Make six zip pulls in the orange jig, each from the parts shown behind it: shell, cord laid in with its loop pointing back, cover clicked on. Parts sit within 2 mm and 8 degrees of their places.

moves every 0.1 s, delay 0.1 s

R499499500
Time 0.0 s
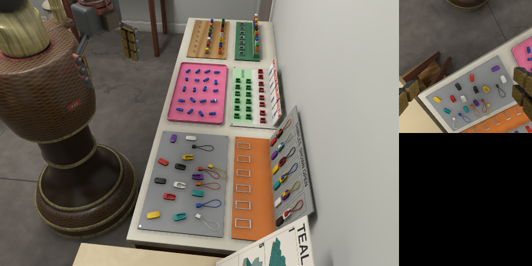C546 R445612411500600500557500582132e373491468

R499498500 B502499500
B507496500
B515492500
B522488500
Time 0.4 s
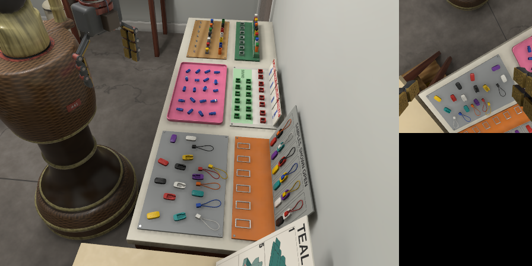C546 R446611409500600500557500582132e374491467

B528485500
B533483500
B537480500
B539479500
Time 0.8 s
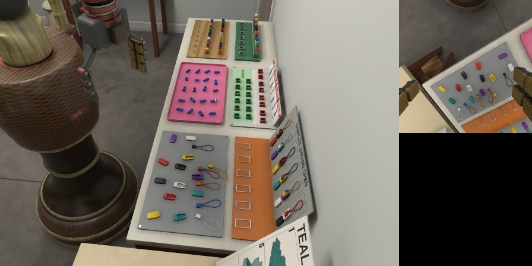C546 R453612396500600500557500582132e381491455

B540478500
B540479500
B538480500
B535481500
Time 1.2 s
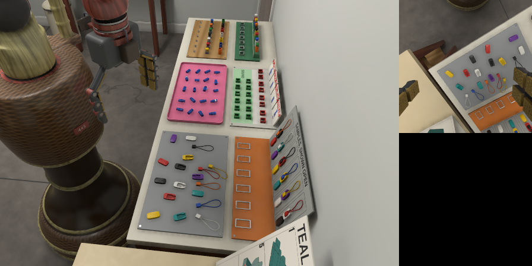C546 R461612379500600500557500582132e389491439

B531483500
B525487500
B518491500
B511494500
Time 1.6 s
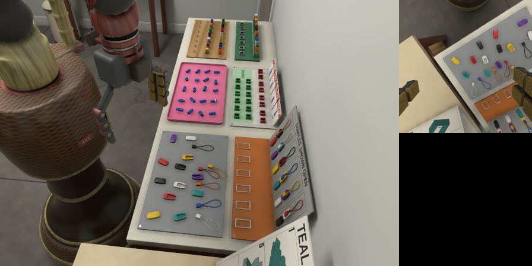C546 R468612366500600500557500582132e395491426

hold
hold
R499499501
hold
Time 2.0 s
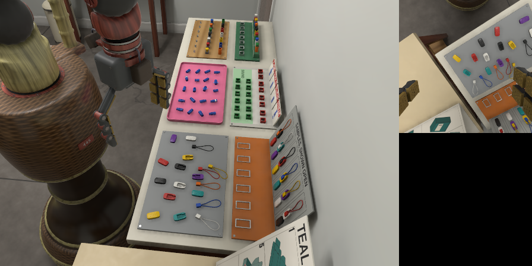C546 R468611365500600500557500582132e397491423

hold
hold
hold
hold
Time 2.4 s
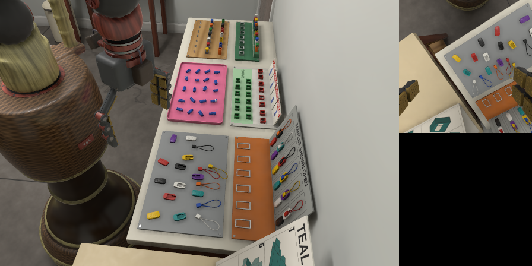C546 R469612365500600500557500582132e397491422

R500499504500498500500
R503500508500495500500
R506502515500491500500
R509504521500487500500
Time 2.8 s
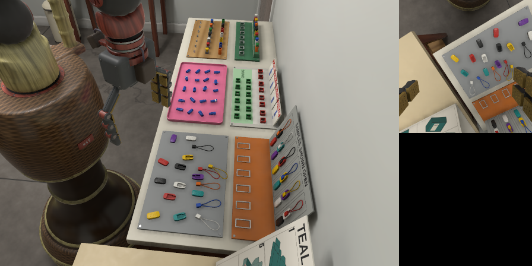C546 R470612367500600500552500585132e398491423

R511507526500485500500
R512510528500483499500
R512512529500483499500
R512513527501483499500
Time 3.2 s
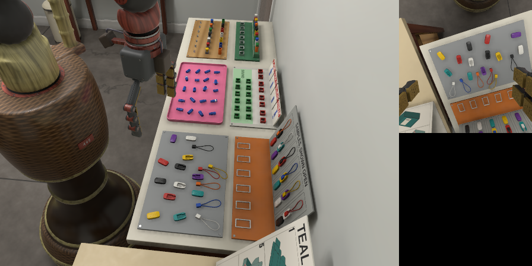C546 R475616378500600499531501595132e399491426

R510512523501486499500
R507510518501489499500
R503506511500493500500
R501502506500496500500
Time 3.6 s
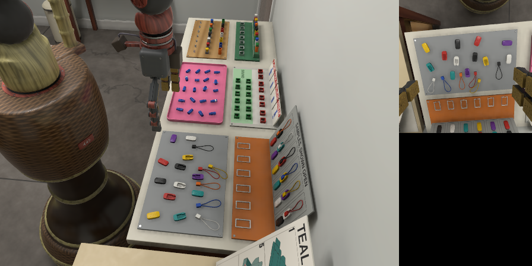C546 R480622388500600500512500599132e402492427

hold
hold
hold
hold
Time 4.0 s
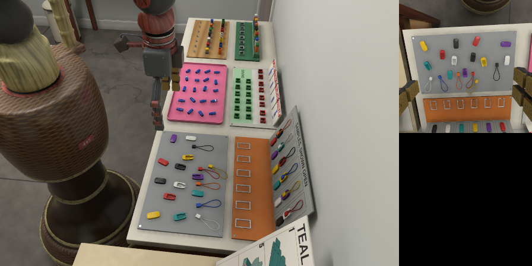C546 R480622388500600499510501599132e403493428

hold
R497498500
R497497499
hold
hold
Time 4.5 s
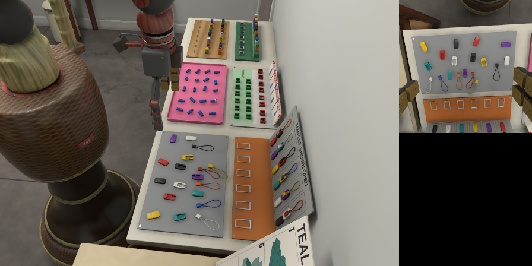C546 R480622388500600500510500599132e403492428

hold
R500503502500499500460
R502509504500499500460
R505520508500497500460
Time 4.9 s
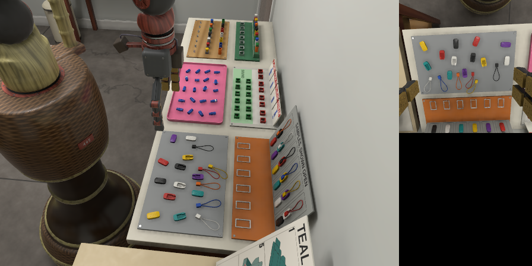C546 R480623389500600500509500600132e403493428

R508528511500496499500
R510534514500495499500
R510534514501494499500
R509530512501495499500
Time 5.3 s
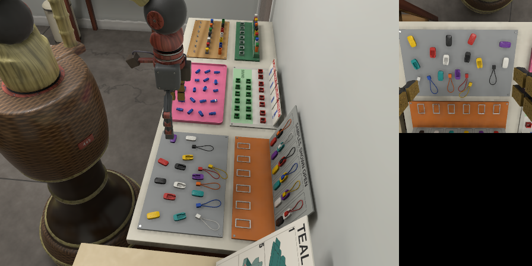C546 R485638395499600500502500600132e414498425

R507523509500496499500
R503514506500498499460
R501506503500499499460
R500500501500499499460
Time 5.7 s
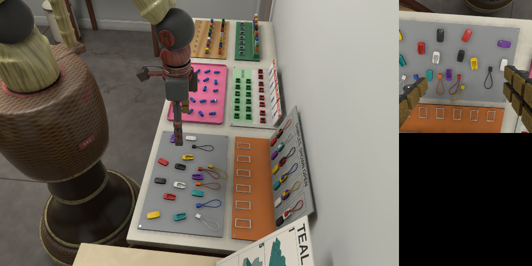C546 R487645397500600500498500600108e419501425

R499499500500500500460
R498498500500500500460
R498498500500500500460
R499498500500500500460
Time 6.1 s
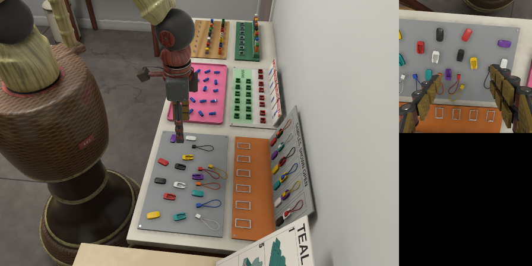C546 R488646398500600500498500600071e419501425

R499499500500500500464
hold
hold
R498498499
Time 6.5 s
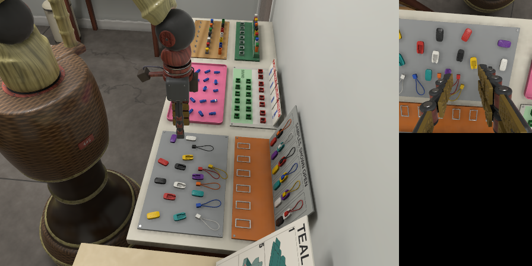C546 R488646398500600500498500600035e419501425

hold
hold
R500503502501500499496
R501509503501500498500
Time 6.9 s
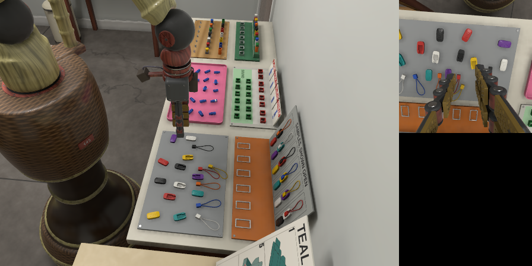C546 R488646398500600500498500600030e419501425

R502519505501499499500
R503527506
R503533506500498500500
R503536506
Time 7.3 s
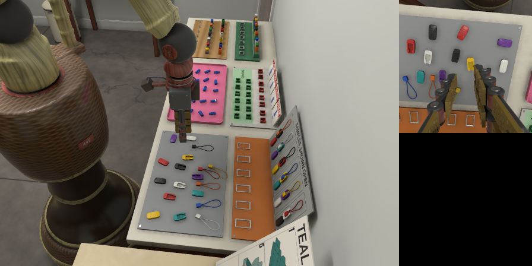C546 R489656400501600501497499600026e424505424

R502536506500498499500
R502535506500498499500
R501530504
R501523503500499499500
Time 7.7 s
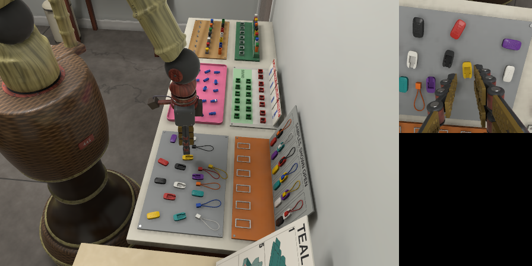C546 R491673402500600501494499600026e436516421

R500513502
R499506501
hold
R499499500
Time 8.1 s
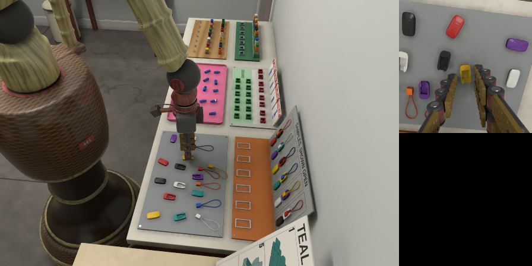C546 R492678403501600501493499600026e438519421

hold
hold
R499503500
R499508500499499500500
R499509500
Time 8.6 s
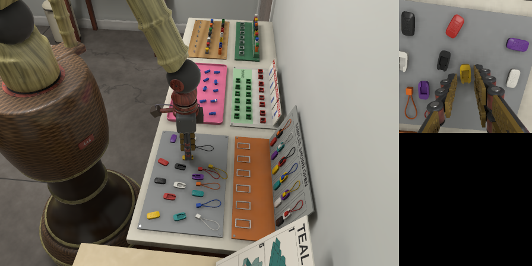C546 R492678403501600501493499600026e439519420

R499506500500500500488
R499503500
R498501500
R498500500
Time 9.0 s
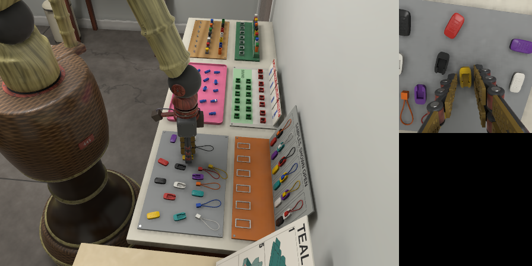C546 R492682403501600501493500600026e441522420

hold
hold
hold
hold
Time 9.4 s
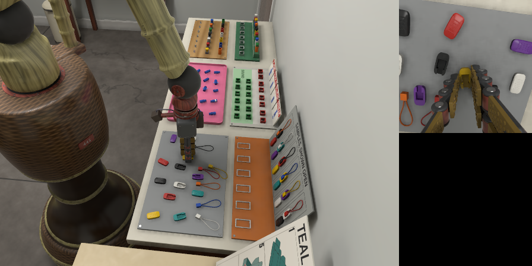C546 R492682403501600501493500600018e441522420

hold
R499492500500500500495
R500486499
R503484497
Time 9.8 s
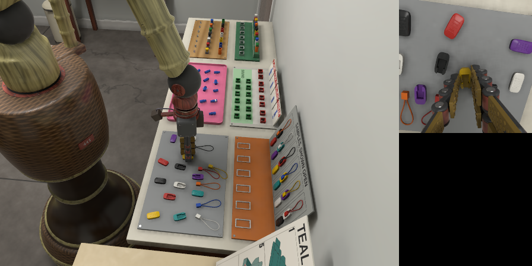C546 R492681403501600500493500600018e441522420

R509486493500501500500
R520489486500503500500
R529493479500504500500
R535496475500504500500
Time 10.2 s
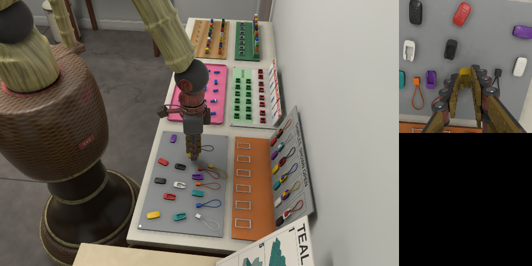C546 R498676399500600501495500600017e440520419

R537498473500504499500
R538498474499504499500
R537498474499505499500
R538499473499505499500
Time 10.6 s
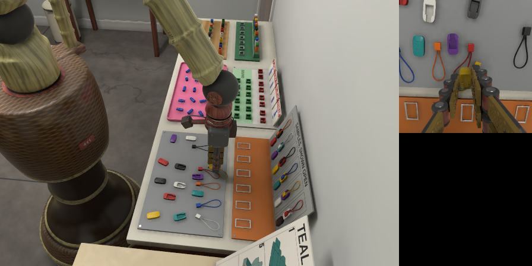C546 R515676388500600500501500600017e447527414

R537502474500504499500
R531504478500503499500
R524505483500503499500
R514503489
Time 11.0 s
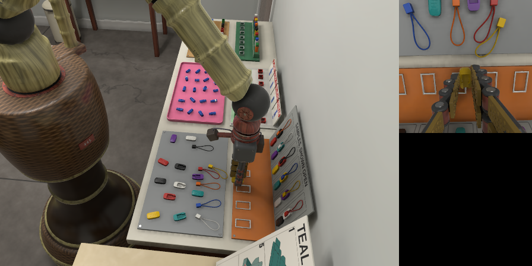C546 R529678378500600501507499600017e455537409

R507501494499501499500
R501500498
R499499500
hold
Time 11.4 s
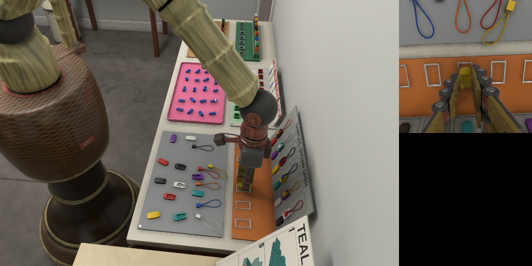C546 R533679375501600500509500600017e457541407

hold
R498502500
R498505500
R498506500500500499500
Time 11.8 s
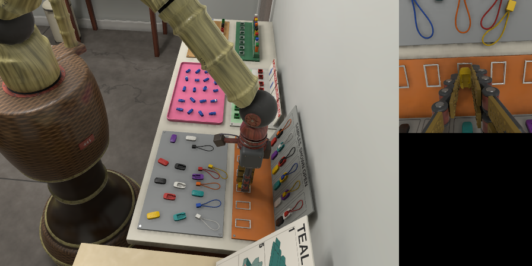C546 R533680375501600500509500600017e458542407

R498504499
R498502499
R499502500
hold
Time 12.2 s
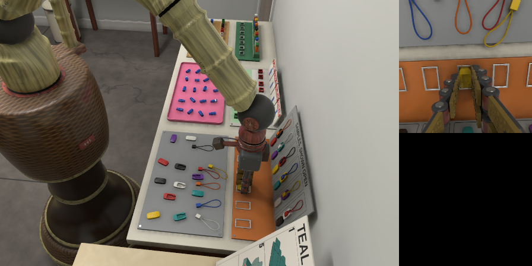C546 R533682375501600500509500600017e458543407

hold
R498499500500500500510
R498498500500500500507
hold
hold
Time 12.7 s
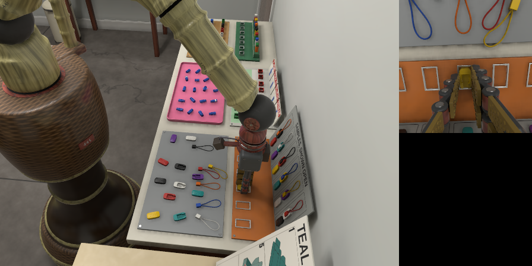C546 R533682375501600500509500600017e458543407

hold
hold
hold
hold
R499492500
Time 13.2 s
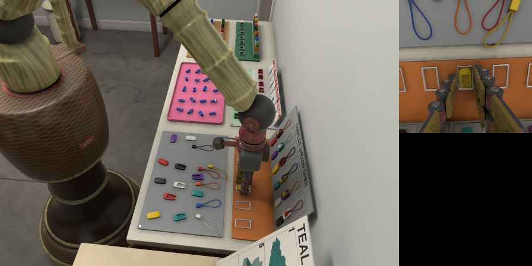C546 R532682375501600500509500600024e458543407

R498487500500500499493
R494485498500499499500
R488487495501498500500
R479490490500495500500
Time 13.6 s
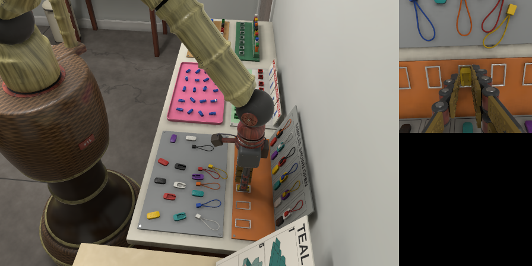C546 R531678375502600500508500600018e456540407

R470493486500493500500
R464494484500492500500
R461495483500492500500
R460499483500491501500
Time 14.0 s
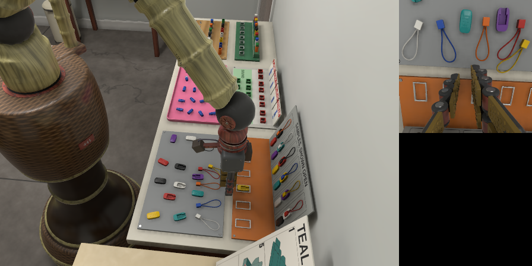C546 R518676369502600500498500600017e450534404

R462501483500491501500
R467503486500493501500
R474503489500494500500
R483503494
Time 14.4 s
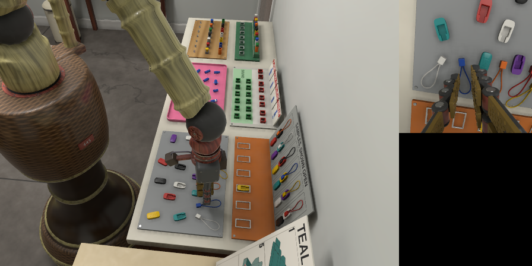C546 R504677362502600501486499599017e443530400

R491502496499498500500
hold
R498499500
hold
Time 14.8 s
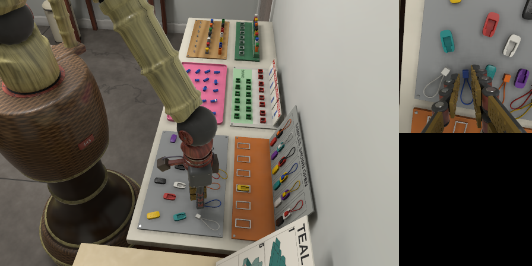C546 R501678361501600500483500599017e441529398

hold
R498503500
R498507500500499501500
R498508500
R500505500500500500491
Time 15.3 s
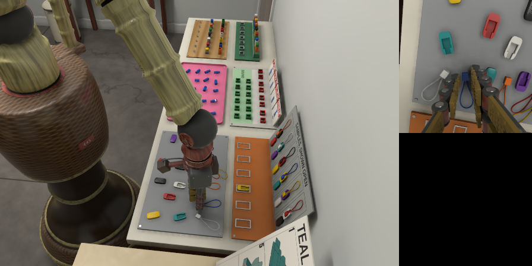C546 R500681361500600500482500598017e442531398

R499503500
hold
hold
hold
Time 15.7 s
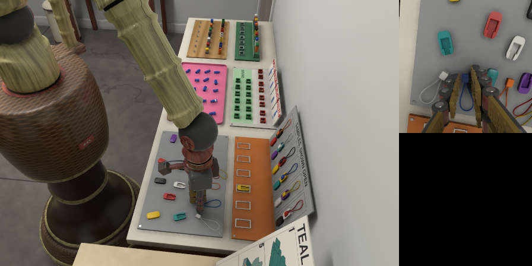C546 R500682361501600500482500598016e443532398

hold
R499499500500500500497
hold
hold
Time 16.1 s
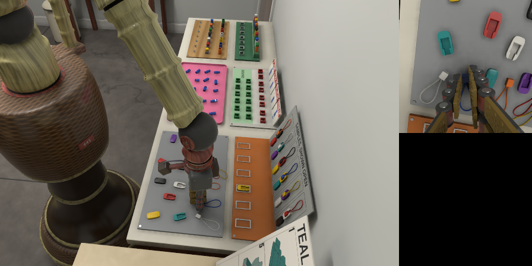C546 R500682361500600500482500598010e443532398

R499491500
R500482500
R504473500
R508469502
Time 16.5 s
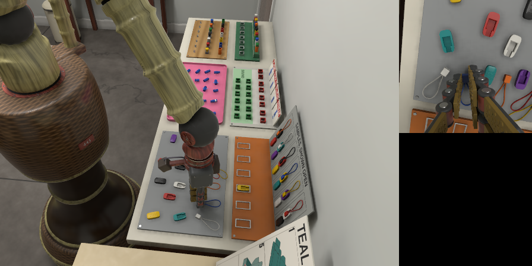C546 R501678361500600500482500598010e442530398

R519470506500503500500
R530476511501506500500
R540486515501508500500
R545495517500510500500
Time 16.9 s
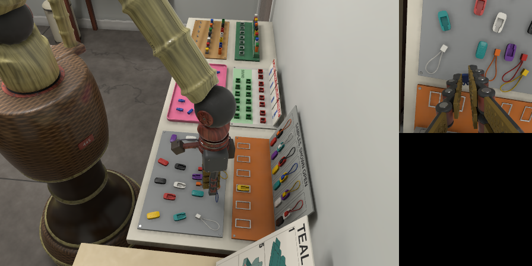C546 R511666364501600501488500599010e442526402

R546498518500510500500
R545498517500510499500
R540500515500509498500
R532505513500507499500
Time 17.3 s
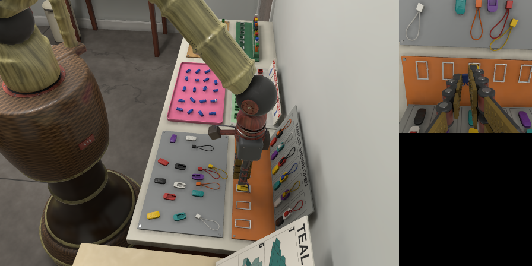C546 R531666372500600500503500600010e452533406

R517511508500504499500
R500516503
R489516500
R485514500
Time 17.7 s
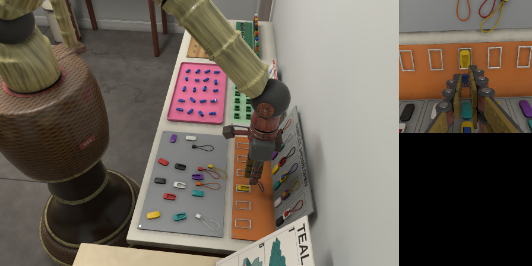C546 R537672375500600500508500600010e458540408

R486512501
R491509501
R495507500
R497507500
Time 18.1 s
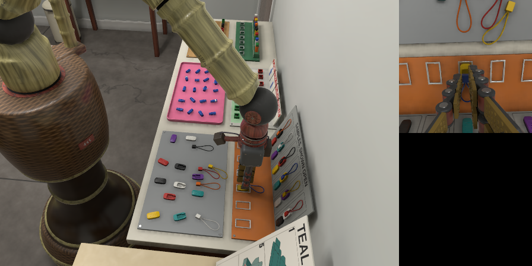C546 R533678375501600500508500600010e457541407

R498506500
R498504500
R498503500
R499502500
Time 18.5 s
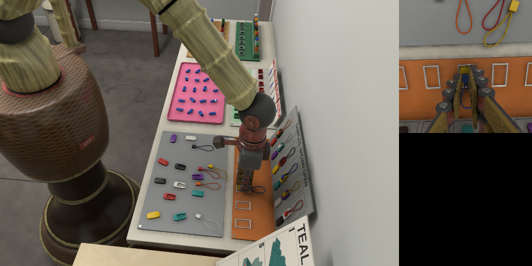C546 R532681375501600500508500600010e458543407

R499501500
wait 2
R498498500500500500506
R498497500
hold
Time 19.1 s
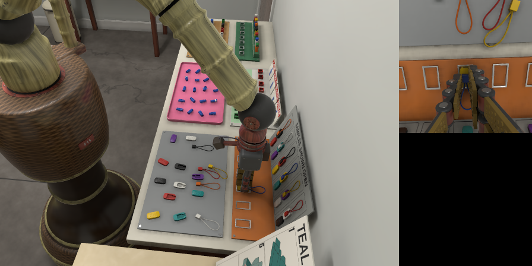C546 R532681375501600500508500600010e458543407

hold
hold
hold
hold
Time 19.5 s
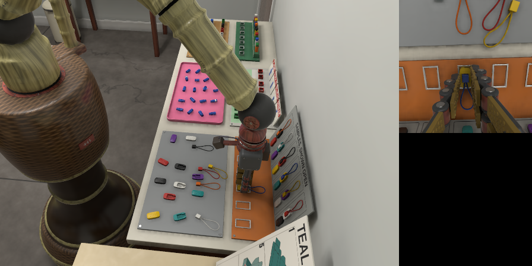C546 R532681375501600500508500600016e458543407

hold
R499492499
R498487499500500499506
R492485499
R484487498501501500500
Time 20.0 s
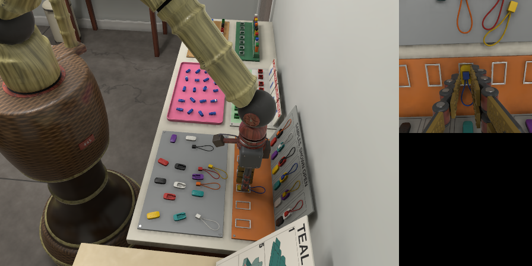C546 R532678375502600500508500600016e457541407

R471490496501502500500
R459494494500503500500
R450499494500503501500
R449500493500503501500
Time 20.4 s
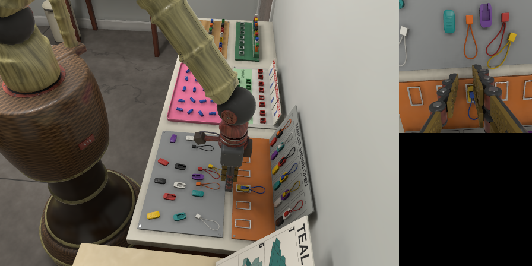C546 R519675373502600500511500599022e450533406

R455503494500503501500
R465504495
R477503497500501501500
R487502499
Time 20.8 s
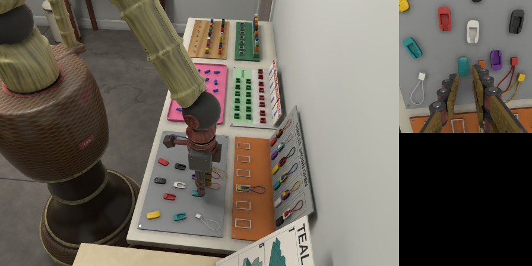C546 R501677371501600500515499599022e442527404

hold
hold
hold
hold
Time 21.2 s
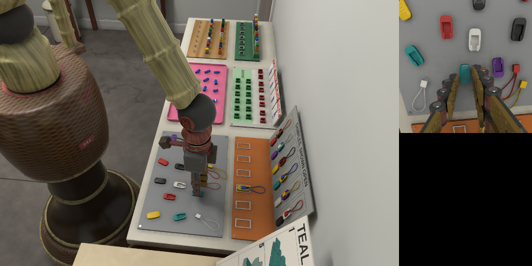C546 R500678371501600500515500599022e441527404

R499503499
R499508499
R498510500500501500500
R498508500500501500489
R498504500
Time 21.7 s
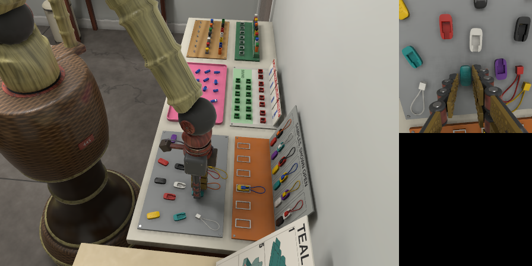C546 R500681370500600500516500599022e442529403

R499501500
hold
hold
hold
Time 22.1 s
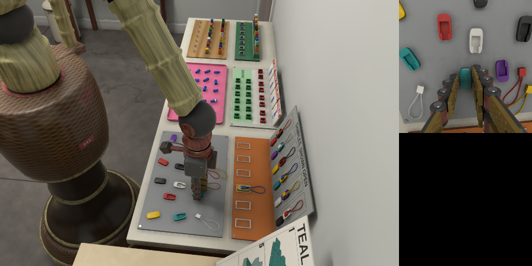C546 R500683370500600500516500599018e443530403

hold
hold
R498492500500500499490
R499486500
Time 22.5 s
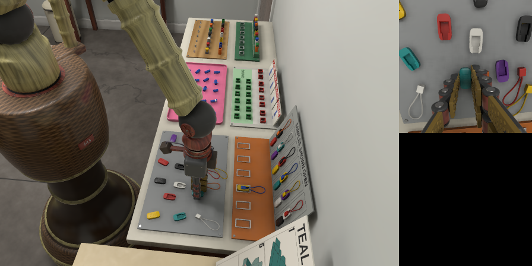C546 R500683370500600500516500599017e443530403

R505484501500499500500
R513486502
R527490503500498500500
R539493505500497500500
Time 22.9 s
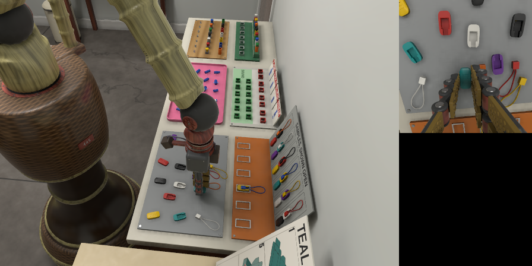C546 R502677371501600500515500599017e442528404

R547496507500497500500
R550497507500497499500
R542500506500497498500
R532501504
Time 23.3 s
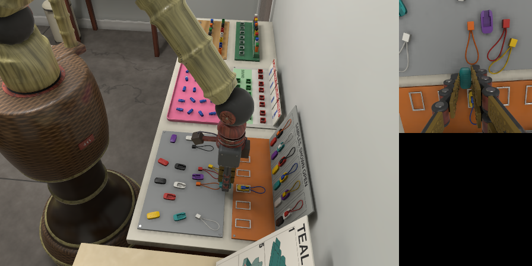C546 R524676374500600500510500600017e453537407

R520501503500499498500
R510501502
R503502500
R499504499
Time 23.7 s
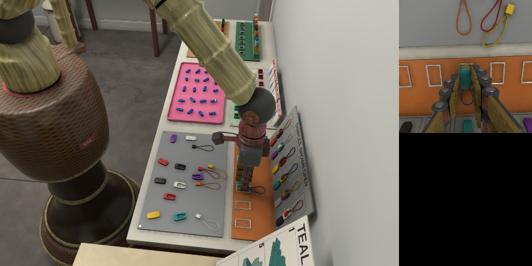C546 R532677375501600500509500600017e456540407

R498505499
R498505500
R499503500
R499502500
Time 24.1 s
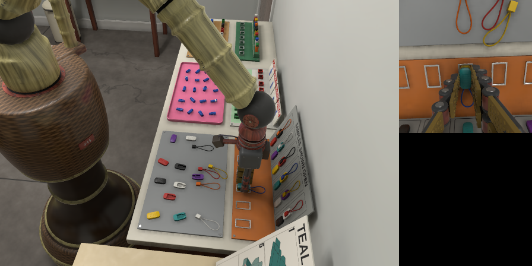C546 R532680375502600500509500600017e457542407

R499500500
R498500500
hold
hold
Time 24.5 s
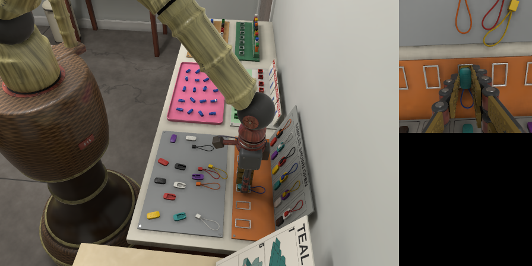C546 R533681375502600500509500600017e457542407

R498507500
R497512500
R497515501
R497515500
hold
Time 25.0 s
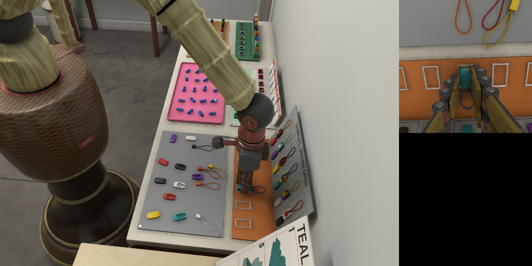C546 R533681375502600500509500600017e458544407

hold
R497507500
R498501500
R498499500
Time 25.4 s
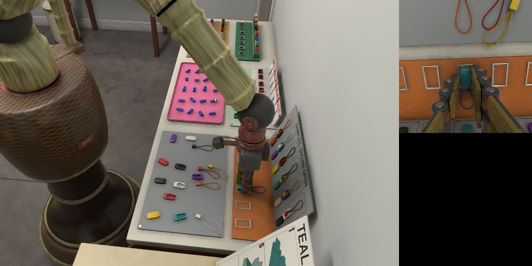C546 R533681375502600500509500600017e458544406

hold
hold
R497499500500500500510
R498498500500500500509
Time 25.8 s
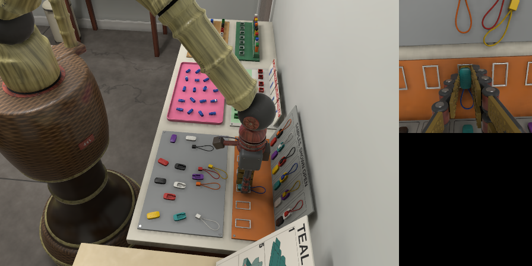C546 R533681375502600500509500600017e458543407

hold
hold
hold
hold
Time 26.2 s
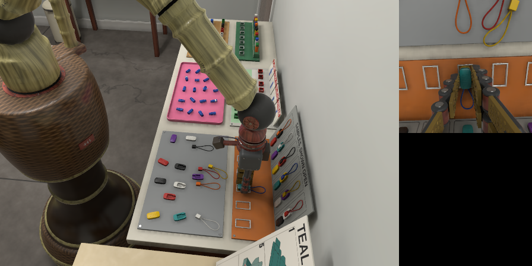C546 R533681375501600500509500600020e458543407

hold
hold
R498492500
R497487499
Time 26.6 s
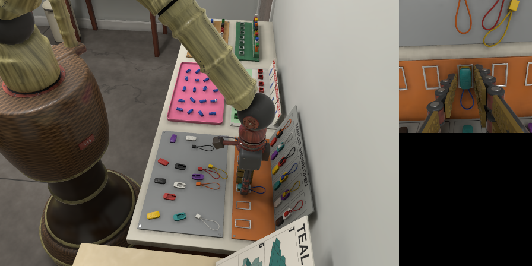C546 R532681375501600500509500600026e458543407

R493485499
R485488498
R472491496500501500500
R461494494
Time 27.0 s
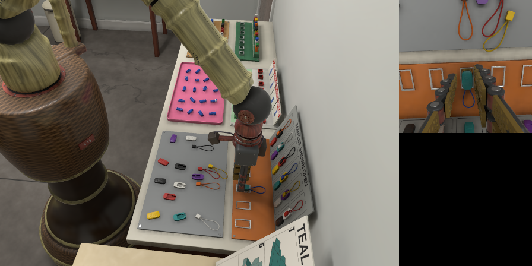C546 R527676374502600500509500600026e453536407

R452497494500502501500
R450498493
R449499493501502501500
R449499493501502501500
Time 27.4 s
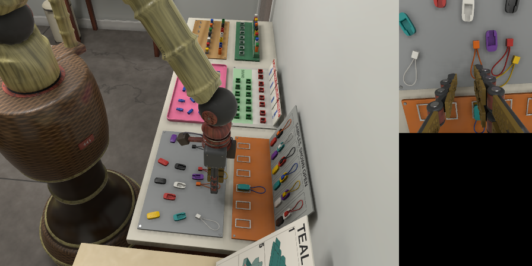C546 R509675372502600500511500599026e445529406

R449500493500502501500
R450501493500502501500
R457503494500502501500
R467503495
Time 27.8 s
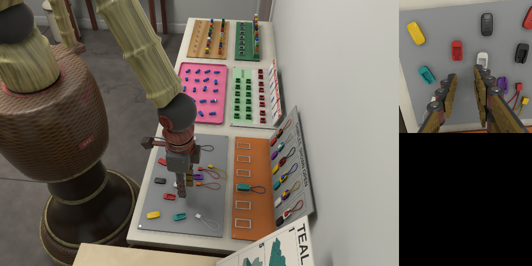C546 R488676368501600501514499599026e435523403

R479503497
R489502498
R495501500
hold
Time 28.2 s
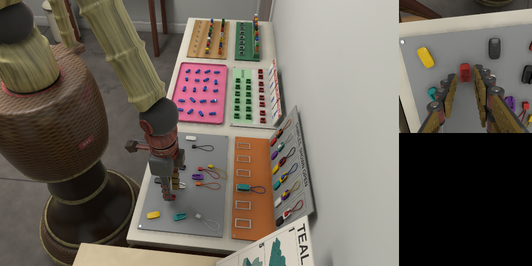C546 R480678367501600501515499599026e431522401

hold
hold
R499503500500501500500
R499507500
R499509500
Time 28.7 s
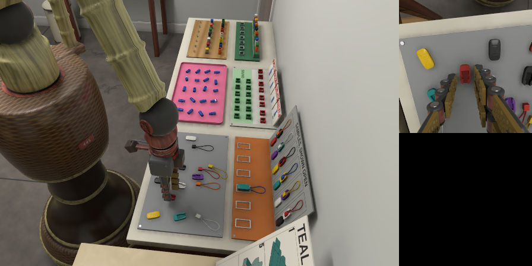C546 R480679367500600500516499599026e432522401

R499507500500500500488
R499504500
hold
hold
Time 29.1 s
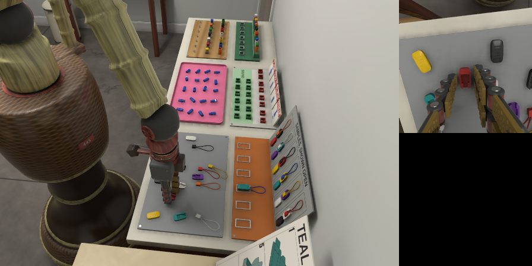C546 R480682367500600501516499599026e433525400

hold
hold
hold
hold
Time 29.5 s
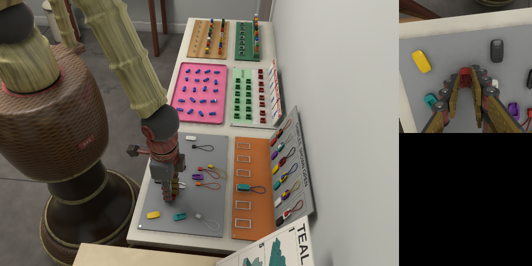C546 R480682367500600500516500599018e433525400

R498499500500500500495
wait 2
R499493500
R500487500
R505484502
R512486506500499500500
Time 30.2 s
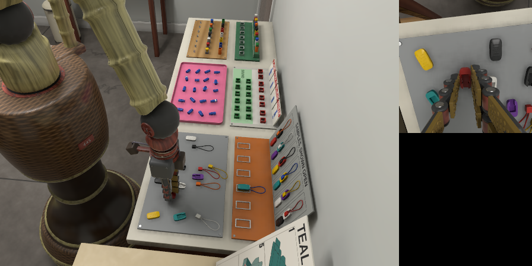C546 R480679367500600500516500599017e432523401

R526490510
R538493515500499500500
R546496518500498499500
R549497520
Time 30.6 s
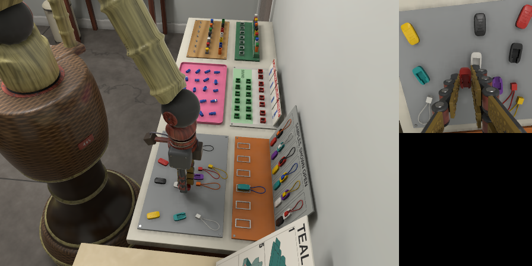C546 R493676373500600500514500599017e436523405

R550497520501498498500
R550498520501498499500
R550500520500498499500
R548502520500498498500
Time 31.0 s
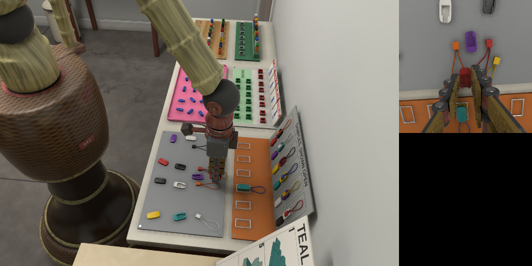C546 R515676381500600500512500599017e447529410

R541503517500498498500
R532504512
R520503507
R509503504
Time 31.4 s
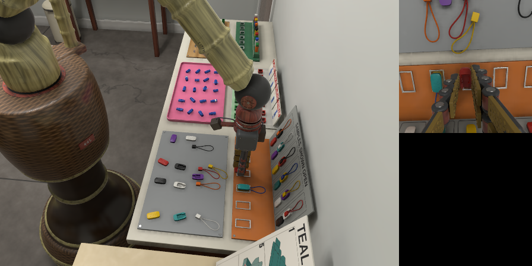C546 R532678388501600500509500600017e456537414

R502503501
R499505500
R498505500
R499504500
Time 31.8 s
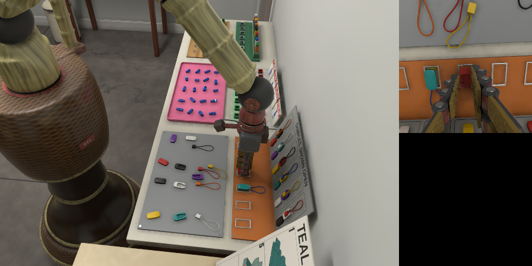C546 R534680389501600500509500600017e458540414

R499503500
R499502500
R498501499
hold
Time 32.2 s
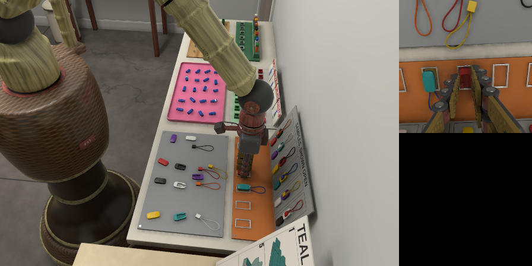C546 R534682389501600500509500600017e459541414

hold
R498499500500499500510
R498498500500499500507
hold
hold
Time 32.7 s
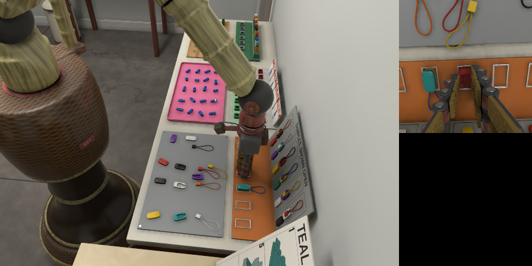C546 R534682389501600501509499600017e459541414

hold
hold
hold
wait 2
R499492499
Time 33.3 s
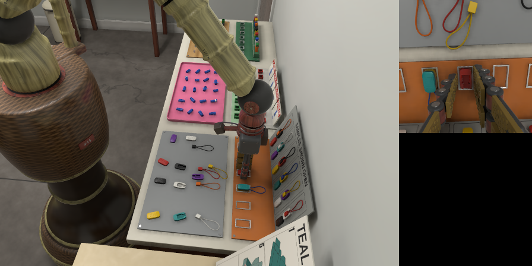C546 R534682389501600500508499600024e459541414

R498487500500500500493
R493484503
R486487509
R475490516
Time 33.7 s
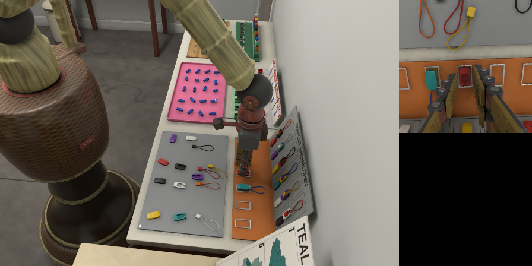C546 R532678390501600500509499600024e457538415

R465493523
R458495528
R455496530
R453498531
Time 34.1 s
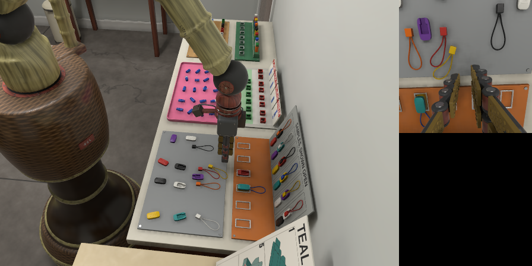C546 R517676400502600500509500600018e450529420

R455501530
R462503525
R470503520
R481503512
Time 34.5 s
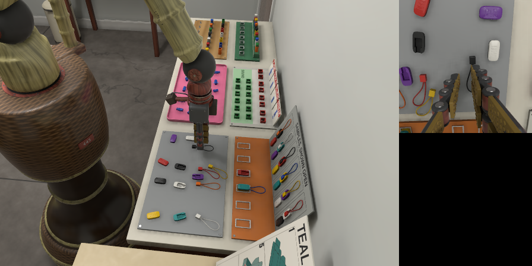C546 R500677412502600500508500600018e442521426

R489502506
R496500502
R498499501
hold
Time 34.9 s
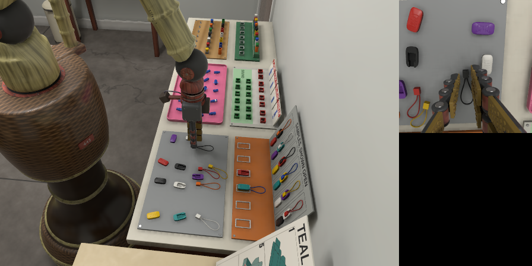C546 R496678415501600500509500600018e440520427

hold
R499502500
R499507500500499500500
R499508500
R499506500500500500491
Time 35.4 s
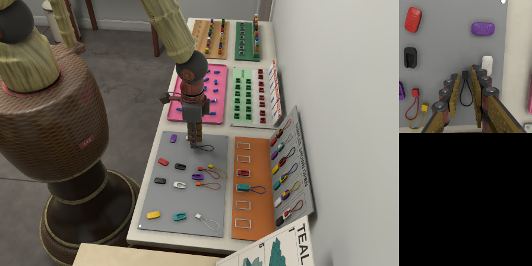C546 R496680415501600500508499600018e441521427

R498503500
R498501500
hold
hold
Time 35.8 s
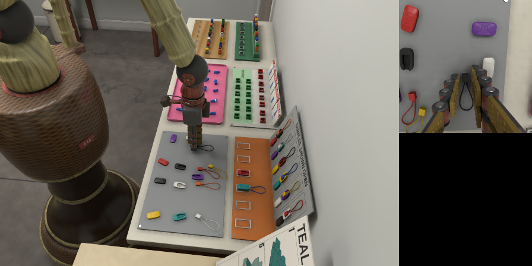C546 R496682415501600500508499600015e443523427

R499498499500500500497
hold
hold
hold
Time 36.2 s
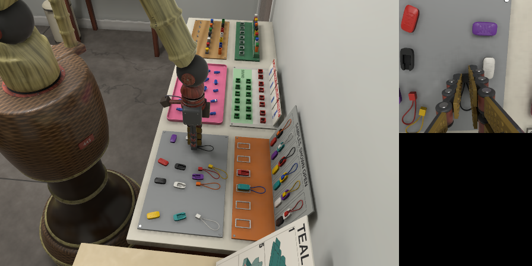C546 R496682415501600500508500600010e443523427

R498491500
R499482500
R504473500
R509469498
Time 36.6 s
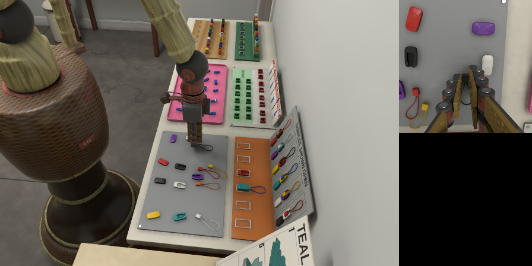C546 R496678415501600500508500600010e441521427

R519470491
R527476483
R535486477
R540495473
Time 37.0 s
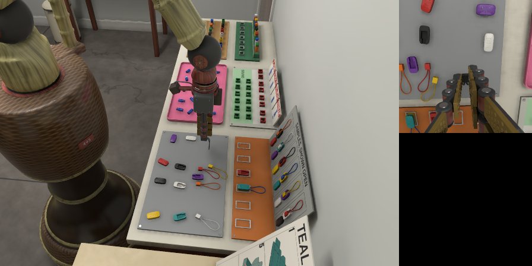C546 R506667410501600500508500600010e439517427

R542499472
R541498473499501499500
R541497473
R540497473
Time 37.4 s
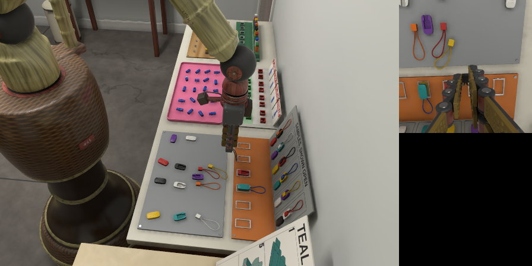C546 R527666397500600500509500600010e450527420

R536501476
R530505480
R514511489
R499516497500501498500
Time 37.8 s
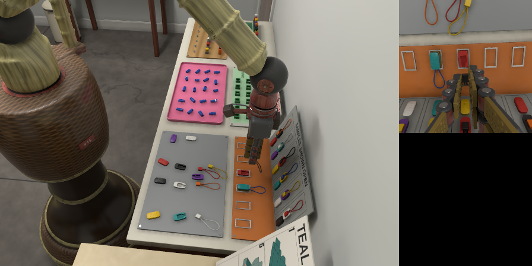C546 R539668389500600500509500600010e457536416

R488517502
R485514502
R487511501
R490510500
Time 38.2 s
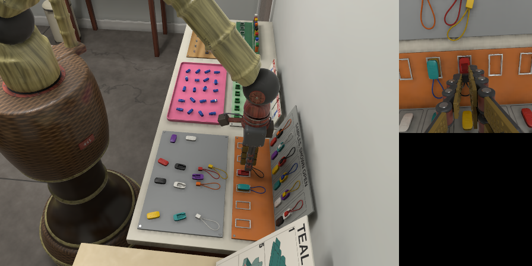C546 R535676389502600500510500600010e457538415

R495507500
R498507500
R499506501
R498504500
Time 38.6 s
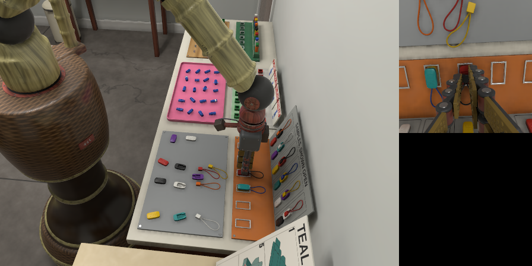C546 R534680389502600500510500600010e458540414

R498503500
R498502500
R499501500
hold
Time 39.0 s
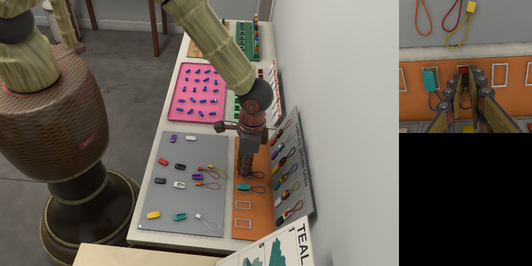C546 R534681389502600500510500600010e458541414

hold
R499498500500500500506
R499497500
hold
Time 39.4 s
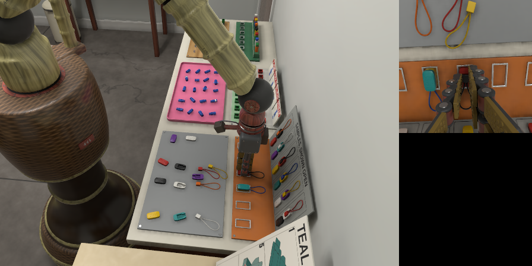C546 R534681389501600500510500600010e459541414

hold
hold
hold
hold
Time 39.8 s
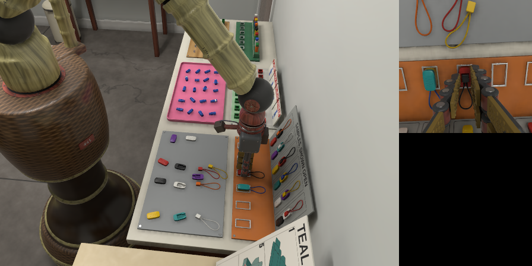C546 R534681389502600500510500600016e458541414

R498492500
R498487499500499500510
R494485497
R486488494500498500500
R476490487500497500500
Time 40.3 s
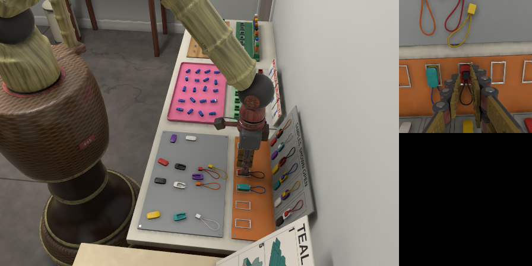C546 R533677389502600500509500600016e457538414

R466494481500496500500
R459497477500495500500
R456498476500494501500
R456498476500493501500
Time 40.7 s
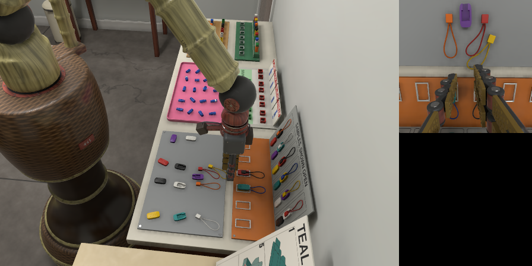C546 R520675381502600500503500600026e450532411

R456498476500493501500
R455499476500494501500
R456498475500494501500
R456498476500494501500
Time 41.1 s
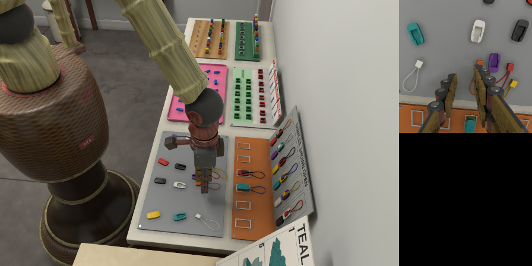C546 R502675371501600501493499600026e440526405

R456499476499494501500
R456501476499494501500
R457501476500494501500
R463502479500494501500
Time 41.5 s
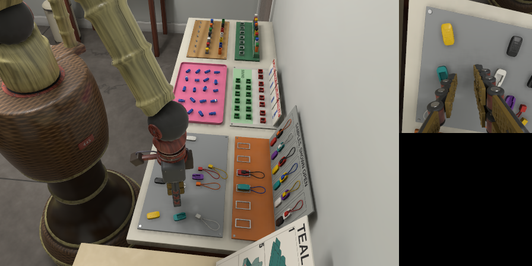C546 R481676359500600501483499598026e429522397

R471503484500496501500
R482504491499497500500
R490502496
R496500499
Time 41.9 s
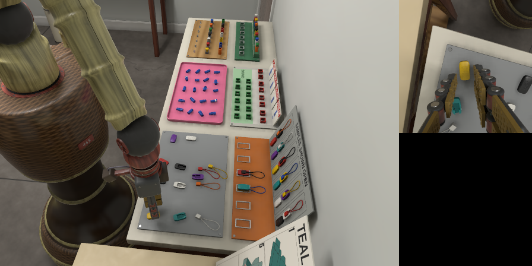C546 R471677353500600501477499597026e426522394

R499499500500500501500
hold
Re505499495
hold
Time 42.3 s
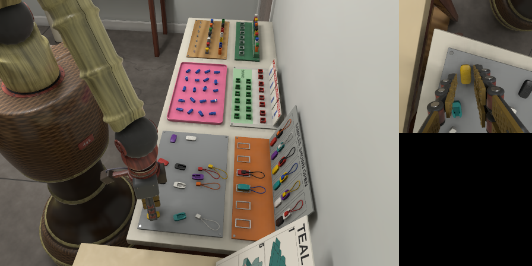C546 R470678353500600501477499597026e426523393

hold
R499503500
R499508500
R499509500
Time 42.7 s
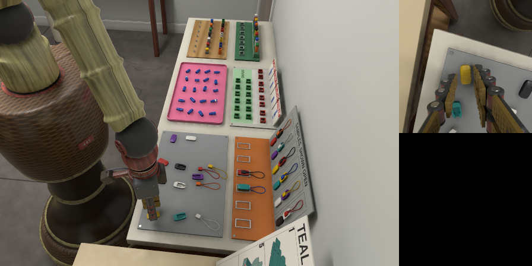C546 R470679353499600501477499597026e427524392

R500507500500500499485
R499504501
R498501501
R499499500
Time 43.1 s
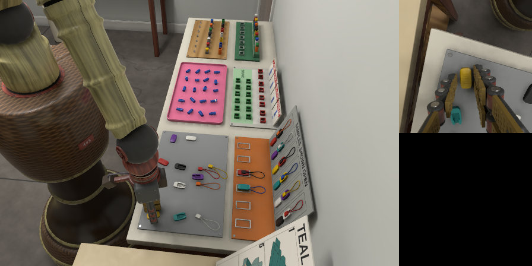C546 R470683353500600501477499597026e428525391

hold
hold
hold
hold
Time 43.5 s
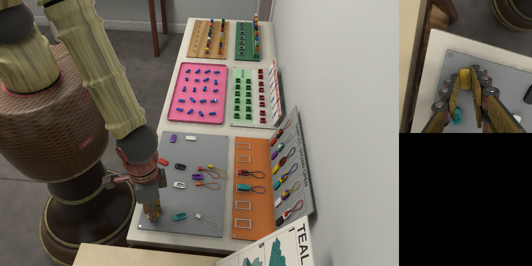C546 R470683353500600501477499597018e428525391

hold
R499499501500500500490
hold
R499499502
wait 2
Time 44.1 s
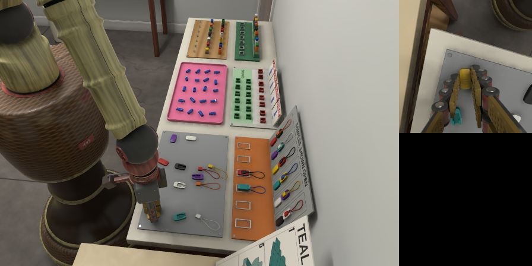C546 R470683353500600501477499597017e428525391

hold
hold
hold
R499493500
R500487501
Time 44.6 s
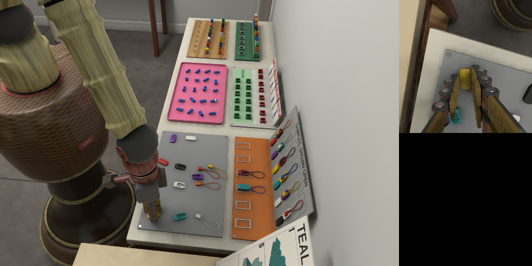C546 R470682353500600501477499597017e427525392

R505484503499501500500
R511486507500502500500
R522489513500503500500
R532493518500505500500
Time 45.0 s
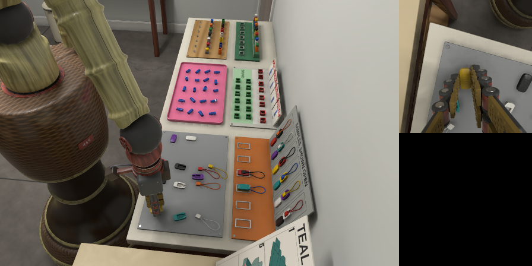C546 R473677355500600500479500598017e427522394

R539495522500506500500
R541496524500506499500
R542497525500506499500
R542498524501506499500
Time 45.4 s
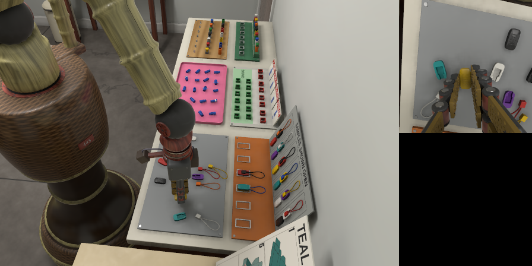C546 R493676366500600500488500599017e437524402

R541498524501506499500
R541498524501507498500
R541498524500507498500
R541499524500506499500
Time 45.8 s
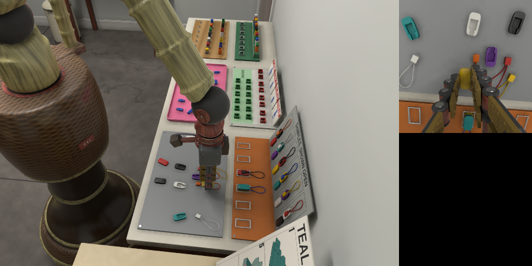C546 R509676375500600500497500600017e444528406

R542499524500506499500
R541500523500506499500
R535501519501505499500
R526502515501504499500
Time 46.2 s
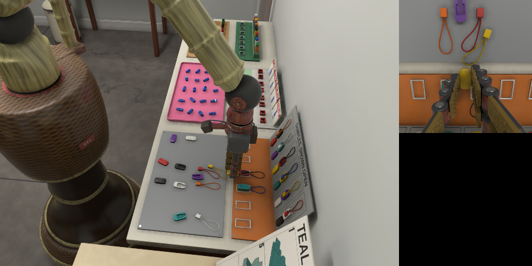C546 R527676385500600500506500600017e453534412

R515502509500503499500
R507501504
R502501502
R500504501
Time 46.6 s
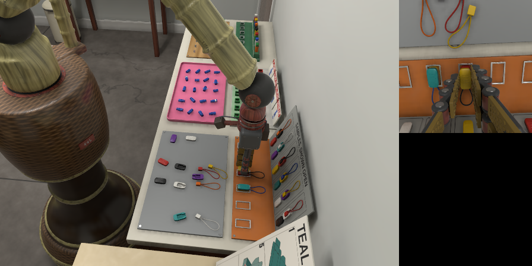C546 R534678389501600500509500600017e457538415

R499506500
R499505500
R498503500
R498502500500500499500
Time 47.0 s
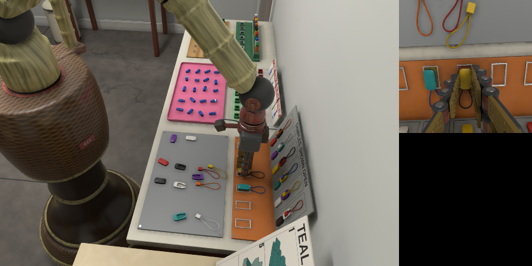C546 R534681389501600500509500600017e458540415

hold
hold
R498507500
R497513500
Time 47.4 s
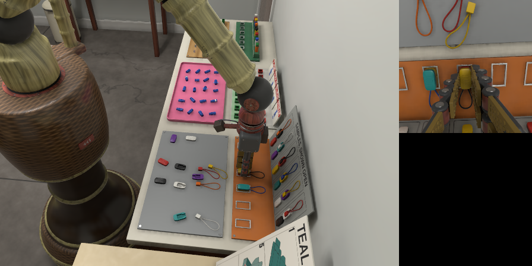C546 R534681389502600500509500600017e458540414

R497516500
R496517500
hold
R496515501
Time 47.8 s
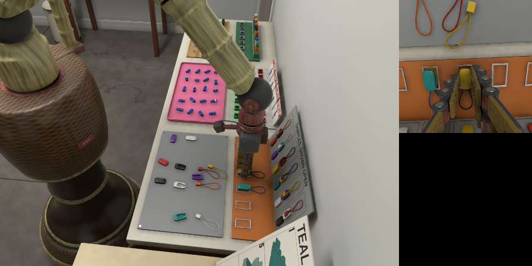C546 R534681389502600500509500600017e459542414

R497508500
R498502500
R498500500
hold
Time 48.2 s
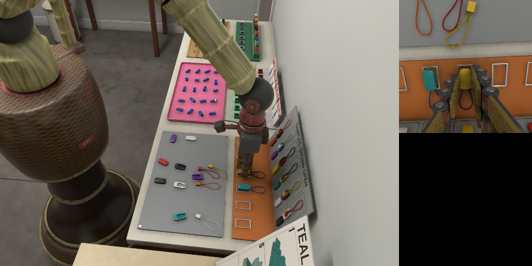C546 R534681389501600500509500600017e459541414

hold
R497499500500500500510
R498499500500500500509
hold
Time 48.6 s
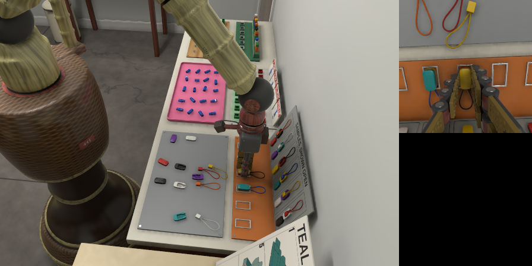C546 R534681389501600500509500600017e459541414

hold
hold
hold
R498497500
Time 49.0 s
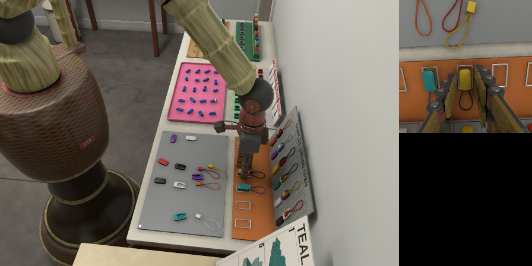C546 R534681389501600500509500600026e459541414

hold
hold
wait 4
R499497499
hold
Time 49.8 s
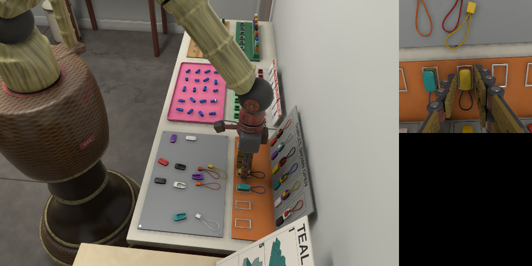C546 R534681389501600500509500600026e459541414

hold
hold
R498493500
R497487499
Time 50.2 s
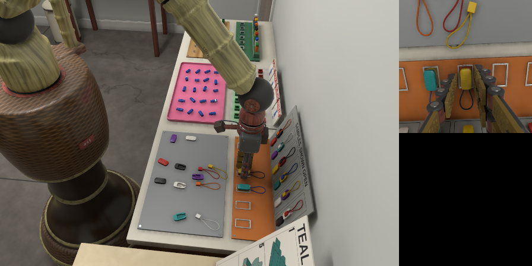C546 R534681389501600500509500600026e458540414

R493484495500499500500
R487487490500497500500
R476491482500494500500
R465495473501492500500
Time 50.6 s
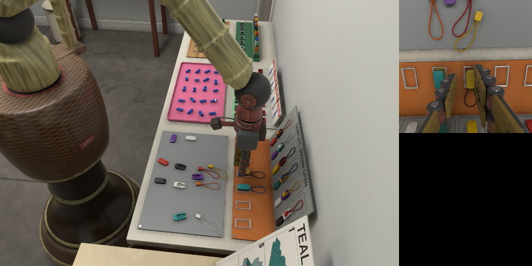C546 R530676386502600500506500600026e456536414

R459497468500490500500
R456498465500489501500
R456498465500489501500
R455499465500489501500
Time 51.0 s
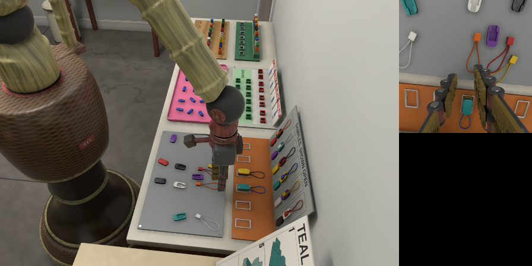C546 R513675372501600501491499600026e447531406

R455500466499489501500
R457501467499489500500
R463503472500491500500
R470504477500493501500
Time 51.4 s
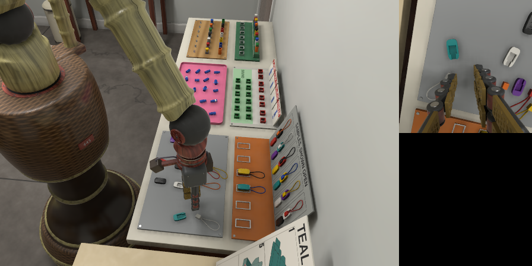C546 R495676358501600501475500597026e438527398

R481502485499496501500
R490502493499498501500
R496500498
hold
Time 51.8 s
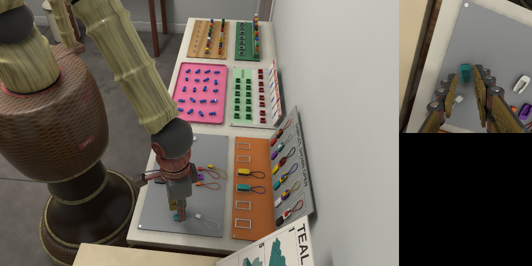C546 R488678352500600501470499595026e434527394

hold
R499503501
R499508501
R499509500
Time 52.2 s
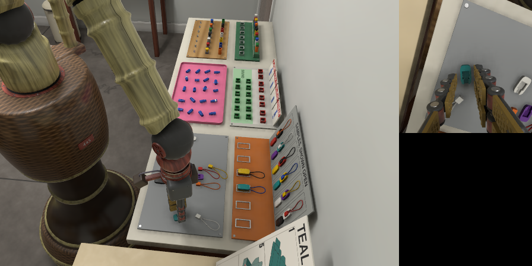C546 R488679352500600500470500595026e435528393

R499507500500500500488
R499504500
R499501500
hold
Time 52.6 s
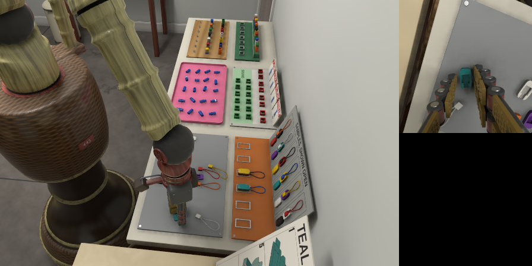C546 R488682352500600500470500595026e436530392

hold
hold
hold
hold
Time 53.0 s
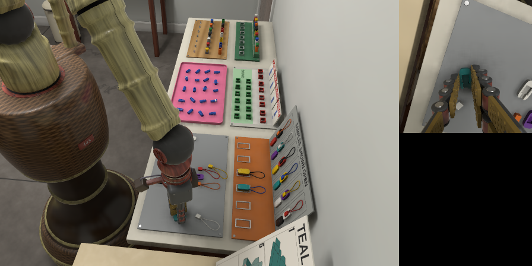C546 R488682352500600500470500595018e436531392

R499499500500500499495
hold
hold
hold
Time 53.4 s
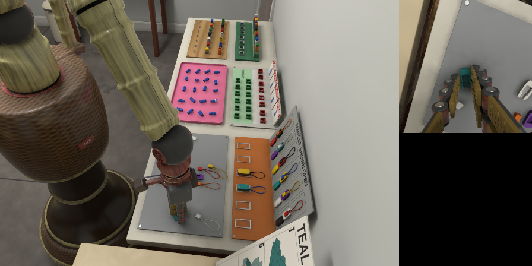C546 R488682352501600500470500595017e436530392

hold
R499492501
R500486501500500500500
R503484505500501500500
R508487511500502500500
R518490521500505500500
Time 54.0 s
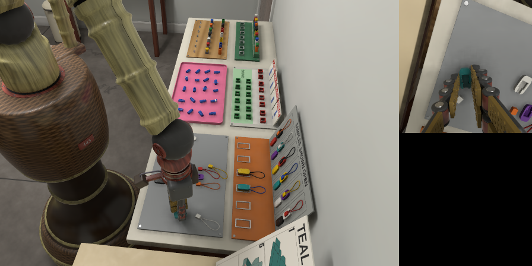C546 R489678353501600500470500596018e435528394

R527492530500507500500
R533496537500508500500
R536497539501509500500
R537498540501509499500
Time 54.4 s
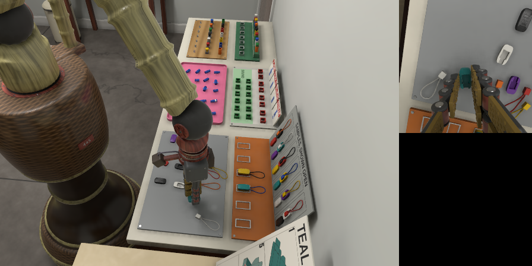C546 R499676364500600500479500598018e440527401

R536498540501509499500
R535499539500509499500
R536498539500509499500
R536500540501509498500
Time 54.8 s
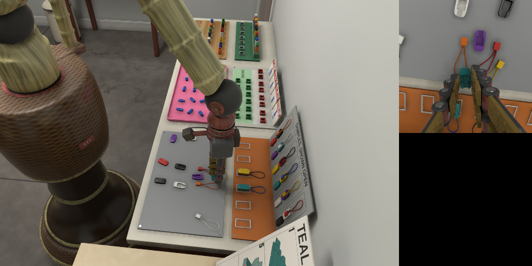C546 R515675382500600500493500600017e448530411

R535501538501509498500
R529504532501508499500
R523504525501506499500
R514504516
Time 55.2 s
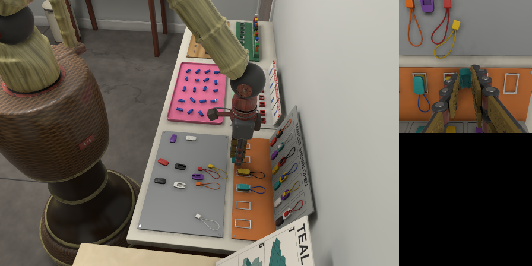C546 R531677398501600500506500600017e456535419

R506503508500502499500
R501504503
R499505500
R498505499
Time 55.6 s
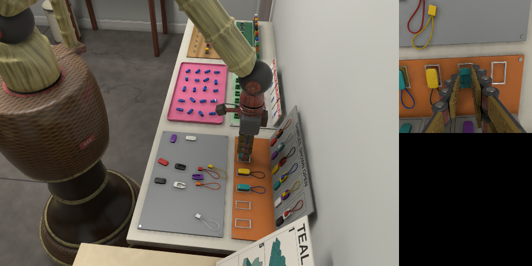C546 R535679403502600500510500600017e459538422

R499504499
R499503500
R498502500
R498501500
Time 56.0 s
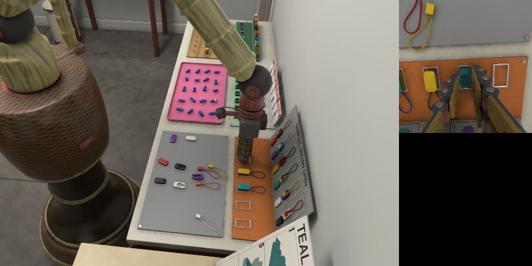C546 R535682403502600500510500600017e460540422

hold
hold
R499499499500500500510
R498498499500500500507
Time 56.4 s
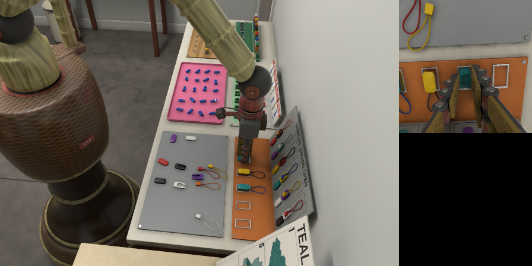C546 R535682403502600500510500600017e460540421

hold
hold
hold
hold
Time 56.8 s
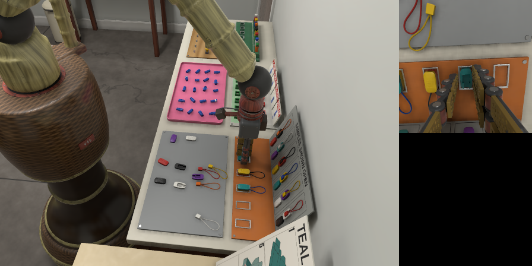C546 R535682402501600500510500600024e460540421

R499498501
hold
hold
hold
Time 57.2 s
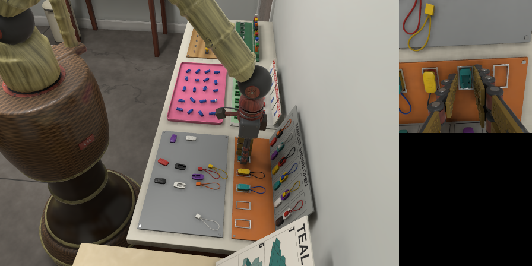C546 R535682403501600500510500600025e460540421

R499492499
R498487499500500500493
R495485495500501500500
R491487489500503500500
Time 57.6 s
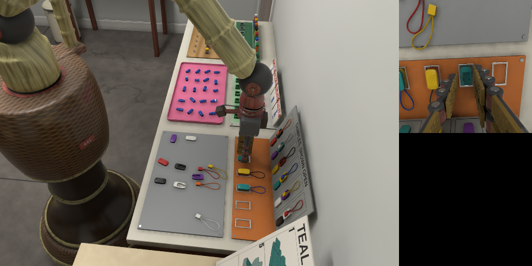C546 R535679402501600500510500600025e459538422

R484490479500505500500
R478493470500507500500
R474495464500508500500
R472496461500509500500
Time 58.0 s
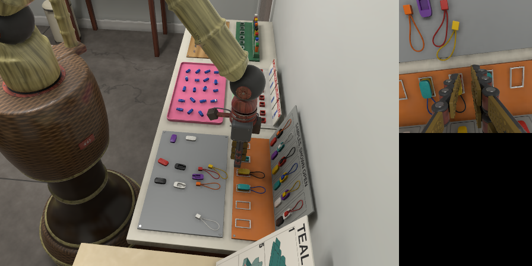C546 R528676392502600500518500598018e454534417

R472496460500510500500
R471498461500510501500
R472498461500510501500
R471499461500510501500
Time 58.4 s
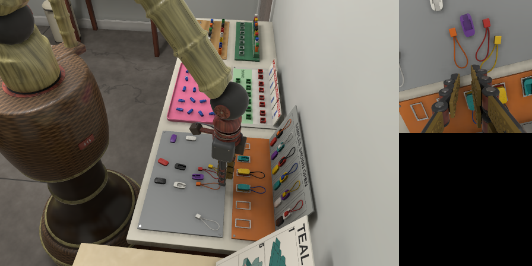C546 R516675375501600500532499595018e448531408

R471500460500509500500
R472501461500509500500
R476502467499508501500
R482503475499506501500
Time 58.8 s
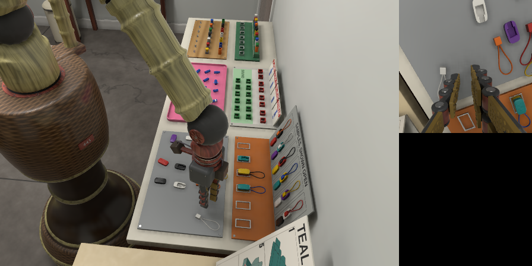C546 R503676357501600501546499589017e442531397

R489503485499504500500
R493502492500502500500
R497500497
hold
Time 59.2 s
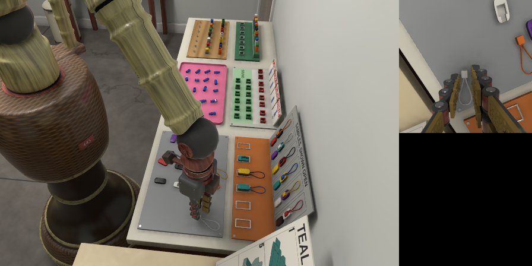C546 R500678352501600501549499587018e440532394

R499498500
hold
R498499500
R499503500
R499507500
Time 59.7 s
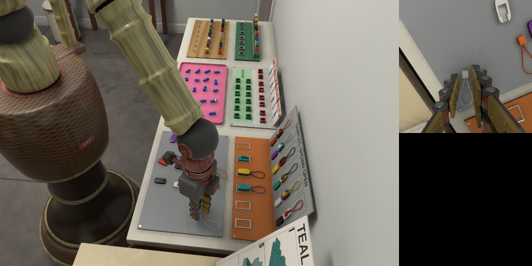C546 R500678352501600501549499587018e440532394

R499508500
R499506500500500500491
hold
R498501501
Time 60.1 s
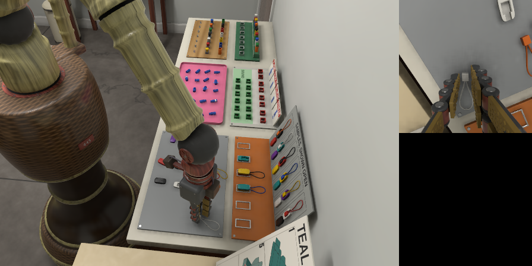C546 R501682352500600501549499587017e442535393

hold
hold
hold
R499498500500500500497
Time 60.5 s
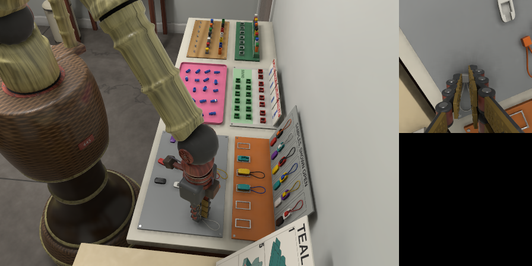C546 R500682352500600501549499587010e442535393

hold
hold
R498491500
R499482499
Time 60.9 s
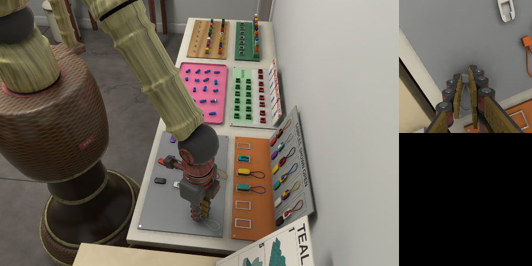C546 R500682352500600501549499587010e442535393

R503473497
R508469497
R515470509499497500500
R521475524500494500500
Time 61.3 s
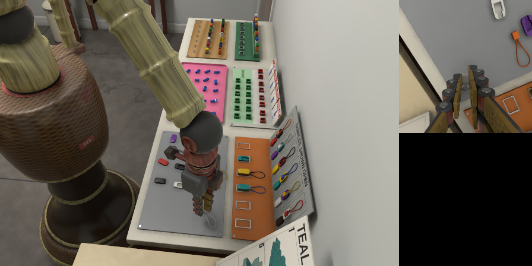C546 R503671352501600500549499587010e440530395

R527485537500492500500
R530494542500490499500
R532499544500489499500
R532499543500490499500
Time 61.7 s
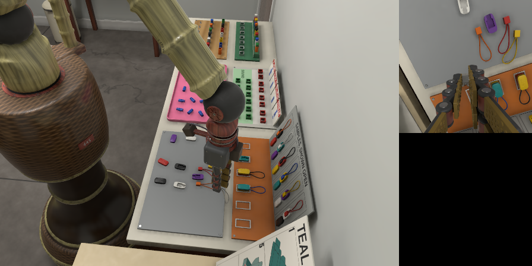C546 R515666368501600500537500593010e443527404

R532498543500490499500
R531497543501490499500
R531498543501489500500
R530499542500489500500
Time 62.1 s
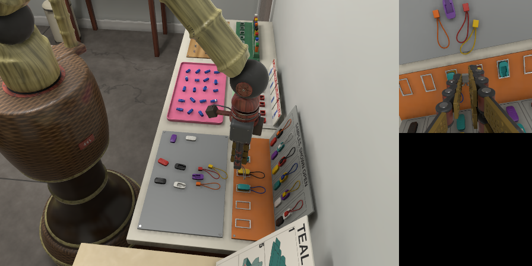C546 R529666386501600500523500597010e450530414

R528501538500491499500
R522504532501493499500
R510511518501496499500
R498516506
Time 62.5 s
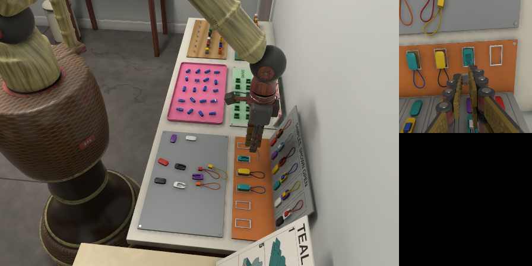C546 R541668402501600500510500600010e457534422

R488517500
R485515500
R487511500
R490509500
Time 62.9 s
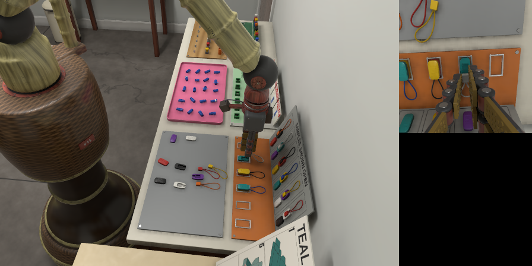C546 R537676402501600500510500600010e458537422

R494507500
R497507500
R499505500
R499504500
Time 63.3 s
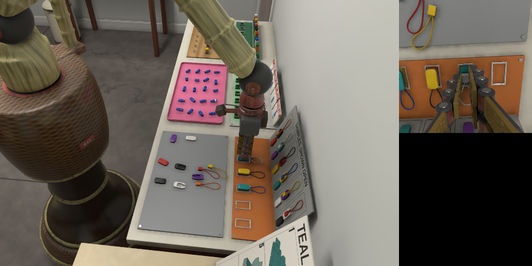C546 R535680403501600500510500600010e459538422

R499503500
R499502500
hold
hold
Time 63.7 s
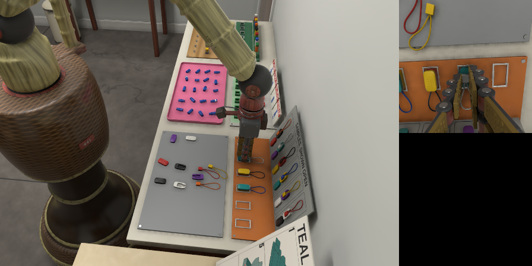C546 R535681403501600500510500600010e459540422

R499498500500500500506
R498497499
hold
R499497500
hold
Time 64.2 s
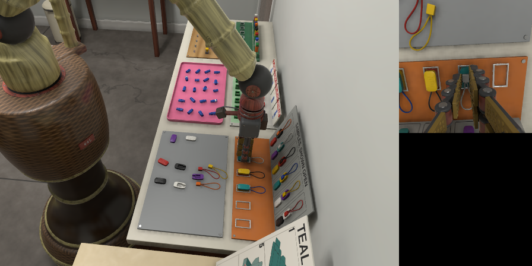C546 R535681402501600500510500600014e459539421

hold
Re505501498
hold
hold
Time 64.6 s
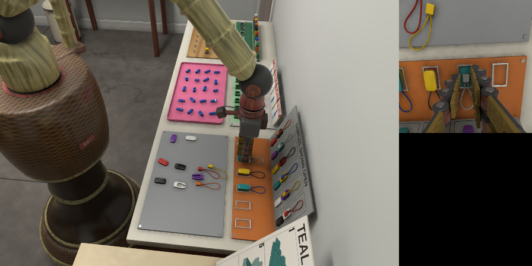C546 R535681403501600500510500600016e459539422

hold
hold
R498492500
R497487500500499500510
R493485501500496500500
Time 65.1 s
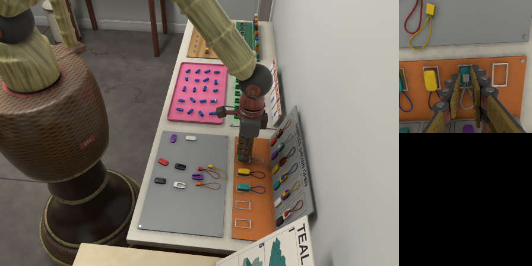C546 R535680403501600500510500600016e459537422

R487487504500491500500
R476491509500482500500
R465494513500475500500
R457496515499470500500
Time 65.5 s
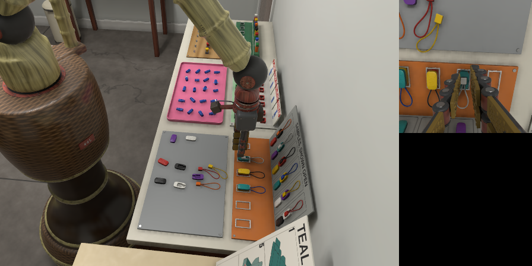C546 R530676404501600500495500600017e455532423

R455497516499467500500
R455498517500466501500
R455499517500466501500
R455499517500466501500
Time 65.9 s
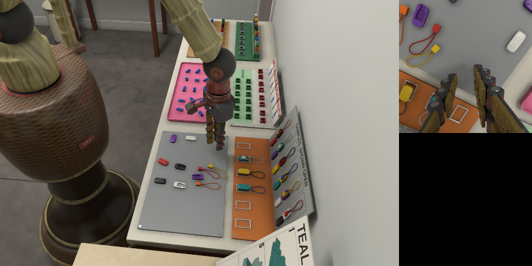C546 R511675411502600500450501587026e446523426

R454499517500466501500
R454500517500466501500
R455501516500467501500
R462502514500472501500
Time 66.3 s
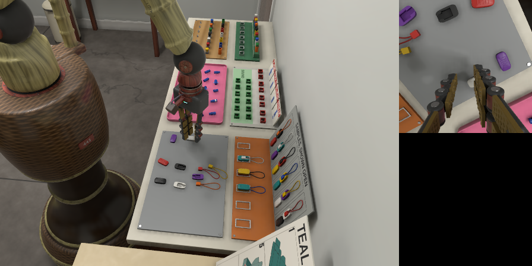C546 R492675419501600500414501551026e437517430

R470503511500478501500
R481503506500486501500
R490503503501493501500
R496500501501497500500
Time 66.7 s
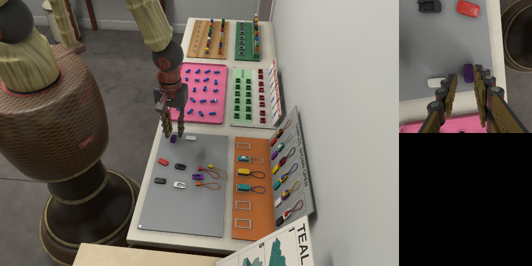C546 R480677424500600500402501520026e433514432

hold
hold
hold
R499504500
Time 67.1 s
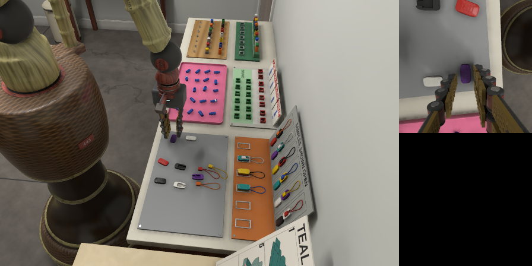C546 R479678424500600500402500517026e433514432

R499509499
R498510499
R499507500500500500485
R498504500
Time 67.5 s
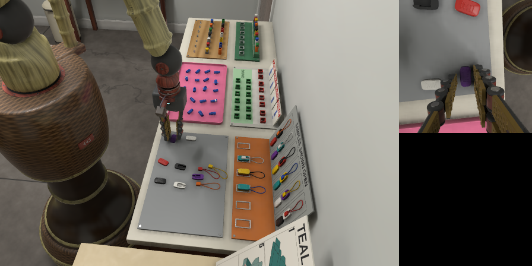C546 R479681424500600500402500517026e435517432

R499501500
hold
hold
hold
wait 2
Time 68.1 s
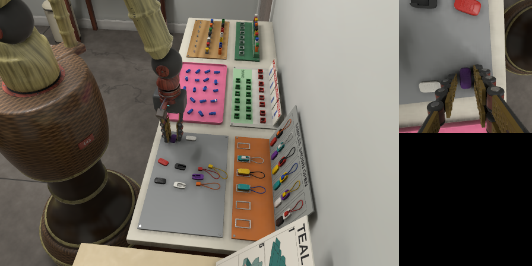C546 R479683424500600500402500517026e436518432

hold
hold
hold
R498492500
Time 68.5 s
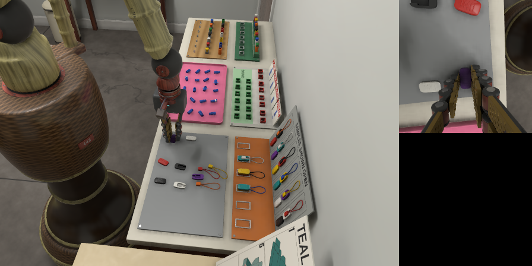C546 R479683424500600500402500517018e436518432

R499486499500501500500
R504484498500504500490
R510487496500509500500
R522490491500517500500
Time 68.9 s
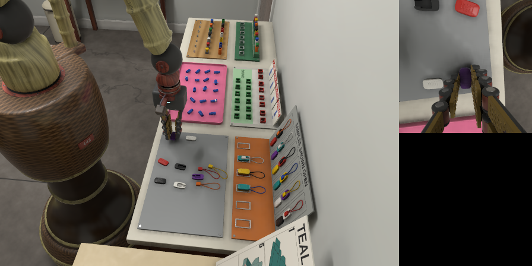C546 R479679423500600500402500520017e434515432

R533493487500525500500
R540495484500531500500
R543496484500533499500
R543496484500533499500
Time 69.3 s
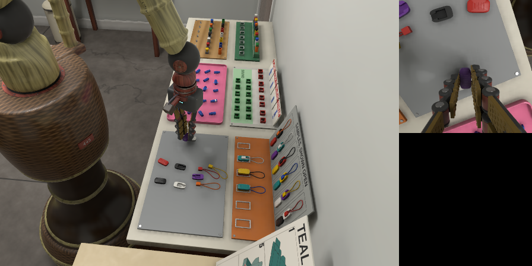C546 R493676418500600500414499552017e438517430

R542497483500534499500
R543498483500534499500
R543498483500534499500
R543499483500534498500
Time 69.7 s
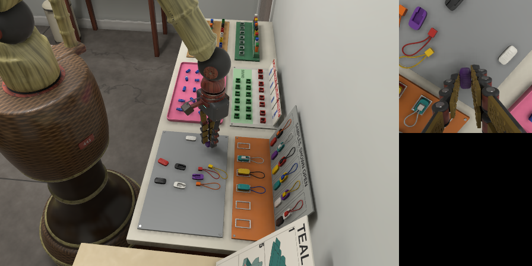C546 R512675411500600501450499587017e447524426

R541500484500533498500
R535501486500528499500
R528501489500522499500
R517502493500514499500
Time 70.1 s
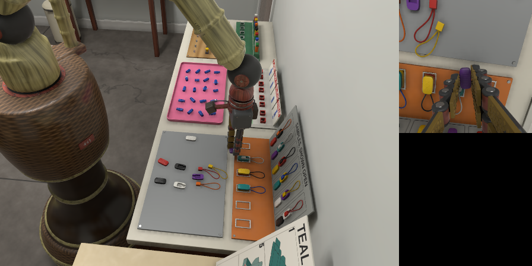C546 R531676404501600501499499600017e457535422

R508501496499507499500
R501502499499503499500
R499504500
R499505500
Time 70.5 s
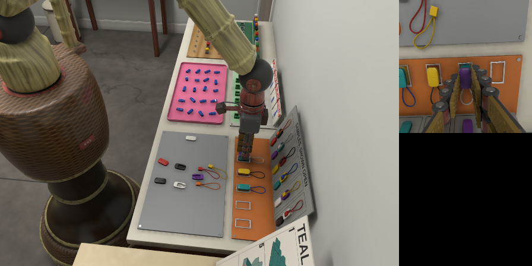C546 R535677403502600500509500600017e458537422

R499505500
R499504500
R498503500
hold
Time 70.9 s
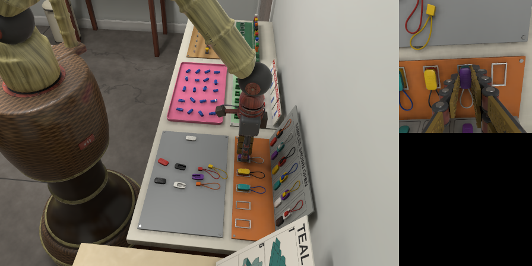C546 R535680403502600500509500600017e459538422

hold
R497506500
R497512500
R496515500
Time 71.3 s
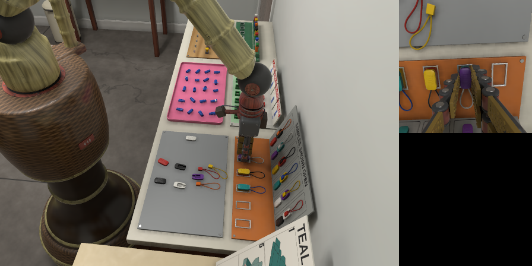C546 R535681403502600500509500600017e459539422

R496515500
R496515500
R496514500
R497507500
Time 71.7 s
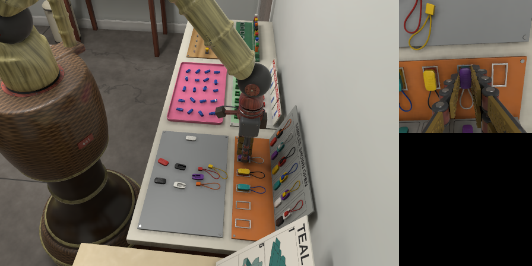C546 R535681403502600500509500600017e460540422

R497501500
R497500500
R497500500
hold
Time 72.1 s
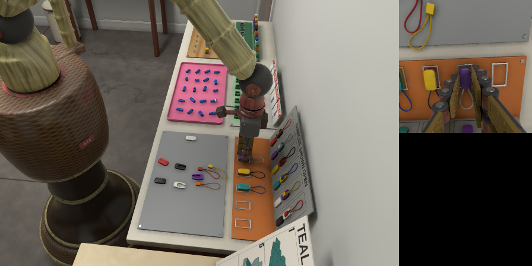C546 R535681403502600500509500600017e459539422

hold
R497499500500500500510
R497498500500500500509
hold
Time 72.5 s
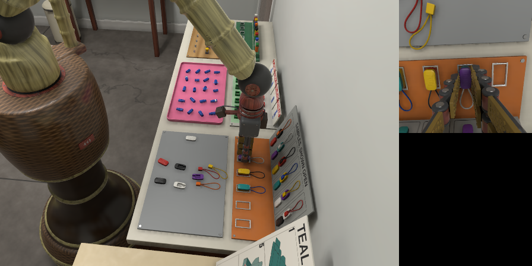C546 R535681403502600500509500600017e459539422

hold
hold
hold
hold
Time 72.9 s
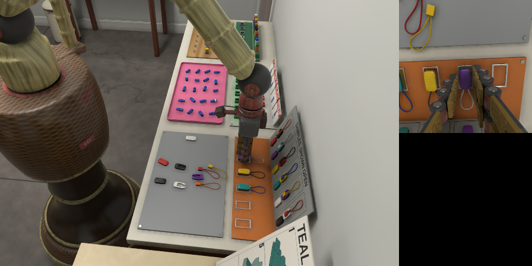C546 R535681403502600500509500600025e459539422

hold
R499492500
R499487500500499500516
R496485498500496500500
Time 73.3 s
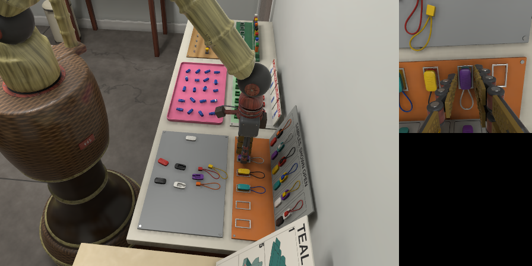C546 R535680403502600500509500600026e459538422

R490488496500491500500
R484491492500481500500
R478494489500472500500
R473497487500467500500
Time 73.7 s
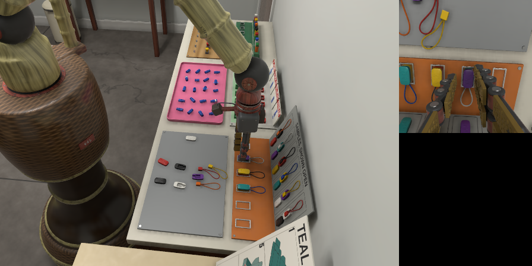C546 R532675401502600500494500600030e456534421

R471497486500465500500
R470498486499463501500
R471498486499463501500
R471498486499463500500
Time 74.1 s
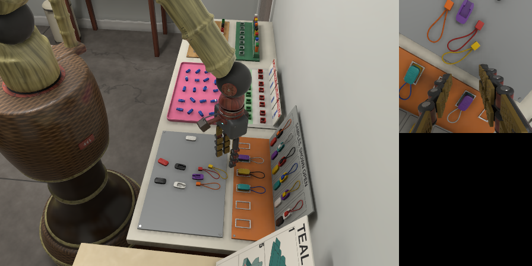C546 R520675395502600500446501584042e450529418

R470499486500463500500
R470500486500463500500
R472501486500464501500
R476503488499470501500
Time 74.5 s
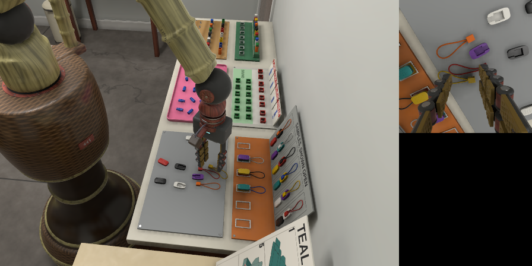C546 R508675389502600501410501543042e444525414

R481503491499476500500
R487503495500484500500
R492502497500492500500
hold
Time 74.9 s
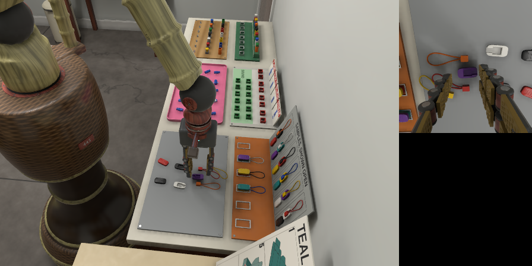C546 R500677385501600501400501508042e441524412

hold
R499498500500500500500
hold
hold
R499502500
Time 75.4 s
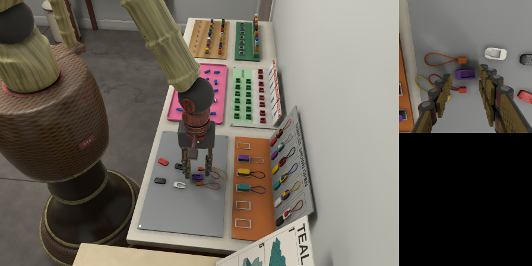C546 R499678385501600501400501505042e441524411

R499507500499500501500
R499508500
R499506500500500500488
R499503500
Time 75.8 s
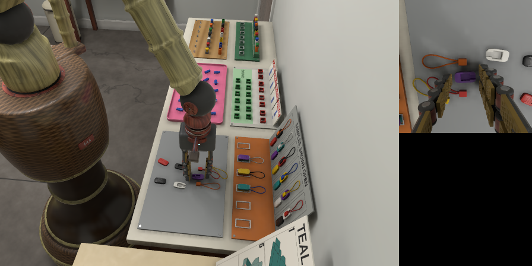C546 R499681385500600500400500505042e443526411

R498501499
hold
R499499500
hold
hold
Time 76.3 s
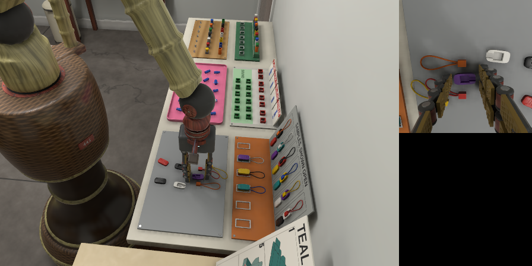C546 R499682385500600500400500505042e443527411

hold
hold
hold
R499492500
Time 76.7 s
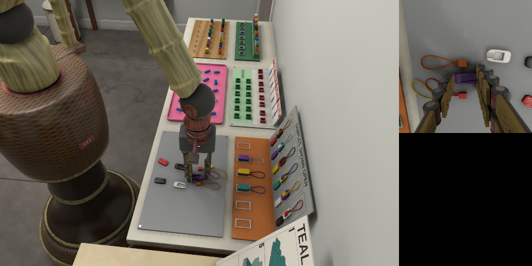C546 R499682385500600500400500505033e443527411

R499486500500501500495
R500483498500505500500
R501487497500511500500
R506490494500522500500
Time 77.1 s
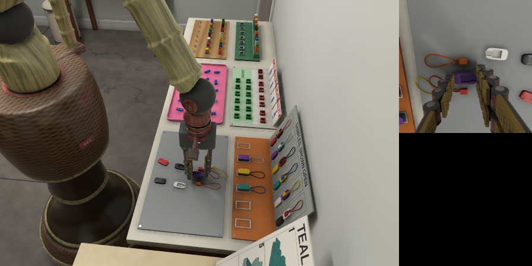C546 R500678385500600500400500508033e441525411

R511493492500532500500
R513496490500539500500
R514498489500542499500
R514498489500543499500
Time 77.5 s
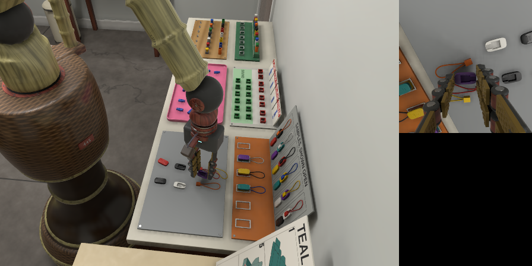C546 R504675381500600500413500550033e442525410

R513498489500543499500
R513498489500543499500
R514498489501543499500
R514498489501543500500
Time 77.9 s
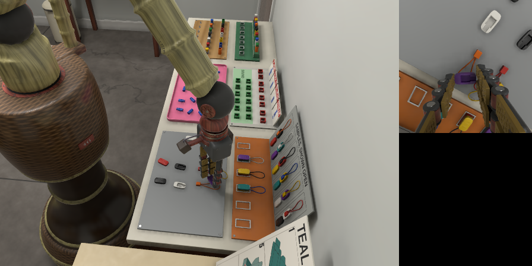C546 R510675377501600500460500592033e445529408

R514499489500543500500
R514499489500543500500
R514498489500543499500
R514498488500543499500
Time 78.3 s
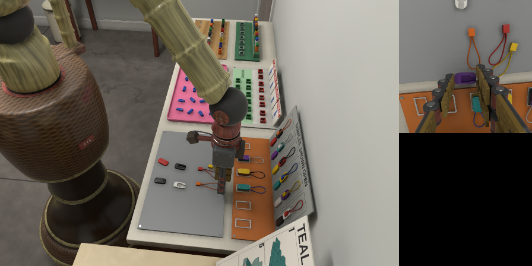C546 R517675372501600500523500597033e448533406

R513498488500543499500
R514498489500544500500
R513499489501544500500
R514500489500543499500
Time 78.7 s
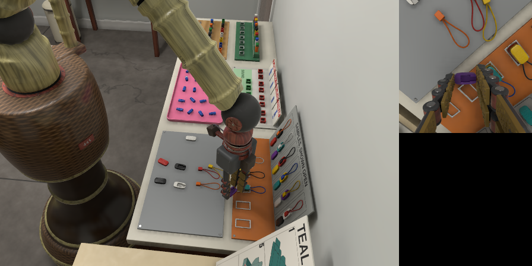C546 R524675367501600500577500564033e451537403

R513501489500542499500
R510503491500536500500
R508504493500528500500
R505504495500518499500
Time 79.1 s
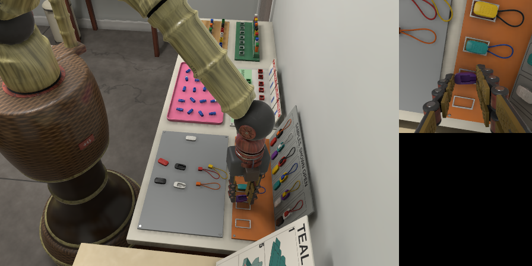C546 R529677363500600500600500509033e455542401

R502503498500510499500
hold
R499498500
R499498500500500500500
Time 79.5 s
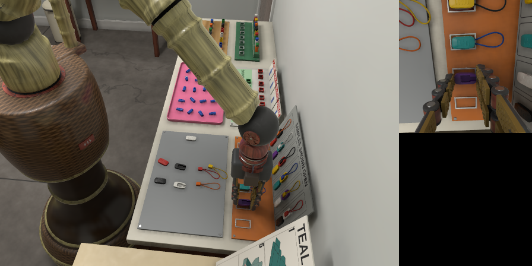C546 R531678361501600500600499491033e456544400

hold
hold
R498502499
R497504499
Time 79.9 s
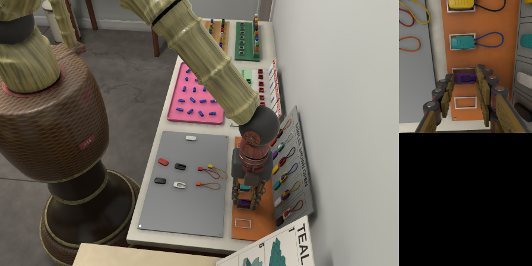C546 R531679361501600500600499491033e456545400

R497505500
R498504500
R499503500
R499502500
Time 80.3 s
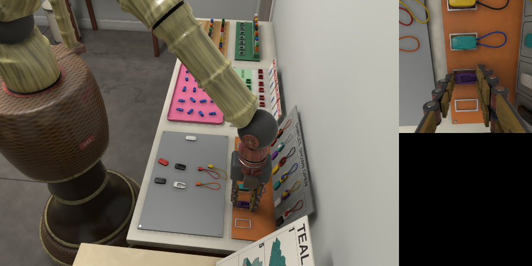C546 R531681361501600500600499491033e456546400

hold
hold
R498499500501500500510
R498498500501500500507
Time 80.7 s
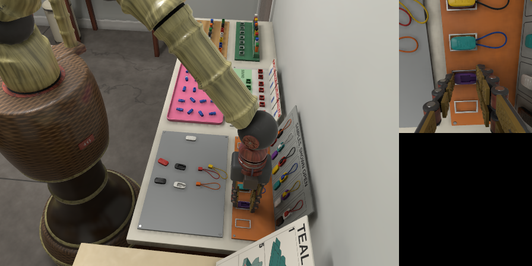C546 R531682361501600500600499491033e457547400

hold
hold
hold
hold
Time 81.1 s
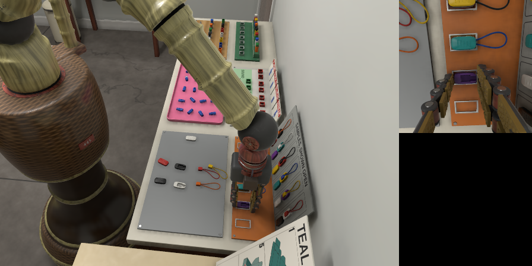C546 R531682361501600501600499491040e457547399

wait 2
R499492500
R498486500500499500478
R496484503500496500500
R493488508500491500500
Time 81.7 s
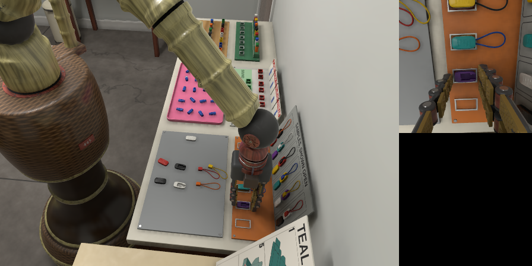C546 R531679361501600500600499492040e456545400

R488491517500482500500
R483493524500474500500
R480495529500469500500
R478497531500466500500
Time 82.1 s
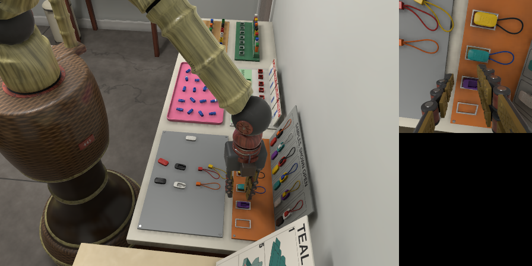C546 R527676368501600500599499516033e453538404

R478498531500465500500
R478498531500465500500
R478500531500465500500
R478502530500466500500
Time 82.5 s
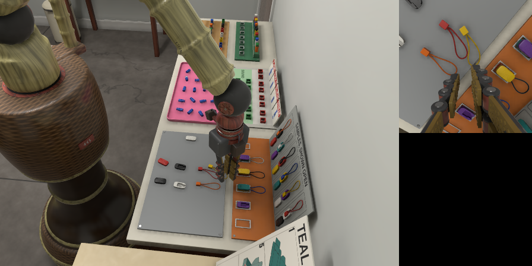C546 R518675381501600500578499563018e449531411

R481503526500471500500
R486502520500478500500
R490502513500486501500
R494502507501493501500
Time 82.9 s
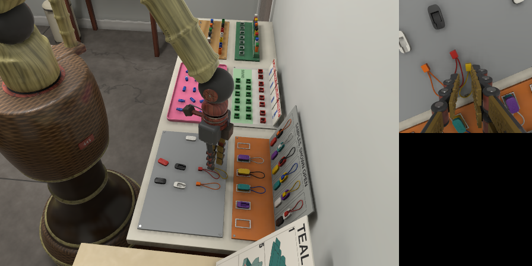C546 R510677393501600500544500590018e446527416

R497501502501497500500
hold
hold
hold
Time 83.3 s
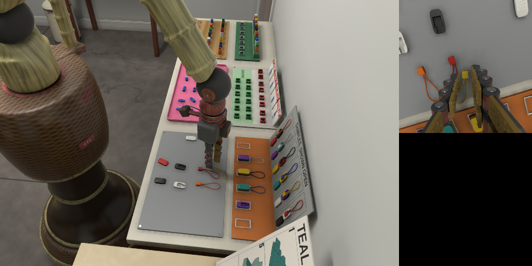C546 R509678394501600500538499593018e446527417

R499502500
R499507500
R499508500
R499506500500501500490
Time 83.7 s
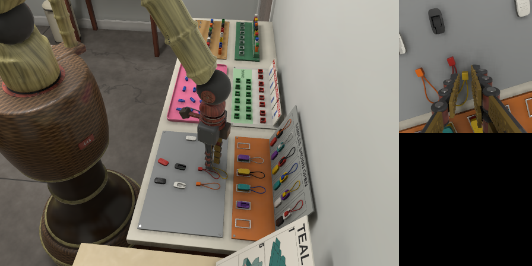C546 R509680394501600500538499592018e447528417

R498503500
R498501500
hold
hold
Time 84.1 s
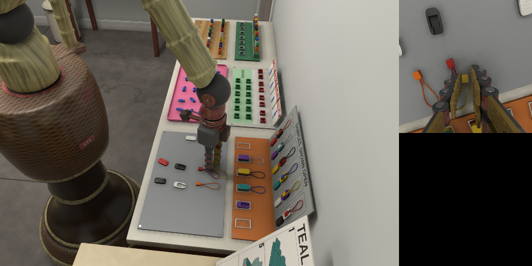C546 R509682394501600500539499592013e448530416

hold
hold
R499498500500500500497
hold
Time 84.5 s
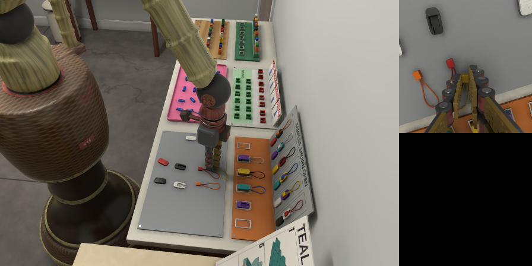C546 R509682394501600500539499592010e448530416

hold
R499491499
R499482499
R503473498
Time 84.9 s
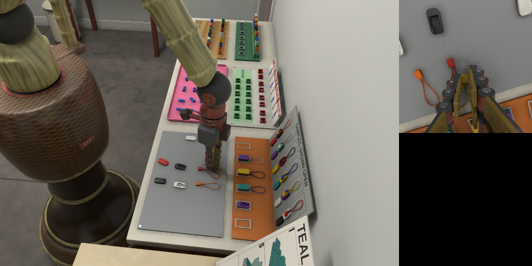C546 R510680394501600500539500592010e447529416

R507469495500499500500
R516470484500496500500
R522476472500493500500
R528487463500491500500
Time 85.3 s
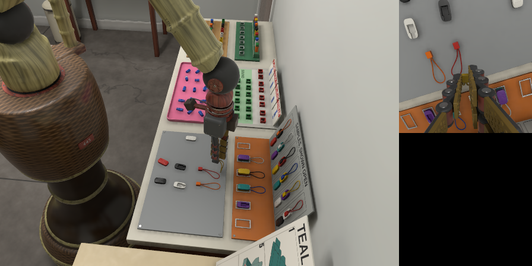C546 R514668390501600500535500594010e444524417

R532494458500489499500
R533498457500488499500
R532498457499488499500
R528501462499490499500
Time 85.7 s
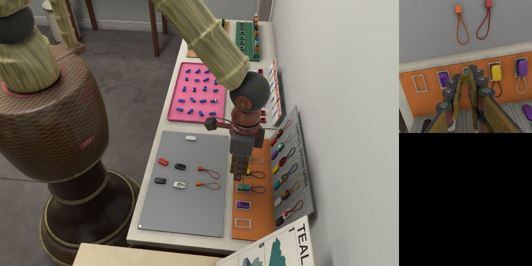C546 R529666372501600501519499598010e450532408

R523504468499492499500
R511511482499495499500
R498516495
R488517502
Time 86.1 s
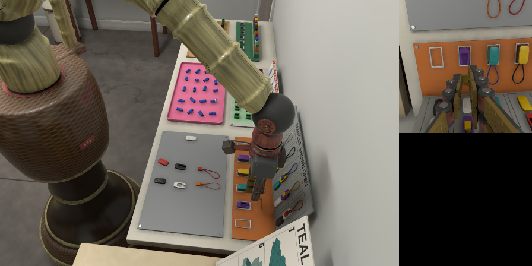C546 R536671361501600500509499600010e456543401

R485514502
R487511501500500500500
R491509500
R495508500
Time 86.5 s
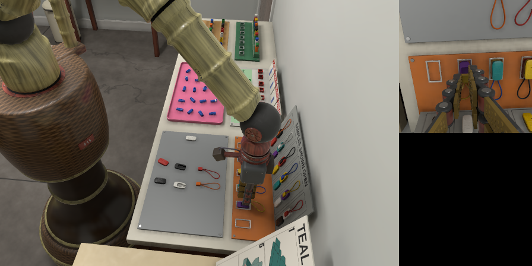C546 R532677362501600500509500600010e455544401

R497507500
R498505500
R499504500
R499503500
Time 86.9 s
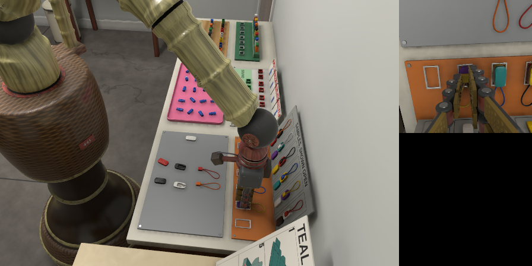C546 R531680361501600500509500600010e456546400

R499503501
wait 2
R498500500
hold
R498500500500500499506
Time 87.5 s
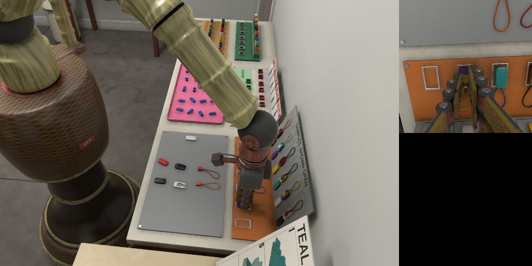C546 R531681362501600500509500600010e457547400

R498498500
R498497500
hold
hold
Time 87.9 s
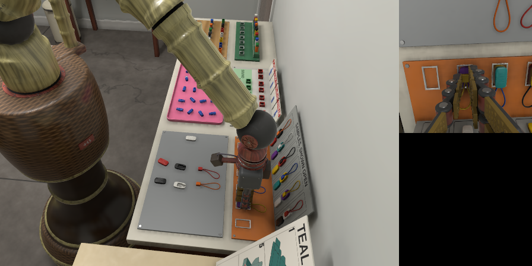C546 R531681362502600500509500600013e456546400

hold
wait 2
R499492500
R498487501500500500510
R496484505
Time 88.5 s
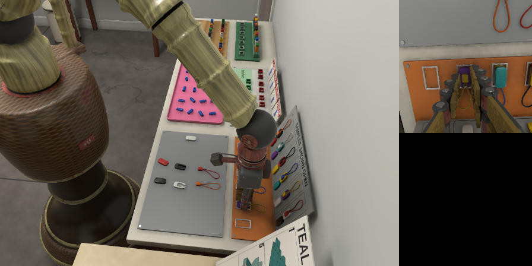C546 R531680362502600500509500600016e456546400

R491487511
R485491522
R479494532500501501500
R476496538
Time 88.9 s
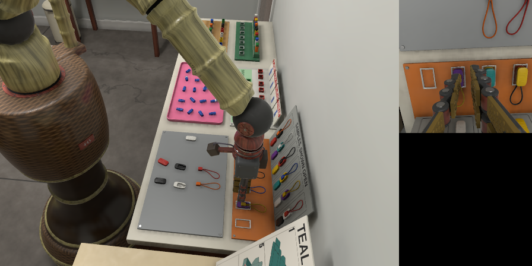C546 R528676367502600500509500600017e453539403

R474498541500501500500
R473499542501501500500
R473499542501501501500
R474498541501501501500
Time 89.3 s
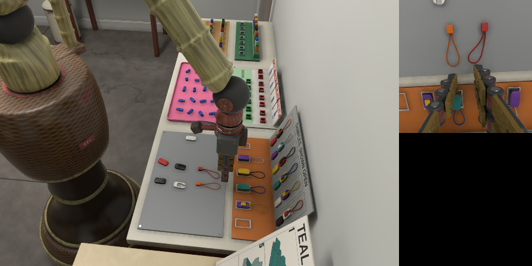C546 R518675384502600500511500599026e448530412

R474498541
R473498542500502500500
R473499542
R473500542501501501500
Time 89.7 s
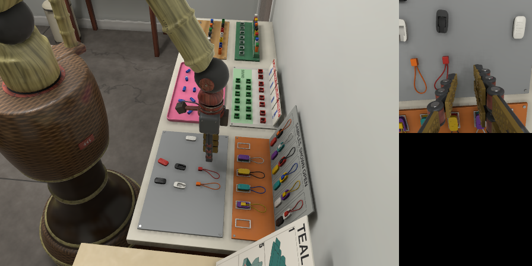C546 R507675402501600499513501599026e443523422

R474501540501501501500
R478502534
R482503527
R488503517
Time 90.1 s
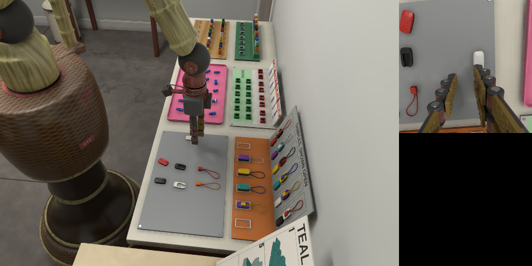C546 R497676419501600499514501599026e439519431

R494502508
R497501503
hold
hold
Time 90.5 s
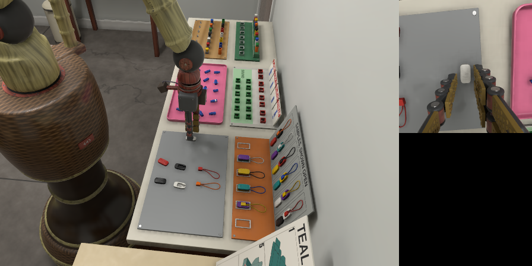C546 R494678424501600499514500599026e439519433

R498503500
R498508500
R499510499
R500507499500501500485
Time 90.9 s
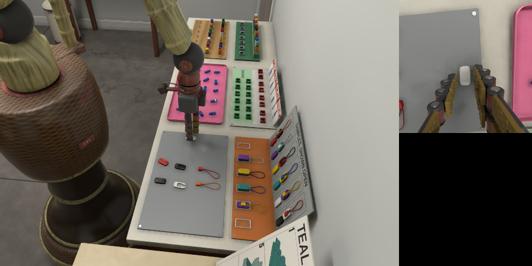C546 R493680424500600500514500599026e440520433

R499503500
R498501500
hold
hold
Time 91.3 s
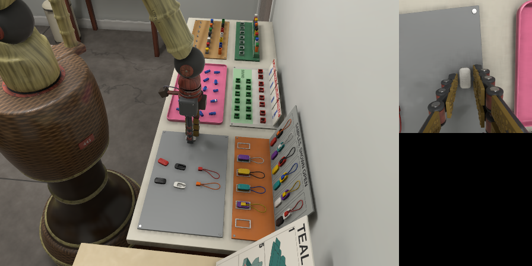C546 R494683424500600500515500599021e442522433

hold
hold
hold
R499492500500500499490
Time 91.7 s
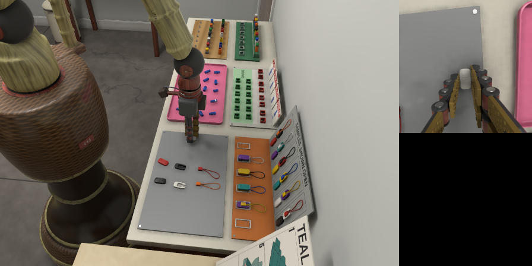C546 R493683424500600500515500599017e442522432

R499486499
R502484495
R505486489
R512490478500499501500
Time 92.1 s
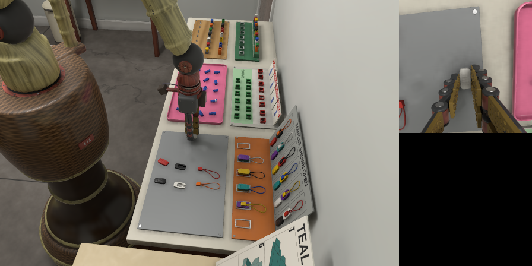C546 R494679423501600500515500599017e439520432

R518493468
R523495461500499500500
R524496458500499499500
R524496458500499499500
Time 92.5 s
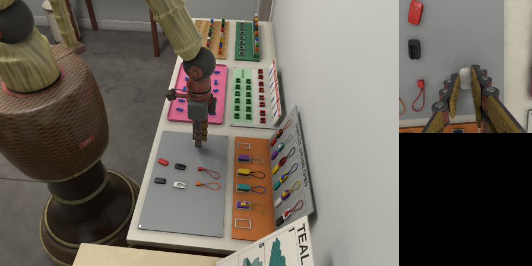C546 R501676411500600500514500599017e442521426

R524497458499498499500
R524498458
R524498458499499499500
R524498458
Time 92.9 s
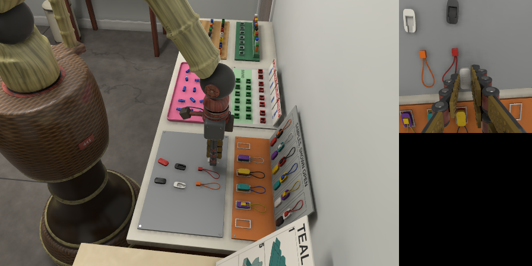C546 R514675390500600501512499599017e447529414

R524499458500499499500
R524499458
R523500459499499499500
R519501466499499499500
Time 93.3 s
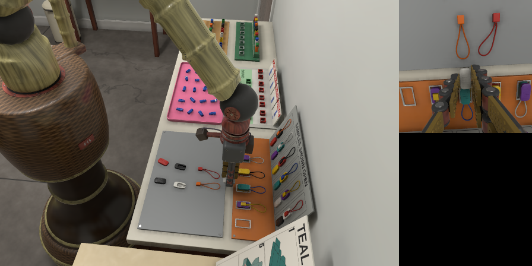C546 R523676374501600501510499599017e451536407

R514502473
R509501483499499499500
R504501491
R501503497
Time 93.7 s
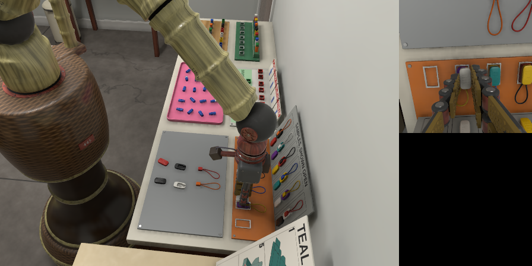C546 R530677362501600501509499600017e455543401

R499504500
R499505500
R499505500
R499504500
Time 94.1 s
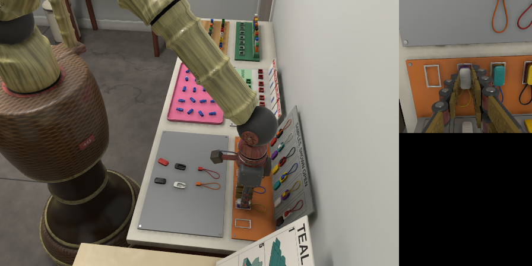C546 R531679362501600500509500600017e456545400

R498502500
Re507505496
hold
hold
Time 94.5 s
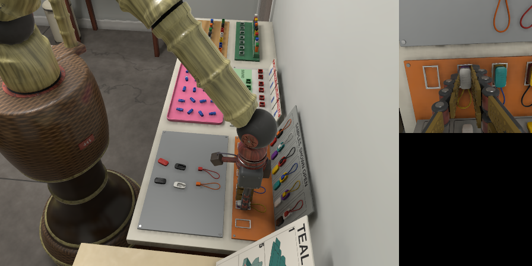C546 R531681362502600500509500600017e456546400

hold
R498507501
R497513501
R497515501
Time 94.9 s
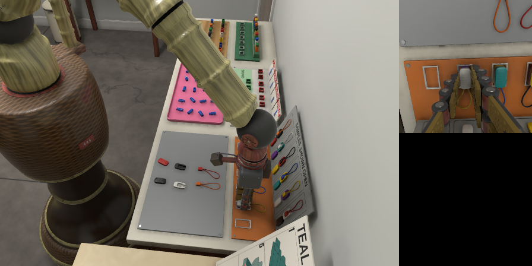C546 R531681362502600500509500600017e456546400

R496515501
R496516501
R496514501
R497507501
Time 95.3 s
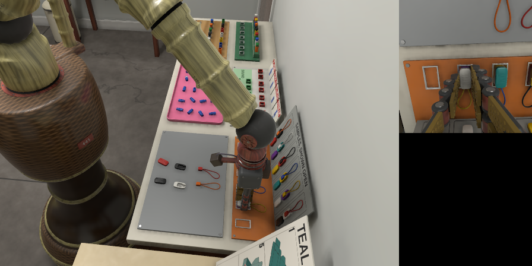C546 R531681362502600500509500600017e457547399

R498501501
R498499501
hold
hold
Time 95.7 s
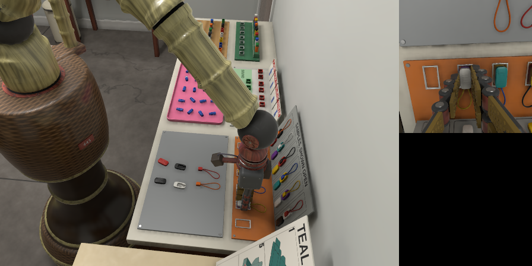C546 R531681361501600500509500600017e457546400

R497499501500500500510
R498498501500500500509
hold
hold
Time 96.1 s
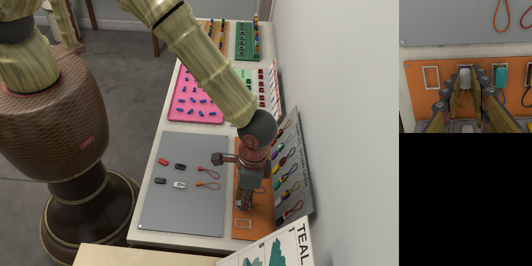C546 R531681362501600500509500600018e456546400

R498498500
hold
hold
hold
R499493500
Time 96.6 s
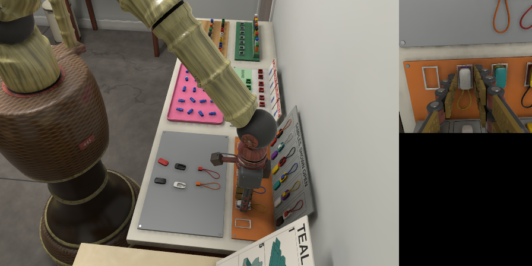C546 R531681362501600500509500600026e456546400

R498487500
R494485502
R486487504500501500500
R476491507501502500500
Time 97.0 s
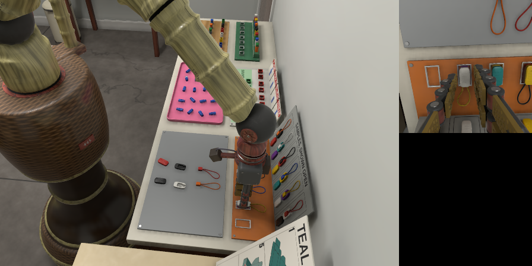C546 R530677362501600500509500600026e455543401

R467494510501503500500
R460496513500503500500
R458497515500503501500
R457498515500503501500
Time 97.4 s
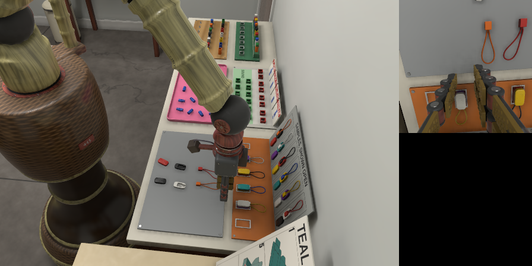C546 R515675367502600500513500599026e448534403

R457499514500504501500
R456500514500504501500
R457502514501503501500
R464503512501503501500
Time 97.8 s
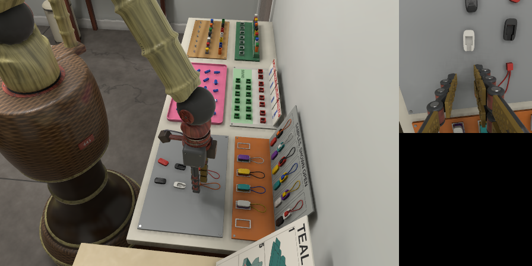C546 R497676373501600500518500598026e440525406

R472503509
R482503506500501501500
R490502503
R495501501
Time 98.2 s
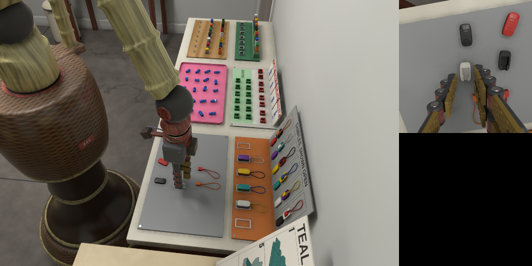C546 R487678377500600500521500598026e435522407

hold
hold
R499503500
R499507500
R499509500
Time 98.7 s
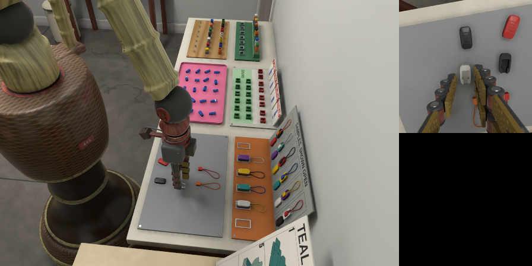C546 R487678377500600500521500598026e435522407

R499506500500501500488
R499503500
R499501500500500499500
hold
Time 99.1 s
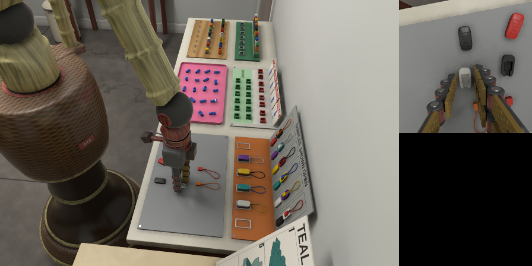C546 R487682377500600500522500598026e437525406

hold
hold
hold
hold
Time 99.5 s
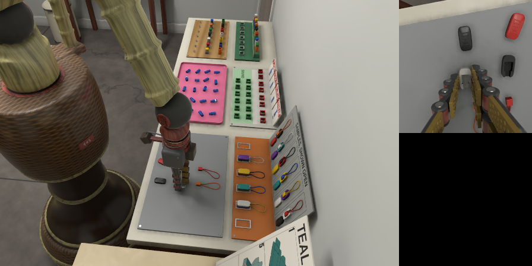C546 R487682377500600500522500598018e437525406

R499498500500500500495
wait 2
R498492499
R499486499
R504484496
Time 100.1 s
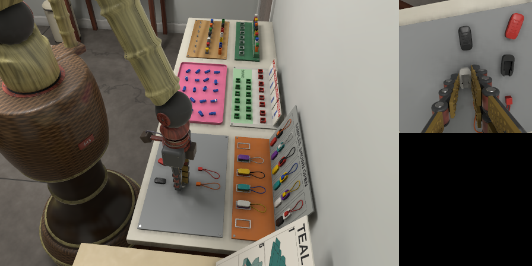C546 R487680377500600500522500598017e436523406

R509487493500499500500
R520491485500498500500
R530493479500497500500
R537495474500497500500
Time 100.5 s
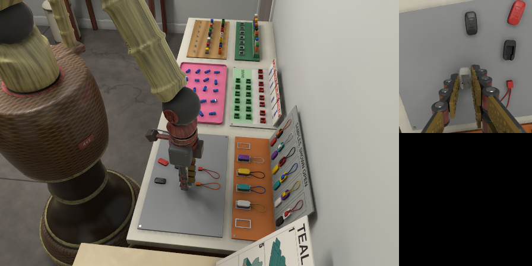C546 R493676372500600500520500598017e436523406

R539498473500497499500
R539498472500497498500
R539498472499496498500
R539499473499496499500
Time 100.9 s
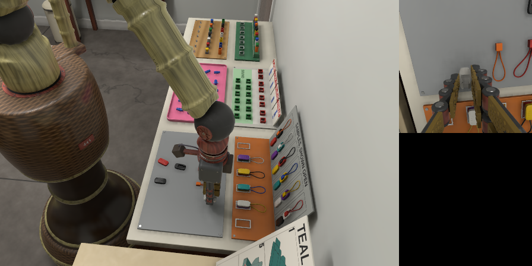C546 R510675361500600501515499599017e444531400

R539502474499497499500
R533504477499497499500
R525505482
R515503489500499498500
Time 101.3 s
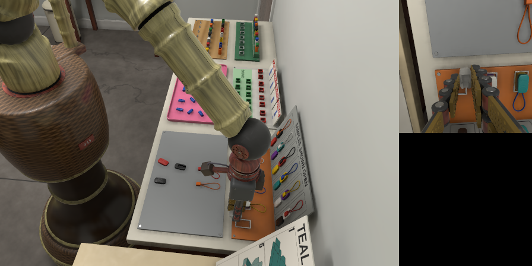C546 R526677350500600500510500600017e452544395

R507502494
R501503498
R499505500
R499505500
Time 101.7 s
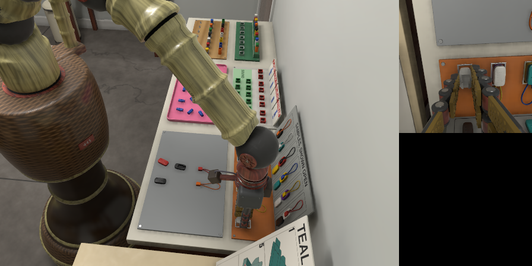C546 R529680348502600501510499600017e455549393

R499505500
R499504500
R499503500
hold
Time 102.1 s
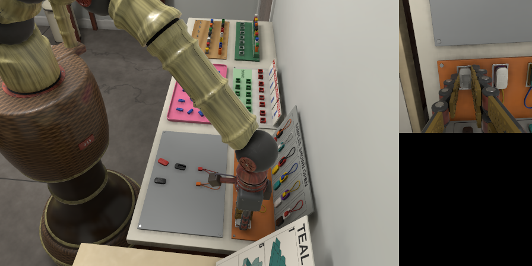C546 R530682348502600500510499600017e455550392

hold
R498499500500499500510
R498498500500499500507
R498498500500500500500
hold
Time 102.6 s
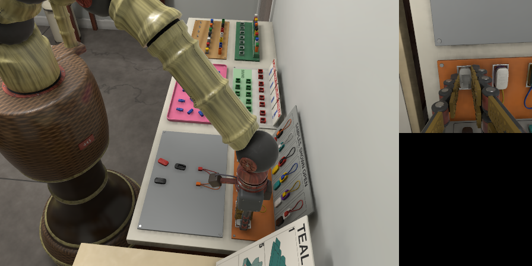C546 R530682348501600501509499600017e455551392

hold
hold
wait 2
R499492500
R498487501500500500493
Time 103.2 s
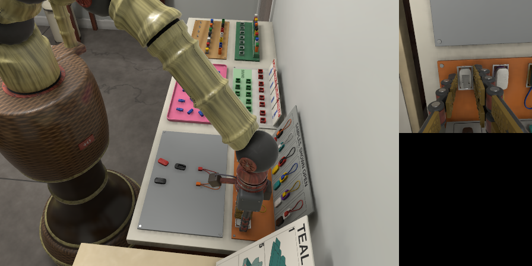C546 R530682348501600501509499600024e455550392

R495485505
R491487512
R485489522
R479492531
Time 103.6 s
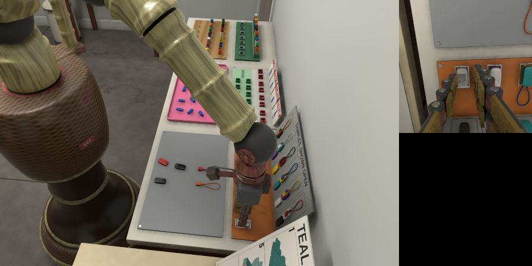C546 R528677350501600500509499600022e453545394

R474495538
R472495541
R472497542
R472498541
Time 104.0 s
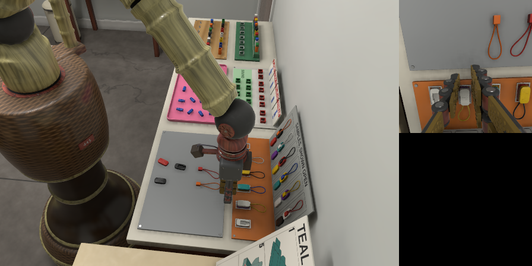C546 R518675366502600500509500600017e448534403

R472500542
R473501540500501501500
R476503535
R481503527501500501500
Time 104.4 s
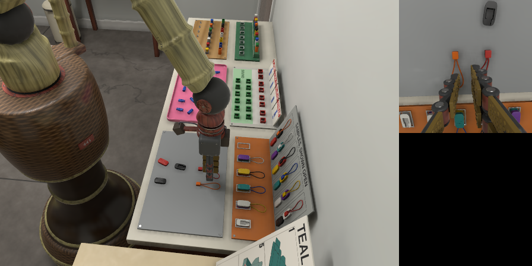C546 R507676384501600499510500600018e443526412

R488503516
R494502508
R497501503
R498499501
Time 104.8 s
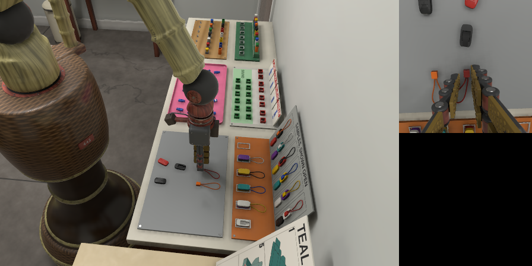C546 R501678392501600500510500600018e442524415

hold
hold
R499502500
R499507499
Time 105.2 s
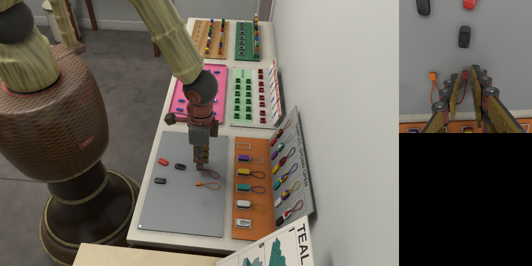C546 R501678392500600500510500600017e442524415

R499508499
R499505500500500500491
R498503500
R498501500
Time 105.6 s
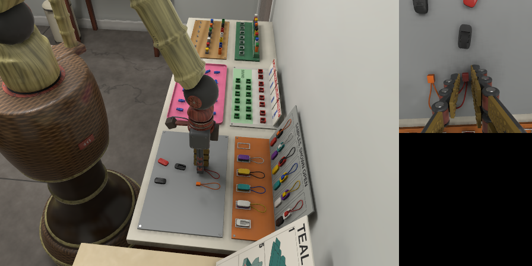C546 R502682392500600500510500600017e444527415

hold
hold
hold
R499499500500500499497
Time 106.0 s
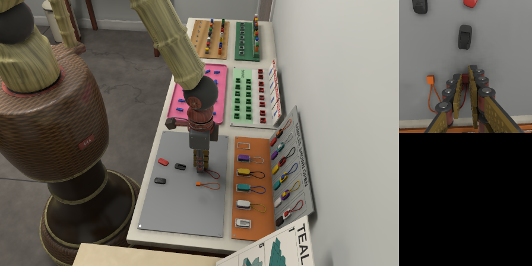C546 R501682392500600500510500600010e444527415

hold
R498499500500500500500
hold
hold
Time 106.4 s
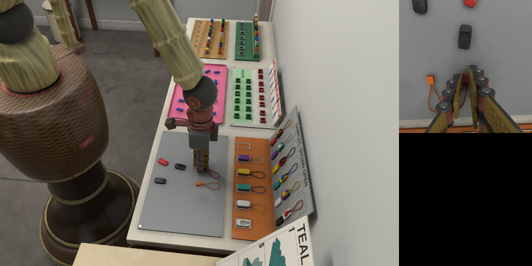C546 R501682392501600500510500600010e444527415

R498491500
R499482500
R504473499
R509469497
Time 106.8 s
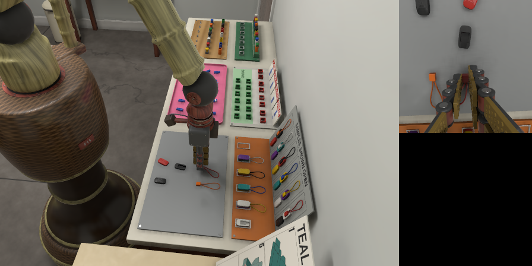C546 R502676392501600500510500600010e441523416

R514470488
R518475477
R522486468
R525494463
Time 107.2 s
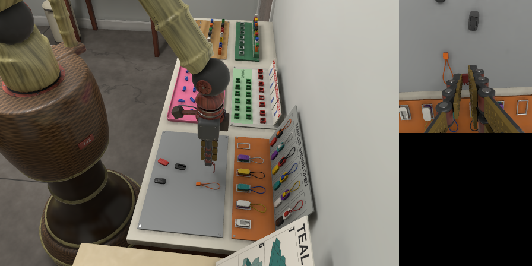C546 R508666385501600500510500600010e440521415

R526499462
R526498462
R525498462
R525497462
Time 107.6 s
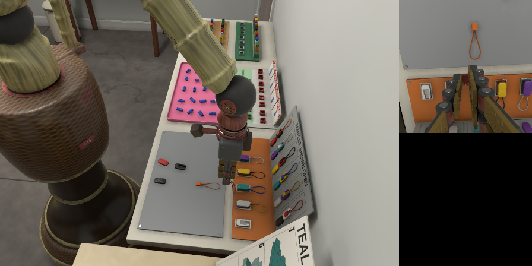C546 R520666369500600501510499600010e446529407

R525498462
R525499463499500498500
R523501467
R518504473
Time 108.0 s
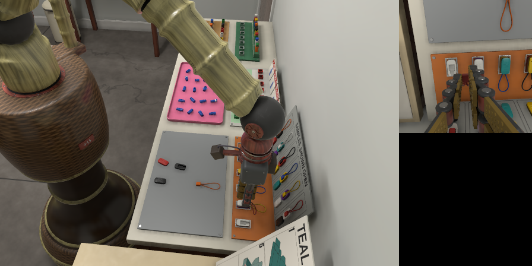C546 R531666353501600501510499600010e452539398

R507511485500499499500
R497516495
R489517501
R486514502
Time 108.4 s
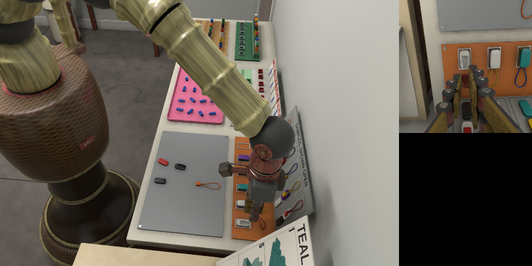C546 R534672347501600501509499600010e455548394

R486512502
R490508501
R494508500
R498508500
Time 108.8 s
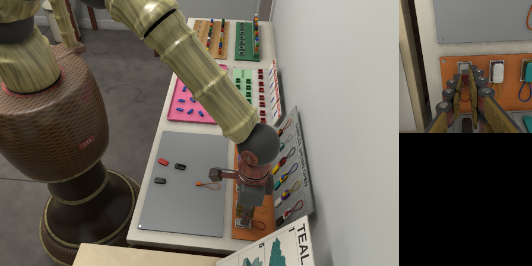C546 R530678348502600501509499600010e454548393

R499506500
R499504500
R499502500
R498502500
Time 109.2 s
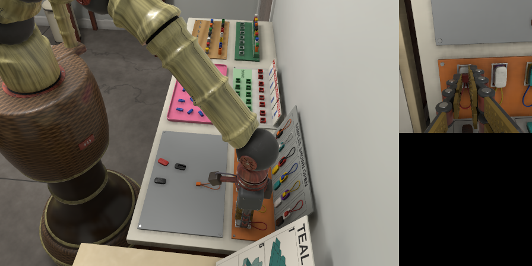C546 R530681348502600501509499600010e455550393

hold
hold
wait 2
R499498500500500500506
R499497500
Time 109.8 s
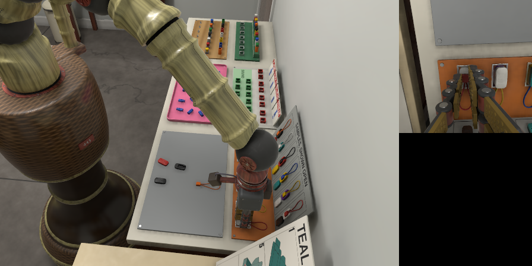C546 R530681348502600501509499600010e455550393

hold
hold
hold
hold
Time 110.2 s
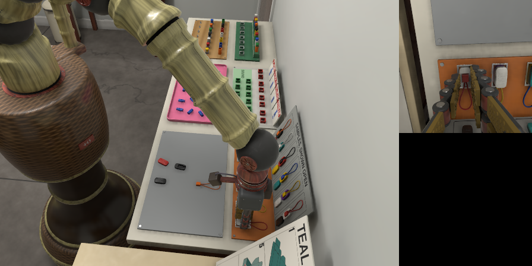C546 R530681348502600501509499600016e455550393

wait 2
R498492500
R497487501500500500510
R493484503
R486487507
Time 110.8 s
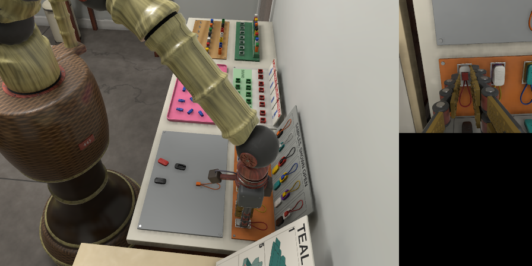C546 R529678348502600500509499600016e454548393

R475491513500501500500
R464494520
R457496524500501501500
R454497525
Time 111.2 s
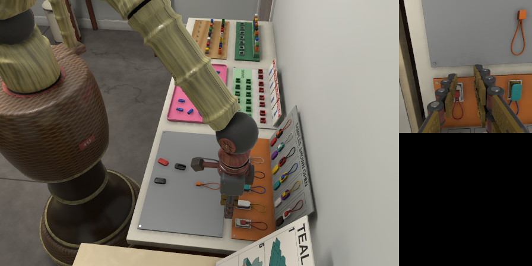C546 R518675355502600500510500600026e449539396

R453499526
R453499526501501501500
R454499526
R454499526500501501500
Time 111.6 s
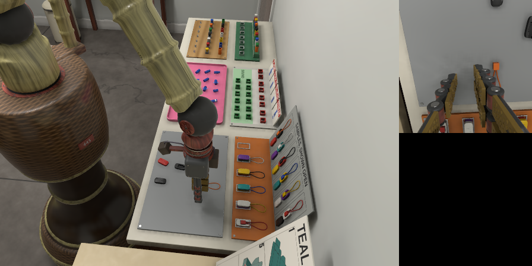C546 R498675366501600500511500599026e440527402

R453500526500501501500
R454502526
R461503522501501501500
R470503516
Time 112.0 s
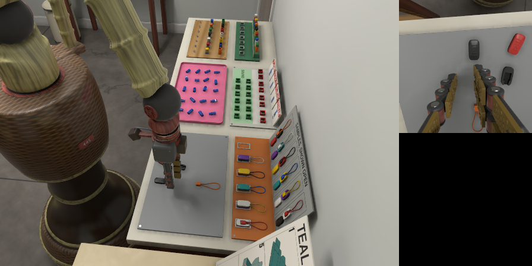C546 R479676377501600500512500599026e431519407

R481503510
R489502505
R495500502
hold
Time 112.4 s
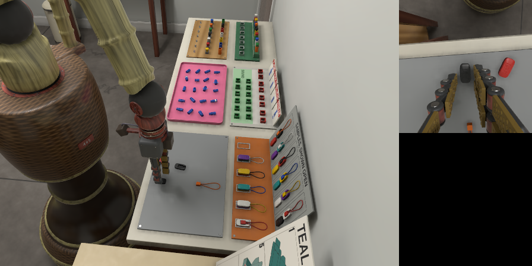C546 R472678381500600500513500599026e428518409

hold
hold
R499504500
R499509500
R499510500
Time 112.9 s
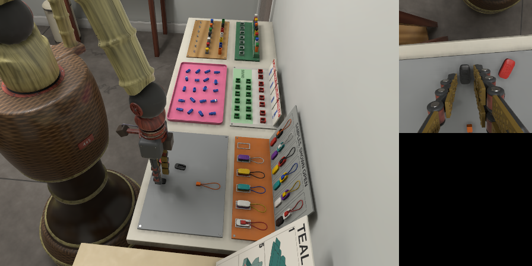C546 R472679381500600501513500599026e428518408

R499507499499500500485
R498504500
R498501500
hold
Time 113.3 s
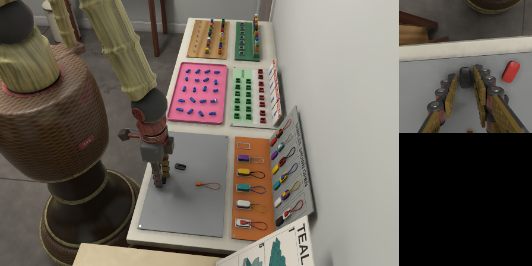C546 R472683381500600500513500599026e430521407

R499499500
hold
Re506499494
hold
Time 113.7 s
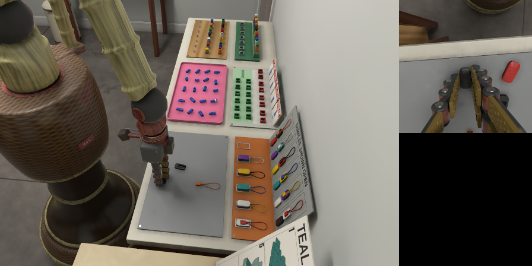C546 R472683381500600500513500599018e430521407

hold
R499499500501500500490
hold
hold
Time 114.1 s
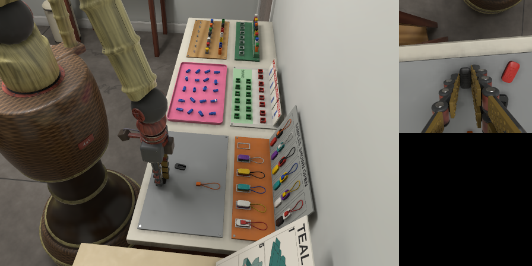C546 R472683381500600500513500599017e431520407

R498493500
R499487499
R504484496
R511486493
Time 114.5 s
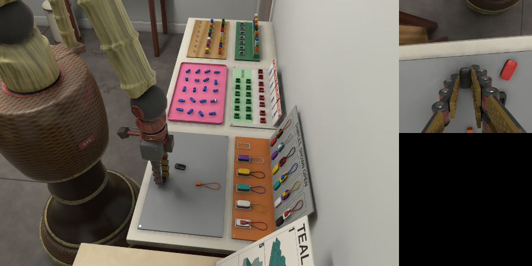C546 R472679381500600500513500599017e430519407

R523490486500500499500
R534493480
R541495475500499500500
R544495474
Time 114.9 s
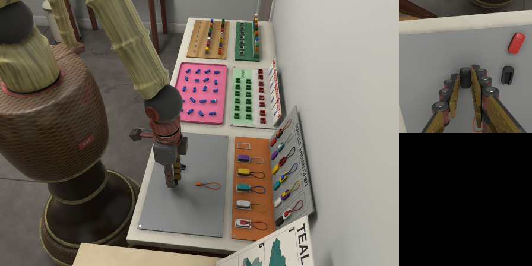C546 R484676374500600501513499599017e432520406

R544496474499499499500
R543497474499499498500
R543498474
R544498474
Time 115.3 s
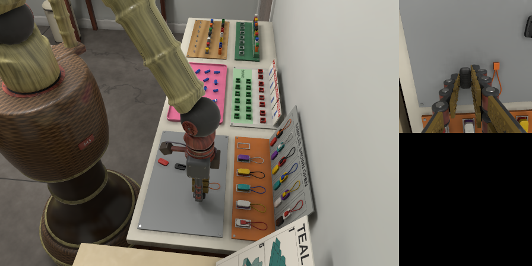C546 R503675363500600500511500599017e441528401

R545499474
R543500474500499498500
R536502478
R527502483
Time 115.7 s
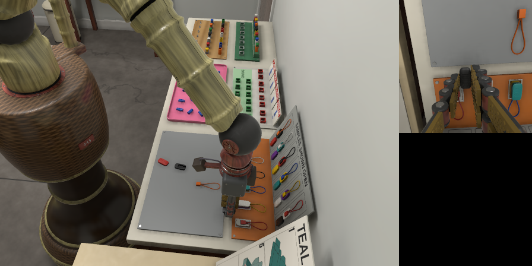C546 R522676352501600501510499599017e450540396

R517501490
R508500495
R502502498
R499505499
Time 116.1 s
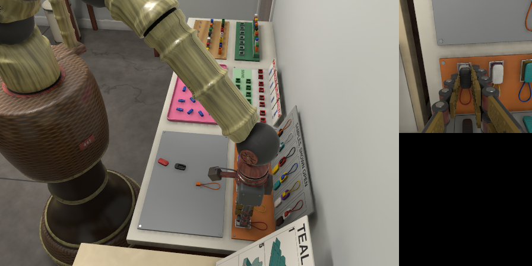C546 R529677348501600500510499599017e454547393

R499506500
R499504500
R499503500
R498502500
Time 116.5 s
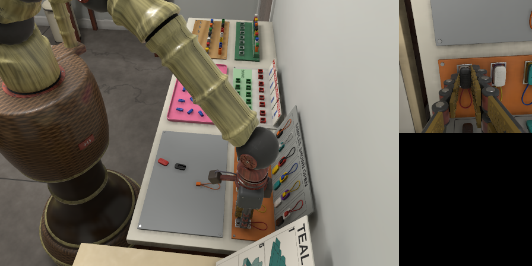C546 R530680348502600500510499599017e455549393

R498501500
hold
hold
R498507501
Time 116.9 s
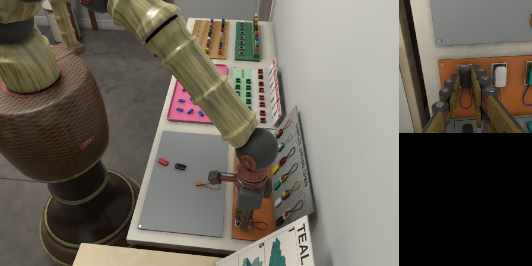C546 R530680348502600500510499599017e455549393

R497513501
R497515501
R496517501
hold
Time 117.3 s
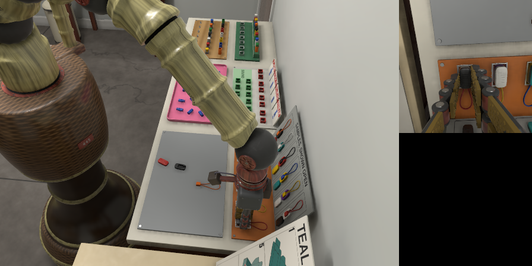C546 R530681348502600500510500599017e455550392

R496514501
R497508501
R497501501
R497499501
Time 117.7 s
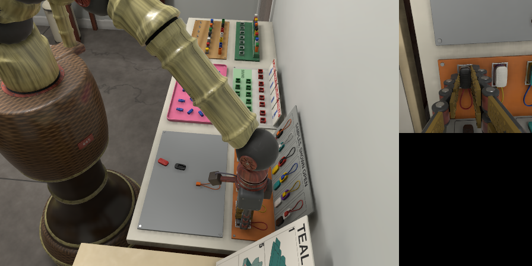C546 R530681348502600500510499599017e456551392

hold
hold
R497499501500499500510
R497498501500499500509
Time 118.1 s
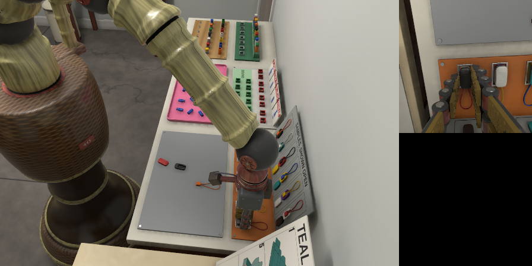C546 R530681348502600500510500600017e455550393

R498498501500500500500
hold
hold
R499498499
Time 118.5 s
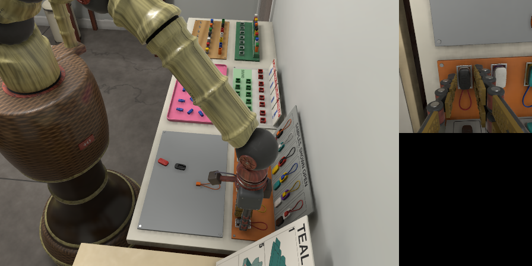C546 R530681348501600500510500600026e455549393

hold
hold
hold
R498492500
R498487501
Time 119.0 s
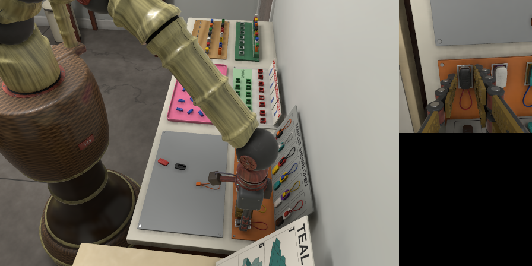C546 R530681348501600500510500600026e455549393

R495485504
R489487510500501500500
R480491519500502501500
R473494527500503501500
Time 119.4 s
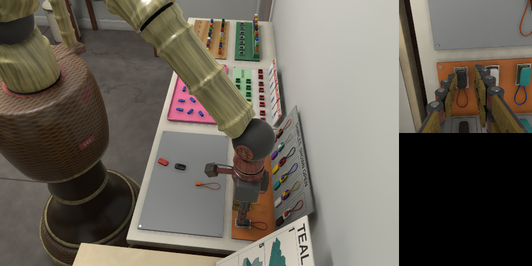C546 R527676351502600500511500599026e453544394

R467498533500503500500
R465498536500504500500
R464498537501504500500
R465498536501503501500
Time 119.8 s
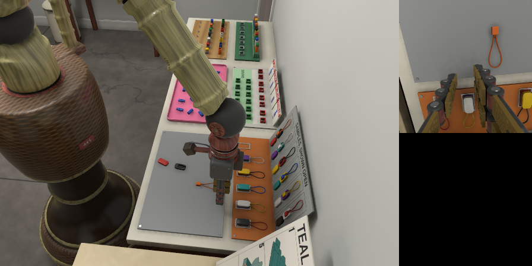C546 R513675365502600499516500599026e447533401

R464499535501503501500
R465500536501504501500
R465500537500504501500
R465501535500504501500
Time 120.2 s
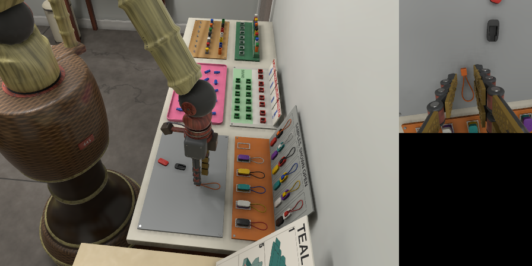C546 R499676381501600500521500598026e440524409

R470502530501503501500
R476503523501502501500
R485503514
R492503507501501500500
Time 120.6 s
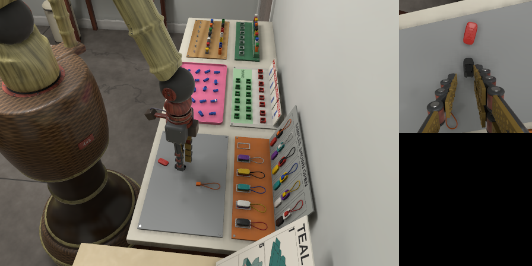C546 R487677393500600499525500597026e435519416

R496501503
hold
hold
hold
R499503499
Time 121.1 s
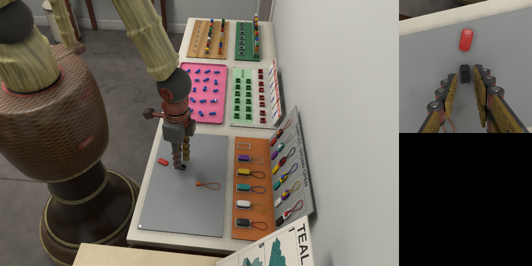C546 R486678394500600500525500597026e435519416

R499508499
R499509500
R499506500500500500488
R499503500
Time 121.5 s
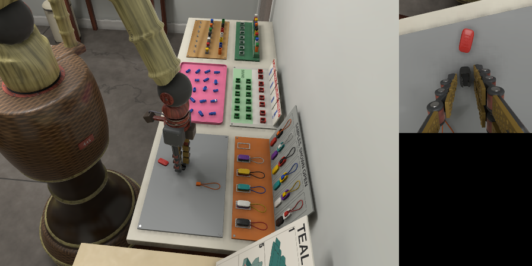C546 R486682394500600500525500597026e437522415

hold
R499499500
hold
hold
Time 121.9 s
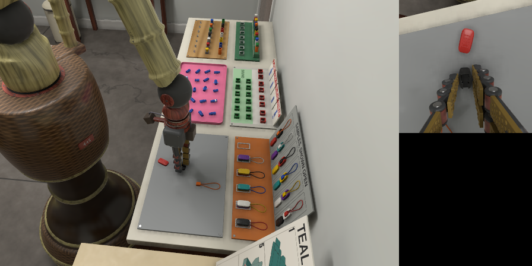C546 R486682394500600500525500597018e437522415

hold
hold
R499499499500500500495
hold
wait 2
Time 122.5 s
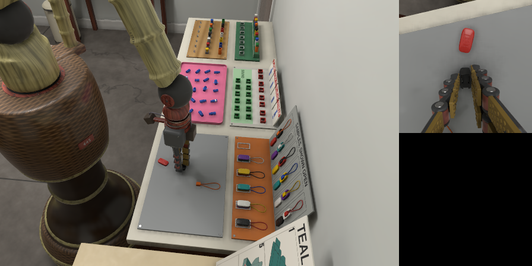C546 R486682394500600500525500597017e438522415

R498492500
R499486501
R505484503
R511487506500499500500
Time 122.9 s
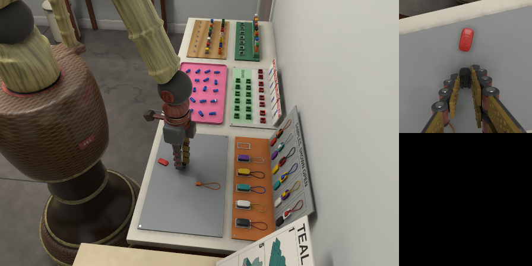C546 R487679394500600500525500597017e436520416

R524490510500497500500
R535493515500496499500
R543496519500496499500
R546497521500496499500
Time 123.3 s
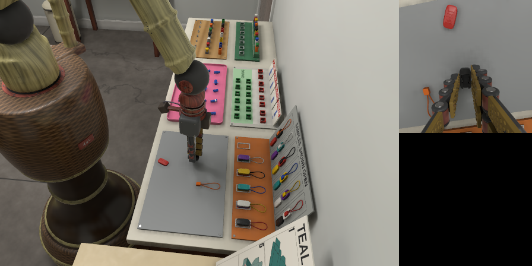C546 R499676399500600500521500598017e439521419

R546498521500496499500
R546498521501495499500
R546500521501495499500
R545501520500496498500
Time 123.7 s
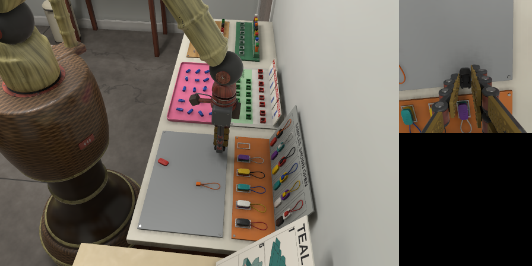C546 R522676410500600500514500599017e452529426

R538503517500497498500
R529504513500497499500
R518503508
R508503504
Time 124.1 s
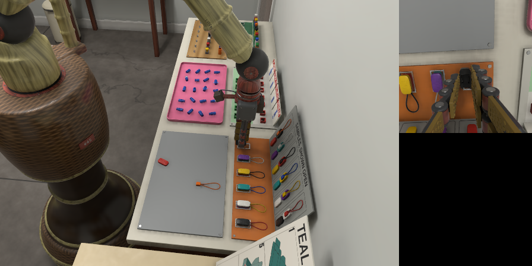C546 R535678416501600500510500600017e458535429

R502504501
R500504500
R499504500
R498504500
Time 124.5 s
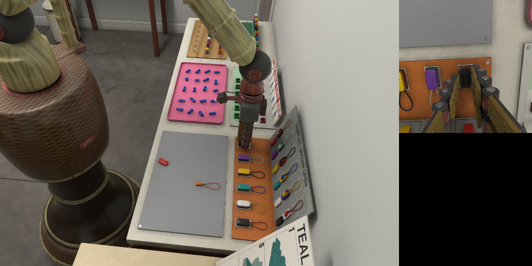C546 R536680416501600500510500600017e460538429

R498504500
R498503500
hold
hold
R498499500500499500510
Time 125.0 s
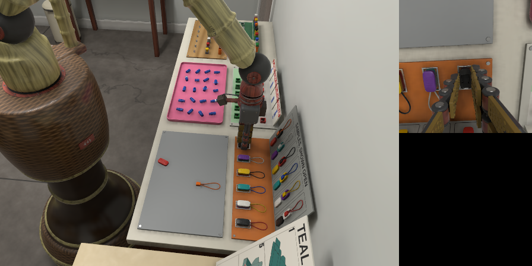C546 R536682416501600500510500600017e460539429

R498498500500499500507
hold
hold
hold
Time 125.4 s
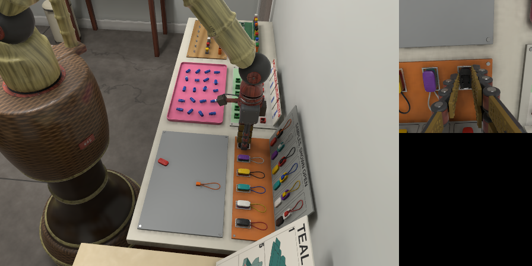C546 R536682416501600500509500600021e460539429

hold
hold
hold
R499492500
R498487499500500499493
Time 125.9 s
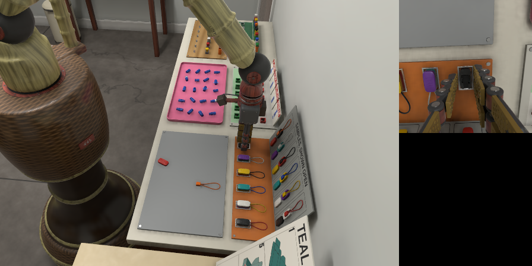C546 R536681416501600500509500600024e460539429

R495485495
R489487490
R481490481
R472493473500500501500
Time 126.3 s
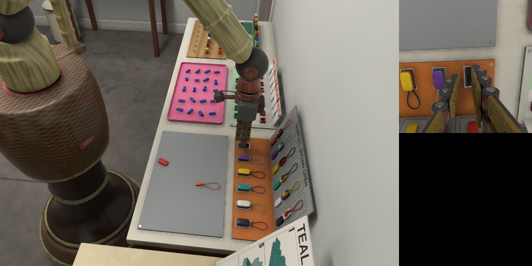C546 R533677413502600500509500600017e457535428

R467495466
R465495464
R464497464
R464498465
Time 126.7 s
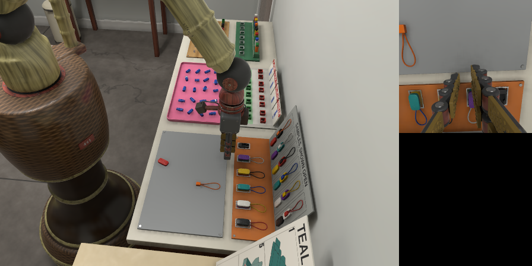C546 R520675399502600500509500600017e451529421

R465500465500501501500
R466502465
R470503470
R476503477
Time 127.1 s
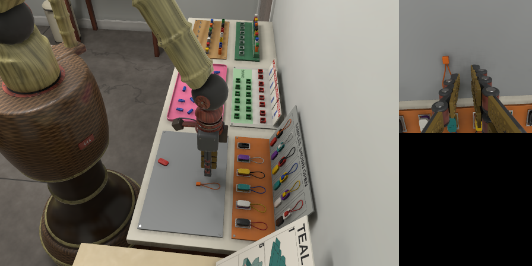C546 R505676384501600501510499600017e444526412

R485502486
R492502493
R496500497
hold
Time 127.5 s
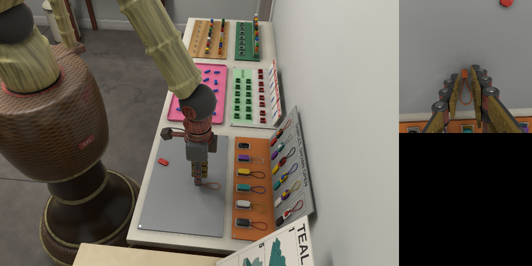C546 R500678379501600500510500600017e441526408

Re507502496
hold
hold
hold
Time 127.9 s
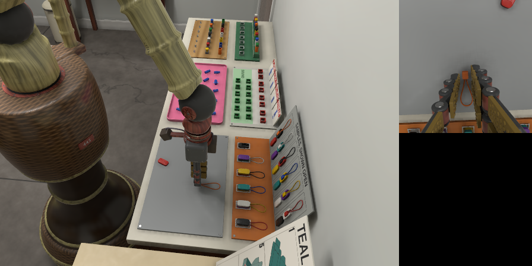C546 R500678378500600500510500600017e441526408

hold
R499503500
R499507500
R499508500
R499506499500500500491
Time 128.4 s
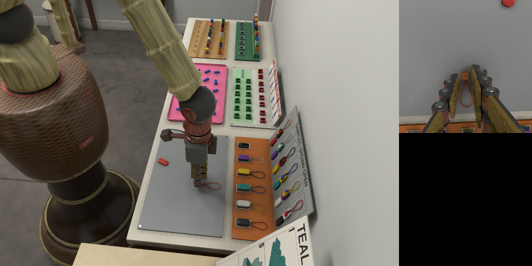C546 R500680378501600500510500600017e443528407

R498503500
R498501500
hold
hold
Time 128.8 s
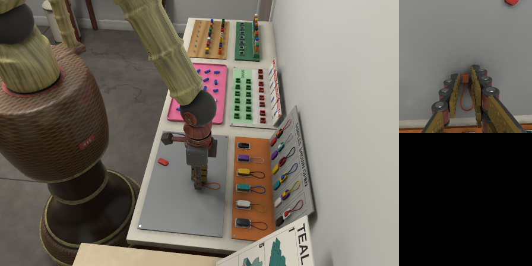C546 R500682378500600500510500600017e443528407

hold
R499498500500500500497
hold
hold
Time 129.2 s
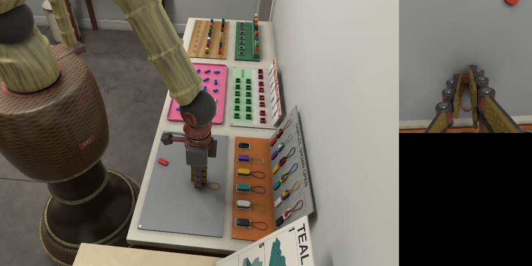C546 R500682378500600500510500600010e443529407

R499491500
R499482500
R503473499
R508469500
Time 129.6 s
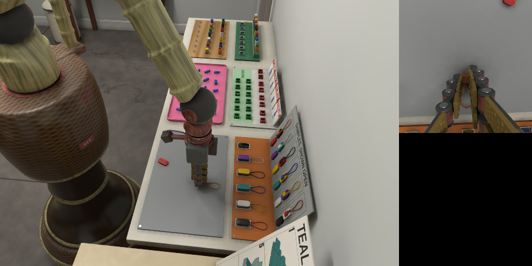C546 R500679378500600500510500600010e442526408

R516470508
R522476519
R528486527
R531494530
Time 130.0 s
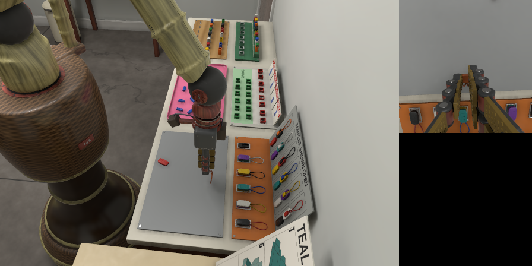C546 R508666384500600500510500600010e442522414

R532499531501500499500
R533498531
R531498532
R532497532500500499500
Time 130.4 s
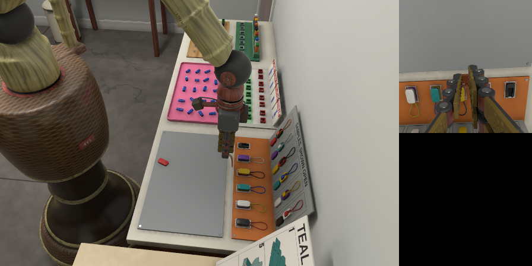C546 R523666397501600500510500600010e449526421

R532498532
R532499531
R529501527
R523504522
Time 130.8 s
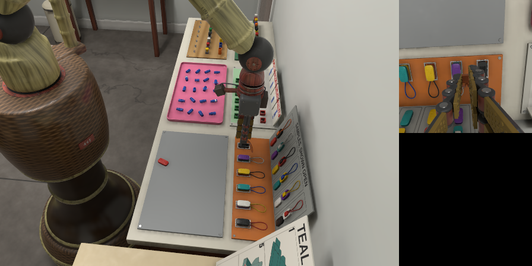C546 R535666409501600500510500600010e455530426

R510511513
R498516505
R489516501
R485515500
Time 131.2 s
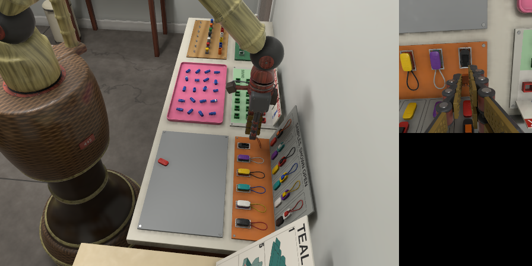C546 R541671416501600500510500599010e459535429

R486511501
R490509501
R495507500
R498507500
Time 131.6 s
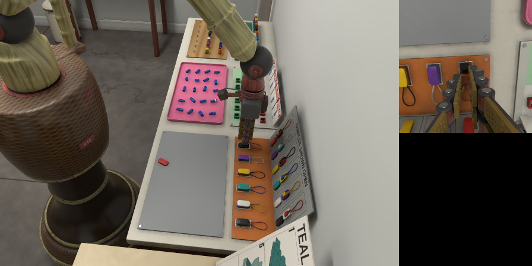C546 R536677416501600500510500600010e459536429

R499505500
R498504500
R498503500
R499502500
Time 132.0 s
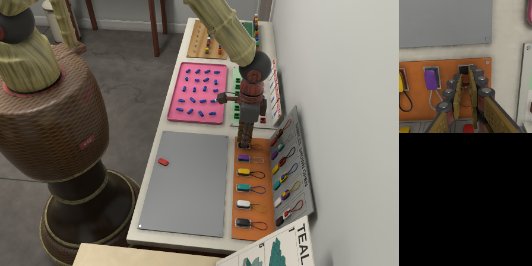C546 R536681416501600500510500600010e460538429

hold
R498500499
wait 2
R498498500500500500506
R498497500
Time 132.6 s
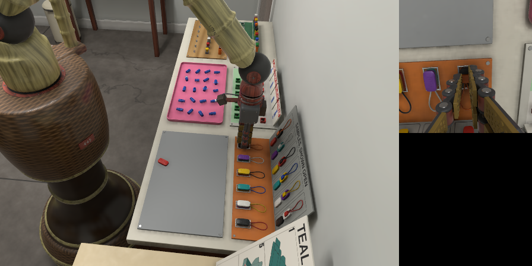C546 R536681416501600500510500600010e460539429

hold
hold
hold
hold
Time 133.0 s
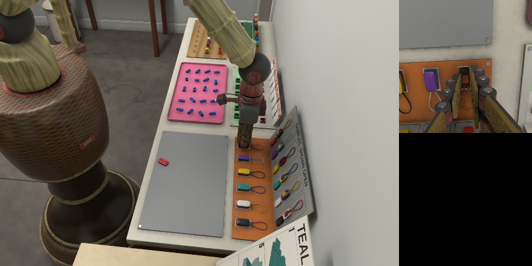C546 R536681416501600500510500600015e460538429

hold
hold
R499492499
R498486499500500499510
R493484498500501499500
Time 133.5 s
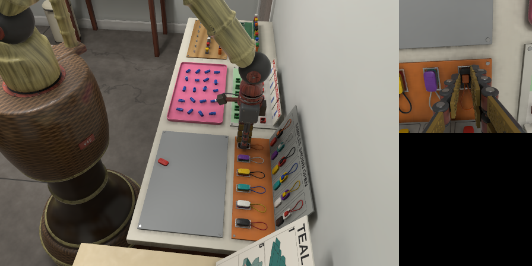C546 R536680416501600500510500600016e459536429

R484488497500503500500
R472491493500505501500
R461494489500507501500
R453496487500509500500
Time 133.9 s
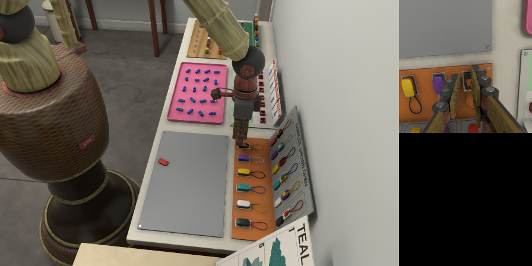C546 R530676415502600500514500599019e455532428

R450498486500510500500
R448498486500510501500
R448499486500509501500
R449499486500509501500
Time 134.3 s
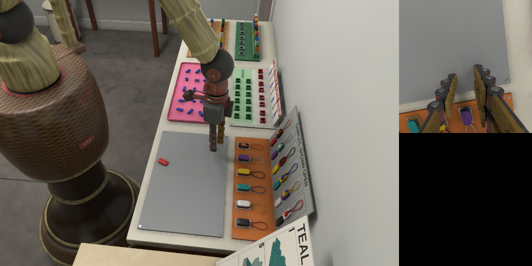C546 R510675409502600500528500596026e445523425

R449499486500510501500
R449500486500510501500
R450501487500510501500
R457502489500508501500
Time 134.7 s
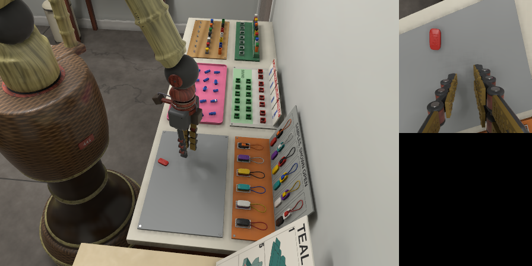C546 R488676403501600500541499591026e435517421

R467503491500506501500
R479503494500504501500
R488503497
hold
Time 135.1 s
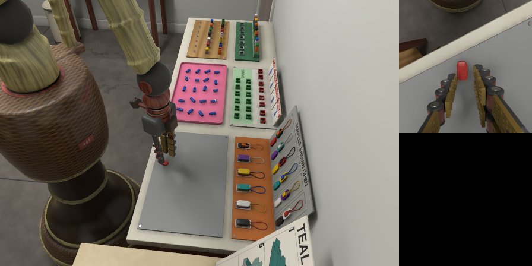C546 R474677399501600500550499587026e429515418

R498499500
hold
hold
R499503500
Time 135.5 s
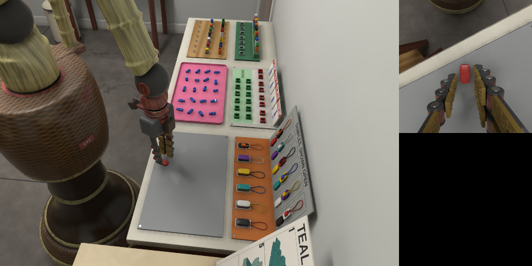C546 R473678399500600500550500587026e429515418

R499508500
R499510500
R499508500500501500485
R498504500
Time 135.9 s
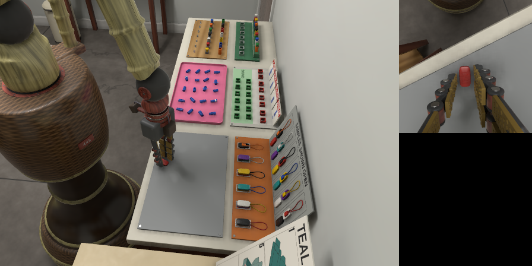C546 R473682399500600500550500587026e431517417

R498501500500500500500
hold
hold
hold
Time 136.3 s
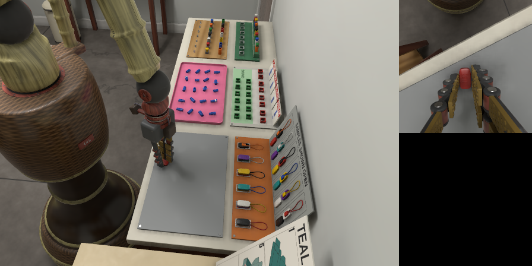C546 R473683399500600500551500586018e432518417

hold
hold
hold
R499492500500500500490
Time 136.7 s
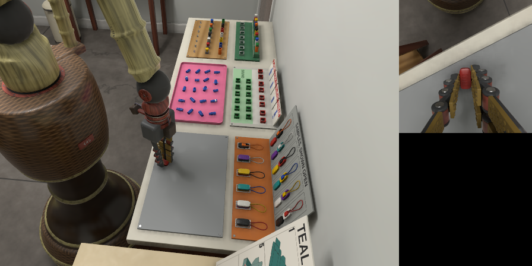C546 R473683399500600500551500586017e432518417

R500486500
R505484501500499500500
R511487503500497500500
R525490507500495500500
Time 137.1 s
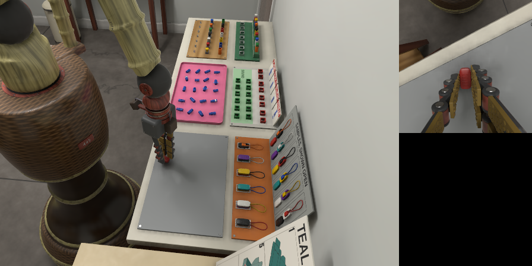C546 R474678399500600500549500587017e430516418

R537493510500493499500
R546495512500491499500
R548496513500490499500
R548496514500490499500
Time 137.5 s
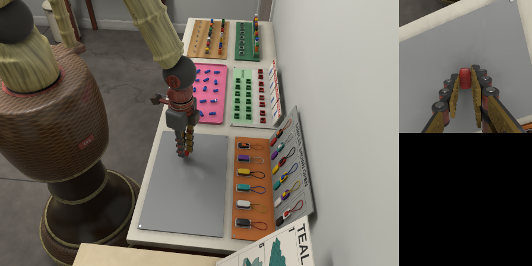C546 R491676404500600500539501592017e436518422

R548497513500490499500
R549498513501490499500
R549498513501490498500
R549499514500490498500
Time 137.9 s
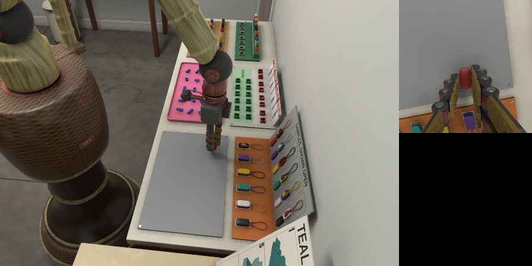C546 R513675410500600500525500597017e446524425

R547500514500490498500
R540501511500492499500
R531501508500494499500
R519501505500496499500
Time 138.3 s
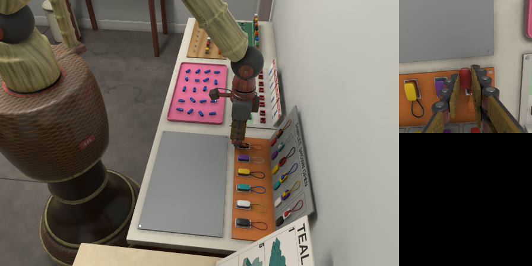C546 R532676415500600500512500599017e456533428

R508501503
R503502501
R500504500500500499500
R499505500
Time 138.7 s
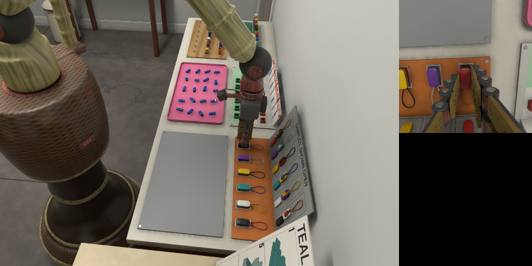C546 R536678416501600500510500600017e459536429

R499504500
R499503500
R498502500
R498501500
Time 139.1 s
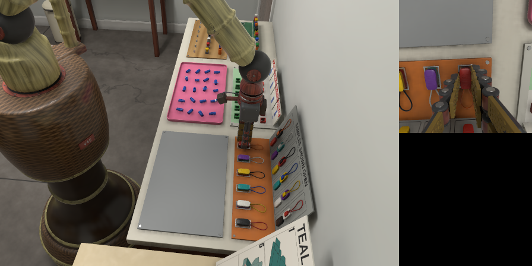C546 R536680416501600500510500600017e460538429

hold
hold
R497506499
R497512500
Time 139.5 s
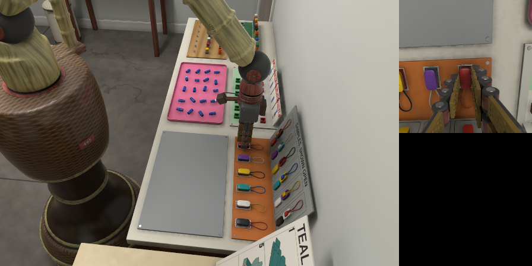C546 R536681416502600500510500600017e460538429

R496514500
R496515500
hold
hold
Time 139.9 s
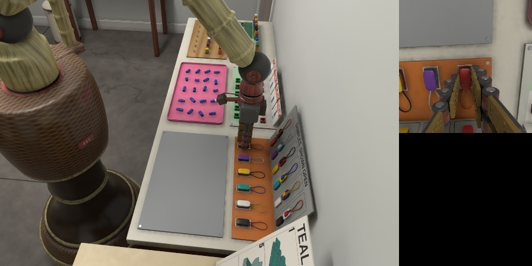C546 R536681416502600500509500600017e461539429

R497507499
R497501499
R497499499
hold
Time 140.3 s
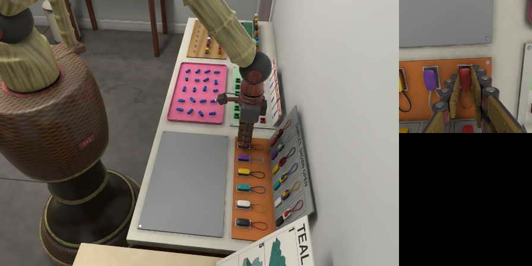C546 R537681416501600500509500600017e461539429

hold
R497499499500500499510
R497498499500500500509
hold
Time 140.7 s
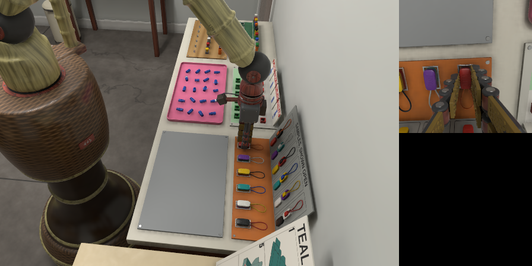C546 R536681416502600500510500600017e460538429

hold
hold
hold
hold
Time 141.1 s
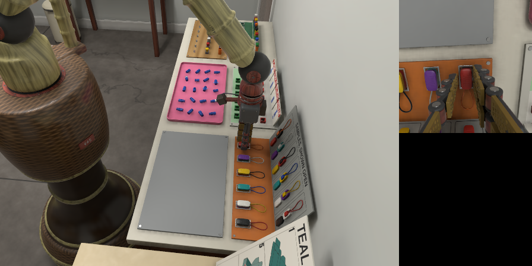C546 R536681416501600500510500600026e460538429

hold
R499492501
R498484500500500500540
R496474498500500499540
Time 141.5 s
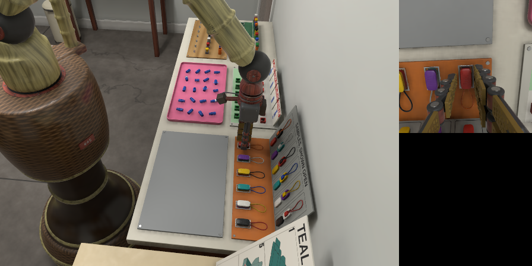C546 R536678416501600500509500600026e459536429

R491467496500500500540
R484459492500500500540
R477455487500500500540
R470455483500500501540
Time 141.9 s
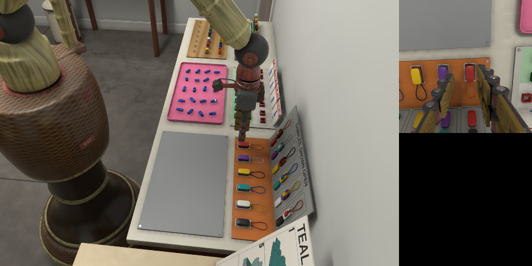C546 R530662413502600500509500600043e449524429

R467459482500500501540
R470467484500500501540
R475475486500500501540
R483484491
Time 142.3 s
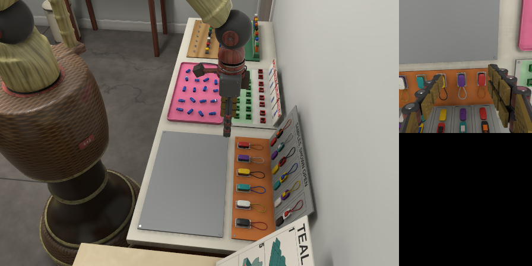C546 R519649407502600500509500600074e439515427

R490491495
R495496498
hold
hold
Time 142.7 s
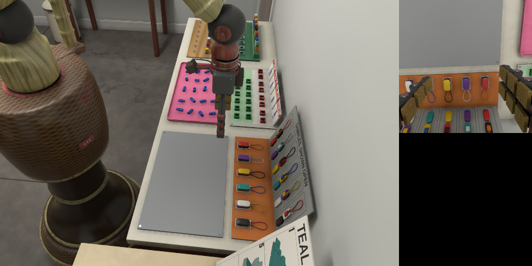C546 R516646405501600500509500600101e435511427

hold
hold
hold
hold
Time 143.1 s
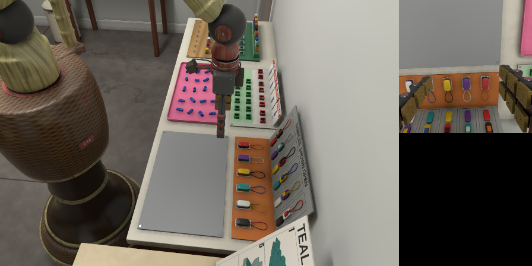C546 R516646405501600500509500600101e435511427

hold
hold
hold
hold
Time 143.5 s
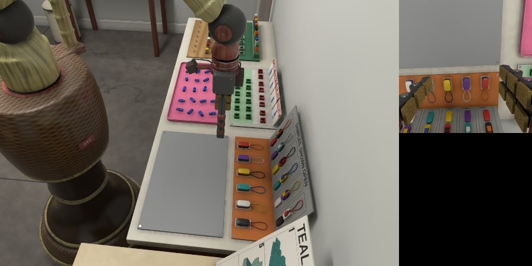C546 R516646405501600500509500600101e435511427

done
